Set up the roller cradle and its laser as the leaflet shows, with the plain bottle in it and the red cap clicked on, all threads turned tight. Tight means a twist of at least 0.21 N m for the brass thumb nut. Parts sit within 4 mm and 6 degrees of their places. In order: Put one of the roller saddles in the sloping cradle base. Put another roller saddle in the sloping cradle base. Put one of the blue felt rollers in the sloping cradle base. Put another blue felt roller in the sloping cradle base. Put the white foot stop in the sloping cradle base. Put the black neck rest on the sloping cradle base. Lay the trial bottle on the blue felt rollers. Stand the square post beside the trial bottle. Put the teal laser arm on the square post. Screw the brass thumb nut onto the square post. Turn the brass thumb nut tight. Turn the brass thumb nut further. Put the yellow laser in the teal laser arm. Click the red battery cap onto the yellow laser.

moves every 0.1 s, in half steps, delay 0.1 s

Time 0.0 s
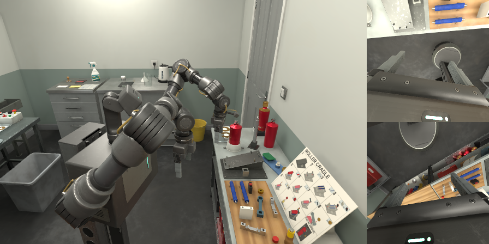C526 R497643436500600500533500594110e476566375 L545659524500600500467500406110e497574561

hold
R500496500 L500496500
R500490500e500490500 L500488500e500490500
R500478500e500478500 L500478500e500478500
R498468500e502466500 L498468498e502466500
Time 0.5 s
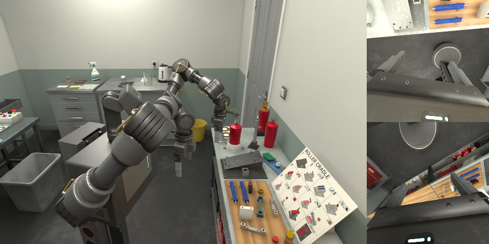C526 R497641436500600500533500594110e476563376 L545657524500600500467500406110e496571561

R498458500e500458500 L498458498e500458500
R500448500e496452500 L500448500e498452498
R500446498e494452500 L500446500e496452498
R500452498e498454500 L500452500e498454500
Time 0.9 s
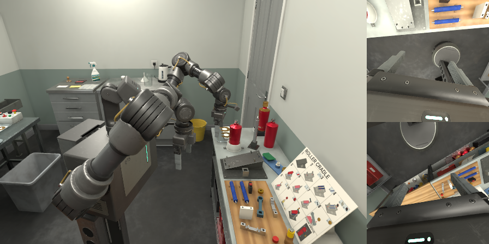C526 R497632436500600500533500594110e476556376 L545648524500600500467500406110e496564561

R498454500e500456500 L500454500e500454500
R500454500e500454500 L500454500e500454500
R500456500e500456500 L500454500e500456500
R500458500e500456500 L498458500e500458500
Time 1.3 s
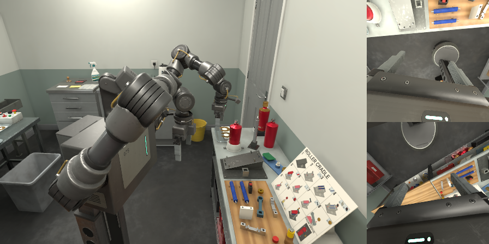C526 R497623436500600500533500594110e475547376 L545638524500600500467500406110e496555561

R498458500e500458500 L498458498e500458500
R500458498e500458500 L500458498e500458500
R500458498e500458500 L500456500e500458500
R500460500e502458500 L500460500e500458500
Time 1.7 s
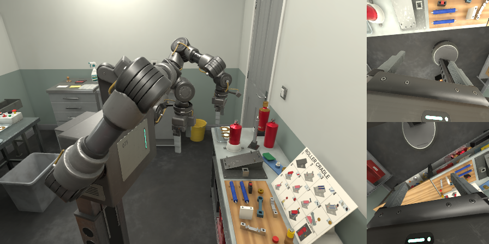C526 R497614436500600500533500594110e475538376 L545629524500600500467500406110e496546561

R498460500e502458500 L500460500e500458500
R498458500e502458500 L500458500e502458500
R500454500e500456500 L500454500e500456500
R500454500e500456500 L498456500e500456500
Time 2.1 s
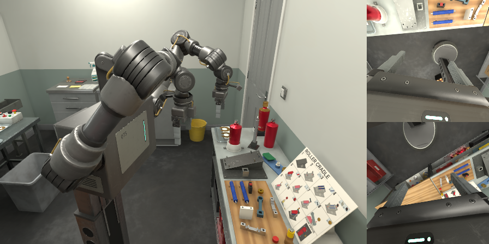C526 R497605436500600500533500594110e475529376 L545621524500600500467500406110e496537561

R500454498e498456500 L498454500e500456500
R500458498e500456500 L500456498e500458500
R500458500e500458500 L500458498e500458500
R500462500e504460500 L500464500e502460500
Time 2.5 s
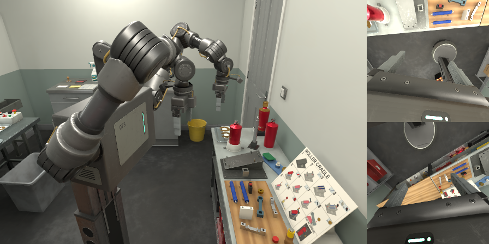C526 R497596436500600500533500594110e475520376 L545611524500600500467500406110e496528561

R500470500e508464499 L500470500e506464504
R500484500e506476498 L500482500e506476502
R500494500e502492500
hold
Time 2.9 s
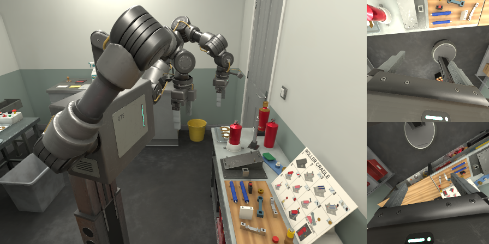C526 R497591436500600500533500594110e476513375 L545607524500600500467500406110e497521561

hold
hold
hold
B500500501
B500500505
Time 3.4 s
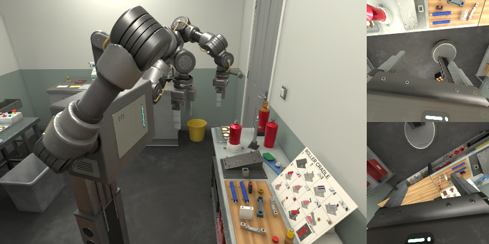C526 R497591436500600500533500594110e476513375 L545606524500600500467500406110e497521561

B500500511
B500500519
B500500527
L498498504 B500500534
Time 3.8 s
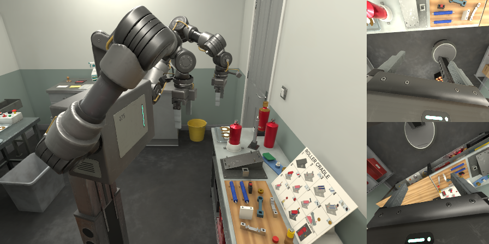C526 R497591438500600500530500595110e478513377 L543606527500600500470500405110e493521563

B500500541
R498500502 B500500547
L498500500 B500500553
L498500500 B500500560
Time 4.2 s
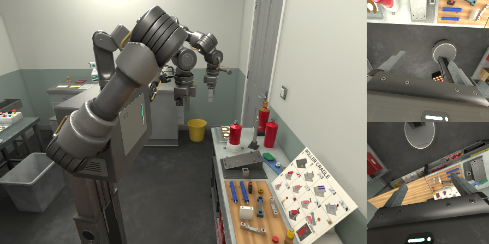C526 R498591447500600500520500598110e486513384 L533606541500600500481500402110e480521571

B500500565
B500500569
B500500573
L498498500 B500500578
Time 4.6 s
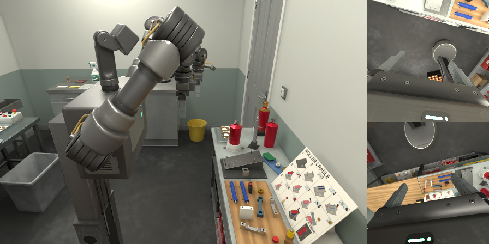C526 R497591462500600500501500600110e496513398 L514606560500600500499500400110e456521580

B500500581
B500500585
R498498502 L498500500 B500500586
B500500588
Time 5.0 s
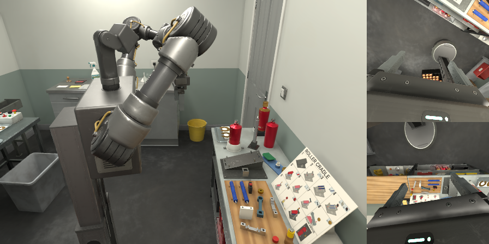C526 R491591479500600500478500598110e505513417 L485606579500600500522500402110e424521585

B500500587
B500500587
B500500589
B500500588
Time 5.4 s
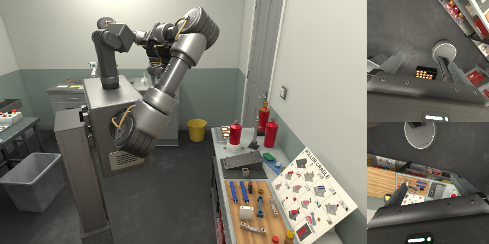C526 R481590497500600500455500589110e510513440 L450607592500600500546500411110e389521582

B500500585
R500500498 B500500583
B500500581
B500500576
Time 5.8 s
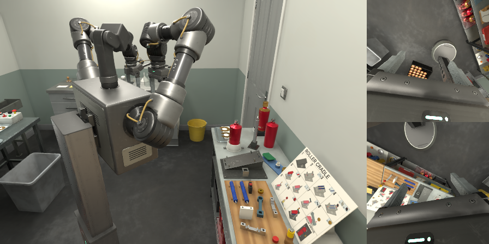C526 R466591511500600500434500575110e509513463 L413606595500600500566500425110e357521571

B500500572
B500500566
B500500562
B500500557
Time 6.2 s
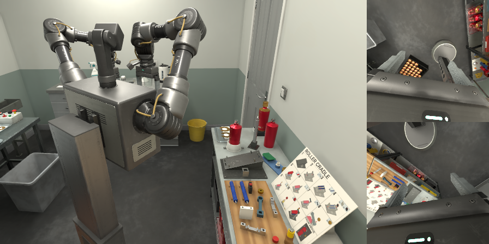C526 R452591519500600500420500559110e504513481 L382606591500600500581500441110e332521555

B500500550
L502498500 B500500544
B500500537
R504500498 B500500531
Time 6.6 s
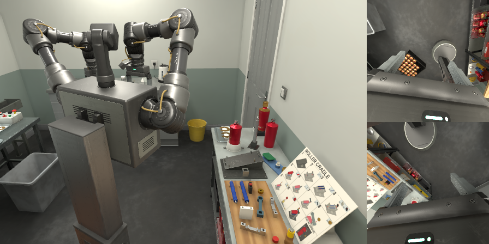C526 R441591523500600500412500547110e498513494 L361606584500600500589500454110e317521541

L504500500 B500500524
B500500516
L504500500 B500500509
B502500502
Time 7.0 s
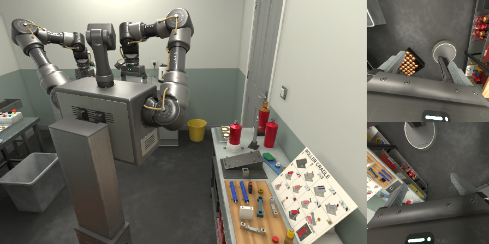C526 R435591525500600500408500540110e494513500 L351606579500600500592500460110e310521533

B507500500
B514500499
B522500499
B529500499
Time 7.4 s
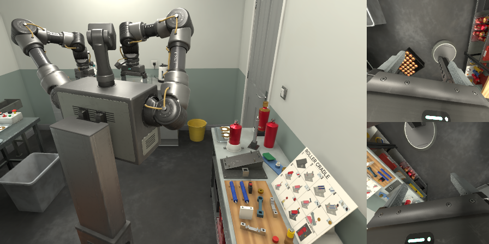C526 R436590526500600500408500539110e495513502 L352606580500600500592500461110e311521535

B537500499
B544500499
B551500499
B556500499
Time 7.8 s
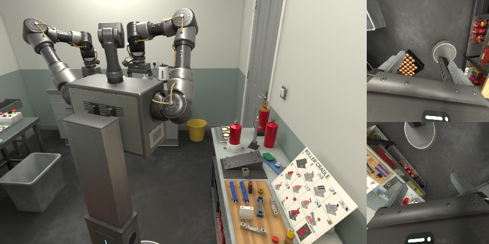C526 R442590540500600500408500540110e501513516 L358606594500600500592500461110e317521549

B561500499
B565500499
B568500499
B572500499
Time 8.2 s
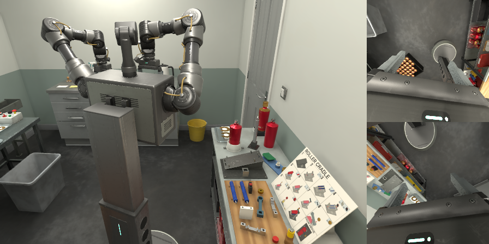C526 R452591563500600500408500540110e511513538 L368606617500600500592500460110e327521572

B574500499
B574500499
B575500499
B576500499
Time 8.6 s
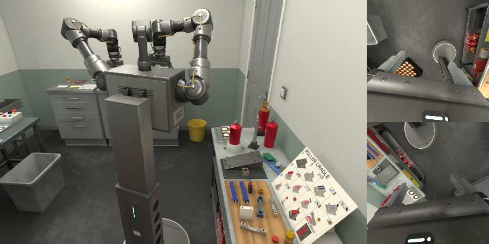C526 R465591591500600500408500540110e523513566 L381606646500600500592500460110e340521600

B574500498
B572500498
B569500499
B565500499
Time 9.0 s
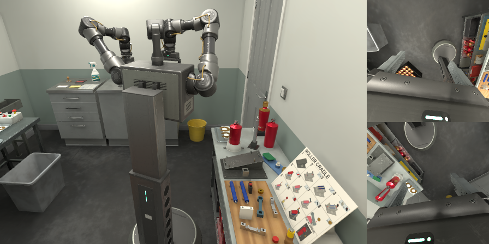C526 R477591619500600500409500541110e536513594 L394606675500600500592500460110e352521629

B560500499
B556500499
B549500499
B544500499
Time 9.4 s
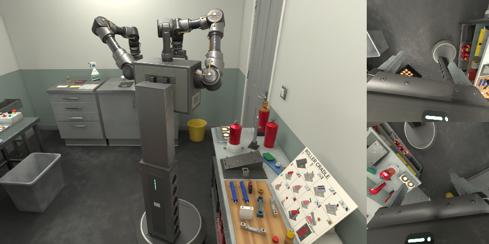C526 R488591643500600500409500541110e546513617 L405607698500600500591500460110e363521652

B537500499
B530500500
B522500500
B515500500
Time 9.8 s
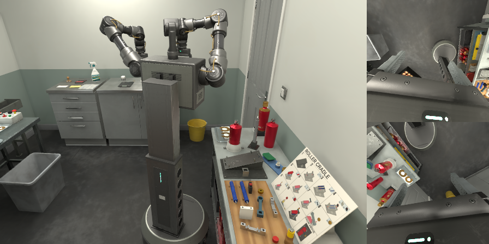C526 R495591658500600500409500541110e553513631 L412607713500600500591500459110e370521667

hold
R498498494 B501500496
B500500489
B500500478
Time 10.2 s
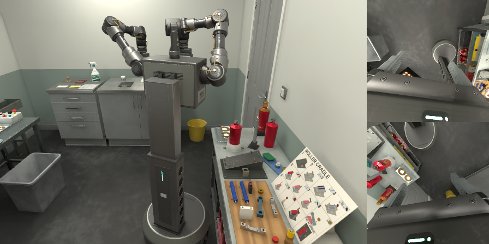C526 R496591661500600500409500541110e555513635 L413607717500600500591500459110e372521671

L506500502 B500500468
B500500457
B500500448
R504500498 L504498500 B500500440
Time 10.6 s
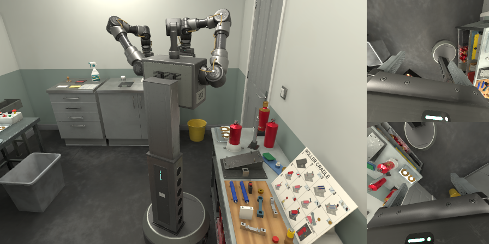C526 R503591659500600500413500549110e559513628 L425606722500600500587500452110e379521680

B500500434
B500500428
B500500423
L504500498 B500500420
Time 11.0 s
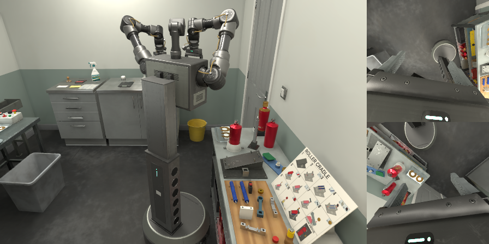C526 R517591653500600500423500564110e566513612 L452606729500600500577500436110e400521697

R502500500 B500500416
R502500498 B500500414
B500500415
B500500418
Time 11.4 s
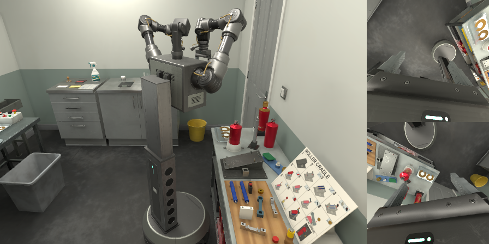C526 R532591642500600500441500581110e570513590 L488606731500600500559500419110e429521712

B500500419
B500500423
B500500430
L498500502 B500500435
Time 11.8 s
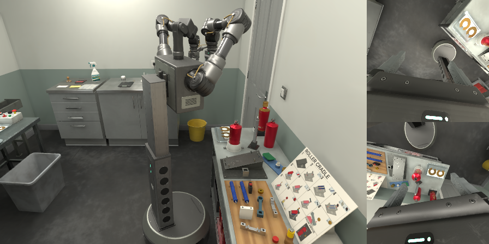C526 R544591627500600500461500592110e569513569 L521606725500600500539500408110e460521720

B500500442
B500500450
B500500460
L496500500 B500500470
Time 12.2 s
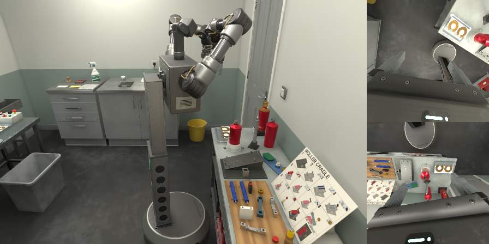C526 R551591615500600500477500597110e565513553 L545606716500600500523500403110e484521721

R498500502 L496500502 B500500480
R498500504 B500500490
L498500504
L498500502
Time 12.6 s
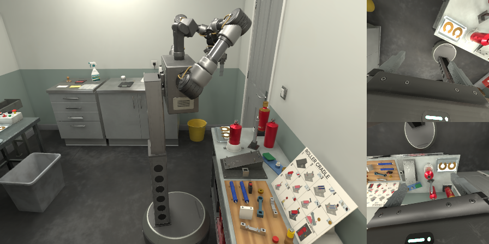C526 R553591611500600500484500599110e563513548 L553606711500600500516500401110e492521721

hold
hold
hold
R507512483500506500496
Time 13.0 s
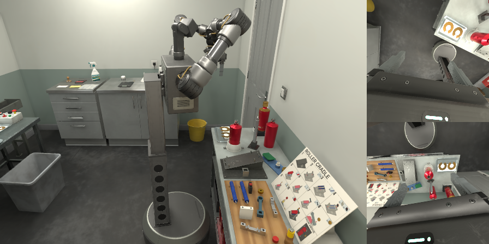C526 R552591611500600500484500599110e563513548 L553606711500600500516500401110e492521721

R517528467500512500489
R528546446500520500500
R537558431500526500490
R545570415500530500500
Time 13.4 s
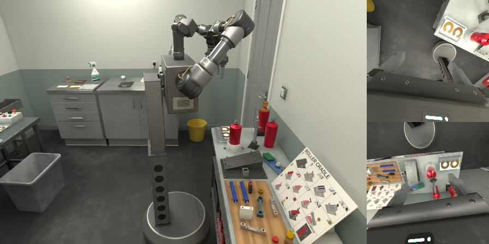C526 R555596605500600500492500600099e569516543 L552606711500600500516500401110e492521721

R547574409500534500491
R545578405500536500500
R545580405500536500491
R545578409500534500500
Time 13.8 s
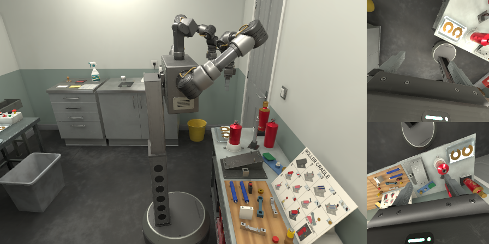C526 R565611587500600500516500599080e581526528 L553606711500600500516500401110e492521721

R547578407500534500491e532556418
R549580405500534500500
R547578407498534500491e518558415
R547578407498536500500e506546420
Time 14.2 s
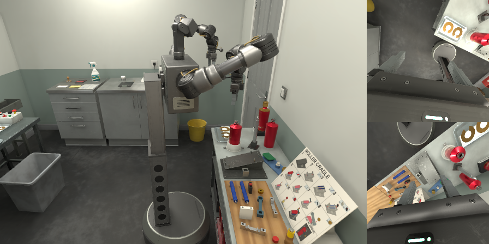C526 R575628568500600501539499592062e589539511 L553606711500600500516500401110e492521721

R547576409500536498493e500546418
R545578405500536498500e499558412
R543580405500534500494
R543580403500534500500
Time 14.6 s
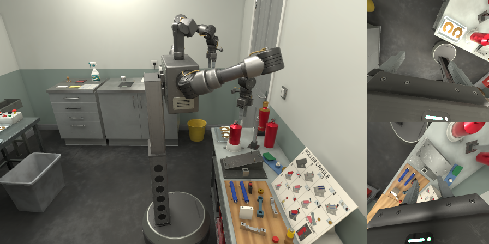C526 R586646546500600500564500577041e589554488 L553606711500600500516500401110e492521721

R541578405500534498497
R537578403498536498500
R535580402498536500500
R533578402500536500500e463554431
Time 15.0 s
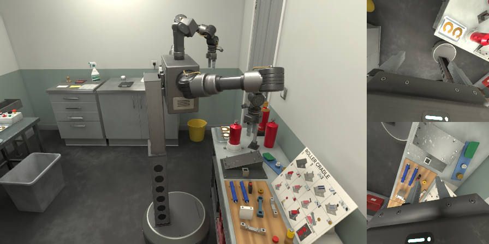C526 R593661529500600500579500561037e586566475 L553606711500600500516500401110e492521721

R531578402500536498500
R530578400500534498500
R530578400500534498500e456566445
R530580398500536498500
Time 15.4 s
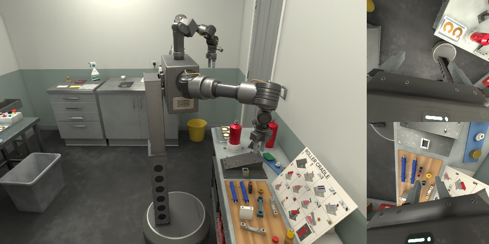C526 R601679506500600500593500536037e576580458 L553606711500600500516500401110e492521721

R528578400500536500500
R528578400500534500500
R527578402498534498500
R528578400498536498500
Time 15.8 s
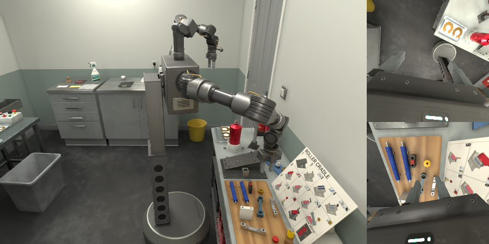C526 R606694487499600501599501515037e571588453 L553606711500600500516500401110e492521721

R525574406500534498500
R520570417500528498500
R513562435500522498500
R507552462500514500500
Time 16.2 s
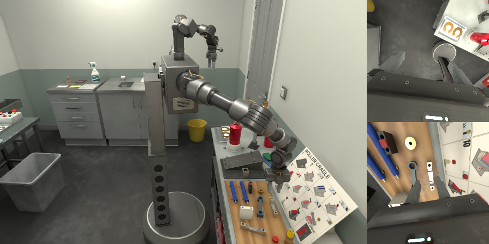C526 R611710467500600500600500491037e569597452 L553606711500600500516500401110e492521721

R503538486
R502520502
hold
R500500502
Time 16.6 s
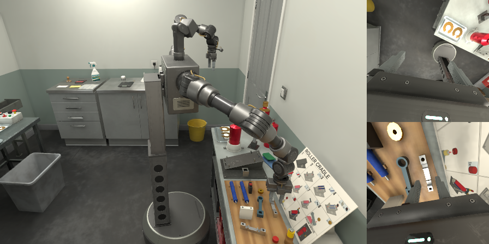C526 R612718462500600500599500485037e570603455 L553606711500600500516500401110e492521721

hold
R500502500
R500516502
R498530504
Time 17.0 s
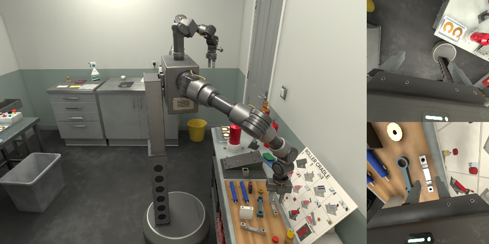C526 R612719463500600500599500485037e570604455 L553606711500600500516500401110e492521721

R498546504500500498500
R500552502
R500546500
R500530500
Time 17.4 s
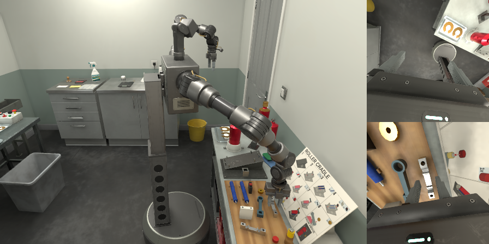C526 R611727463500600500599500485037e571609458 L553606711500600500516500401110e492521721

R498514500
R500504502
hold
R500500500500500500470
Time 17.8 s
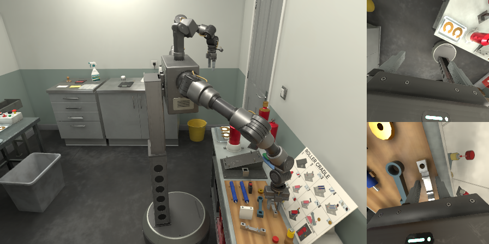C526 R611731463501600500599499485037e572612460 L553606711500600500516500401110e492521721

hold
hold
hold
hold
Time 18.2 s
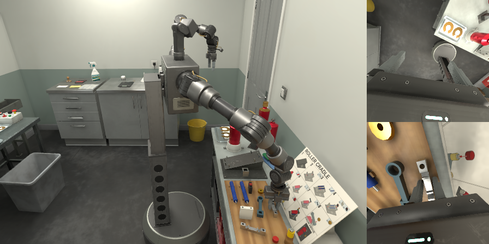C526 R611731463501600500599499485018e572612460 L553606711500600500516500401110e492521721

hold
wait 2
R500478500
R500458504e497462484
R500442528500500498500
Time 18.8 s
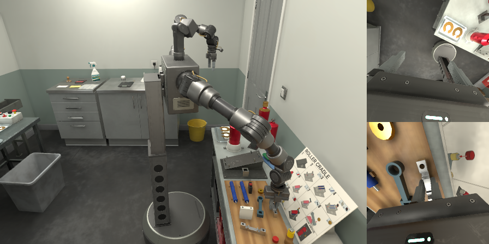C526 R611730463501600500599499485015e572611459 L553606711500600500516500401110e492521721

R496442558500498496500
R495444592501496492500
R494450612501496490500
R493454622499496490500
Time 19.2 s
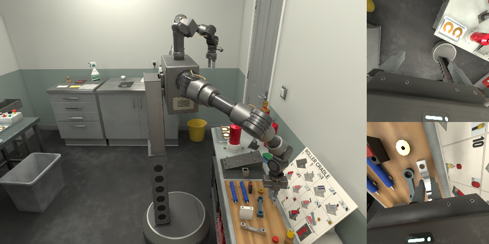C526 R611718474504600500599496486015e571602455 L553606711500600500516500401110e492521721

R493456624499494490500
R493460624499494490500
R493464624501494490500e544492549
R493468624501496490500
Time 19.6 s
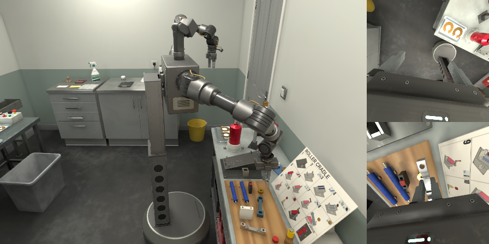C526 R609709499512599499599488490015e576600460 L553606711500600500516500401110e492521721

R492474626499496490500
R492482630499496490500
R494488628499494490500
R492494626499494490500
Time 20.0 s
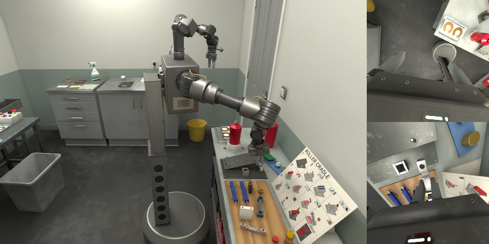C526 R607704525519598500598481493015e587600475 L553606711500600500516500401110e492521721

R491496624499494490500e545516622
R494500608499496492500e536510613
R500506584498498494500
R504518550500498496500
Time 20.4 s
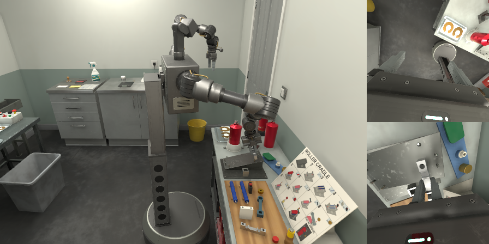C526 R606703550526597499597474497015e596603498 L553606711500600500516500401110e492521721

R505526516
R506520496
hold
R500500498
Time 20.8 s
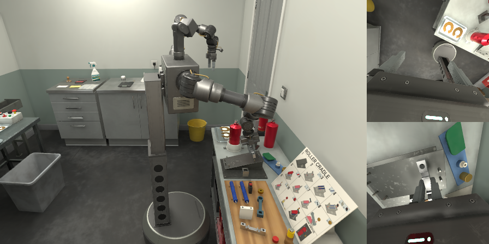C526 R607707556528596499596472498015e596607505 L553606711500600500516500401110e492521721

hold
hold
hold
R500502500
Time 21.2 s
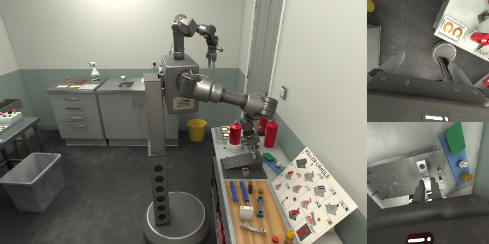C526 R607707556528596500596472498015e596607505 L553606711500600500516500401110e492521721

R500506502500502500500
R500510504
R502510504
R502510502
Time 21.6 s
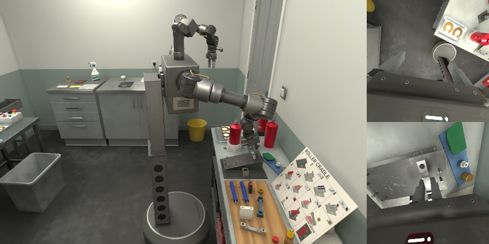C526 R607709557527596499596473497015e596608506 L553606711500600500516500401110e492521721

R502510500
R502510500
R504510500
R504514500
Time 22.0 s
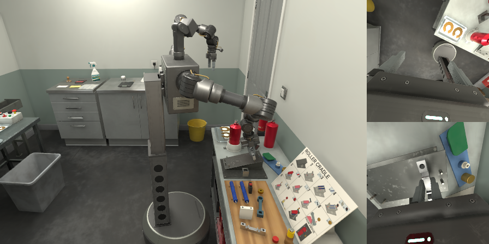C526 R608711557528596499596472497015e596609506 L553606711500600500516500401110e492521721

R504512500
R502510500
R502510500
R502510500
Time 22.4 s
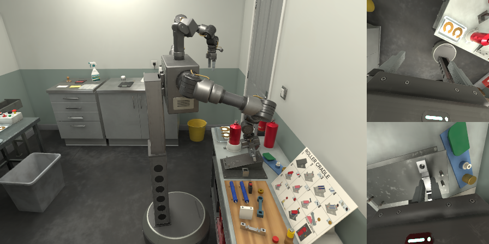C526 R608713557527596499596473497015e596611506 L553606711500600500516500401110e492521721

R504510500
R502508500
hold
R500500500
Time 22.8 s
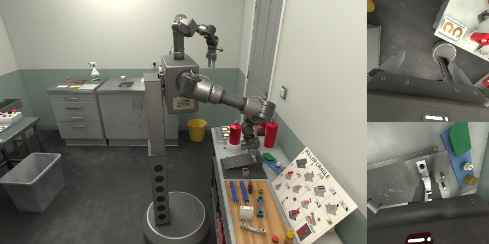C526 R609715557528596499596472497015e595612506 L553606711500600500516500401110e492521721

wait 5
R500500500500500500512
hold
hold
hold
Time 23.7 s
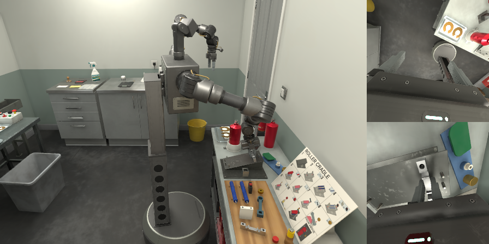C526 R609715557528596499596472497023e595612506 L553606711500600500516500401110e492521721

hold
hold
R496494500
R492474499
R487456489502504502504
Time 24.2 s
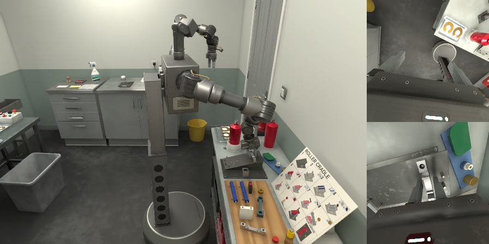C526 R609714557528596499596472497027e595612506 L553606711500600500516500401110e492521721

R479446458506518502500
R472450422508534505508
R470462391512546507500
R468474371513554509500
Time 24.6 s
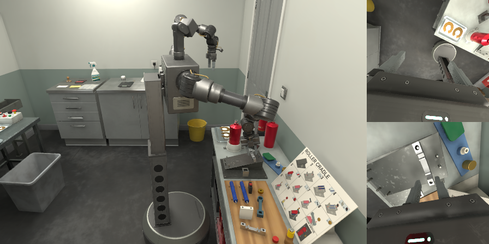C526 R604704546525597499595475481035e595606497 L553607712500600500516500401110e492521721

R466486365513556509500
R466492367511556509500e428480370
R466496369511554509500e417478379
R466498369510554507500e408478387
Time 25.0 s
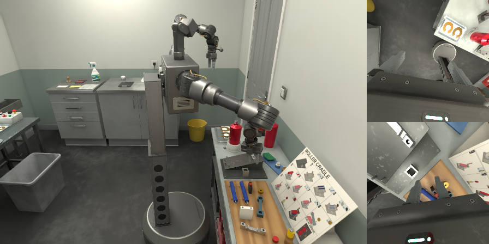C526 R597701519519598500581484443035e583602469 L553606711500600500516500401110e492521721

R466500367510556507500
R464500367509556509500
R466500367507554509500
R466500365507556509500
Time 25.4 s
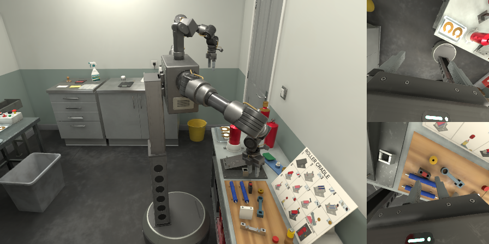C526 R590701491513599500553493415035e562597447 L553606711500600500517500401110e492521721

R466502369505556508500
R468506371505556508500
R468510369503556508500
R466518367503558508500
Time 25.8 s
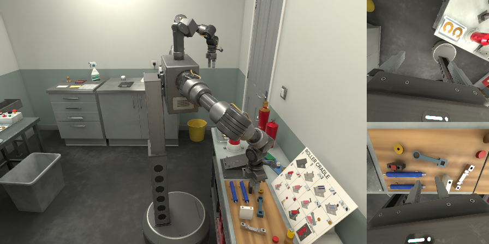C526 R584702464507600500515499401035e543593435 L553606711500600500516500401110e492521721

R466532371501558508500
R471546383502554506500
R475554402502546506500
R483554431500534504500
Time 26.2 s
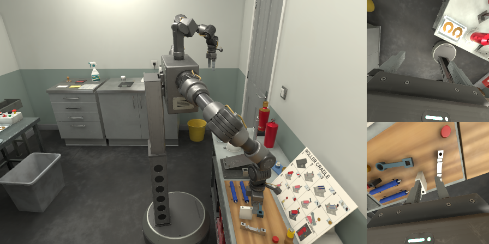C526 R577709439502600501475501403035e535593432 L553606711500600500516500401110e492521721

R491548463498520504500e527522512
R495538488498508502500e529516512
R502520498e514510507
R500506500e502502502
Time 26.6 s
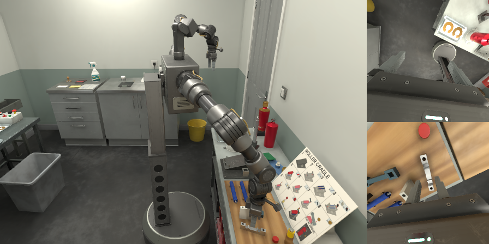C526 R575718431499600500463500407035e540597434 L553606711500600500516500401110e492521721

hold
hold
R500514498
R502530496
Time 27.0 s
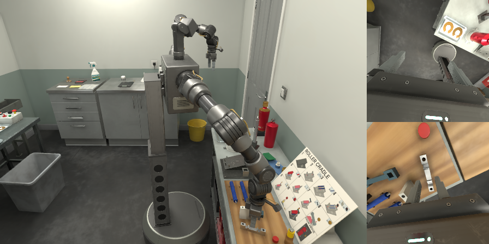C526 R575719431500600500463500407035e540597435 L553606711500600500516500401110e492521721

R502544498
R500550498500500498500
R500544500
R498530500
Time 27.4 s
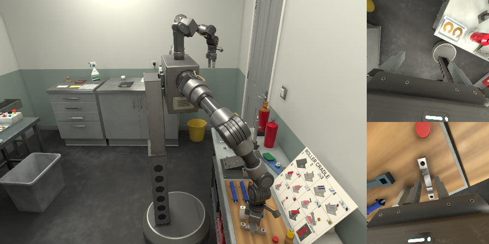C526 R575728431500600500464500407035e544603438 L553606711500600500516500401110e492521721

R500516500
R500504500
hold
R500498500500500500472
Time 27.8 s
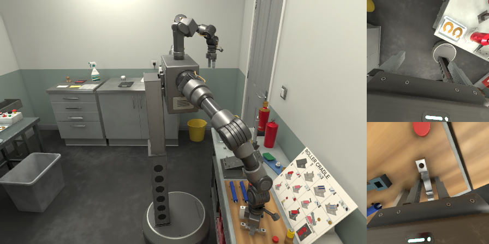C526 R576731431501600500464500407035e546606439 L553606711500600500516500401110e492521721

hold
hold
hold
hold
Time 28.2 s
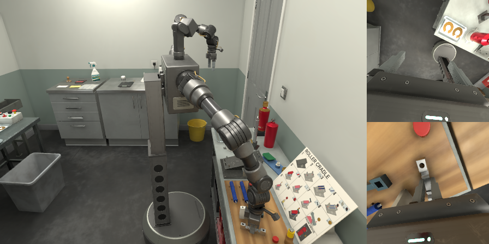C526 R576731431501600500464501407015e546606439 L553606711500600500516500401110e492521721

hold
R500480500
R500454502500502500500
R499426510500508498500
R496408522500516498500
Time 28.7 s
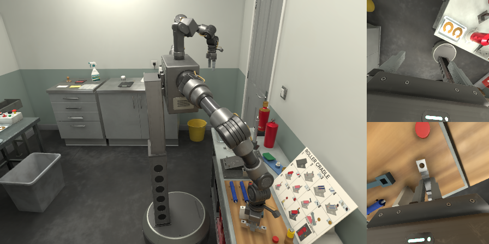C526 R576723432501600500461501408015e542600436 L553606711500600500516500401110e492521721

R496402548500526496500
R494412578502532494500
R492438606503536492500
R493464622503536492500
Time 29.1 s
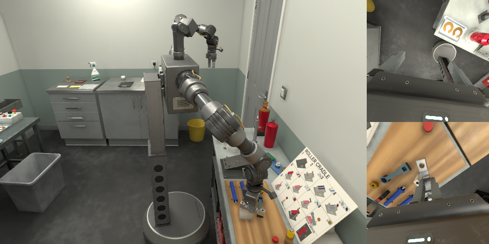C526 R575706443505600500446503416015e532592431 L553606711500600500516500401110e492521721

R492484628503534492500
R492496630505532492500
R490502632505534492500e560522523
R490504632505534492500
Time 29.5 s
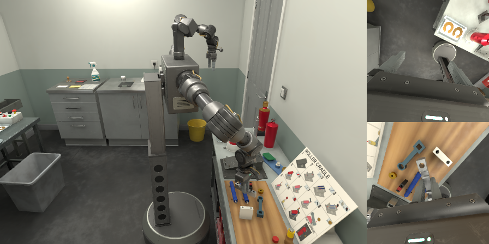C526 R573703469511599500427508432015e534593432 L553606711500600500517500401110e492521721

R492506632505532492500
R488510631504532494500
R490512632506532494500
R490514630506532494500
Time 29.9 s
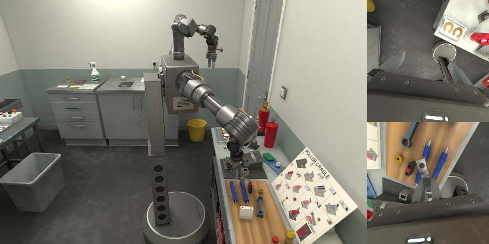C526 R571705496516599500414514451015e552600441 L553606711500600500517500401110e492521721

R490516628506532494500e621560625
R490518630505532492500e628560658
R490518632507532492500e616556687
R490518632507534492500e597554706
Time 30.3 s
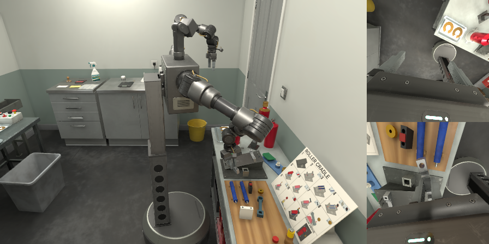C526 R569709523521598500406520471015e576613465 L553606711500600500516500401110e492521721

R490516632507534492500e581532727
R491516626507532492500e559504733
R494520610507528492500e530500693
R498526586506522494500e501514624
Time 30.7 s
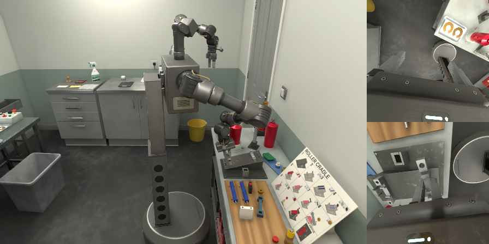C526 R567712549526597500404526494015e593620510 L553606711500600500516500401110e492521721

R500530550504514498500
R505530518
R506520500
R502508496
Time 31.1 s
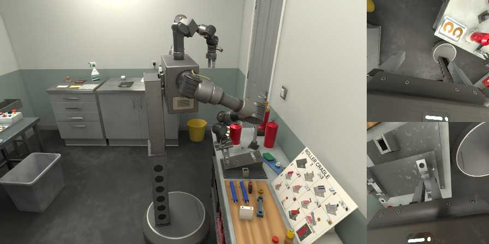C526 R567718558528596499404528502015e592623525 L553606711500600500516500401110e492521721

hold
hold
hold
hold
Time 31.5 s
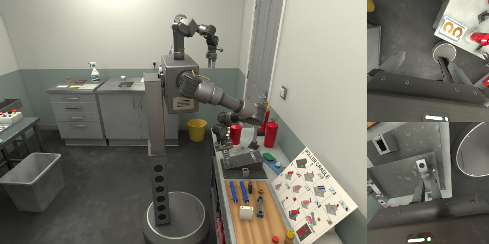C526 R567719558527596500404527502015e592624524 L553606711500600500516500401110e492521721

R502502498
R502506500
R502508502
R502508502498500500500
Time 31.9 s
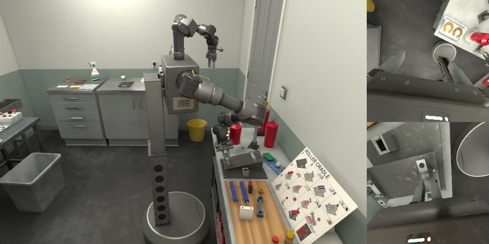C526 R568720558527596500404527502015e592624524 L553606711500600500516500401110e492521721

R504510500
R504512500
R502512500
R502512500
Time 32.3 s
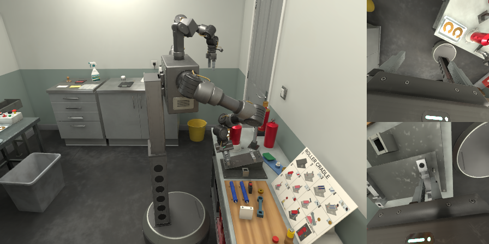C526 R568722558527596498404528502015e591625523 L553606711500600500516500401110e492521721

R504512500
R504510500
R504510500
R502510500
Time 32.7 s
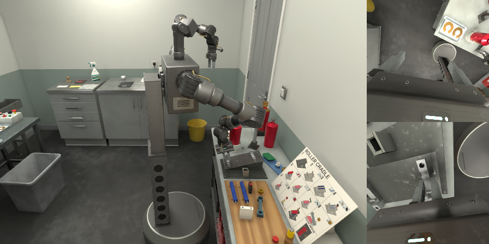C526 R569724558527596499404527502015e591627522 L553606711500600500516500401110e492521721

R502510500
R502508500e493512487
Re495510488
R500502500
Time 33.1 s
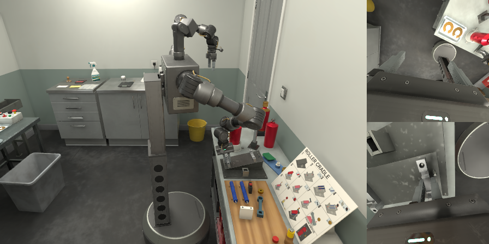C526 R570726558527596499404527502015e590628520 L553606711500600500516500401110e492521721

hold
hold
R500500500
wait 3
R500500500500500500512
hold
hold
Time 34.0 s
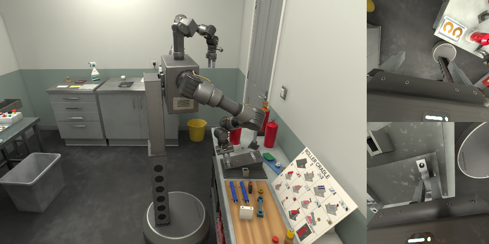C526 R569726558527596499404527502015e590629520 L553606711500600500516500401110e492521721

hold
R500496500
R494480500
R490464495500500500505
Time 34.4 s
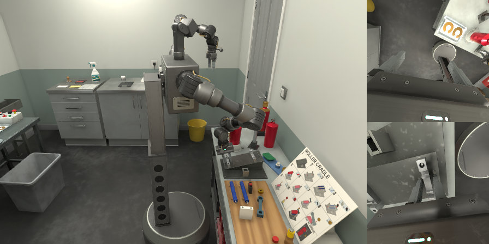C526 R570726558527596499404527502027e590629520 L553606711500600500516500401110e492521721

R488454471502500504500
R488454441501500508508
R493462407499500510500
R495470385499500514500
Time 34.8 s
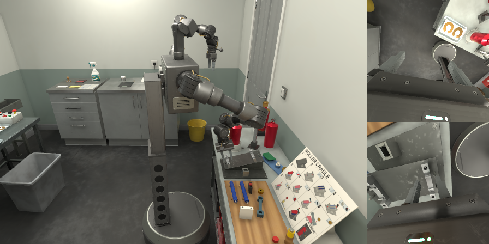C526 R567718552525597499403525502040e592624514 L553607712500600500516500401110e492521721

R495480375501500516500e464452319
R495490375503500516500e438452315
R495496377501500514500
R495500379501500514503
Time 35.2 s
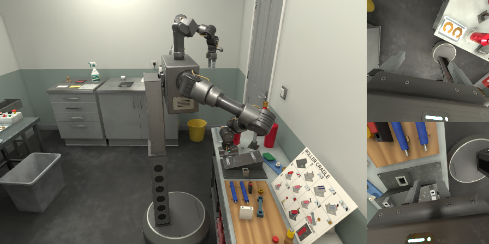C526 R567713528515599499401515502040e585615480 L553606711500600500516500401110e492521721

R495506381501500514500e396466366
R495510383501500514500e396472388
R496516397501500512500e418476422
R496522421501500510500
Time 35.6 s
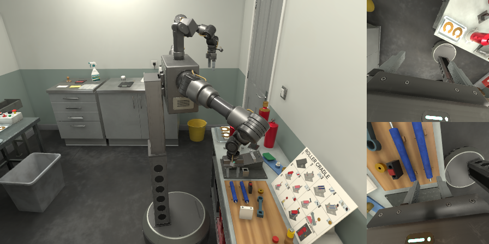C526 R566714504505600500400505503043e566607452 L553606711500600500516500401110e492521721

R499528458
R501528486
R500516500
R500506500
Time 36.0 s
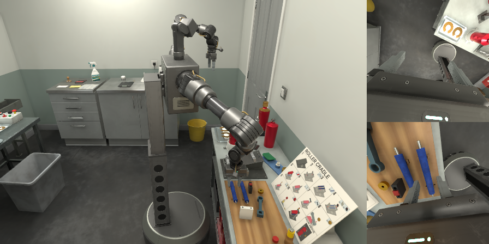C526 R565719493500600501400500503043e559607447 L553606711500600500516500401110e492521721

hold
hold
R500514500
R502528500
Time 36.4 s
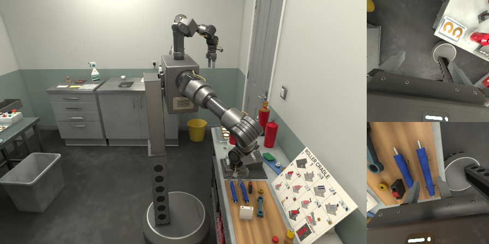C526 R565720493500600500400500503043e559607447 L553606711500600500516500401110e492521721

R502542500
R500546500498498500500
R498540498
R500528498500500500500
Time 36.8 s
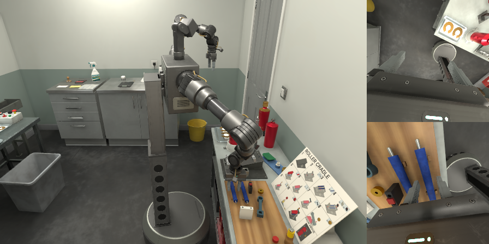C526 R566728493500600500400500502043e560612449 L553606711500600500516500401110e492521721

R500514500
hold
hold
R500500500500500500468
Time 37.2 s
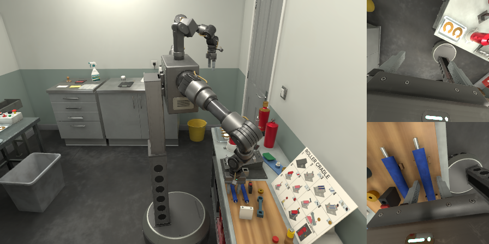C526 R565731493500600500400500502043e561614451 L553606711500600500516500401110e492521721

hold
hold
hold
hold
hold
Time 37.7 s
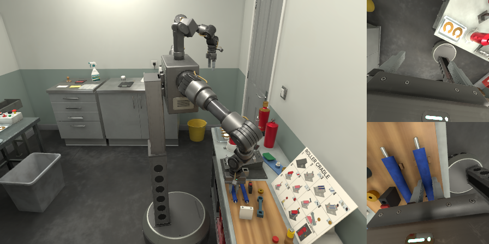C526 R566732493500600500400500502021e561614451 L553606711500600500516500401110e492521721

hold
hold
R500476502
R501456508500494500500
R503452538500476496500e521478508
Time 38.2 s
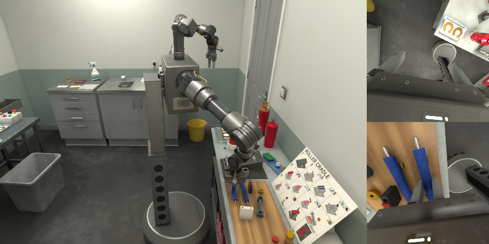C526 R566729493500600500400500502021e560614450 L553606711500600500516500401110e492521721

R505460573499456492500e544498533
R507464599497442490500e562512559
R508466609495436490500e572520578
R510468611495434490500e581518596
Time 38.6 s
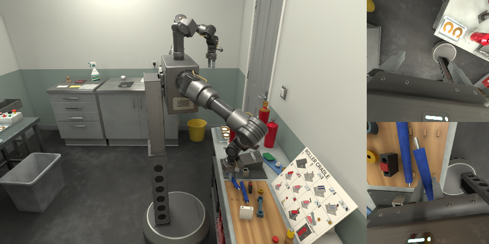C526 R567720508506600500405506470021e568612456 L553606711500600500517500401110e492521721

R512470611495434490500e584514615
R518470608493434489500
R524472608491434487500
R532476607489434487500
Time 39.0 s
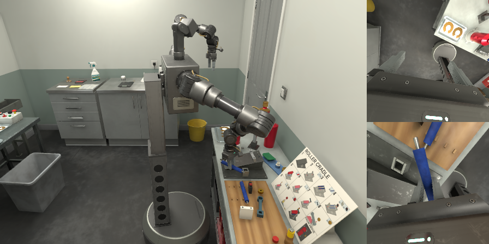C526 R569714531514599500430510429021e584615478 L553606711500600500516500401110e492521721

R540480605487436489500
R548482604487436489500e540478635
R551486600485438489500e529480621
R552490584487444489500e515482591
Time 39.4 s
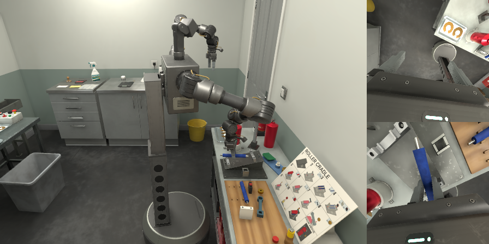C526 R578710553522597499471506405021e595613507 L553606711500600500516500401110e492521721

R547498566489456491500e507490565
R535514537494474496500e500502530
R519528513498490498500e496516506
R508522499
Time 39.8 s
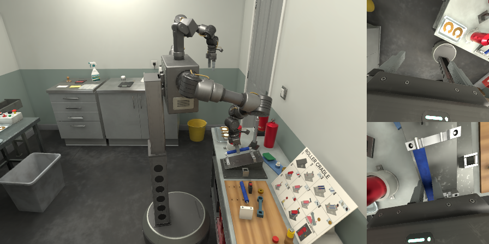C526 R587712565527596499497500400021e597612521 L553606711500600500516500401110e492521721

hold
hold
hold
hold
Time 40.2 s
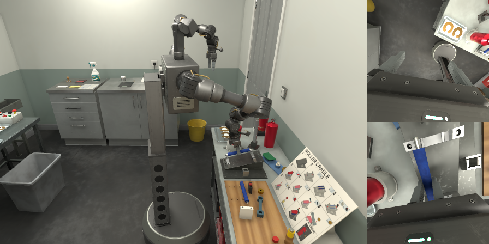C526 R587713564527596500497500400021e596613521 L553606711500600500516500401110e492521721

R500504498
R500508496
R500512496
R502512498
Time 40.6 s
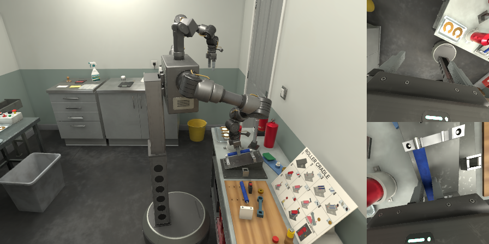C526 R587715564527596499497500400021e596614520 L553606711500600500516500401110e492521721

R502510500
R502510500
R504510500
R504512500
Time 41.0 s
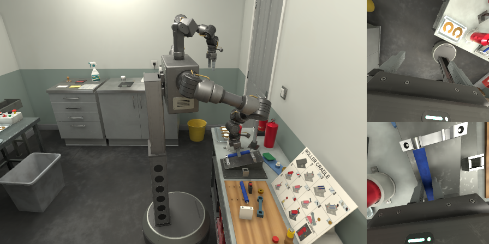C526 R588717564527596499497500400021e596615520 L553606711500600500516500401110e492521721

R502510500
R502510498
hold
R500502500
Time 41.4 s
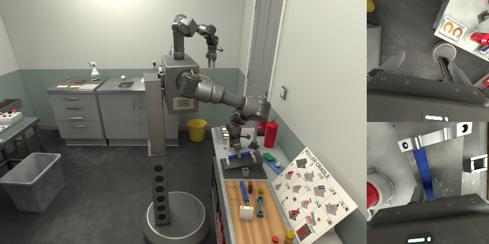C526 R589719564527596499497500400021e595617519 L553606711500600500516500401110e492521721

hold
hold
R500502500498500500512
hold
hold
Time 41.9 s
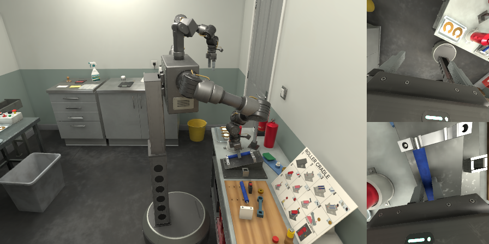C526 R589719564527596499497499400021e595617520 L553606711500600500516500401110e492521721

hold
R498494500
R494482500
R490468497502500500500
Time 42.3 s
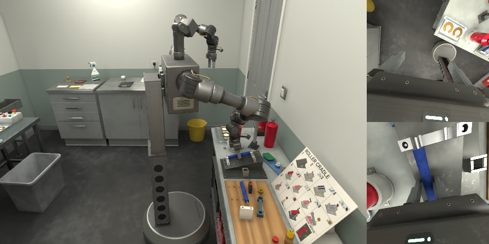C526 R588718564527596499497499400033e595616520 L553606711500600500516500401110e492521721

R489462489504506502500
R490462471504516502500
R490474441508532507500
R492484417511548509503e493482403
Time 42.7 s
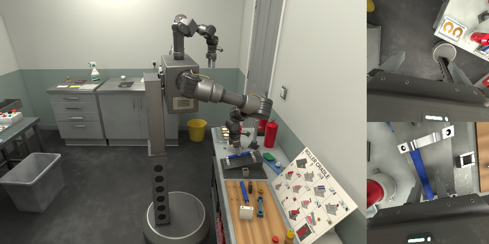C526 R586711560526597499490502401033e596613517 L553606711500600500516500401110e492521721

R492490397515558509500e481482376
R490492391515562509500
R491494385513564511500
R490496389511562511500
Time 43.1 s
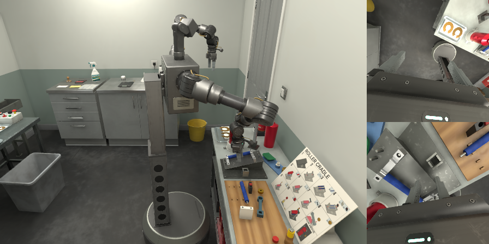C526 R585709539519598500450509414036e593609493 L553606711500600500516500401110e492521721

R490500389509564511500
R490502391509564511500
R490506389509564513500e428476396
R490512389507564513500
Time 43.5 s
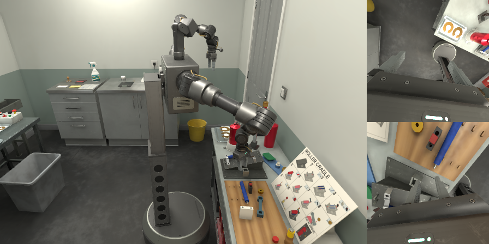C526 R583709516511599500416509446036e580606467 L553606711500600500517500401110e492521721

R492520391505564510500
R492524395503562510500
R493528411501552508500
R493530431501540508500
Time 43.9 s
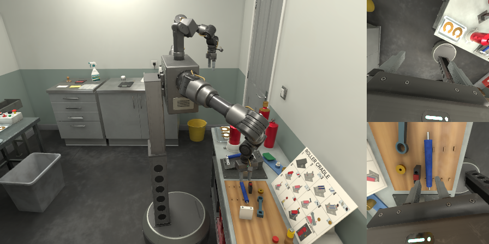C526 R581713494503600500401503488036e566603451 L553606711500600500516500401110e492521721

R495534462500524504500
R499530486
R500518498
R500506502500500500500
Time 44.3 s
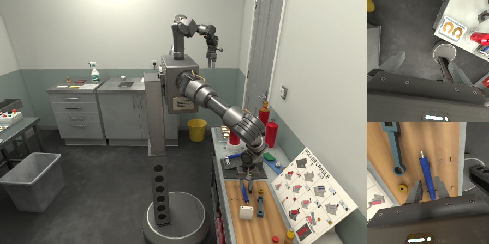C526 R580720487501600500400501503036e561605448 L553606711500600500516500401110e492521721

hold
R500500500
R500496500
R502482502
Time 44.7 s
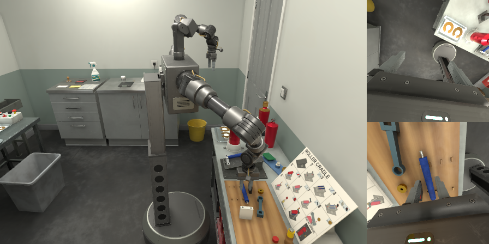C526 R580720487500600500400500503036e561606448 L553606711500600500516500401110e492521721

R502476502
R500498502e506496504
R498520502
R500520502
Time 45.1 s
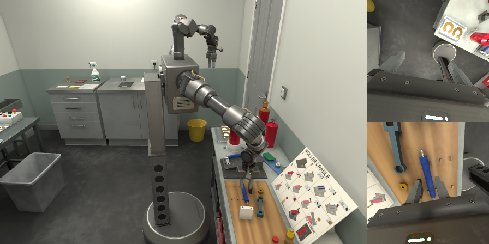C526 R580718487500600500400500503036e561604448 L553606711500600500516500401110e492521721

hold
hold
hold
R500512498
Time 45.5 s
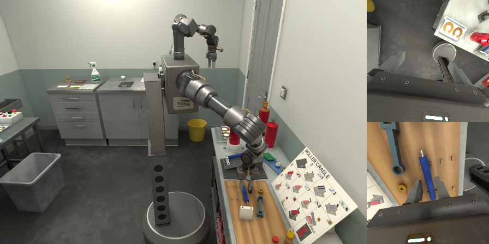C526 R580720488500600500400500503036e562605449 L553606711500600500516500401110e492521721

R500528498
R500542498500500502500
R502546498
R502538500
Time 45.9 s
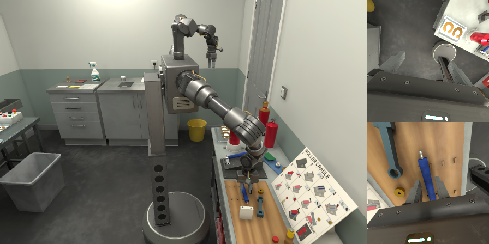C526 R581727487500600500400500503036e563608450 L553606711500600500516500401110e492521721

R500526500
R498514500
hold
hold
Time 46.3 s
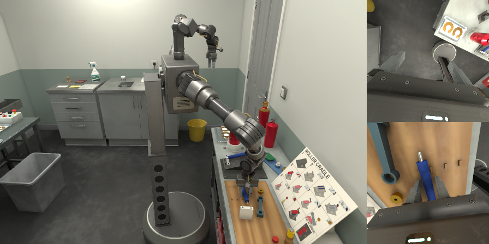C526 R580732487499600500400499503036e564612453 L553606711500600500516500401110e492521721

R502498500500500500475
hold
hold
hold
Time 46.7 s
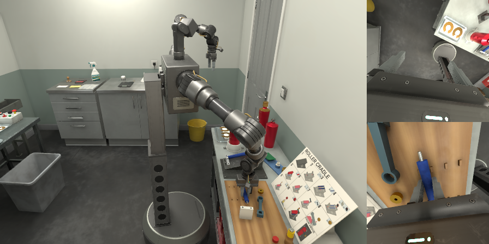C526 R581731487499600500400499503021e564612453 L553606711500600500516500401110e492521721

hold
hold
R500478502
R497458510500494498500
R489454533500476496500
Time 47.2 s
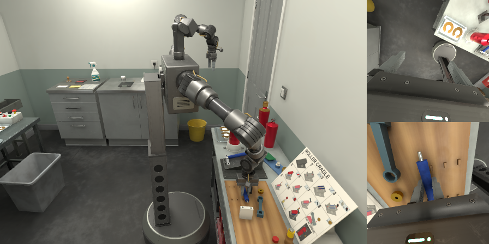C526 R581729488500600500400500502021e564611452 L553606711500600500516500401110e492521721

R481462561499456492500e517488509
R478468583497444490500e534498527
R483470591497438490500e543504539
R491472594495434490500e550510552
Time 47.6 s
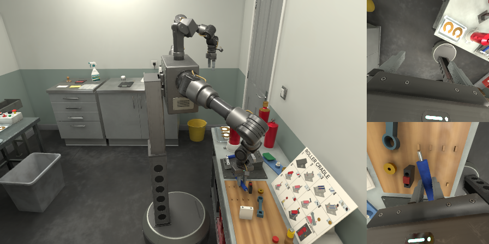C526 R577721501506600500405506471021e567609454 L553606711500600500517500401110e492521721

R497474596495434490500e559510569
R505474597493436489500
R513474595491436489500
R521474596489434489500
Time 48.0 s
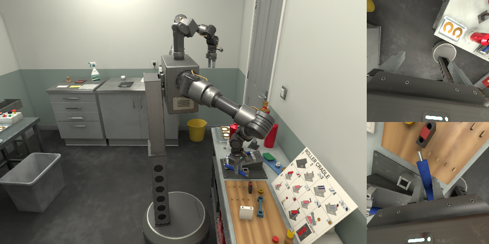C526 R577715520514599500429510430021e579610467 L553606711500600500516500401110e492521721

R529474592489436489500
R537474591487436489500
R546476586487438489500e546480608
R546482576487444489500
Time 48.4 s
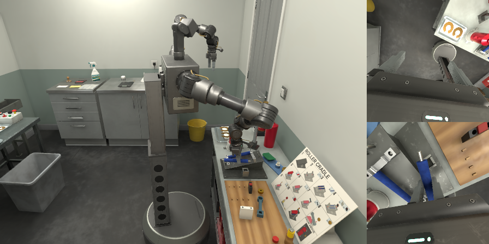C526 R583710540522598500470506405021e591610488 L553606711500600500516500401110e492521721

R542492559489454491500
R529510534492472495500
R517524513496488498500
R506520500
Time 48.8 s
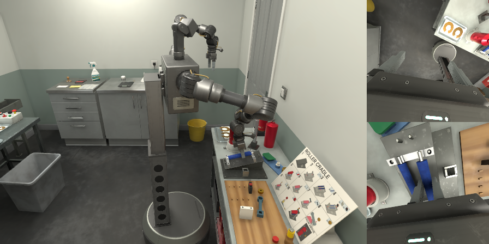C526 R591711550527596499497500400021e596609504 L553606711500600500516500401110e492521721

R502508498
hold
hold
R500500500
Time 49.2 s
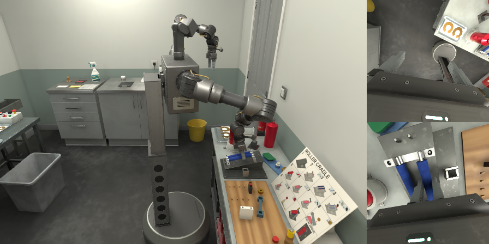C526 R592712550527596499498500400021e596610504 L553606711500600500516500401110e492521721

R502504498
R502508498502502500500
R502510498
R502510498
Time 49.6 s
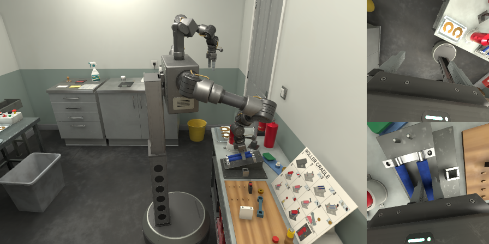C526 R592713550527596500497501400021e595610503 L553606711500600500516500401110e492521721

R504510500
R504510500
R504510500
R502512500
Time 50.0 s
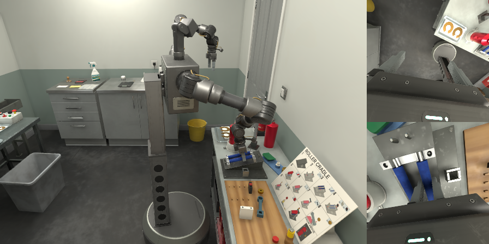C526 R593716550527596500497501400021e595612503 L553606711500600500516500401110e492521721

R502512498
R502508500
R502504500
R500502500
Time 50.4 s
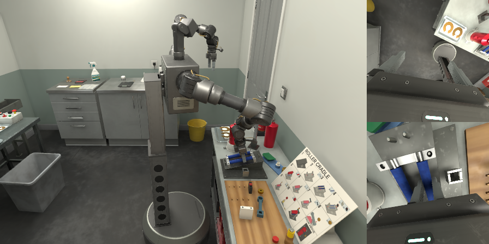C526 R593718550527596500497501400021e594613502 L553606711500600500516500401110e492521721

hold
hold
R500500500
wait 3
R500500500500500500512
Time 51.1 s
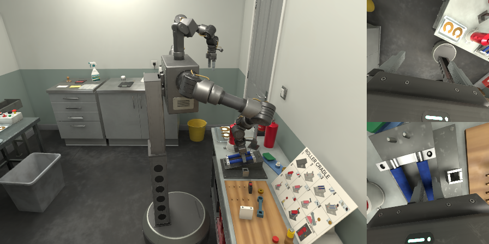C526 R593718550527596500497501400021e594614502 L553606711500600500516500401110e492521721

hold
hold
hold
R498492500
R492474499
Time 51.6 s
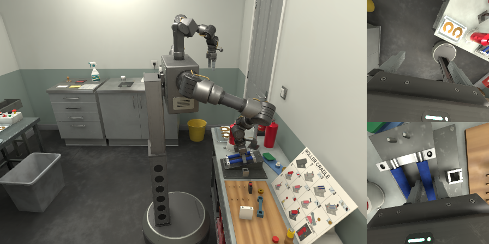C526 R593718550527596500497501400033e594614502 L553606711500600500516500401110e492521721

R485462487
R480462452500500504500
R476470416500502506503
R475482386501504510500
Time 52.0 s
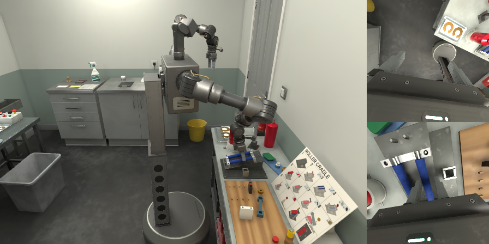C526 R591711546527596500497501400033e594609498 L553607712500600500516500401110e492521721

R474490372501504510500
R474492366501504510500
R474492372501504510500e404480358
R474492372501504512500e390482365
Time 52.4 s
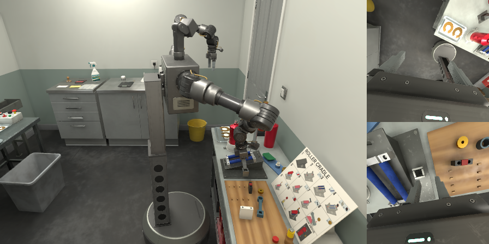C526 R586708521520598500494501400036e583604471 L553606711500600500516500401110e492521721

R474492372501504512500e388474383
R474492370501504510500e393466406
R474490370501504510500
R474490368499504510500
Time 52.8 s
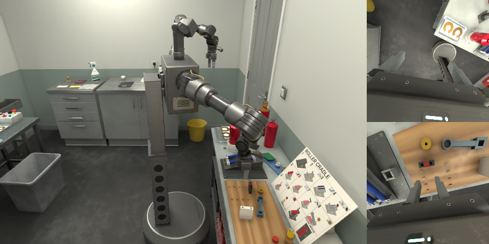C526 R580706495512599500491501400036e561599446 L553606711500600500517500401110e492521721

R474490370499504510500
R474492372499506510500
R475494380501504510500
R480498394499504510500
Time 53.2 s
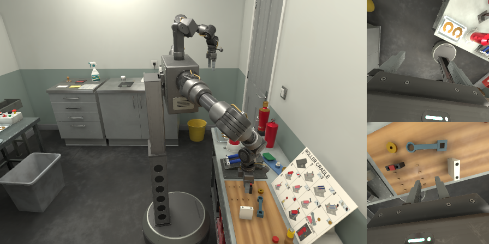C526 R575705467505600500488501401036e541593434 L553606711500600500516500401110e492521721

R484508419499502508500
R491522455
R497526484
R502516500
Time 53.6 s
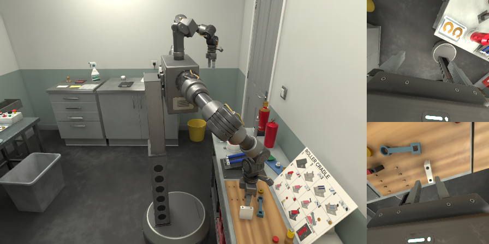C526 R572706450500600501486501401036e534591432 L553606711500600500516500401110e492521721

hold
R500500502
hold
R500506500
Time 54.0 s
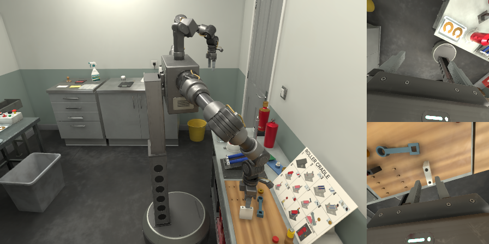C526 R572708450500600500486500401036e535592432 L553606711500600500516500401110e492521721

R502520498
R502534498
R502546498
R502548500
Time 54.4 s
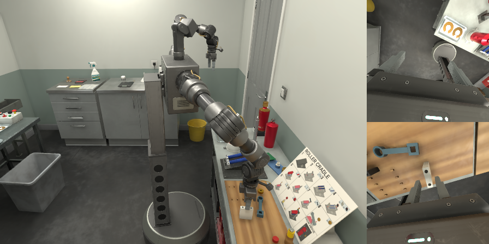C526 R572712450500600500486500401036e537594433 L553606711500600500516500401110e492521721

R500540498
R500526498
hold
hold
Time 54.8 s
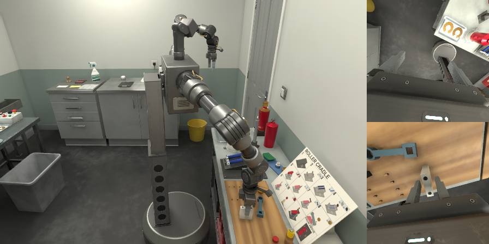C526 R572720450500600500486500401036e542598436 L553606711500600500516500401110e492521721

R498498502500500498472
hold
R500500500
hold
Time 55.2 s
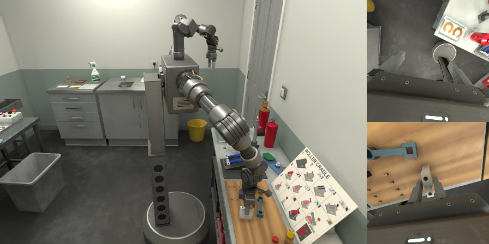C526 R572721450500600500486501401020e542598436 L553606711500600500516500401110e492521721

hold
hold
R500480500
R498460506500498500500
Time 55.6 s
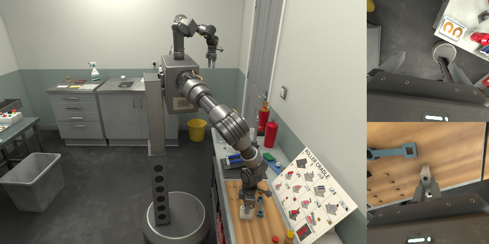C526 R572720450500600500486500401015e542598436 L553606711500600500516500401110e492521721

R492452531498486498500
R481456563498472496500
R475468594498456494500
R467480614499448492500
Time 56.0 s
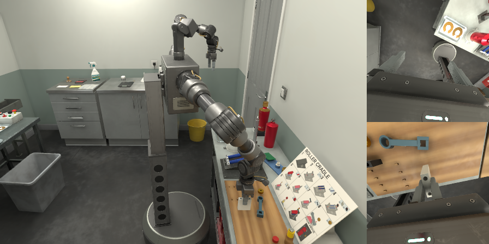C526 R570711458503600500500500400015e537594433 L553606711500600500516500401110e492521721

R466486626497444492500
R466486626497444492500e554520526
R469488624497444492500
R470488626495444492500
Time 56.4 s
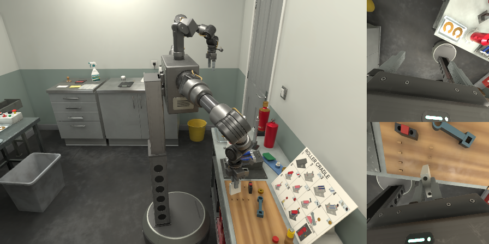C526 R563708484509600499539496408015e543597436 L553606711500600500516500401110e492521721

R472490626492444493500
R478490627493444491500
R485494613492450493500
R490496606492454493500
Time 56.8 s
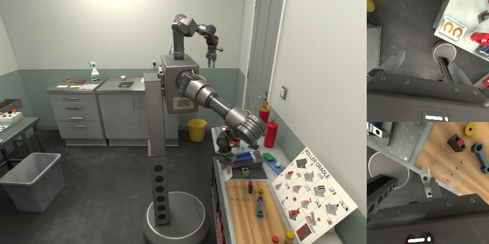C526 R557706509516599499571488430015e565608452 L553606711500600500516500401110e492521721

R494496600492458493500
R497498594490460493500e612526741
R501498596490460493500e581512757
R504498605488456493500e541502754
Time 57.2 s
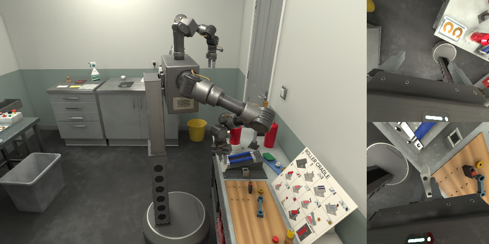C526 R556706532521598500589481459015e594617505 L553606711500600500516500401110e492521721

R505498615487452491500e513480750
R508502611487452491500e494460718
R511508595488460493500e485458651
R513518563492472497500e487480567
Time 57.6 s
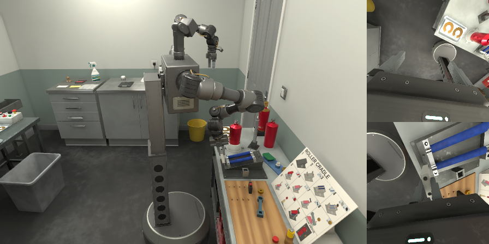C526 R558706552526596499596474489015e594613541 L553606712500600500516500401110e492521721

R512526527e496506504
R510524503e500514478
R504514496502500500500e499512482
R500502498
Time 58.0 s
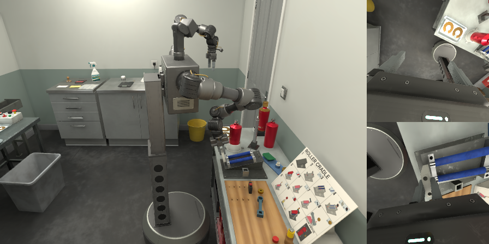C526 R560711558527596499596473498015e593612548 L553606711500600500516500401110e492521721

hold
hold
hold
hold
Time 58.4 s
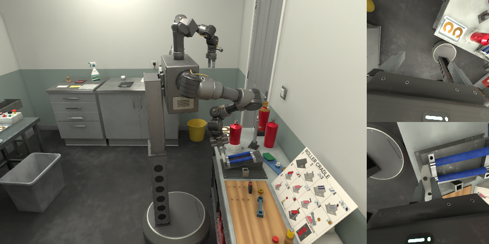C526 R560710558527596499596473498015e593612547 L553606712500600500516500401110e492521721

R502504498
R502508498
R502510498
R502510500
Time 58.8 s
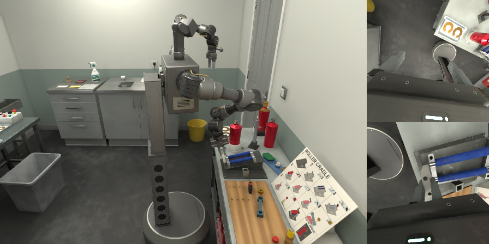C526 R560712558527596499596473498015e593613546 L553606711500600500516500401110e492521721

R504510500
R504510500
R504512498
R502512500
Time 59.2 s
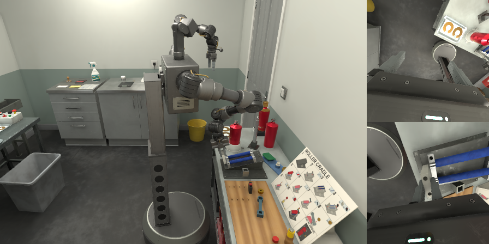C526 R561714558527596499596473498015e593614544 L553606711500600500516500401110e492521721

R502510500
R504510500e497514482
R504510500e496518476
R502512500e498518476
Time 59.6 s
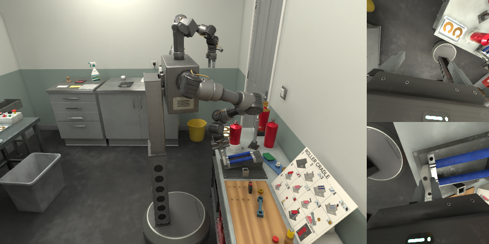C526 R562717558527596499596473498015e593617540 L553606711500600500516500401110e492521721

R504510500e496516480
R502508500e497512486
Re496506494
R500500500
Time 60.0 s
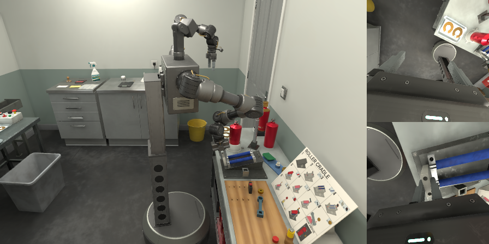C526 R562718557527596500596473498015e593619537 L553606711500600500516500401110e492521721

hold
hold
hold
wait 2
R500500502500500500512
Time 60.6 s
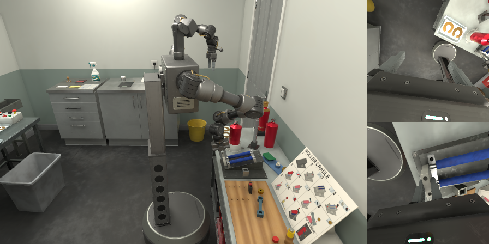C526 R562718558527596499596473498015e593620537 L553606711500600500516500401110e492521721

hold
hold
hold
hold
hold
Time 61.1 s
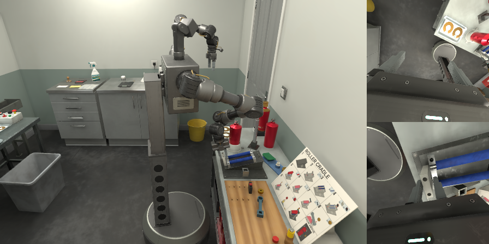C526 R562718558527596499596473498027e593620537 L553606711500600500516500401110e492521721

R496490498
R492474497
R490458499
R488446501e499456562
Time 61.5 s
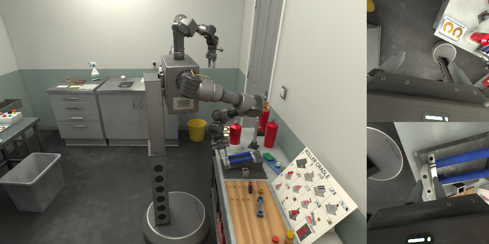C526 R561714557527596499596473498027e593618539 L553606711500600500516500401110e492521721

R490444503e498444574
R494454502e495448562
R498472498e495466534
hold
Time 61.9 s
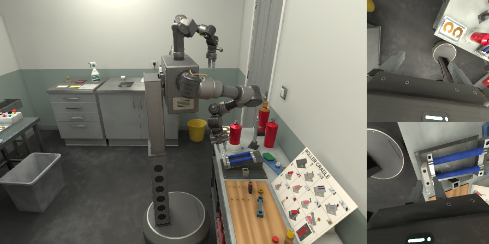C526 R559704558527596499596473498027e593609551 L553606712500600500517500401110e492521721

hold
hold
hold
B500500497
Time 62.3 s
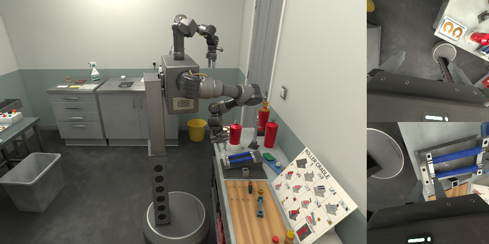C526 R559704557527596499596473498027e593607552 L553606711500600500516500401110e492521721

B500500487
B500500473
L502500496 B500500458
L505498492 B500500447
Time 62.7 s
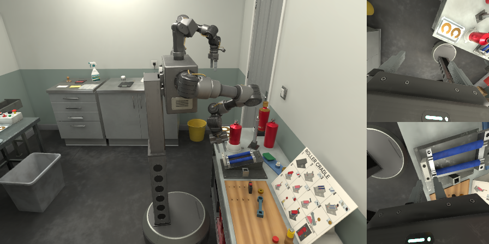C526 R558703554527596498596473493027e592607548 L559607708500600500511500401110e497521720

B500500437
R500500498500502498500 L502498496 B500500428
R498500498 B500500424
R498500498500500500500 L500500500 B500500423
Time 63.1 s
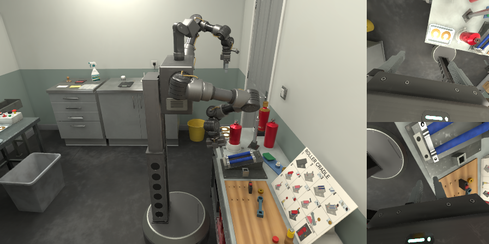C526 R551704539527596492592472474027e584607529 L581606689500600500492500400110e521521715

B500500424
B500500427
B500500434
B500500443
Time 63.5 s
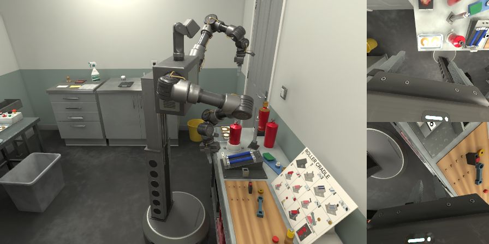C526 R539704524524596487585472455027e569607507 L602606664500600500471500404110e549521702

B500500454
R500498504 L498500504 B500500466
L498500504 B500500481
B497500493
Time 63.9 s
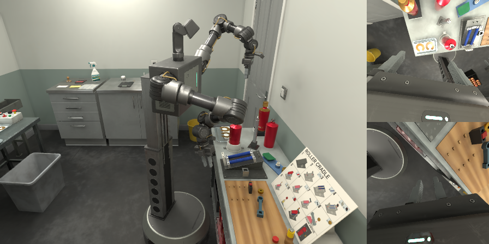C526 R531704517523596484578472444027e557607494 L611606648500600500459500409110e566521690

L498500506 B486500500
B475500501
B471500501
B479500500
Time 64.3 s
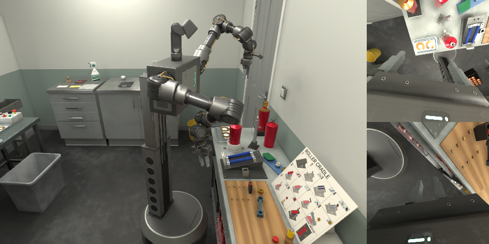C526 R526704519522596484579473444027e552607496 L606607651499600500459500409110e561521692

B491500503
B499500512
L523508490 B501500525
R510504499 L514506497 B501500539
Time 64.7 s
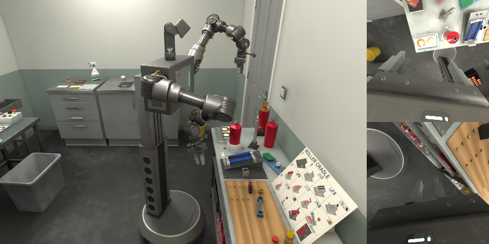C526 R523704522523596485580472446027e548607500 L599606656500600500461500408110e554521696

R498498506 B501500551
R491494509 L483496513 B500500561
B499500569
R500500500500498500500 L498500500 B500500575
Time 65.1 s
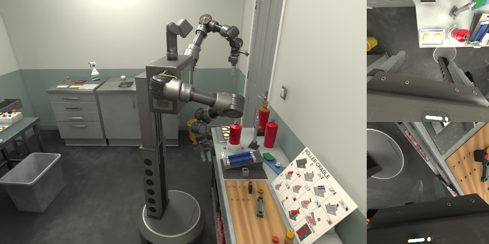C526 R532703532525596488587472459027e560607511 L588606675500600500476500403110e539521706

B500500580
B500500580
B500500577
B500500575
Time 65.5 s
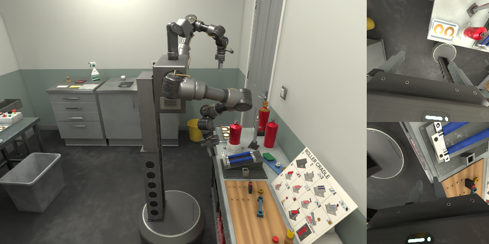C526 R544704548527596494594473480027e574607533 L566607700500600500498500400110e511521719

B500500570
B500500561
B500500550
B500500539
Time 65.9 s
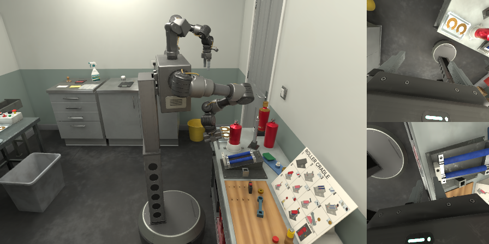C526 R550703563528596499596472499027e583607555 L541607717500600500517500402110e483521725

B500500526
R500500498 L502498498 B500500512
R500500496500502500500 L502498496
hold
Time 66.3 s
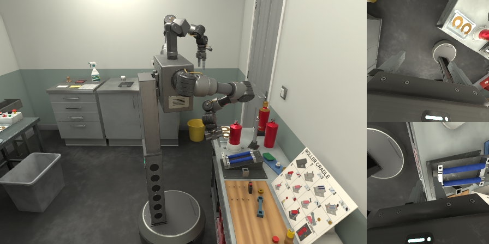C526 R551704568528596501596472505027e586607565 L533606721500600500524500403110e472521726

hold
R500500500 L502500500
hold
hold
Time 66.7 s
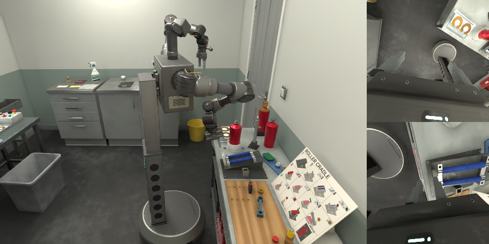C526 R552704568527596501596473504027e586607565 L534606720500600500524500403110e473521726

hold
hold
R509496481500502502500
R521492457502504504503
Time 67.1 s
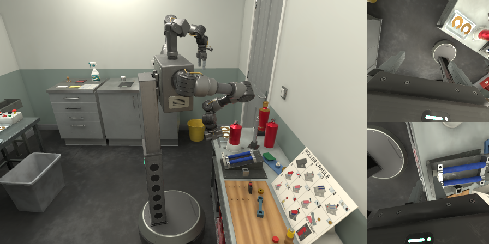C526 R551704568527596501596473504027e586607565 L534606721500600500524500403110e473521726

R537486431501504508500
R547484411501506510506
R554482400501508512500
R554480394503508512500
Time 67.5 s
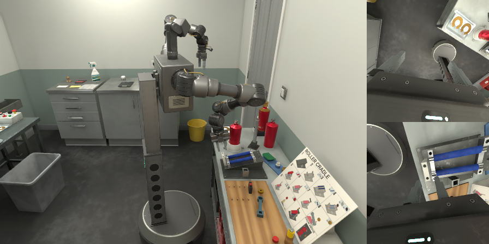C526 R560701553522598500598478500033e594602538 L534607721500600500524500403110e473521726

R556478392503508512500
R556478392503508512500e421464271
R561476388501508512500e397482298
R561476382499508512503e392486333
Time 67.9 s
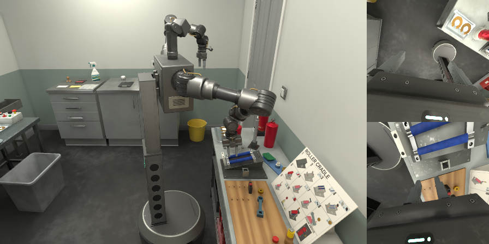C526 R572696531513599501599487494033e586594488 L534606720500600500524500403110e473521726

R561476378499510514500e405472376
R561478382499510514500e424468414
R556482396501508512500e444472446
R549490413499506508500e463482465
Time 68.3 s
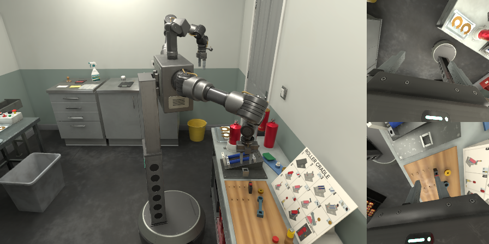C526 R584692507503600500599497487036e566589460 L534606720500600500524500403110e473521726

R533504440500504506500e481498485
R514524471e498514500
R502524494e508508507
Re506502504
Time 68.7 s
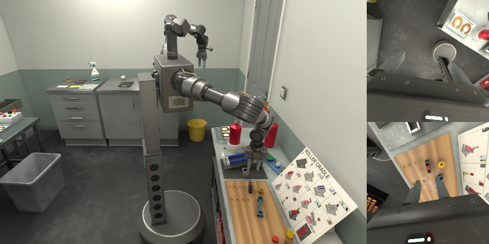C526 R590694496499600501599501485036e561588456 L534606720500600500524500403110e473521726

R500502502
hold
R500500500
R500506500 L500506500
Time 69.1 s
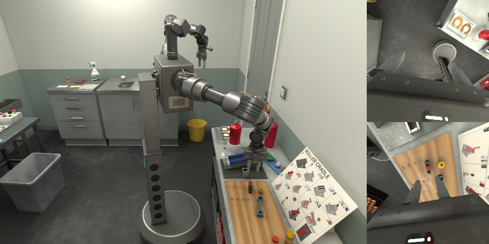C526 R590694496500600500599500485036e562588456 L534606721500600500524500403110e473521726

R500520500e500522500 L500520500e500518500
R500538500e500540500 L500538500e500536500
R500550500e500550500 L500550500e500548502
R500554500e502548502 L500552500e502548504
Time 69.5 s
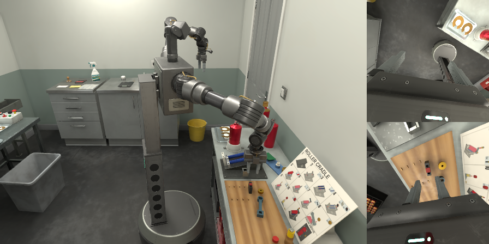C526 R590700496500600500599500485036e562592456 L534612720500600500523500403110e473525726

R500548500e502544502 L500548500e502546502
R498542500e500544500 L500544500e500544500
R500540500e500544500 L500542500e500544500
R500538498e498542498 L500538500e498542498
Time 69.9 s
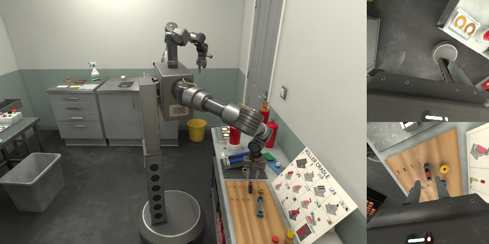C526 R590710497500600500599500485036e562602457 L534622720500600500523500403110e473534726

R500522500e498530498 L500522500e496530494
hold
hold
hold
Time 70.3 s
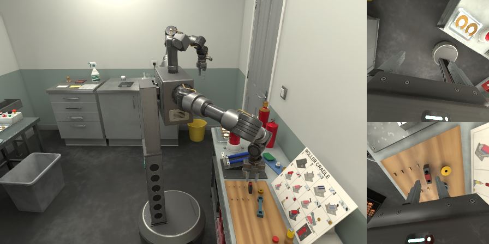C526 R590714496500600500599500485036e562608456 L534626721500600500524500403110e473541726

hold
R500502500
R502510500500502500500
R502524500e502524504
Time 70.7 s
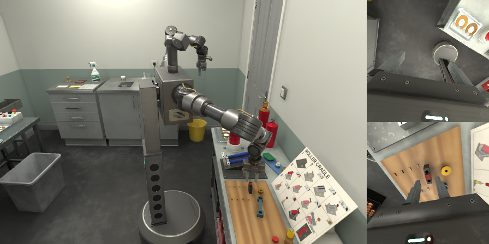C526 R590714497500600500599500485036e562608456 L534626721500600500524500403110e473541726

R500538500
R500550500
R502548500
R500538500
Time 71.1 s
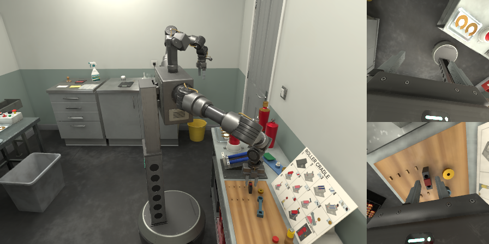C526 R590723497499600500599501484036e563613458 L534626720500600500524500403110e473540726

R500524500
hold
hold
hold
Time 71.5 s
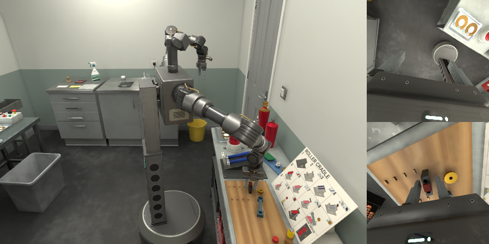C526 R590727497500600500599500484036e564616459 L534626720500600500524500403110e473540726

R498500500498500500471
hold
R500500502500500500500
hold
hold
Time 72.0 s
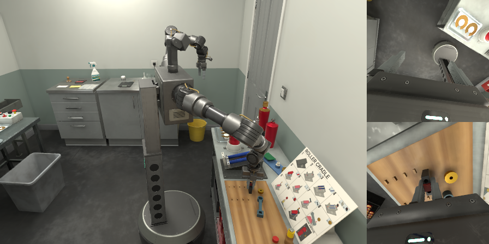C526 R590727497500600500599500484016e564616459 L534626720500600500524500403110e473540726

hold
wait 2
R500478500
R500456504
R504440526500498496500
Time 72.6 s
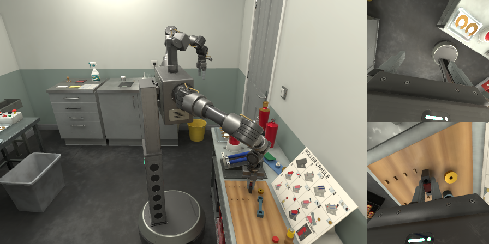C526 R590725497500600500599500484015e564615459 L534626720500600500524500403110e473540726

R506436555501496492500
R510436585499496490500
R514438605499494488500e556478556
R519442616497492486500e571474574
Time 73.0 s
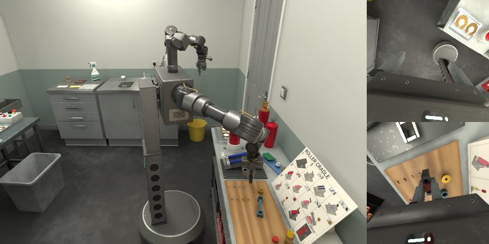C526 R591713507505600500599495486015e566610460 L534626720500600500524500403110e473540726

R523446618499492484500e572472584
R533452617499492484500
R543460616499494486500
R556472613499494486500
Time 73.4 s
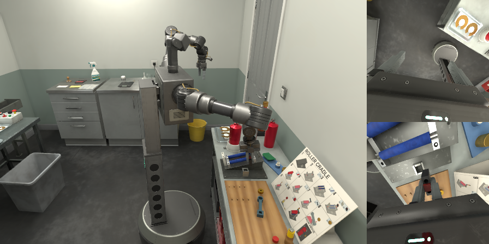C526 R596701531516599499598484491015e581605477 L534626721500600500524500403110e473541726

R564482603497494486500
R566492585497494488500
R561500565499494490500
R540516533501496492500
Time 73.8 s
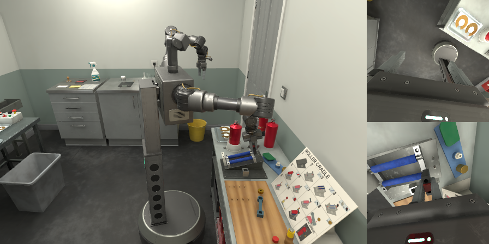C526 R609697552525597498597475496015e591603499 L534626721500600500524500403110e473541726

R519524509
R506520496
hold
hold
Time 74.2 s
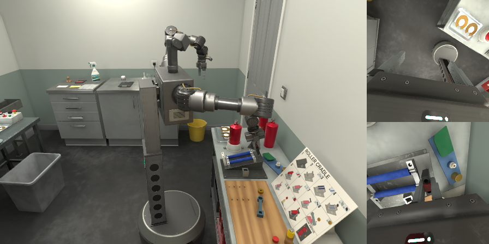C526 R614701557528596499596472497015e592606503 L534626720500600500524500403110e473541726

hold
R500500500
R500504500498502502500
R502508498
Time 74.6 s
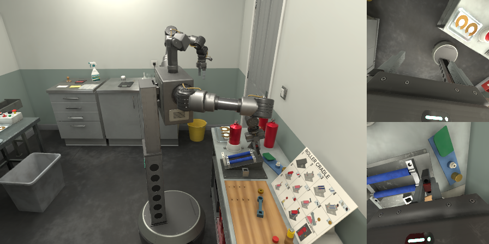C526 R614701556528596499596472497015e592606503 L534626721500600500524500403110e473541726

R504512498
R502512500
R502512500
R504510500
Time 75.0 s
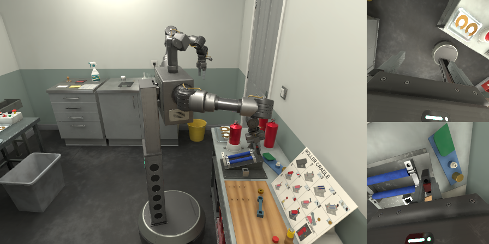C526 R615703556527596498596473497015e592608504 L534626721500600500524500403110e473541726

R504510500
R502510500
R502512500
R502512500
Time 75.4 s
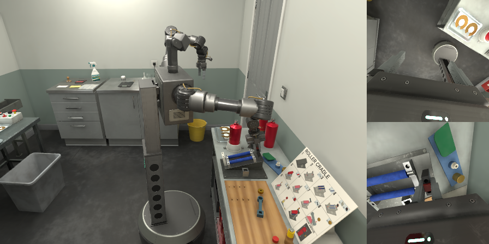C526 R616705556527596498596473497015e592609504 L534626720500600500524500403110e473541726

R504510500
R504510500
R502510500
R502508500
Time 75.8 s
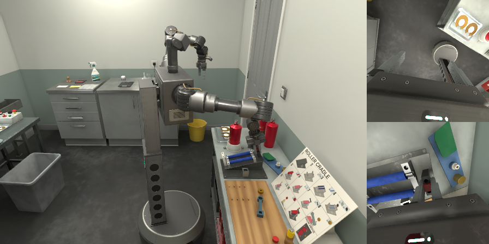C526 R616708556527596498596473497015e592611505 L534626720500600500524500403110e473541726

hold
hold
hold
R502500500
hold
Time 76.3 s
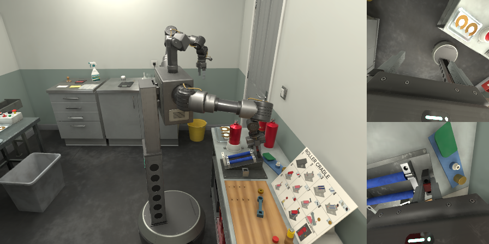C526 R616709556527596498596473497015e592612505 L534626720500600500524500403110e473541726

L500500500
hold
R500500500500500500511
hold
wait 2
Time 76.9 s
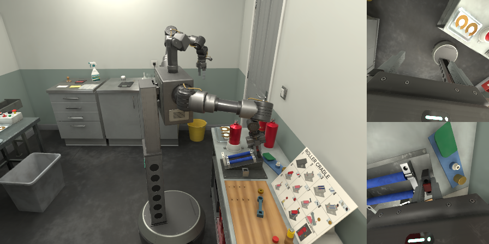C526 R617708556527596498596473497024e592612505 L534626720500600500524500403110e473541726

hold
R496490500
R492472501500500500527
R495452512506502498500
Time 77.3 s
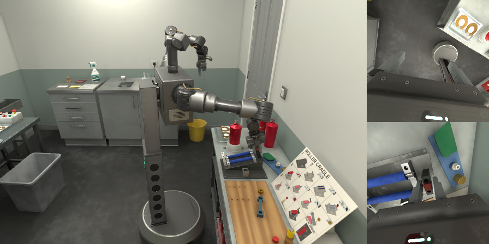C526 R616707556527596498596473497033e592611505 L534626720500600500524500403110e473541726

R504440524516506495540
R523444546533512494540
R541456563545518491540
R557470574555520492528
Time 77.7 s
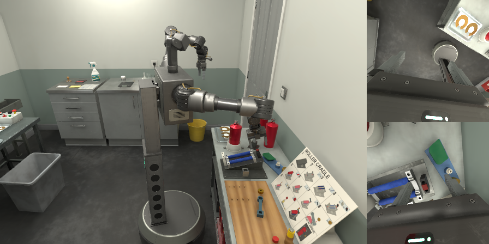C526 R619696563531595511595471487089e591606500 L534626721500600500524500403110e473541726

R562478579559520492500
R562488577559518494500
R562494579558518496500
R560502579558516498500
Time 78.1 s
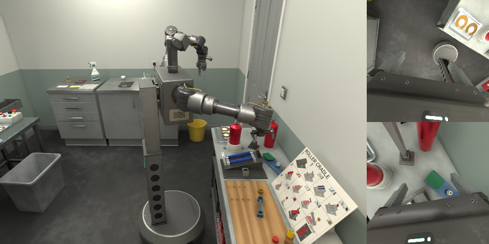C526 R631692579538582543590478463110e588614493 L534626720500600500524500403110e473541726

R560510577558514498500e487574507
R553518566552512500500
R548522560544508499500
R536522549530506500500
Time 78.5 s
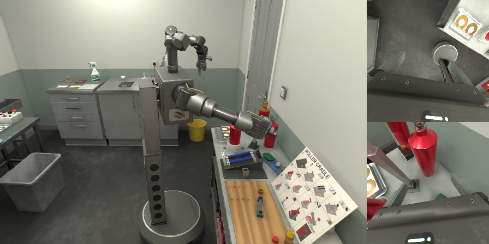C526 R643694594543562566586495449110e586628495 L534626720500600500524500403110e473541726

R524520534514502499500
R510514521
R503508508
hold
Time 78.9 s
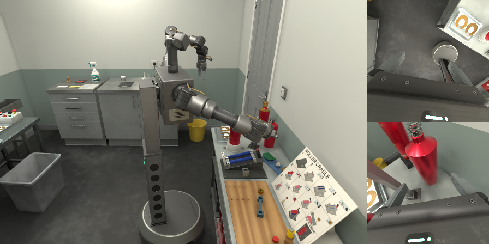C526 R647698601544555571585500448110e586636501 L534626721500600500524500403110e473541726

hold
R500502502502500500500
R507512513
R514524523
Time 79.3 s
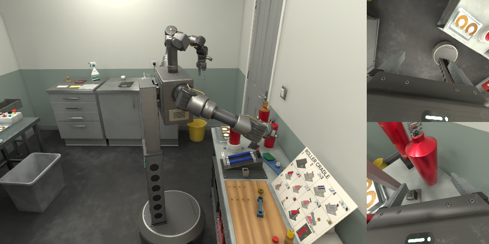C526 R648699601544554572585500448110e586637502 L534626720500600500524500403110e473541726

R521532536
R527536546
R530538550
R530536550
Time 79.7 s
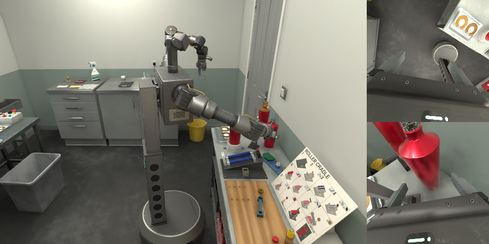C526 R652705609543554572585501448110e587640511 L534626720500600500524500403110e473541726

R530536548
R527534546
R521528536
R516518525
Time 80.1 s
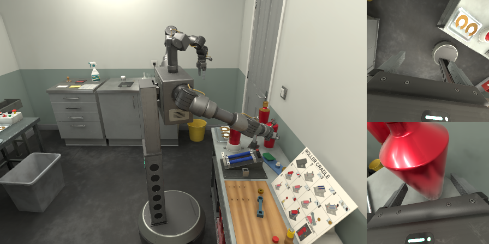C526 R658712619543554572585501448110e587645529 L534626721500600500524500403110e473541726

R509510513
hold
hold
R500498498502502500460
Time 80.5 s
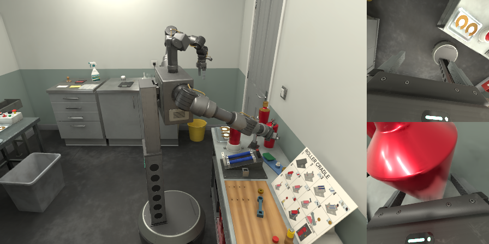C526 R659714621544554572585500448110e585646536 L534626721500600500524500403110e473541726

hold
R500500500500500500500
hold
hold
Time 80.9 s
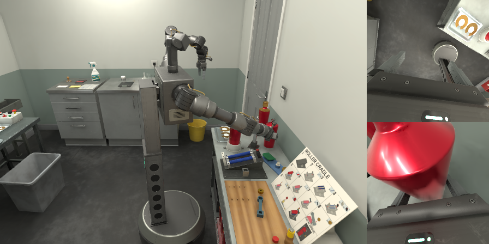C526 R660714621544554572585501447080e585647536 L534626721500600500524500403110e473541726

hold
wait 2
R500478500
R496454496500500502500
R484428475497506516500
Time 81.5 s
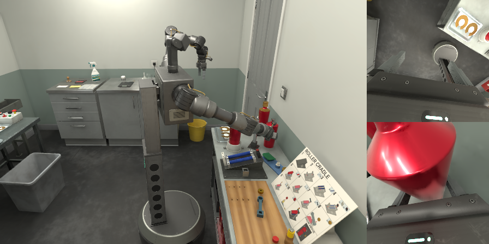C526 R659712621544555571585501447080e586646535 L534626721500600500524500403110e473541726

R464418445492512531500
R448412422487516541500
R437412409484520549500
R425422404482524553500
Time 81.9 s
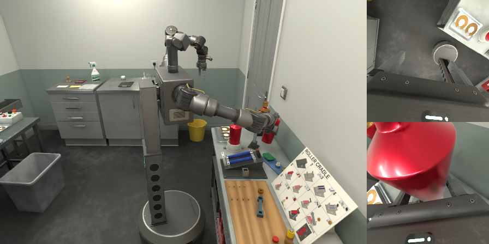C526 R651697609536569563578516439080e591633519 L534626720500600500524500403110e473541726

R417436405480526553500e506422442
R405454403476528552500e502434452
R397470400474530550500e497450458
R389488403472530546500e493468461
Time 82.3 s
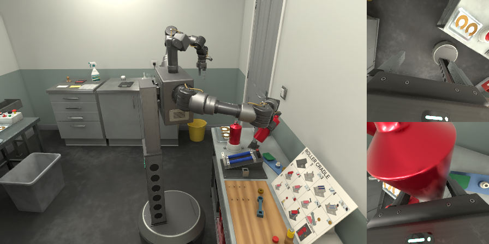C526 R634685590517587546555530422080e592618506 L534626721500600500524500403110e473541726

R383502407471532544500e492476467
R378514415469532544500e496462478
R378526421467534542500e499446488
R375538430465534539500e504444504
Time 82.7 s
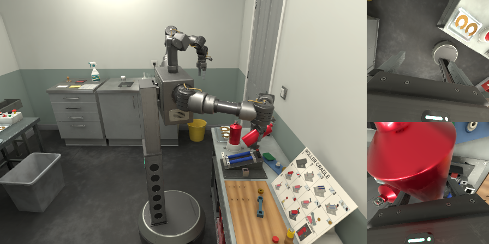C526 R607688569494597522523523405080e591608498 L534626720500600500524500403110e473541726

R378546439465532535500e507472517 Le500498500
R393548450468528530500e508490523
R415548459472524524500e508510527 Le498500498
R454542476483514515500e506516521
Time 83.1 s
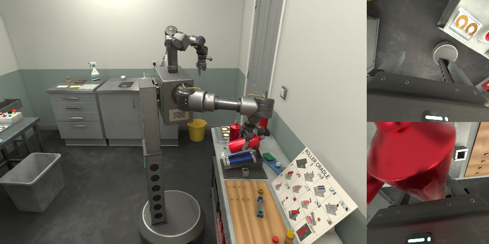C526 R587697559478597505502506400080e591605501 L534626721500600500524500403110e473540726

R485538489492506505500e505526514
R502520498e503518508
Re502506502
R500496500500500500500
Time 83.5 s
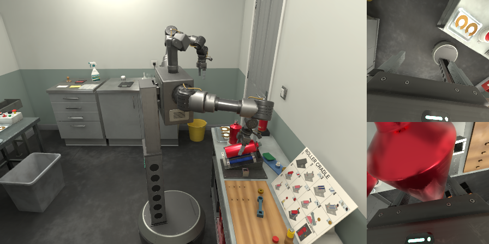C526 R584703557474596500497500400080e592609504 L534626720500600500523500403110e473540725

hold
R500496500
R500502500
R498506502
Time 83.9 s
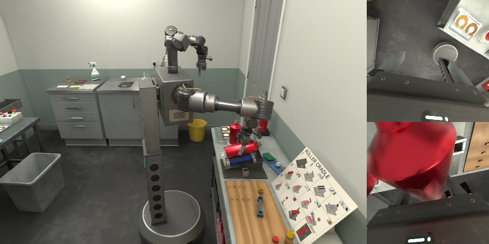C526 R584704557473596500497500400080e592609504 L534626720500600500524500403110e472541725

R496508502
R496508502
R496508500
R496508500502500500500
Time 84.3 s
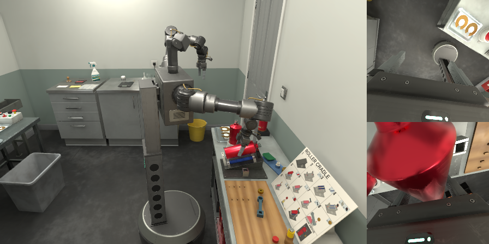C526 R583706557473596500497499400080e592610504 L534626720500600500524500403110e473541725

R496508500
R498508500
R502508500
R504508500
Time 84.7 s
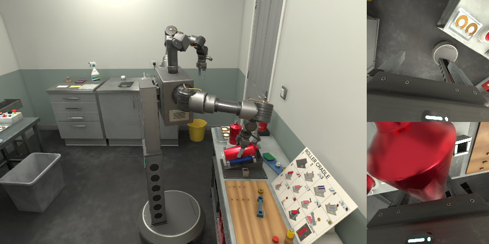C526 R583708557473596501497500400080e592612504 L534626720500600500524500403110e473541725

R504508500
R502504500
R500496500
hold
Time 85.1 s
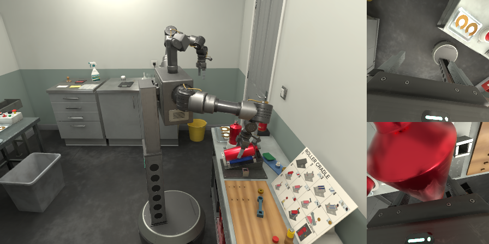C526 R583709557473596501497500400080e592613504 L534626721500600500524500403110e472541725

hold
hold
hold
hold
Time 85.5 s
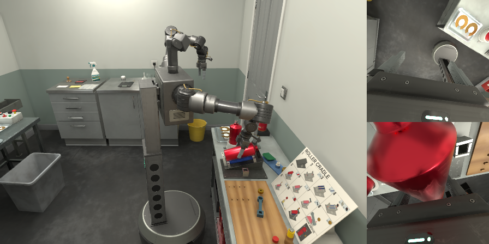C526 R583709557473596501497500400080e592613504 L534626720500600500524500403110e473541725

R500500500500500500525
hold
hold
hold
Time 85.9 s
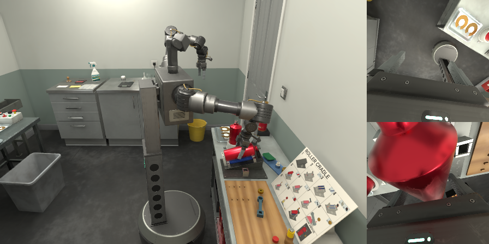C526 R583709557473596501497500400105e592613504 L534626721500600500524500403110e473541725

R500492498
R506472498
R516448501
R524422504500502498500
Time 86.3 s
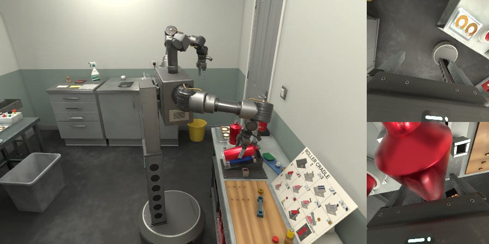C526 R584706557473596501497500400105e592612504 L534626720500600500524500403110e473541725

R533410519498506496480e503426514
R549408548496516494500e508410547
R559418575493522491463e510416577
R563424589493526489500e507432589
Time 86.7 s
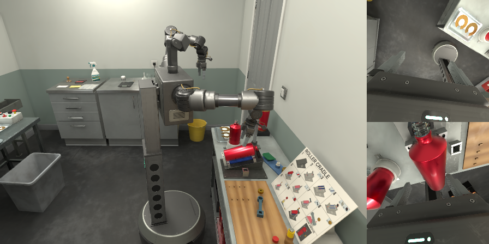C526 R592688563477597502490499401081e593598507 L534626720500600500524500403110e473541725

R565428595493528487476e503442596
R567432595495528488500e497442598
R567438595495528488489e488440609
R571442598495530486500
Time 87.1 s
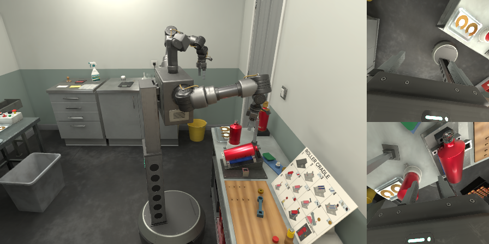C526 R606673583485599501470496405043e593584526 L534626721500600500524500403110e473541725

R573448602495530486500
R572458604497528486500
R569470599499526486500
R560478585499524488500
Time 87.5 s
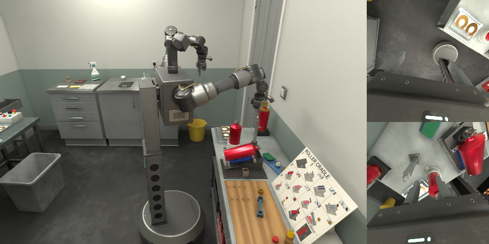C526 R621663604495600500451497413041e589578552 L534626721500600500524500403110e473541725

R545490564499518492500
R526512534500510494500
R509526511
hold
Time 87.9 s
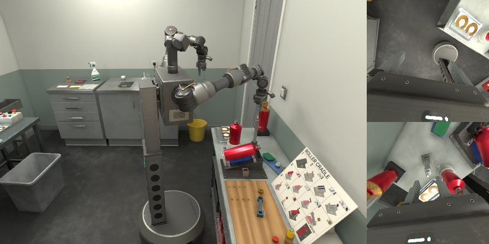C526 R628663616500600500441500419041e582584574 L534626721500600500524500403110e473541725

R502506496
hold
hold
hold
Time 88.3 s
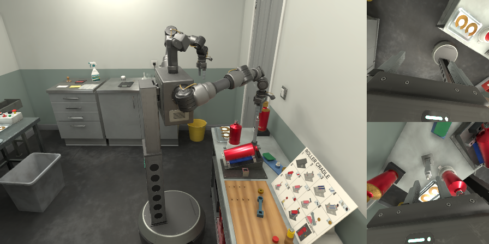C526 R628664615500600500441500419041e582585573 L534626720500600500524500403110e472541725

R498518500500496500500
R498538498500492500500
R498558498
R500566498500496500500
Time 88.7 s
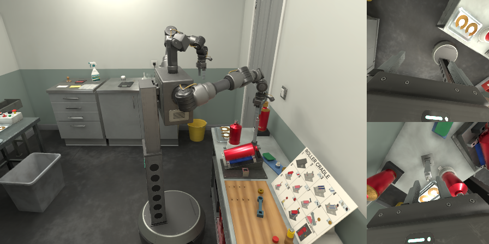C526 R628671615500600500444500417041e583589573 L534626720500600500524500403110e472541725

R500568500
R500562500
R500552500
R500538500
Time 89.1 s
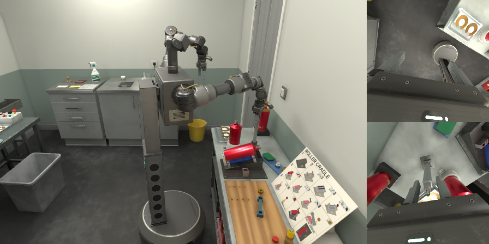C526 R628683615500600500445500416041e584596573 L534626721500600500524500403110e472541725

R500518500
hold
hold
R500500500500500500469
R500500498
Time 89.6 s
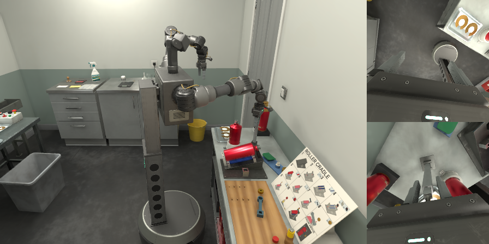C526 R628686616500600500445500417041e584599574 L534626721500600500524500403110e472541725

hold
hold
hold
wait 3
R500478500
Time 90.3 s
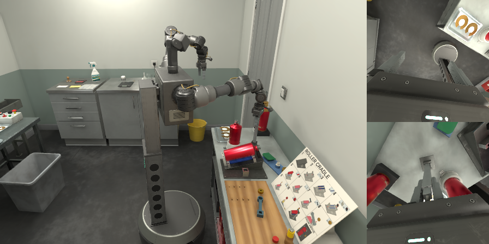C526 R628686615500600500445500417020e584599574 L534626721500600500524500403110e472541725

R500456500
R498436498
R494426494
R488414475500496500500
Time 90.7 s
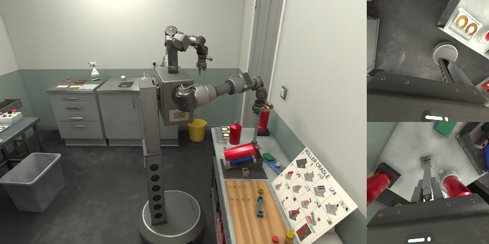C526 R628679615500600500445500417020e584594573 L534626721500600500524500403110e472541725

R480406452500490500500e514412427
R473400436500486500500e511404407
R470396425500484500500e499398406
R464400419500484502500e489402401
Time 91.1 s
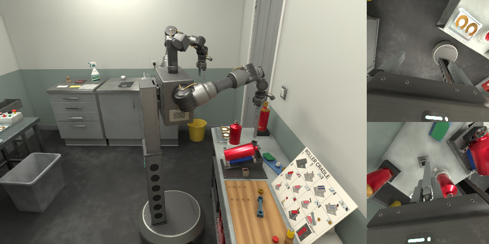C526 R625661608501600500450500413020e586578560 L534626721500600500524500403110e472541725

R458410413500484502500e486414395
R453424402500484502500e485432385
R452440392500484500500e473432382
R449458384500484502500e465442377
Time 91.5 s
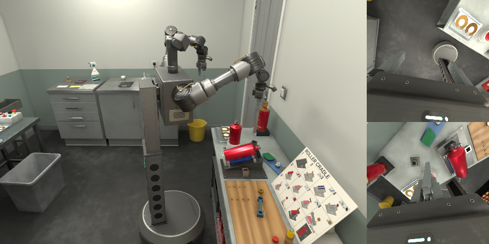C526 R617642590501600500460500408020e584560538 L534626721500600500524500403110e473541725

R447470380500484502500e465460377
R445484376500484502500e468480371
R445496378500484500500e465492373
R445512380500484500500e463506379
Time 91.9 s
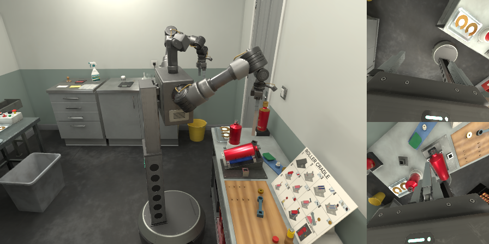C526 R605636562501600500472501404020e576551505 L534626720500600500524500403110e473541725

R447526384498482502500e465520385
R452550394498480502500e474536398
R459574409500480502500
R471600438500482502500
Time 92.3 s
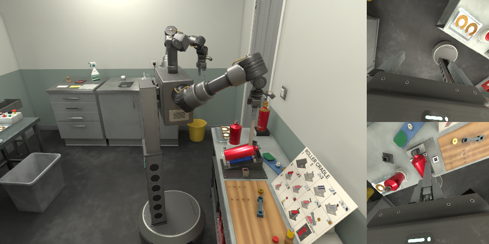C526 R596641542501600500484500401020e571555488 L534626720500600500524500403110e472541725

R485614465500486502500
R493610483500488500500
R495592492500490500500
R496566496e520554498
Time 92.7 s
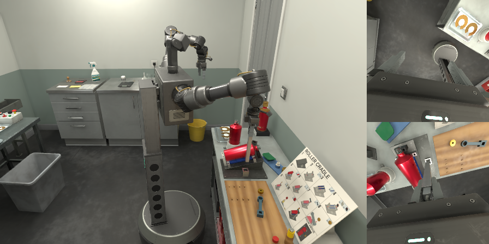C526 R592663532500600500494500400020e574569479 L534626720500600500524500403110e472541725

R496544498e516550499
R498520498
hold
hold
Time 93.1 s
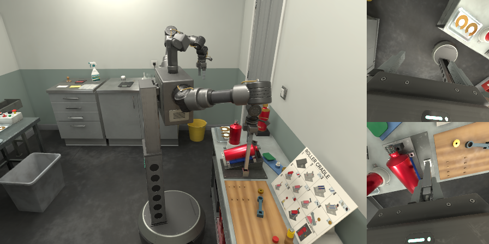C526 R591674532500600500497500400020e577579478 L534626720500600500524500403110e472541725

hold
hold
hold
R498502502
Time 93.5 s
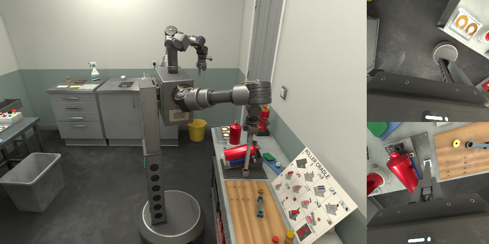C526 R591674532500600500497500400020e577579478 L534626721500600500524500403110e473541725

R498506502
R496508502
R498510502500500498500
R498510500
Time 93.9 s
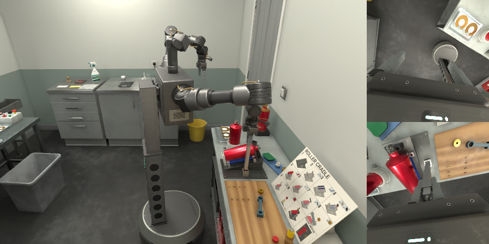C526 R591675532500600500497500400020e577580479 L534626720500600500524500403110e473541725

R500510500
R500510500
R500510500
R500510500
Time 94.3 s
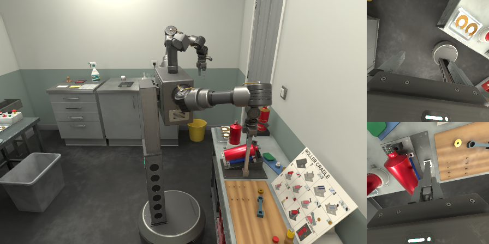C526 R591678532501600500497500400020e578581479 L534626720500600500524500403110e473541725

R500510500
R498510500
R498510500
R500510500
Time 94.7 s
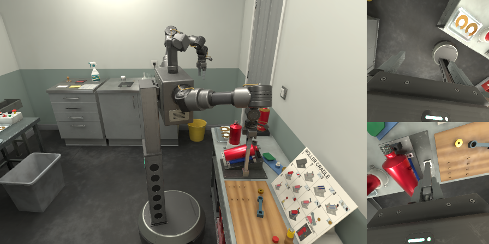C526 R591680532501600500497500400020e579583479 L534626720500600500524500403110e472541725

R500510500
R500510502
R500510502
R500510500
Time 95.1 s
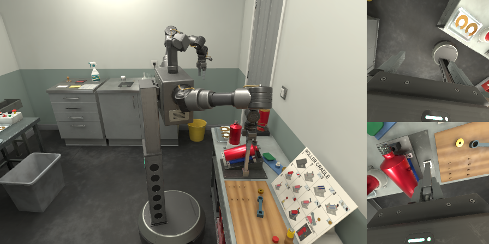C526 R591683532501600500497500400020e579585479 L534626720500600500524500403110e472541725

R500510500
R498510500
R498510500
R500510500
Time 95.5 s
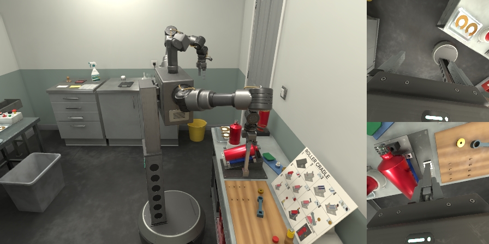C526 R591685532501600500497500400020e580586480 L534626720500600500524500403110e472541725

R500506500
hold
hold
hold
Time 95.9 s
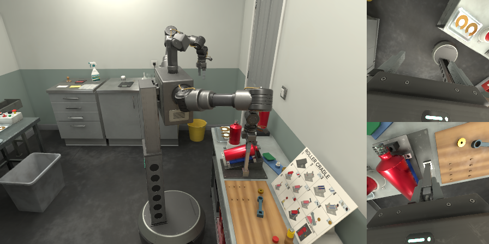C526 R591686532501600500497500400020e580587480 L534626721500600500524500403110e473541725

R500498500
hold
hold
hold
R500500500500500500511
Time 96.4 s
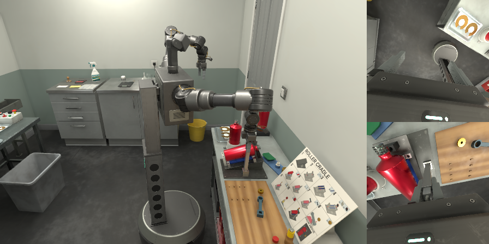C526 R591686532501600500497500400020e580587480 L534626720500600500524500403110e473541725

hold
hold
hold
hold
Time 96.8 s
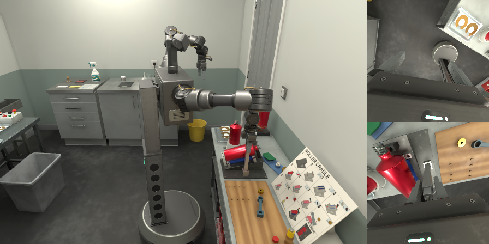C526 R591686532501600500497500400031e580587480 L534626721500600500524500403110e472541725

R498484500
R498464500
R500436500
R500414498500502500515
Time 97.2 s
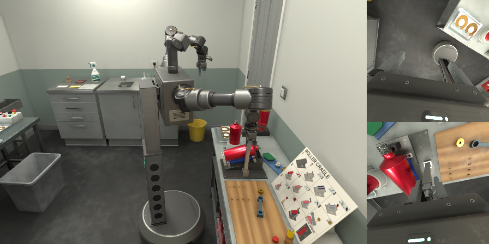C526 R591682532501600500497500400031e579585479 L534626720500600500524500403110e473541725

R505398484500514500500
R515398463500530500519e454444468
R521424429500546502500e446468448
R526460398500558502500e441502431
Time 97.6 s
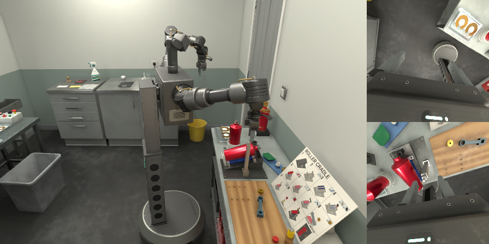C526 R593662527502600500483501401050e572575474 L534626721500600500524500403110e473541725

R525496380500564502500e441528425
R521516377500562500500e445538434
R513538383498562500500e450548440
R504558392498564500500e456556449
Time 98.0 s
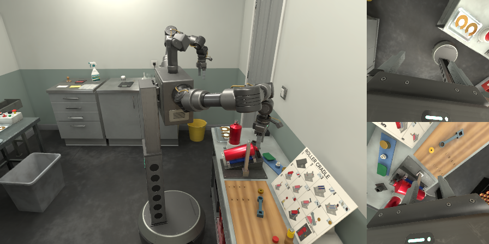C526 R598661503501600501443501418050e560578460 L534626720500600500524500403110e472541725

R497576402498564500500e459560455
R493586409498564500500e461558461
R489596413498564500500e464558467
R486600417500562500500
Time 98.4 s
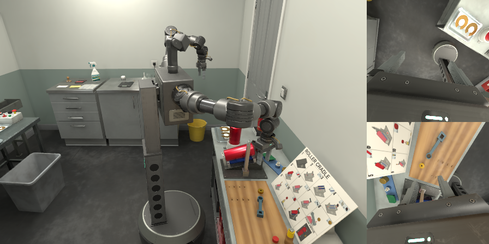C526 R597676484500600500412500452050e551590450 L534626721500600500524500403110e472541725

R484602419500560500500e468562475
R484602421498560500500e471556480
R484602421498560500500e475550486 Le502502498
R486598423498560498500e483542493
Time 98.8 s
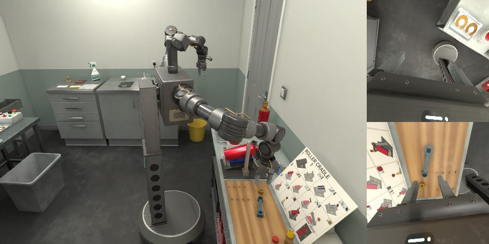C526 R594697467499600500400499494050e545602445 L534626720500600500524500403110e473541725

R485592433500552500500
R490578449500540498500
R494562469500524498500
R497544488498510498500
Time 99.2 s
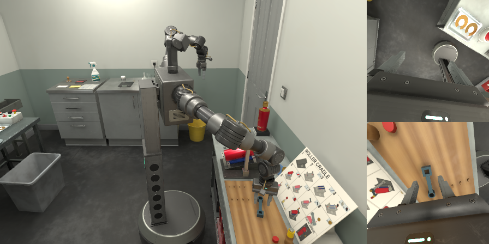C526 R591715454500600500404500527050e543608444 L534626720500600500524500403110e472541725

R500524498
R500510500500500500500
hold
hold
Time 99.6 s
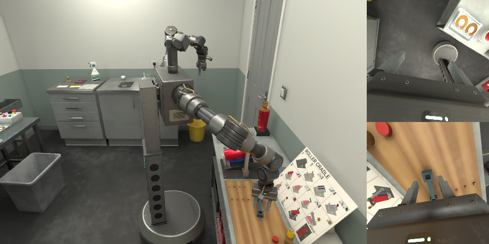C526 R591720453500600500405500530050e545610445 L534626721500600500524500403110e472541725

R500512502
R500528502
R500542502
R500544500
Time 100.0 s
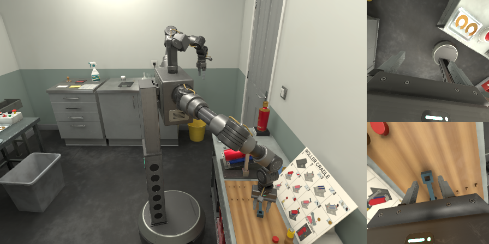C526 R591724454500600500404500529050e547611446 L534626720500600500524500403110e473541725

R500538500
R500526500
R500512500
R500504500
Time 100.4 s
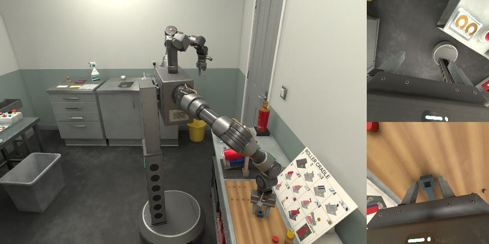C526 R591731454500600500404500529050e550615448 L534626720500600500524500403110e472541725

hold
R500500500500500500469
R500498500
hold
hold
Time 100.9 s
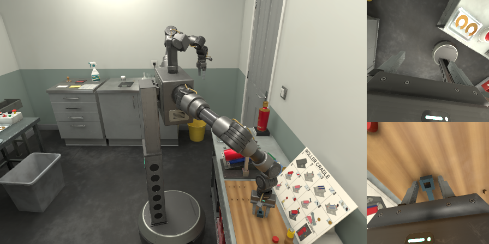C526 R591731454500600500404500529047e550615448 L534626720500600500524500403110e473541725

hold
hold
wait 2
R500480500
R502458504
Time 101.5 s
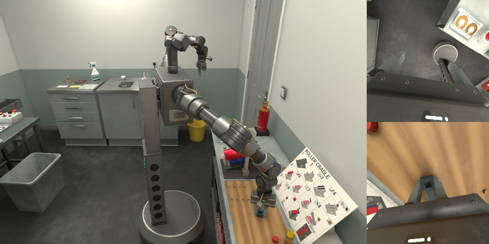C526 R591731454500600500404500529029e550615448 L534626720500600500524500403110e473541725

R508436521500498500500
R515424541500496500500
R525414562500494500500
R530410575500492500500
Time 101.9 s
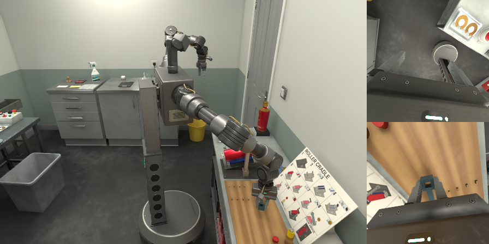C526 R593719458500600500404500528029e547611446 L534626720500600500524500403110e473541725

R534406581500490500500
R532406581500490502500
R532408583502490502500
R530408584502492502500e544462529
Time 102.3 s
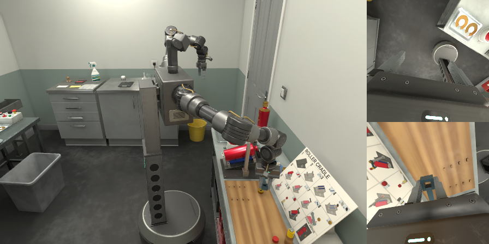C526 R599700473500600499402501522029e551606448 L534626720500600500524500403110e473541725

R526410586500492500500e546448534
R519412590500490500500e547434542
R509420595500490500500e545432545
R500422600500490500500e542428551
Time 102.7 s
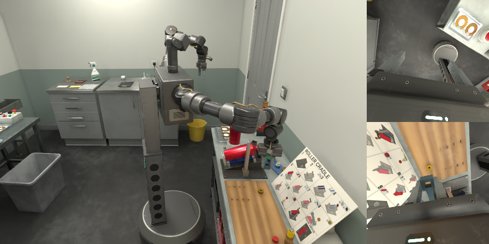C526 R605682491500600500401500516029e560595455 L534626720500600500524500403110e473540725

R484434603500492502500e538434551
R470444606502492502500e534442553
R460452607502490500500e530440556
R454458603502490500500e528442558
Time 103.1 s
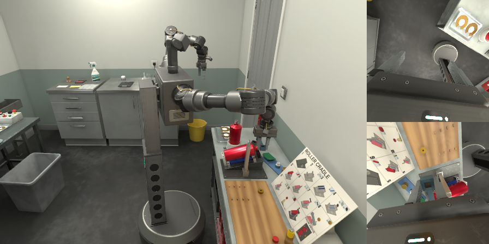C526 R602668512500600499400500509029e568582466 L534626720500600500524500403110e473541725

R451468587502492502500e522454552
R455480565502494502500
R473504536
R489520513
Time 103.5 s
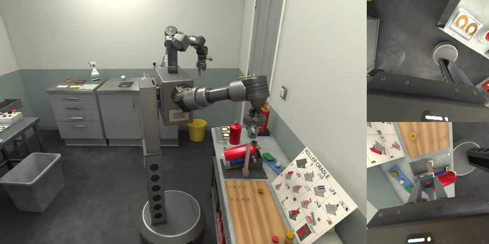C526 R592661530500600499400500503029e573572476 L534626721500600500524500403110e473541725

R500520500
hold
hold
R498500502
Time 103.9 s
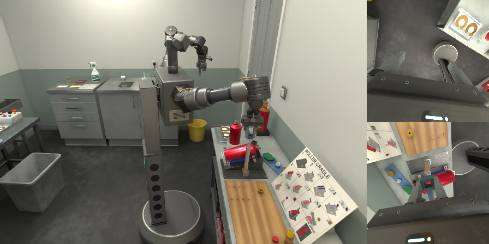C526 R591664532500600500400500503029e574574477 L534626720500600500524500403110e472541725

hold
R500504502
R502508502
R502512502500498498500
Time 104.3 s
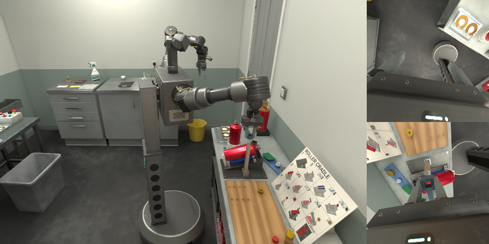C526 R591664532500600500400500503029e574574478 L534626721500600500524500403110e472541725

R500512502
R498510502
R498510500
R500510500
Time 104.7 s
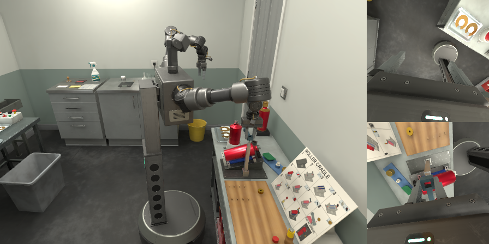C526 R591667532501600500400501502029e576575478 L534626720500600500524500403110e472541725

R500512500
R500512500
R500512500
R500510500
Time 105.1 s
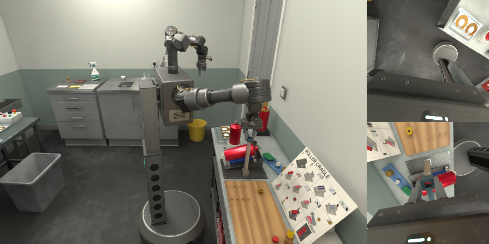C526 R591669532500600500400500502029e576577478 L534626720500600500524500403110e472541725

R500510500
R498510500
R498512500
R500512500
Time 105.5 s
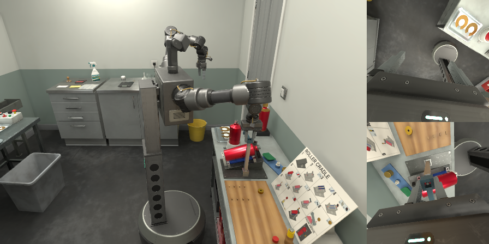C526 R591672532500600500400500502029e577579479 L534626720500600500524500403110e472541725

R500510500
R500510500
R500512500
R500512500
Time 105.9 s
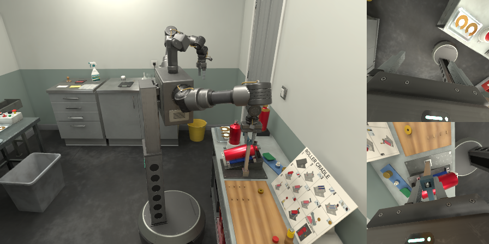C526 R591674532501600500400501502029e578580479 L534626720500600500524500403110e472541725

R500510500
hold
hold
R500500500
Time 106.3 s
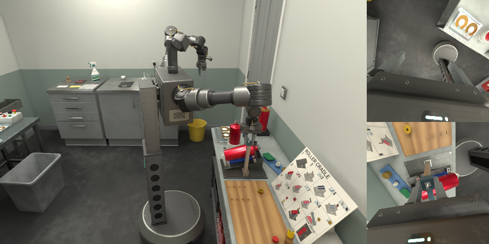C526 R591676532501600500400501502029e578581479 L534626721500600500524500403110e472541725

hold
hold
hold
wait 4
R500500500500500500512
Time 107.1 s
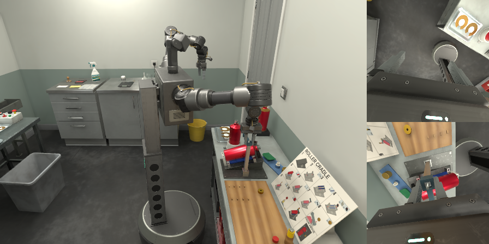C526 R591676532501600500400501502029e578581479 L534626720500600500524500403110e472541725

hold
hold
hold
R500498500
R498484500
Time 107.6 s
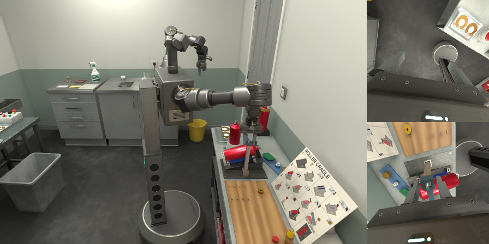C526 R591676532500600500400501502041e578581479 L534626721500600500524500403110e472541725

R498466498500500500509
R503454486500492500500
R508450469500480500510
R518468445500462500500
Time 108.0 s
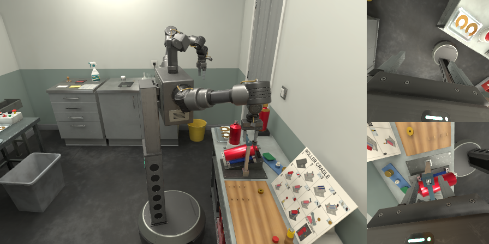C526 R592668530501600500400501496051e574577475 L534626721500600500524500403110e472541725

R524494424500448500500
R524526420500440500500e467524453
R521550431500438500500
R518566443500438500500
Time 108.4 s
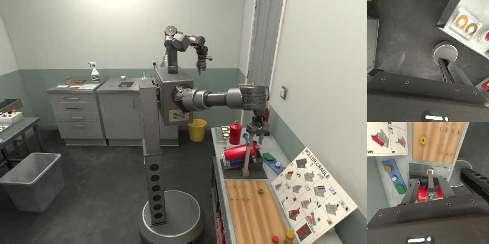C526 R596669516500600500407501462051e569580467 L534626720500600500524500403110e472541725

R516576451498438500500
R515582457498438500500
R513588457498436500500e497562482
R513590457500436498500e495570484
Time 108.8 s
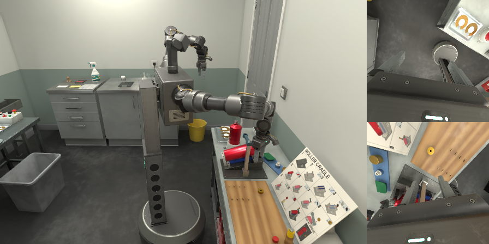C526 R600685506500600500432499426051e567588463 L534626721500600500524500403110e472541725

R511592457500436498500e493572485
R511590459500438500500e497560490
R513588463500440500500
R512580469500448498500
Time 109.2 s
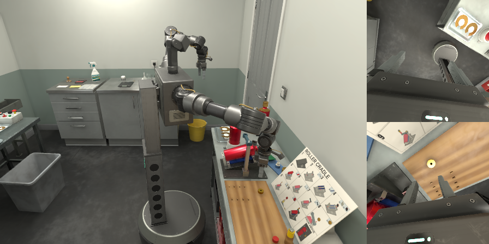C526 R602704498499600500471500404051e567602460 L534626720500600500524500403110e472541725

R508574473500458498500e500542502
R505558484500474498500e500538502
R500542494500488500500
R500524500
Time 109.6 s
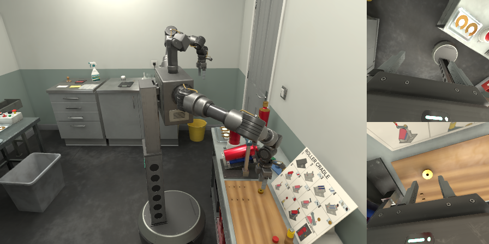C526 R604719493500600500496500400051e567611461 L534626720500600500524500403110e473541725

hold
hold
hold
R500512500502500498500
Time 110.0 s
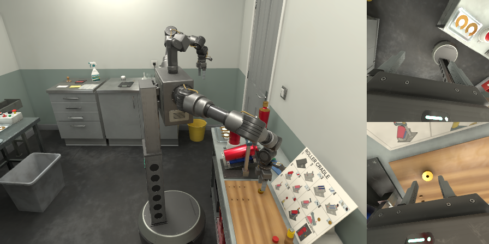C526 R604721493500600500497500400051e568613462 L534626721500600500524500403110e472541725

R500526500
R500540498
R502542500
R502536502
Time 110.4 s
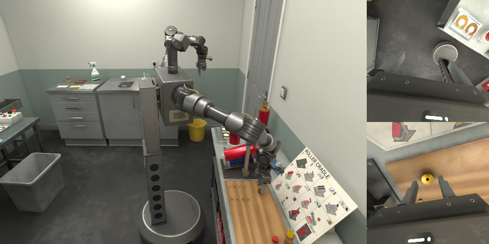C526 R604726493500600501497501400051e568615463 L534626720500600500524500403110e472541725

R500526502
hold
hold
R500500500
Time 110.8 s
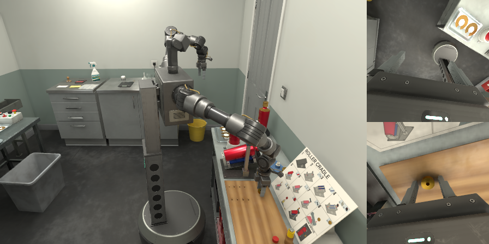C526 R604731493500600501497501400051e570619465 L534626721500600500524500403110e472541725

R500500500500502500469
hold
R500500500500500500500
hold
hold
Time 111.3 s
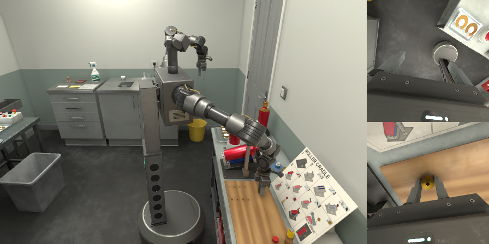C526 R604731493500600501497501400031e570619465 L534626721500600500524500403110e472541725

hold
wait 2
R500480500
R500458500500496500500
R501440508500480500500
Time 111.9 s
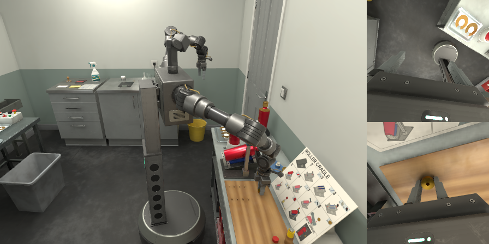C526 R604730493500600500497501400031e569618464 L534626720500600500524500403110e472541725

R501434516500464500500
R502434524498448500500e504458500
R504436528498440500500e508458505
R506440531500438502500e509464509
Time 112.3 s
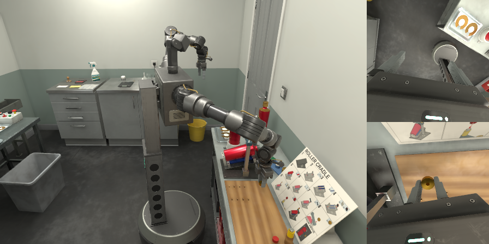C526 R604717496501600500520500402031e568610462 L534626720500600500524500403110e473541725

R504440528500436502500e508464507
R504438528500436500500
R502438528498436500500
R504438530498436500500
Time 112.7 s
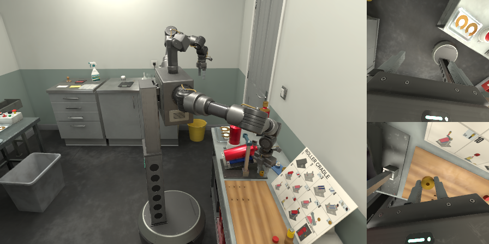C526 R605703502501600500566500424031e570601464 L534626720500600500524500403110e472541725

R504438530500436502500
R504440530500438502500
R502442530500438502500e511460519
R500442530498436500500
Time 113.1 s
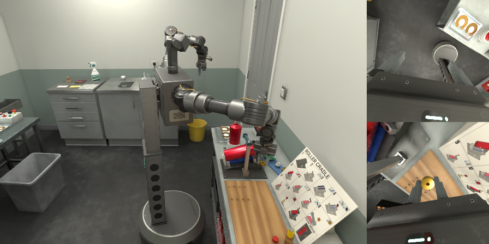C526 R606692508500600500590500456031e571596466 L534626721500600500524500403110e472541725

R498442530498436500500
R496444532500438502500
R493444534500438502500
R489448533500438502500
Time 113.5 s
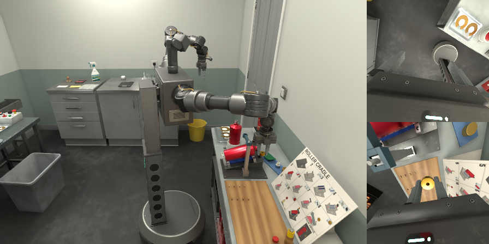C526 R606680514500600499600500501031e573588469 L534626720500600500524500403110e472541725

R485450535498436502500
R481454539500436502500e506462525
R475456544500436502500e506462525
R469460544500436502500e504466522
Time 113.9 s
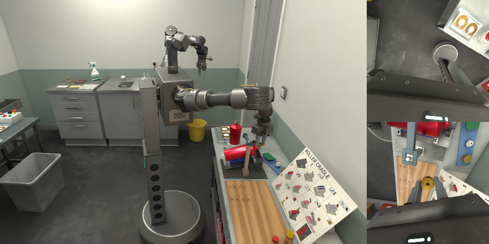C526 R603669522500600498589501545031e574581473 L534626720500600500524500403110e472541725

R467464542500438502500e502460524
R470472532500446500500e498454526
R472484522500456502500
R483504511500474502500
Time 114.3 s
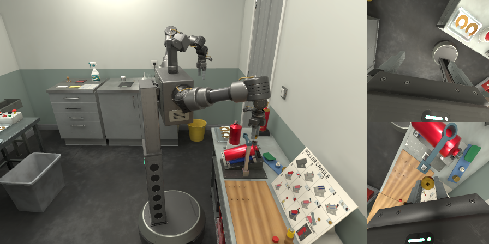C526 R596662530500600498559502581031e574571479 L534626721500600500524500403110e473541725

R494522504
R500522500
hold
hold
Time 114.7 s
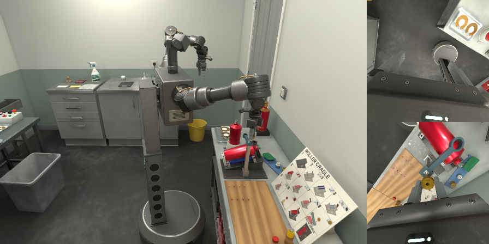C526 R594665531499600498553502585031e575573480 L534626720500600500524500403110e472541725

hold
hold
hold
R498500500
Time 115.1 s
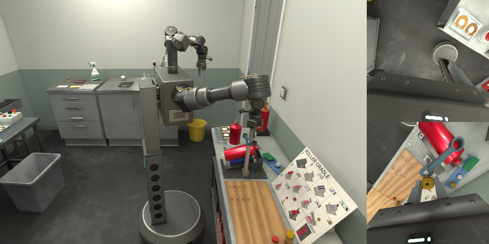C526 R594665531500600498553502585031e575573480 L534626721500600500524500403110e472541725

R494502500
R490504501502500498500
R488504503
R488504505502500498500
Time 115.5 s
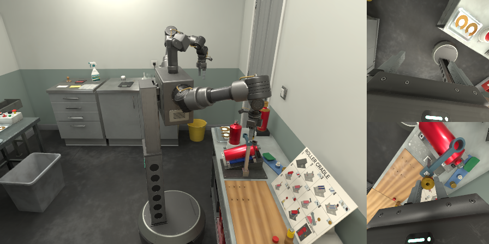C526 R593665531500600498553501585031e575573479 L534626720500600500524500403110e472541725

R492506503
R498508502
R500510500
R500512500
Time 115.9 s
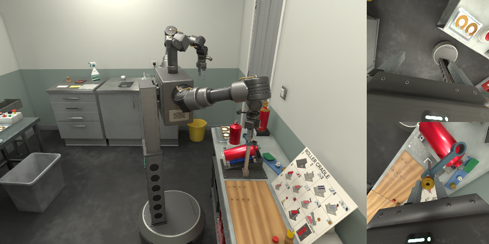C526 R592667532501600499553500585031e575574479 L534626720500600500524500403110e472541725

R500512500
R500512500
R500510500
R500510500
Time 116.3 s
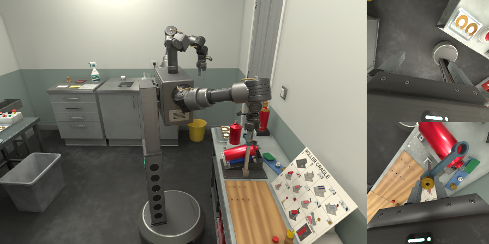C526 R592669532501600499553500585031e576576479 L534626720500600500524500403110e472541725

R500500500
hold
hold
hold
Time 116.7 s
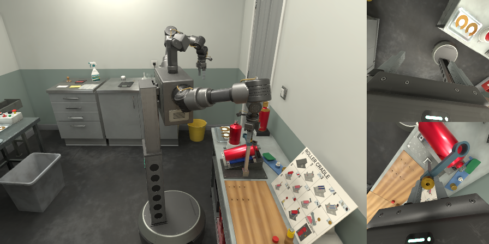C526 R592670532501600499553500585031e576576479 L534626721500600500524500403110e472541725

hold
hold
R500500500500508500504
R500500500500546500500
R498500500500590500500
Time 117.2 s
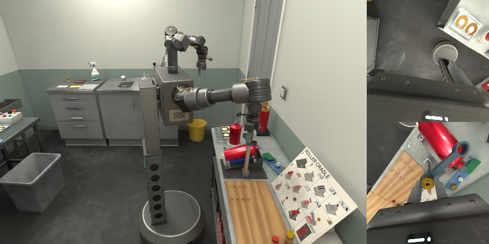C526 R592670532501600499555500584031e576576479 L534626721500600500524500403110e472541725

R498500500502614498500e498502498
R498500500502616498500
R500500500500618498500
R500500500500620498500e502504502
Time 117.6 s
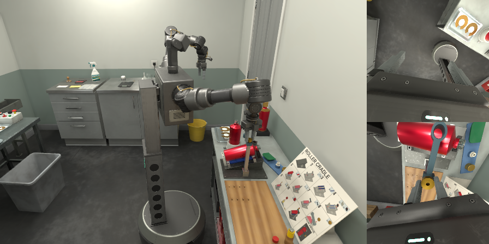C526 R591670532500600499596500528031e576577478 L534626720500600500524500403110e472541725

R500500500500620498500
R500500500500618498500e500500500
R500500500500618498500
R500500502500620498500
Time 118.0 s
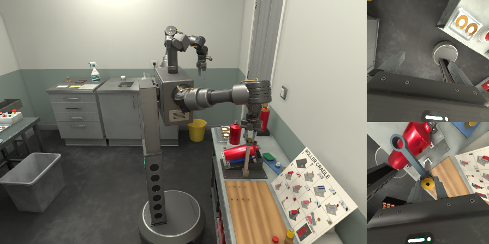C526 R591670532500600499584499446031e577578478 L534626721500600500524500403110e472541725

R500500502500618498500e500498498
R500500502500620498500
R500500500500618498500
R500500500500620498500
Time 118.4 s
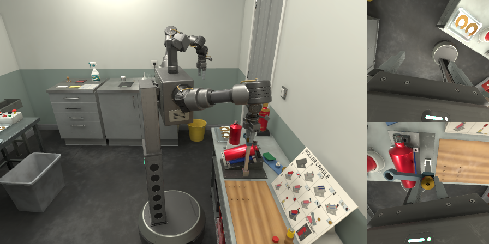C526 R591670532500600499515499401031e577578478 L534626720500600500524500403110e472541725

R500500500500618498500e500500498
R500500500500620498500
R502500500500618498500
R502500500502620500500e500500502
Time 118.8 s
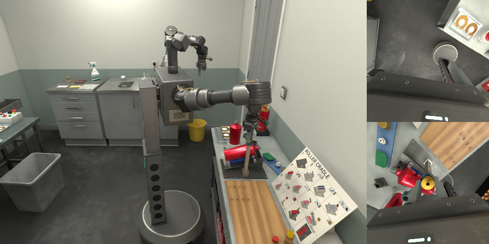C526 R591670532501600499435500424031e577579478 L534626720500600500524500403110e472541725

R502500500502620500500
R500500500502618498500
R500500500500620498500
R500500500500618498500e500500500
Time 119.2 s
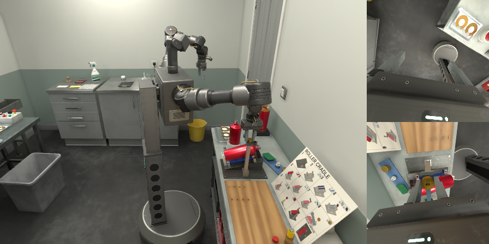C526 R592670532500600499400500499031e577580478 L534626721500600500524500403110e472541725

R500500500500620498500
R500500500502620498500
R500500500502620498500e498502496
R500500498500612498500
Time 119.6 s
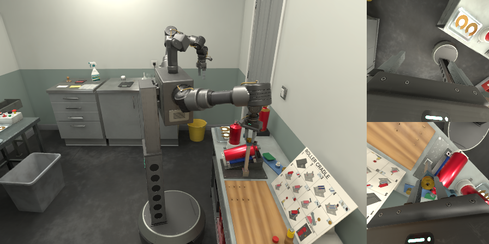C526 R592670532500600499433501574031e577580478 L534626721500600500524500403110e472541725

R500500500500572500500
hold
hold
R500500500500500500500
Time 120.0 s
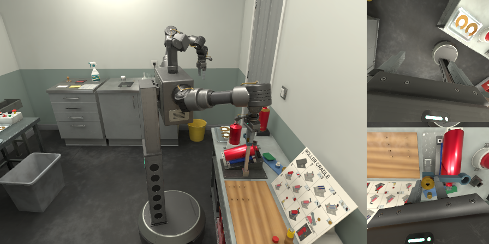C526 R592670532501600499480501598031e577580478 L534626720500600500524500403110e473541725

hold
R500500500500492500510
R500500498500452500509
R498500498500406500500e498498502
R498500498500382502500
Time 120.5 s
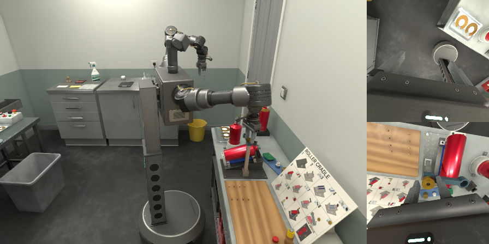C526 R592670532501600499459501591040e577581477 L534626721500600500524500403110e472541725

R500500500500376502500e500494502
R500500500500374500500
R500500500500374500500
R498500500498374500500e500496502
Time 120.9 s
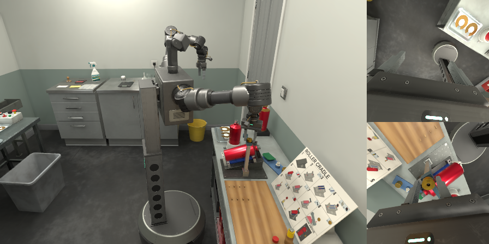C526 R591670532500600500401500515040e577580477 L534626721500600500524500403110e473541725

R500500500498374500500
R500500500498374500500
R500500500500376502500e500494502
R500500500500376502500
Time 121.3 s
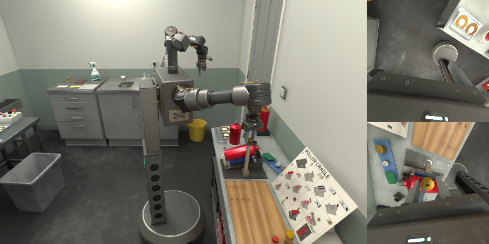C526 R591670532501600499419500441040e577580478 L534626721500600500524500403110e472541725

R500498500500376500500
R500500500500374500500e500498504
R500500500500374500500
R500500500500376500500
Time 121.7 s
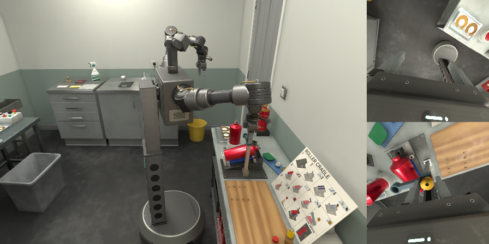C526 R592670532500600499495499400040e577579478 L534626720500600500524500403110e472541725

R500498500498374500500e500494502
R500500498498374500500
R500500500500376502500
R498500500500376502500e500498504
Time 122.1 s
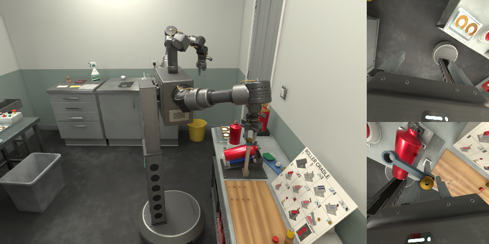C526 R592670532501600499575499434040e577578478 L534626721500600500524500403110e472541725

R500500500500374500500
R500500500500374500500e498490502
R500500500498376502500
R500498500498376502500
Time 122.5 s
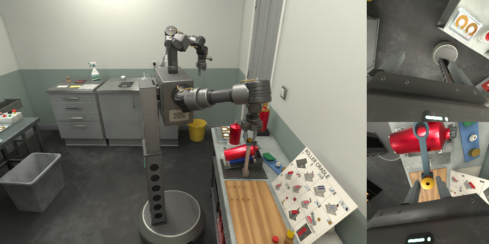C526 R591670532501600499598499517040e576577478 L534626720500600500524500403110e472541725

R500498500500392500487
R500500500500474500500
R500500500500564500500e500498498
R500500500500614500500
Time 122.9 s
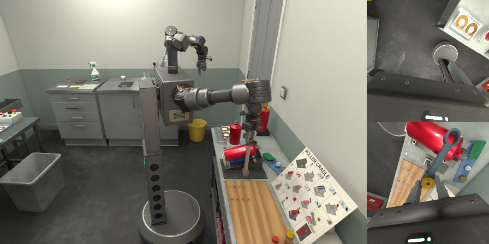C526 R592670532501600499582500557031e576577478 L534626720500600500524500403110e472541725

R500500500500624498500
R500500500502626498500e498502498
R500500500502626498495
R500500500500628498500
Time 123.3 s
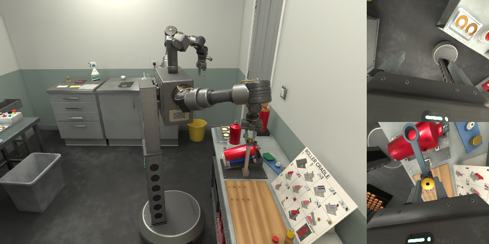C526 R591670532500600499596499473031e577578478 L534626721500600500524500403110e472541725

R500500500500624498500e500500498
R500500500500626498500
R500500500500624498500
R500500500500624498500e500502498
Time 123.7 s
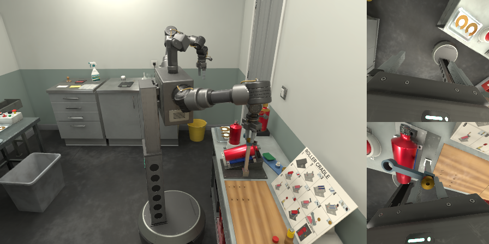C526 R591670532500600499529499404031e577579478 L534626721500600500524500403110e472541725

R500500500500624498500
R500500500500626498500
R500500500500626498500e500500500
R502500500500626498500
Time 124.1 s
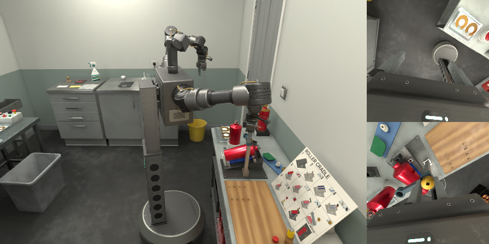C526 R591670532500600499454499411031e577579478 L534626720500600500524500403110e472541725

R500500500500626500500
R500500500502624498500e500504500
R500500498502626498500
R500500498502626498500
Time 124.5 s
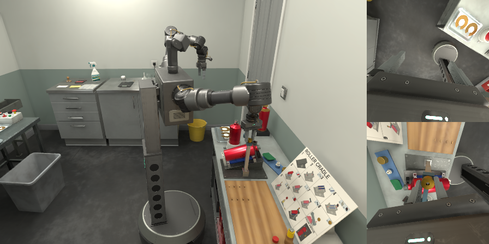C526 R591670532500600499402500481031e577580478 L534626721500600500524500403110e472541725

R500500500500626498500e500500500
R500500500500626498500
R500500500500624498500
R500500498500624498500e500502498
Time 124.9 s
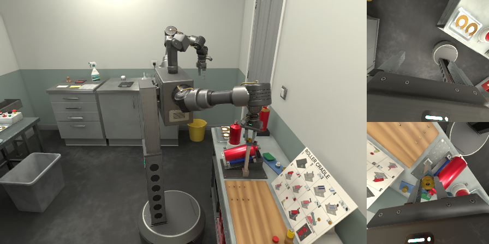C526 R591670532500600499423501564031e577580478 L534626721500600500524500403110e472541725

R500500498500620498500
R500500500500576498500
R500500500
R500500500500504500500
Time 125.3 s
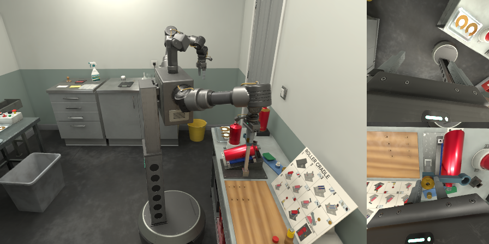C526 R591670532501600499480501598031e577581477 L534626720500600500524500403110e472541725

hold
R500500500500492500510
R500500500500450500500e500494504
R500500500500406500500
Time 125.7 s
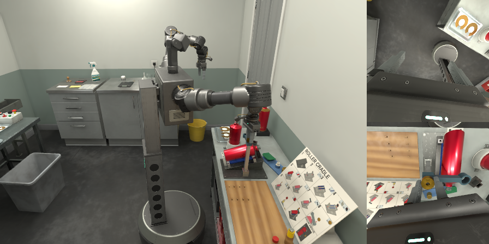C526 R592670532501600499475501597031e577581477 L534626720500600500524500403110e472541725

R500500500500382500500
R498500498498374502500e500496502
R500500500498374502500
R500500500500376500500
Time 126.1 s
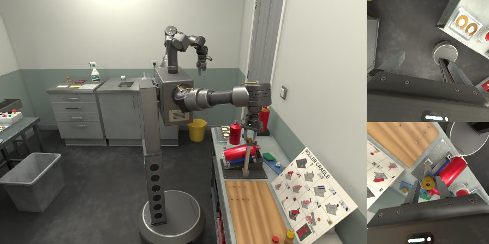C526 R591670532500600499412501547041e577580477 L534626720500600500524500403110e472541725

R500500500500374500500e500498502
R500500498498376500500
R500500500498376502500e502492504
R500500500500374502500
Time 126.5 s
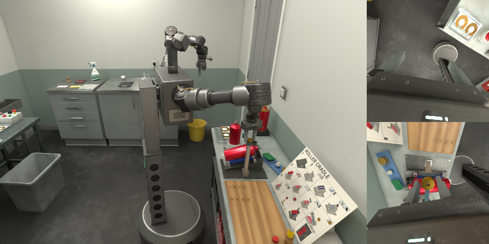C526 R592670532501600499408500460041e577580478 L534626720500600500524500403110e472541725

R500498500500374502500
R500500500500376500500e500494504
R500500500500376500500
R500500500500374500500
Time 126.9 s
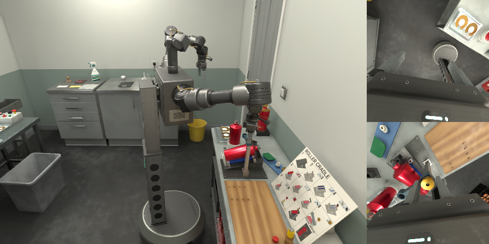C526 R592670532500600499474499404041e577579478 L534626720500600500524500403110e472541725

R498500500500376500500
R500500500500374500500e498492502
R500500500498374502500
R500498500498376500500
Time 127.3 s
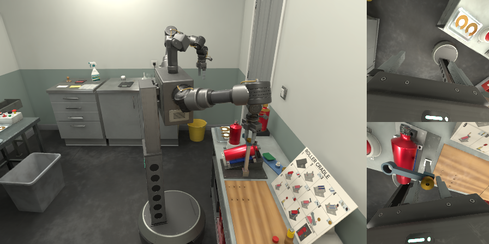C526 R592670532501600499559499419041e577578478 L534626720500600500524500403110e472541725

R498500500500376502500
R500500500500374502500e498496498
R500500500500376500500
R500500500500372500500
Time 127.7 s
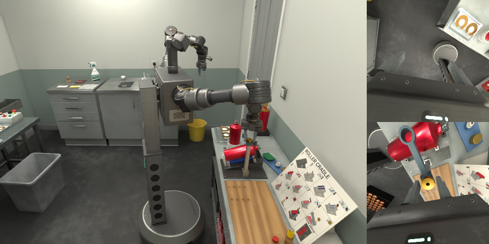C526 R592670532501600499600499494041e577578478 L534626720500600500524500403110e472541725

R500500500500374502500e500496502
R500500500498390502486
R500500500500474500500
R500500500500566498500
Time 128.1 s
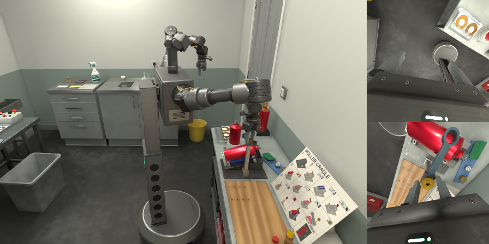C526 R591670532501600499574500567035e577577479 L534626720500600500524500403110e472541725

R500500500500614498500e500500500
R500500500500626498500
R500500500502626498494
R500500500502626498500e498502496
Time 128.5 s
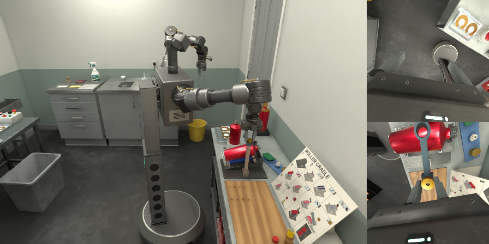C526 R591670532501600499600499495031e577577479 L534626720500600500524500403110e472541725

R500500500500624498500
R500500500500624498500
R500500500500624498500e500500498
R500500500500626498500
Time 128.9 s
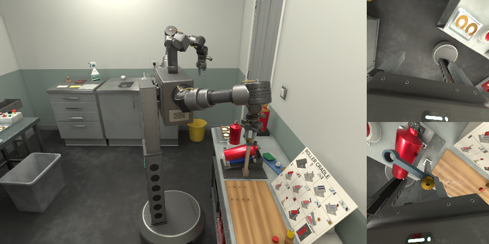C526 R591671532501600499549499413031e577578478 L534626720500600500524500403110e472541725

R500500500500624500500
R500500500500626500500e500502498
R500500500500624498500
R500500500500624498500
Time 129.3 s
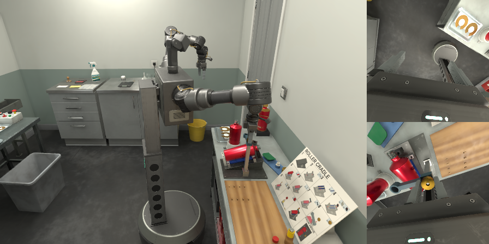C526 R591671532500600499474499403031e577579478 L534626720500600500524500403110e472541725

R500500500500626498500e500502498
R500500500502626498500
R500500500502626498500
R500500500502626498500e498500496
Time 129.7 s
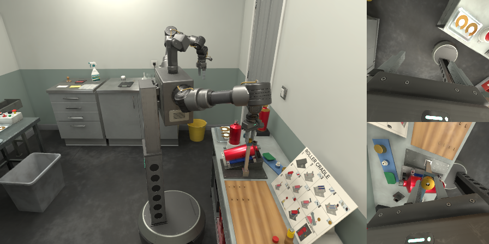C526 R591671532500600499405500470031e577580478 L534626721500600500524500403110e472541725

R500500500500626500500
R500500500500626500500
R500500500500626498500e500502498
R500500500500624498500
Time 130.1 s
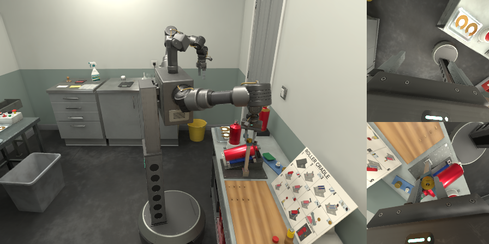C526 R591671532500600499411500546031e577580478 L534626721500600500524500403110e472541725

R500500500500624498500
R500500500500618498500e500502498
R500500500500576498500
R500500500500530500500
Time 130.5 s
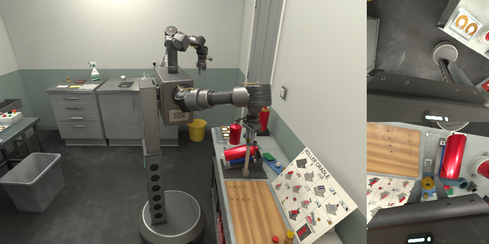C526 R591671532501600499475501597031e577581477 L534626720500600500524500403110e472541725

hold
hold
R500500500500450500510
R500500500500402500509e498496500
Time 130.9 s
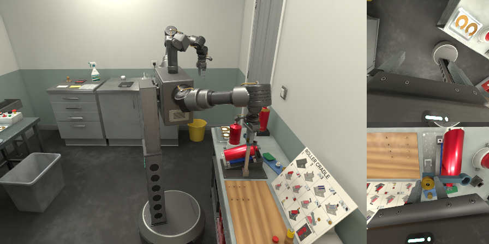C526 R592671532501600499478501597031e577581477 L534626720500600500524500403110e472541725

R500500500500378502500
R500498500498376502500
R498500498498374500500e500496502
R498500500500374500500
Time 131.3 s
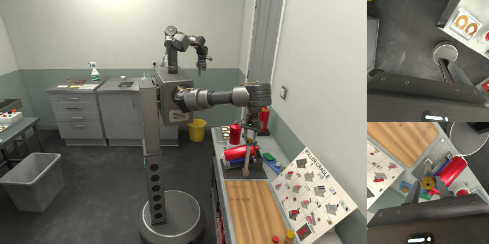C526 R592671532500600499412501547040e577581478 L534626720500600500524500403110e472541725

R500500500500374502500
R500500500500376502500e500494502
R500500500500374500500
R500500500500374500500
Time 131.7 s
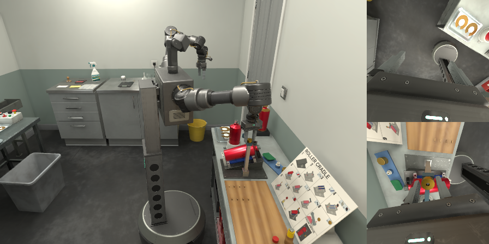C526 R591671532500600500408500461040e577580478 L534626720500600500524500403110e472541725

R500500500498374500500
R500500500498376500500e500490502
R500500500500376500500
R500498500500374502500
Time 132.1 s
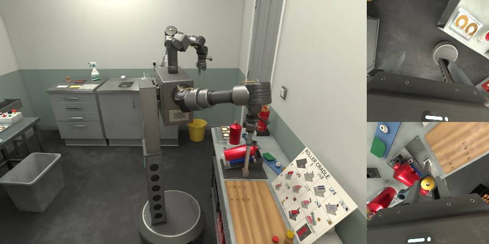C526 R591671532501600499473499404040e577579478 L534626720500600500524500403110e472541725

R500498500498374502500
R500500500500376500500e500496504
R500500500500376500500
R500500500500376500500
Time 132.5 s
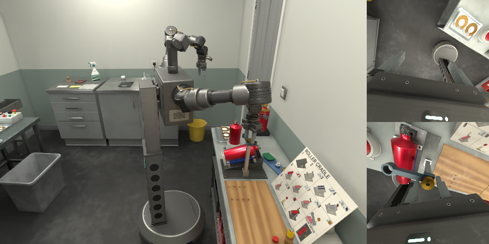C526 R592671532501600499559499419040e577579478 L534626720500600500524500403110e472541725

R498500500500376502500e500496502
R500500498500374502500
R500498500500374500500
R500500500500376500500e498496500
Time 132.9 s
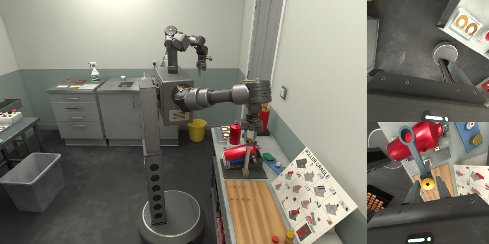C526 R592671532500600499600500495040e577578478 L534626721500600500524500403110e472541725

R500500500498374500500
R500500500498392500487
R500500500500474500500
R500500500502564500500e498496500
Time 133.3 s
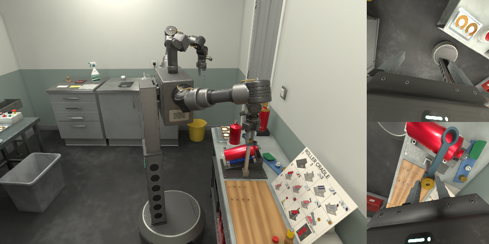C526 R591671532501600499577500564031e577578478 L534626721500600500524500403110e472541725

R500500500502614500500
R500500500500626500500
R500500500500624500494
R500500500500626498500e500500498
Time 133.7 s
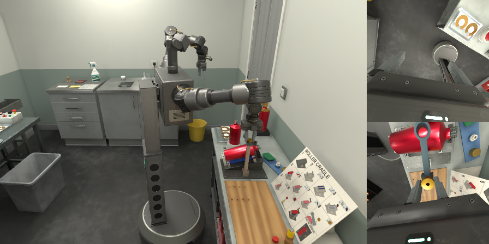C526 R592671532500600499600500495031e577578479 L534626720500600500524500403110e472541725

R500500500500626498500
R500500500500624498500
R500500500500624498500e500502498
R500500500500624498500
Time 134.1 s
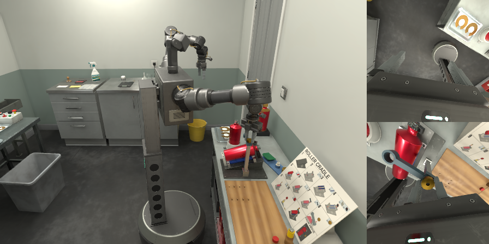C526 R591671532500600499559499419031e577578478 L534626720500600500524500403110e472541725

R500500500500626498500
R500500500500626498500e500502498
R500500500500624498500
R500500500500626500500
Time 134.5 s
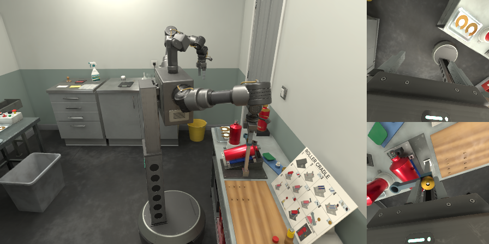C526 R591671532501600499474499403031e577579478 L534626720500600500524500403110e472541725

R500500500500626500500e500498498
R500500500502626498500
R500500500500626498500
R500500500500626498500e500504498
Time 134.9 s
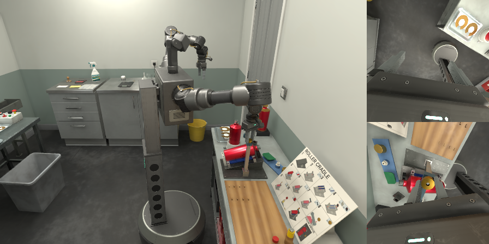C526 R591671532501600499409500459031e577579478 L534626721500600500524500403110e472541725

R500500500502626498500
R500500500502624498500e498500498
R500500500502624500500
R500500500500626500500
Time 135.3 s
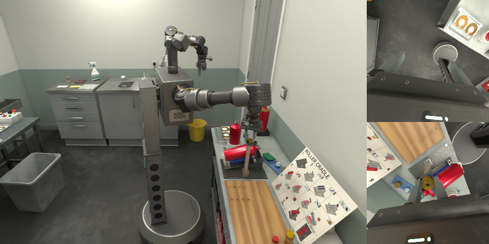C526 R591671532500600500411501545031e577580477 L534626720500600500524500403110e472541725

R500500500500626498500e500502500
R500500500500616498500
R500500500500578498500
hold
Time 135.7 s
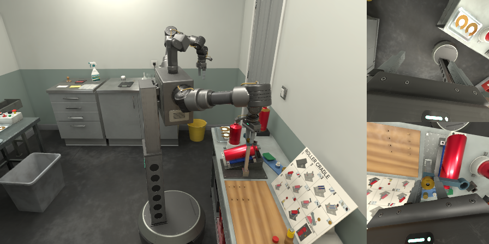C526 R591671532501600499475501597031e577581477 L534626721500600500524500403110e472541725

hold
R500500500500500500500
R500500500500492500510
R500500500500450500509
R500500500500406502500e500494502
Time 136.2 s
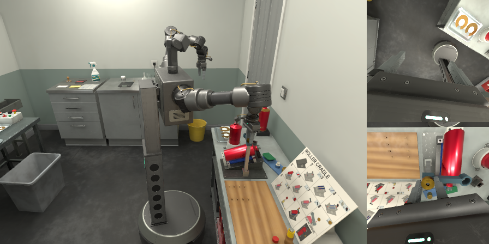C526 R591671532501600499479501598031e577581477 L534626720500600500524500403110e472541725

R500500500500382502500
R500500500500376500500
R498500500498374500500e500494500
R500500500498374500500
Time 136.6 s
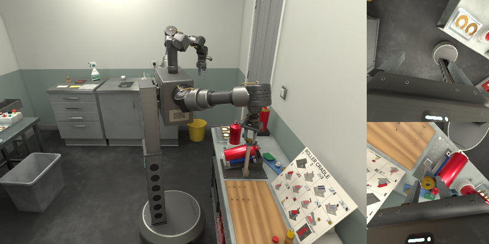C526 R591671532500600500411500546040e577580477 L534626721500600500524500403110e472541725

R500500500498376500500
R500500500500376502500e500496502
R500500498500376502500
R500500500500376500500
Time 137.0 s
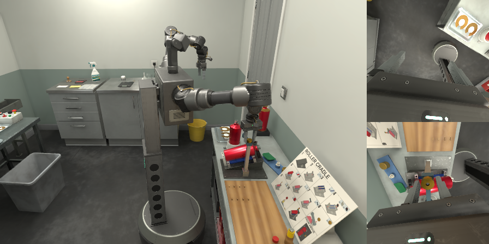C526 R591671532500600499404500470040e577580478 L534626721500600500524500403110e472541725

R498500500500374500500e500498504
R500500500498374500500
R500498500498376500500
R500500500500376502500e500496502
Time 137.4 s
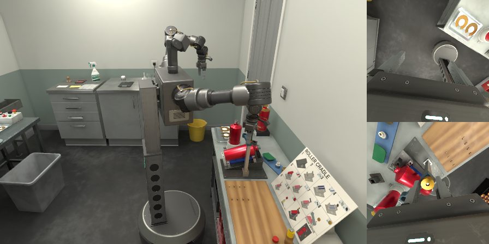C526 R592671532501600499462499407040e577579478 L534626720500600500524500403110e472541725

R500500500500374502500
R500500500500374500500
R500500500500374500500e498496500
R500500500500376500500
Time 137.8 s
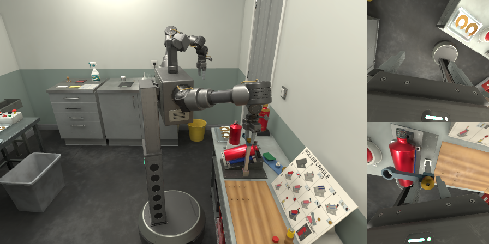C526 R591671532501600499549499413040e577579478 L534626721500600500524500403110e472541725

R500498500498376500500
R498498500498376502500e500494500
R500500500500374502500
R500500500500374502500
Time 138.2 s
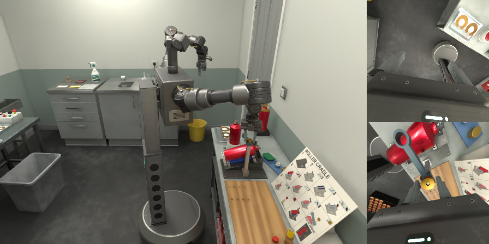C526 R591671532501600499598499483040e577578479 L534626720500600500524500403110e472541725

R500502498500374500500e498496500
R500500498500374500500
R500500500500376502500
R500500500498394502487
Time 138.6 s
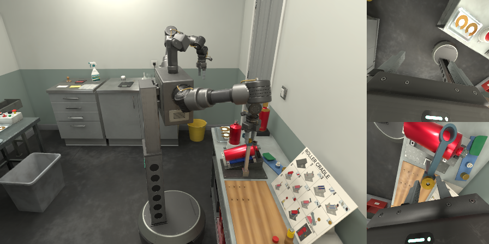C526 R592671532501600500575500567040e576577478 L534626720500600500524500403110e472541725

R500500500500472500500e500494504
R500500502500560498500
R500498500500612498500
R500498500500624500500
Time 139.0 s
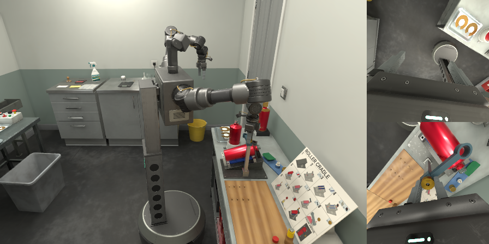C526 R592671532501600499557500582031e577577479 L534626721500600500524500403110e472541725

R500498500502624500494e498502498
R500498500502622498500
R498500500500622498500
R500500500500622498500e500500498
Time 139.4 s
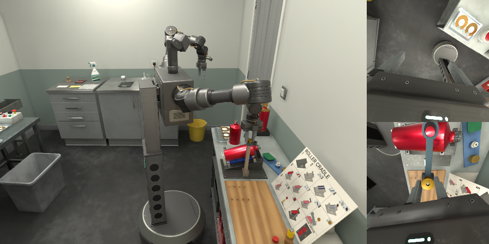C526 R592671532500600499600500508031e577578478 L534626720500600500524500403110e472541725

R500500500500622498500
R500500500500624498500
R500500500500622498500
R500498500500622498500e500498500
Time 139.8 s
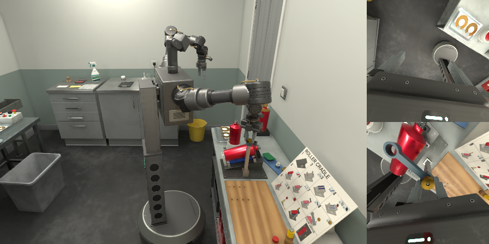C526 R591671532500600499571499429031e577579478 L534626721500600500524500403110e472541725

R500498500500620498500
R500498500500620500500
R500498500500622500500e500502500
R500500500500622498500
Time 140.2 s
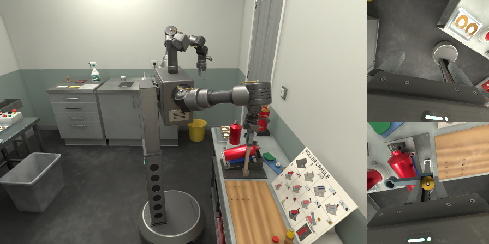C526 R592671532500600499482499402031e577580478 L534626720500600500524500403110e472541725

R500500500500624498500e500498500
R500500500500624498500
R500500500502622498500
R500500500502622498500e498502498
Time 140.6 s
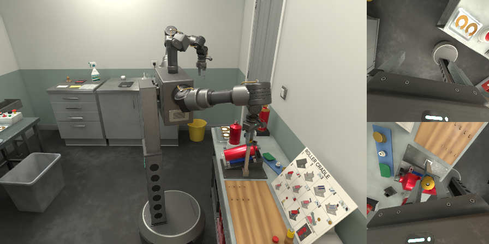C526 R591671532500600499419500442031e577580478 L534626721500600500524500403110e472541725

R500500500502622498500
R500500500500616500500
R500500500500574500500
R500500500500530500500
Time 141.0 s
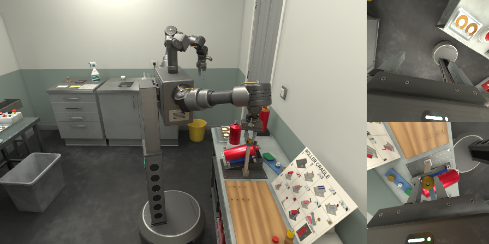C526 R591671532500600499403500523031e577580478 L534626720500600500524500403110e472541725

hold
hold
R500500498500514500490
R500500498502524500500
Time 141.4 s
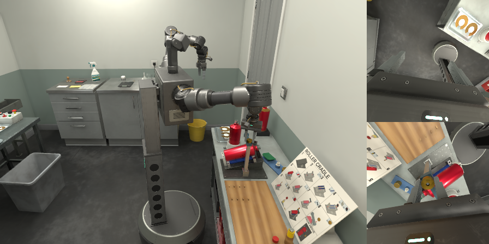C526 R592671532500600499406500535031e577581478 L534626720500600500524500403110e472541725

R500500498502518500500
hold
R500498500
R500498500500502500500
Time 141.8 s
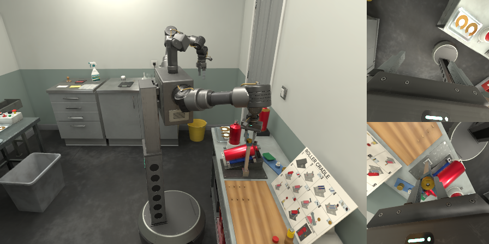C526 R591671532500600500410500545031e577581477 L534626720500600500524500403110e472541725

hold
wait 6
R500496500500514500500
R500496500500528500500
R500498500500536500500e500494504
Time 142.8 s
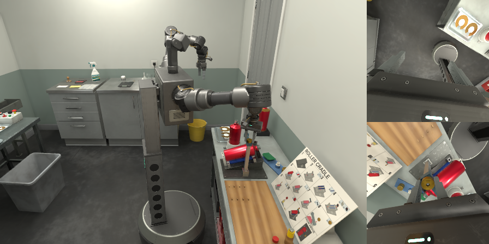C526 R591671532500600500412500547031e577581477 L534626720500600500524500403110e472541725

R500498500500534500500
R500498500500522500500
hold
hold
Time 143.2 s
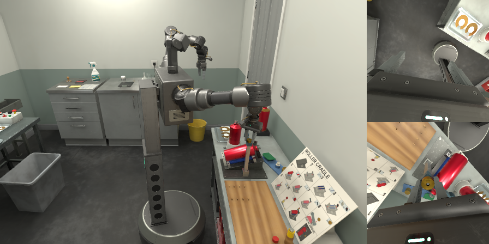C526 R591671532500600500424500565031e577581477 L534626721500600500524500403110e472541725

R500498500500510500500
R500498500500518500500
hold
hold
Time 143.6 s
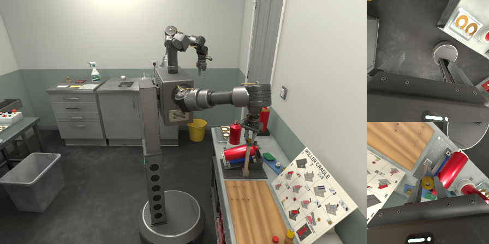C526 R591671532500600500428500569031e577581477 L534626720500600500524500403110e472541725

hold
R500498500498496500509
R500498502498490500500
R500498504496488500500
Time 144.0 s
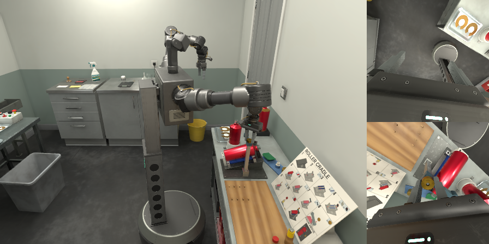C526 R592671532500600500427500569030e577581477 L534626720500600500524500403110e472541725

R500498506496490500512
hold
R500496504
R500480500
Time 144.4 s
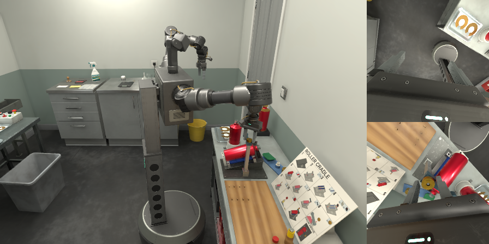C526 R592671533500600498424501565043e578580479 L534626721500600500524500403110e472541725

R502458496e486464499
R516442479502502498500e469456480
R532438454502504496503e457462463
R544452421505508492500e445486438
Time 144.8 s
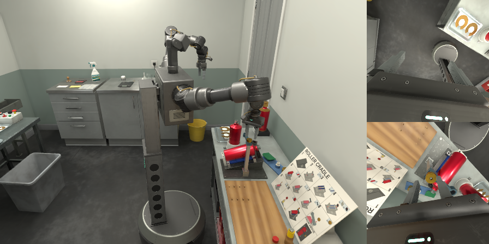C526 R594662530501600499424501565043e575574478 L534626721500600500524500403110e473541725

R550474393505510492500e441510425
R551490378505510492500e440528423
R550498375505510492500e443536432
R545504377505510490500e445540438
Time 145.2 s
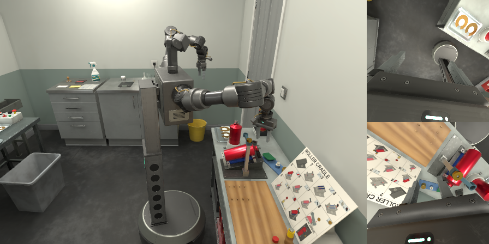C526 R604656509506600503429502570046e563575464 L534626720500600500524500403110e472541725

R539512377505510490500e448540446
R529522378505510490500
R521532377505510490500
R513544377505512492500
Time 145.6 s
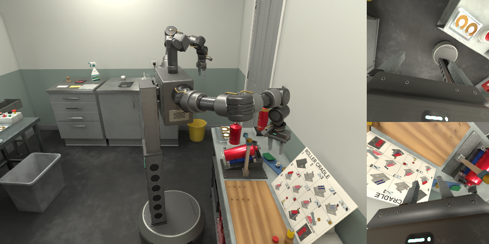C526 R611659484512599507434503575046e552584451 L534626721500600500524500403110e472541725

R507552378505512492500
R499560382505510492500
R490564387505510492500
R486568389505510490500
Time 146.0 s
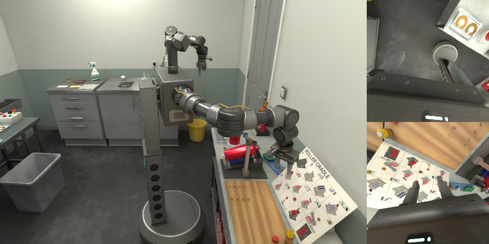C526 R612670459518598510440503580046e542595444 L534626720500600500524500403110e472541725

R484570389505510490500
R484570389505510492500
R484570389507510492500
R486570389507510492500
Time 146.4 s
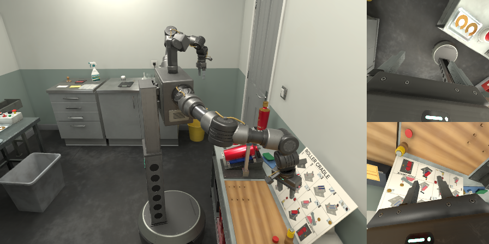C526 R609684437524596513446502584046e535603440 L534626720500600500524500403110e472541725

R486568393505510492500e521520508
R491562409504508494500e535526517
R493560427504506494500e537534519
R501550460
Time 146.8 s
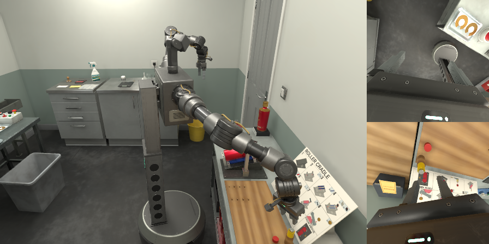C526 R607698416529594517451500587046e538607442 L534626720500600500524500403110e472541725

R507538488
R508522503
hold
hold
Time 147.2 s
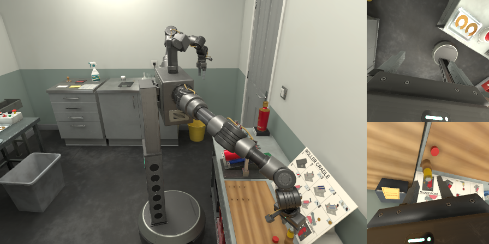C526 R607704413530594517451500587046e543612444 L534626720500600500524500403110e472541725

hold
R506514502500502500500
R514532507
R517546509500502500500
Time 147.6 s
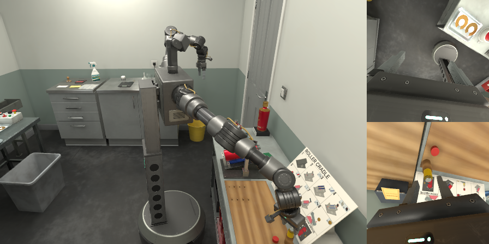C526 R608706414530594517452500588046e544612444 L534626720500600500524500403110e472541725

R517550509
R514544507
R510530505
R504516502
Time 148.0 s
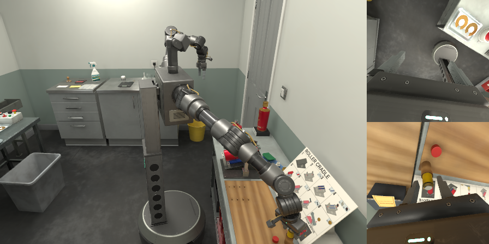C526 R612716415530594516453500588046e549619448 L534626720500600500524500403110e472541725

hold
hold
R500498500500500500469
hold
hold
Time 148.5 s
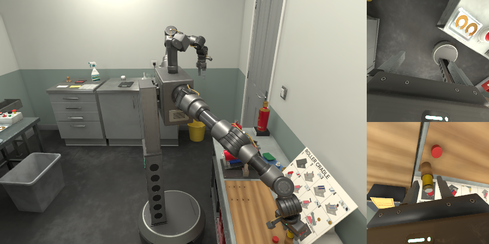C526 R612717416530594516453500588046e549621449 L534626720500600500524500403110e472541725

hold
hold
hold
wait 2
R500480500
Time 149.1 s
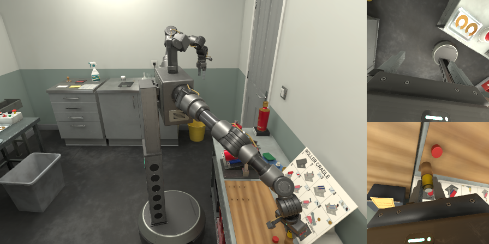C526 R612717416530594516453500588025e550621449 L534626720500600500524500403110e472541725

R500458500
R500438502
R500430504
R502426520498496502500
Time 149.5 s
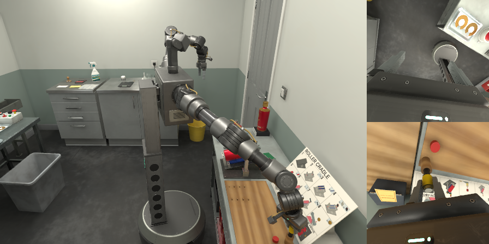C526 R612708416531594516453500588025e548616447 L534626720500600500524500403110e472541725

R509426541498490502500
R517420567498482502500
R522414584498478504500
R525408594498476504500
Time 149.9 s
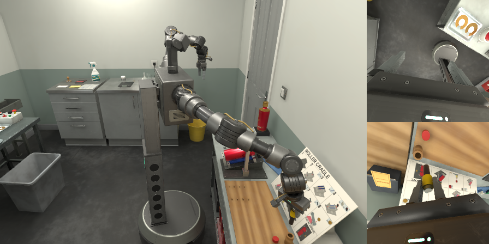C526 R614692425528594517446501584025e543607444 L534626720500600500524500403110e473541725

R523410594500476504500
R523412598500476502500
R520418602498476502500
R516426608498474502500e519464513
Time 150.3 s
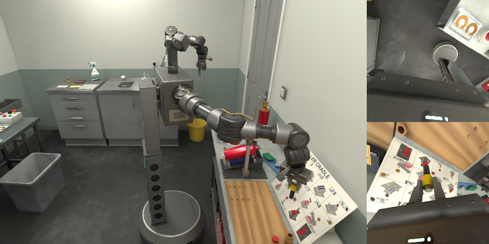C526 R619674445524595520432501574025e543601444 L534626720500600500524500403110e473541725

R513434615500474504500e525462516
R507444623500474502500
R502456627500474502500
R496470628502474502500e529476520
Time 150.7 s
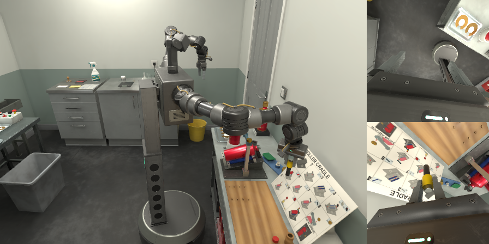C526 R621661468518596522420502560025e547595446 L534626721500600500524500403110e472541725

R490482630502474502500e530476522
R484492631502476502500e532478525
R480496635502476502500e538484529
R474496632502476500500e538484531
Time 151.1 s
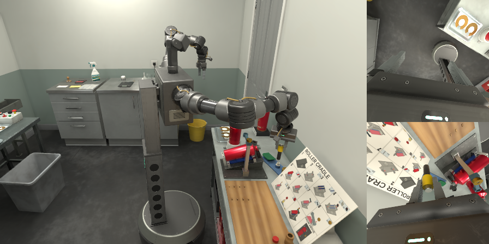C526 R618657495513596525411501545025e553590451 L534626720500600500524500403110e473541725

R468494630504476500500e538484533
R462490630504474500500e539480537
R456488629504474500500e543478543
R450486625504476500500
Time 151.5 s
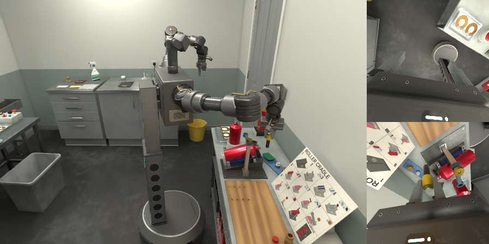C526 R611656521509596527404501529025e561586458 L534626720500600500524500403110e473541725

R443484622504476502500
R439482620504476502500
R439480616504476500500e542474557
R444488598504480500500e536476555
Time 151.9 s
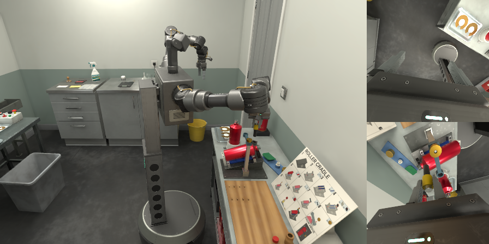C526 R600652545504595530401500512025e570582468 L534626720500600500524500403110e473541725

R454498581504484500500e533492545
R472514548504490502500e524512526
R489526519
R498522502
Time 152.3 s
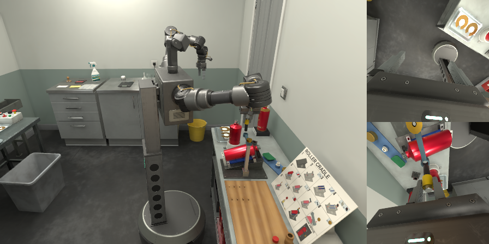C526 R592653559501595532400500502025e577580477 L534626721500600500524500403110e473541725

hold
hold
hold
hold
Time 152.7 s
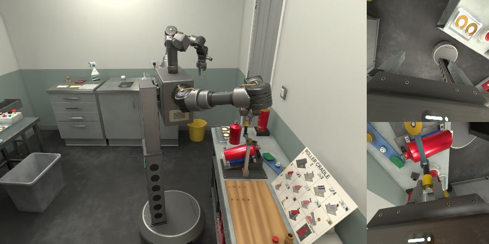C526 R592655559500595532400500502025e577581478 L534626720500600500524500403110e472541725

hold
hold
R500502500
hold
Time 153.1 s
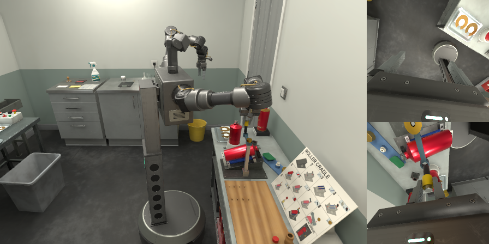C526 R592655559500595532400500502025e577581478 L534626720500600500524500403110e472541725

R500500500
hold
hold
R502502500
R504504500500500498500
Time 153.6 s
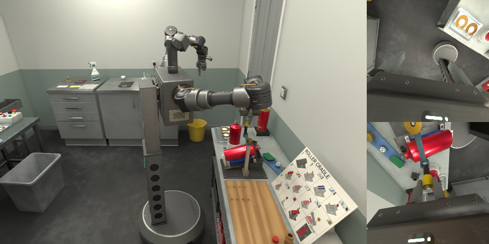C526 R592655559500595532400500502025e577582478 L534626721500600500524500403110e472541725

R506508502
R504510502
R502510500
R500510500
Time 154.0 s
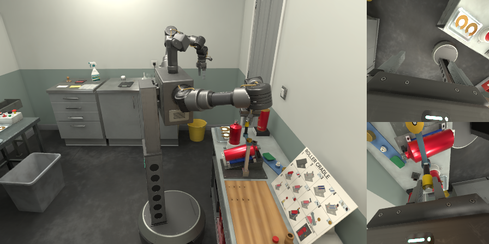C526 R593657559501595532400500502025e578583478 L534626720500600500524500403110e472541725

R500512500
R498512500
R500512498
R500512498
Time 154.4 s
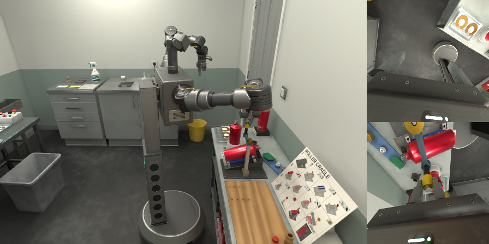C526 R593659559501595532400500502025e578584478 L534626720500600500524500403110e472541725

R500512500
R500510500
R500510500
R500512500
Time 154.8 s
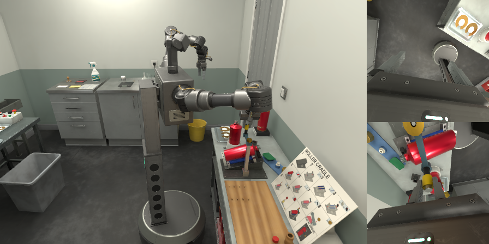C526 R593662559501595532400500502025e579586478 L534626720500600500524500403110e472541725

R500512500
R500512500
R500510500
R500512500
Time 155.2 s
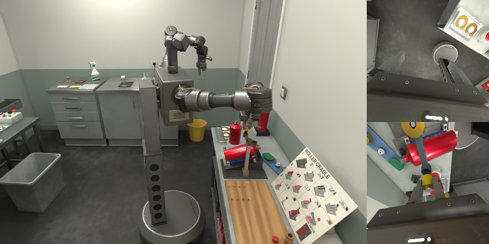C526 R593664559501595532400500502025e579587478 L534626720500600500524500403110e472541725

R500512500
R500512500
R500510500
R500510500
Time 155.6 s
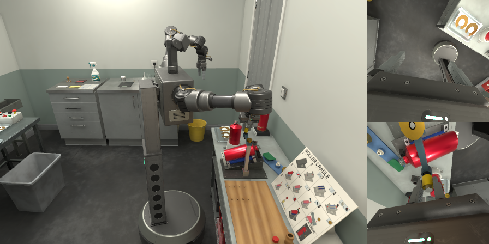C526 R593667559501595532400500502025e580589478 L534626720500600500524500403110e472541725

R500512500
R498512500
R498512500
hold
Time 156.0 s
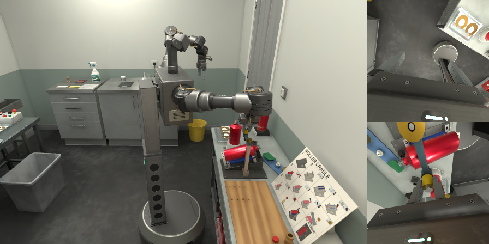C526 R593669559501595532400500502025e580590479 L534626720500600500524500403110e472541725

hold
R500500500
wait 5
R502500502500500500512
hold
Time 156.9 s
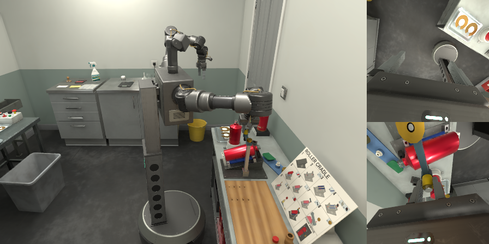C526 R593670559501595532400500502025e580591478 L534626720500600500524500403110e472541725

hold
R500500500
R498488496
R499468488
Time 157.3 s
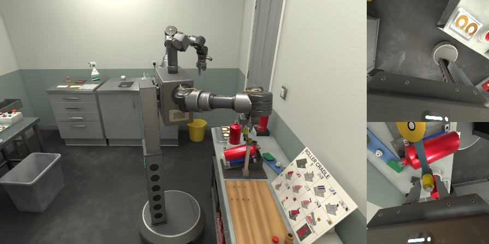C526 R593670559501595532400500502037e580591479 L534626721500600500524500403110e472541725

R502452470500498500507
R510448445498492498500
R516458415494486496500
R523478387492480493500
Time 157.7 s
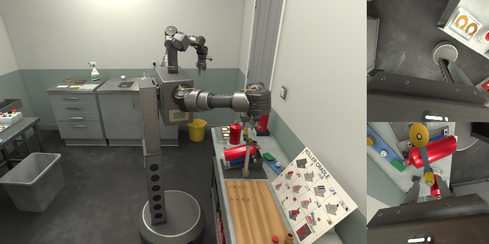C526 R594662553501595532400501500044e576587473 L534626721500600500524500403110e472541725

R524494371492478493500e439504433
R522500365490476493500e438502439
R520504365490476493503e440498447
R518508367490474493500e445496458
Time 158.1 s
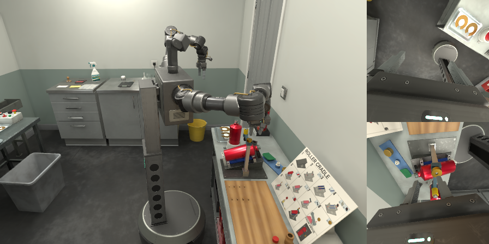C526 R599659528501596527401505485044e564587460 L534626720500600500524500403110e472541725

R516516367490474493500e449500462
R512526371490474495500
R510538370488474495500
R506550372488474495500
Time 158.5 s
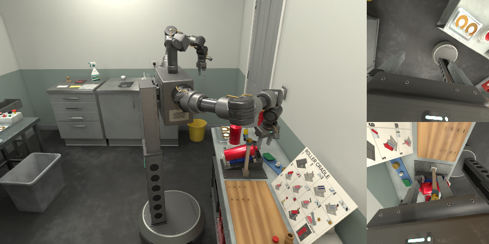C526 R602662501501598522406508466047e553588451 L534626721500600500524500403110e472541725

R501560376488474495500
R497568381490474495500
R494572387490474495500
R492578387490474495500
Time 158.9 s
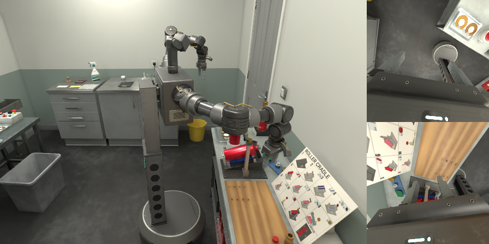C526 R603673476500599516415508449047e546595446 L534626720500600500524500403110e472541725

R492580391490476495500
R492582389488476497500
R492582391488474497500
R494580391490474497500e510532505 Le500500500
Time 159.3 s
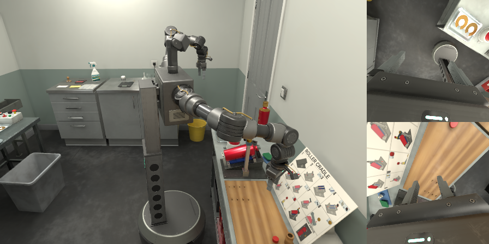C526 R601690453500599510425507434047e543601444 L534626720500600500524500403110e472541725

R492580391490474497500e517542507
R492580391490474497500
R493576401490476497500
R496568417492480499500
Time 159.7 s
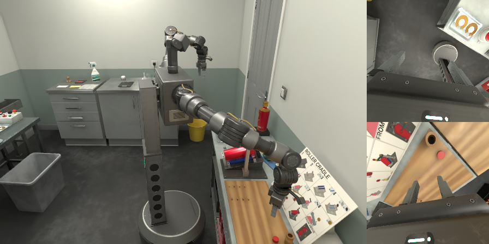C526 R599706431500600504439503421047e547608446 L534626720500600500524500403110e472541725

R498560442494486500500
R500550472
R500534494
hold
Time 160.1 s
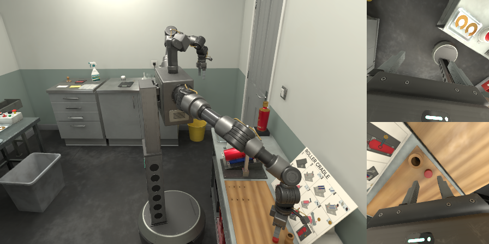C526 R598718418500600501447501415047e554616451 L534626720500600500524500403110e472541725

hold
hold
R502500500498500500500
hold
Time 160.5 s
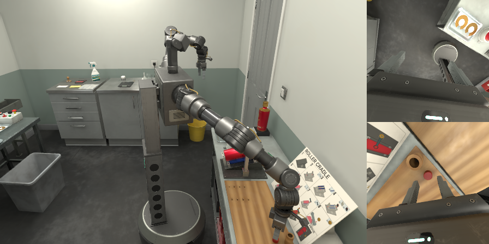C526 R598720418500600501447501415047e554618451 L534626720500600500524500403110e472541725

hold
R500512500
R500526498
R500540498
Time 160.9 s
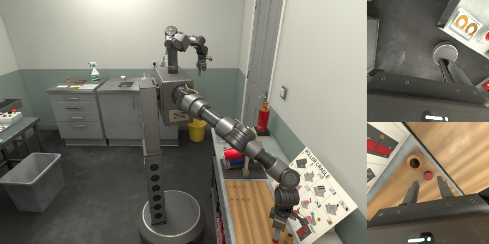C526 R598721418500600500447500415047e555618452 L534626720500600500524500403110e472541725

R500544500
R498538500
R498524500
R500512500
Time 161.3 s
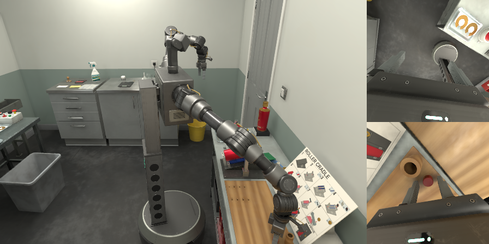C526 R598730418500600500448500415047e557625455 L534626720500600500524500403110e472541725

hold
hold
R500498500500500500468
hold
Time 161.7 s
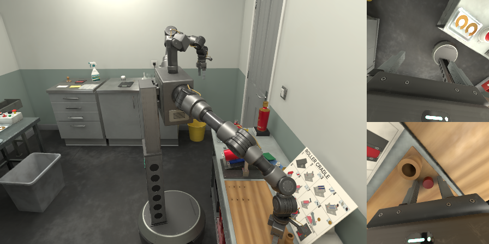C526 R598731418500600500447500415047e558627456 L534626720500600500524500403110e472541725

hold
hold
R500500500
hold
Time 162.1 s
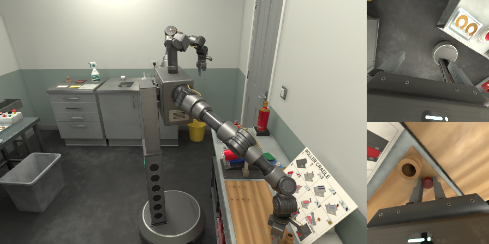C526 R598731418500600500447500415025e557626456 L534626720500600500524500403110e472541725

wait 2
R500480500
R502458504
R504438526500496500500
R508430555500494500500
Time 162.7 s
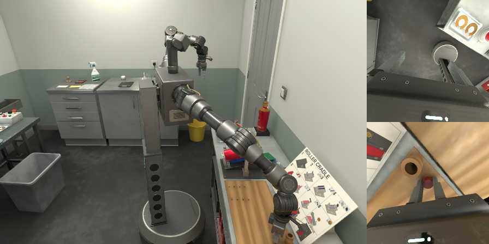C526 R599727418500600500447500415025e556623454 L534626720500600500524500403110e472541725

R510424579500492500500
R513420593500490500500
R517420600502488502500
R518420602502488502500
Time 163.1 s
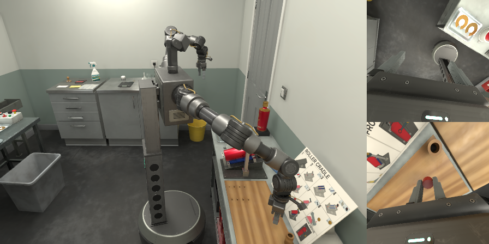C526 R601712433501600499452500412025e549610447 L534626720500600500524500403110e473541725

R517422600500490502500
R517422600500490502500
R516420602500490502500
R516422602502488502500e527466516
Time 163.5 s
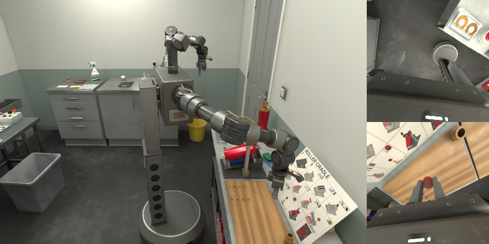C526 R605693456501600499461499408025e549603447 L534626720500600500524500403110e473541725

R516422602502488500500e536450527
R516422606500488502500e540436531
R512426605500490502500e545438540
R508428609500490502500e545434545
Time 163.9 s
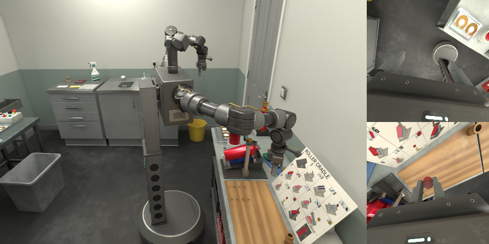C526 R607679474501600499468499405025e554595451 L534626720500600500524500403110e473541725

R501436614500488500500e544432551
R497444618500488500500e544438555
R489454622500488502500e544448557
R483466623502488502500e543448565
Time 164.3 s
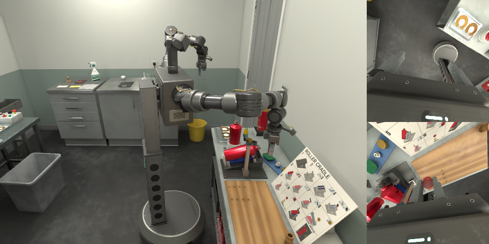C526 R608665498501600498475498403025e563582461 L534626720500600500524500403110e473541725

R475476622502488502500e541448569
R471482624502490500500e542456577
R464488626500490500500
R463492624500488500500
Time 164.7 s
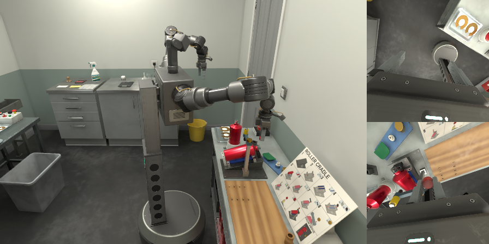C526 R603659523500600498483498401025e572571475 L534626720500600500524500403110e473541725

R463490624502488502500
R461488617502490502500e535476593
R458490601502490502500e526476586
R462494577500492500500
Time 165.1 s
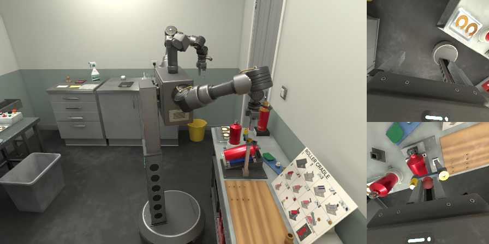C526 R595657548500600498491498400025e581566494 L534626720500600500524500403110e473541725

R475508544
R491522515502498500500
R500522500
R502510496
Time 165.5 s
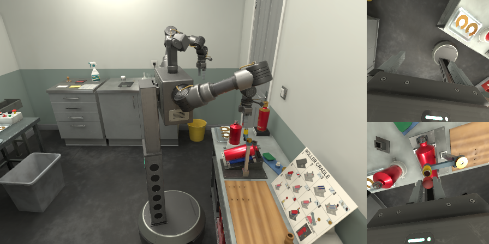C526 R590658559500600497495497400025e584565504 L534626721500600500524500403110e473541725

hold
hold
hold
hold
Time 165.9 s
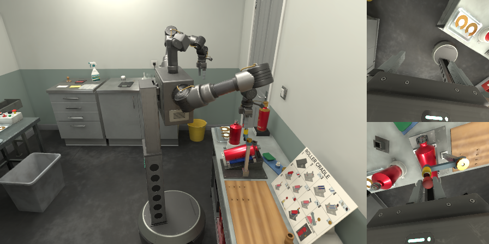C526 R590660559500600498495498400025e584566504 L534626720500600500524500403110e473541725

R504500498
R508502499
R510504499
R510502499
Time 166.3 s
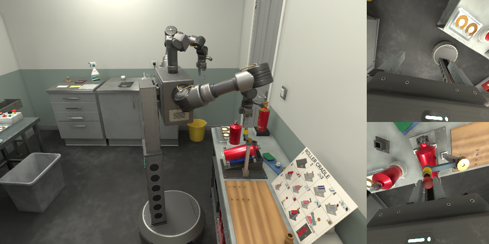C526 R591660559500600498495498400025e584567504 L534626720500600500524500403110e472541725

R510502499
R508504501
R506508500
R502512500
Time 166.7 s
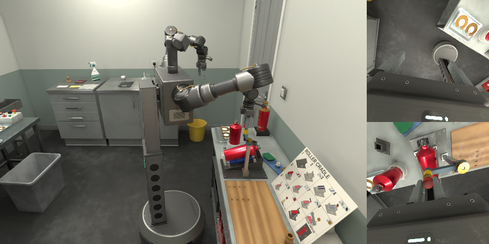C526 R593661559500600498495498400025e584567504 L534626721500600500524500403110e472541725

R500512500
R498512500
R498510500
R500512500
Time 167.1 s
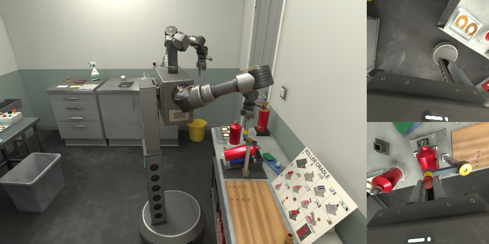C526 R593663559500600498495498400025e585569504 L534626720500600500524500403110e472541725

R500510500
R500500500
hold
hold
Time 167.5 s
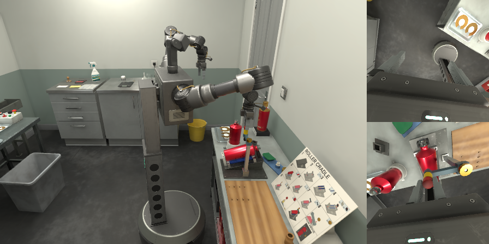C526 R593664559500600498495498400025e586570504 L534626720500600500524500403110e473541725

hold
hold
hold
R500504500
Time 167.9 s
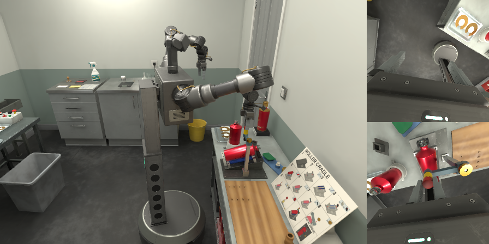C526 R593664559500600498495498400025e586570504 L534626720500600500524500403110e473541725

R500508500
R500514500
R500516500500500502500
R500516500
hold
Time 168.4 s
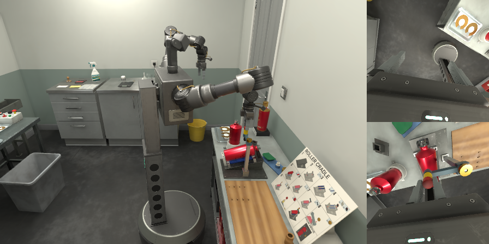C526 R593664558500600498495498400025e586570504 L534626720500600500524500403110e473541725

hold
R500508500
R500500500500500500512
R500498502
hold
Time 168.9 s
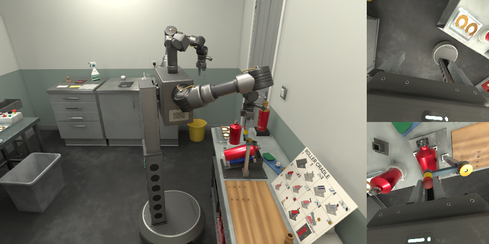C526 R593664558500600498495498400025e586570505 L534626720500600500524500403110e472541725

hold
R498496500
R500484498
R500470498500500500506
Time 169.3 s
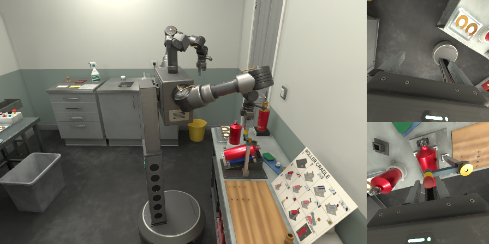C526 R593664559500600498495498400037e586570505 L534626721500600500524500403110e472541725

R496450496
R491436491500500500519
R481436485
R476446478500500502513e470462474
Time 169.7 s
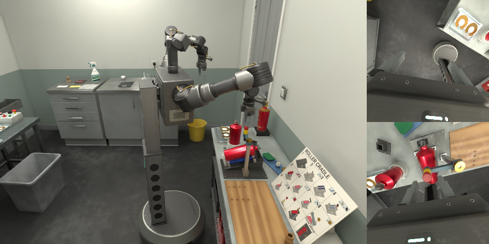C526 R592654558500600498495498400057e582564502 L534626721500600500524500403110e473541725

R478462478e472466478
R485474485e479472486
Re488484493
hold
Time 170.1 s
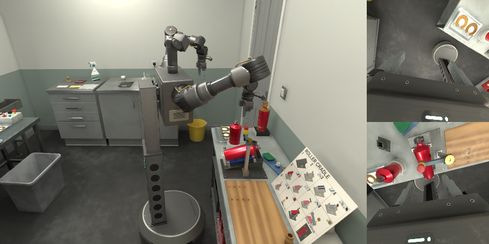C526 R588646554499600498495498400070e577557498 L534626720500600500524500403110e472541725

R500500500
hold
hold
hold
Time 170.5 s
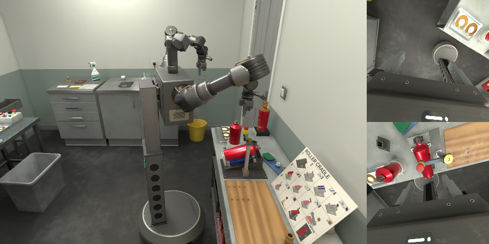C526 R588645554499600498495498400070e576556498 L534626721500600500524500403110e472541725

hold
hold
hold
hold
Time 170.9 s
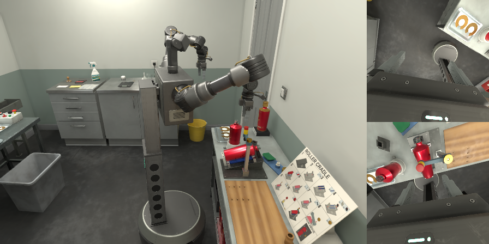C526 R588645554499600498495498400070e576556498 L534626720500600500524500403110e472541725

hold
R500500500
hold
hold
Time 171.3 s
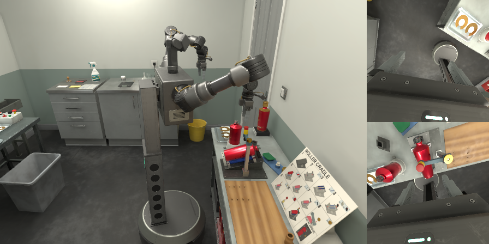C526 R588645554499600498495498400070e576556498 L534626720500600500524500403110e472541725

done
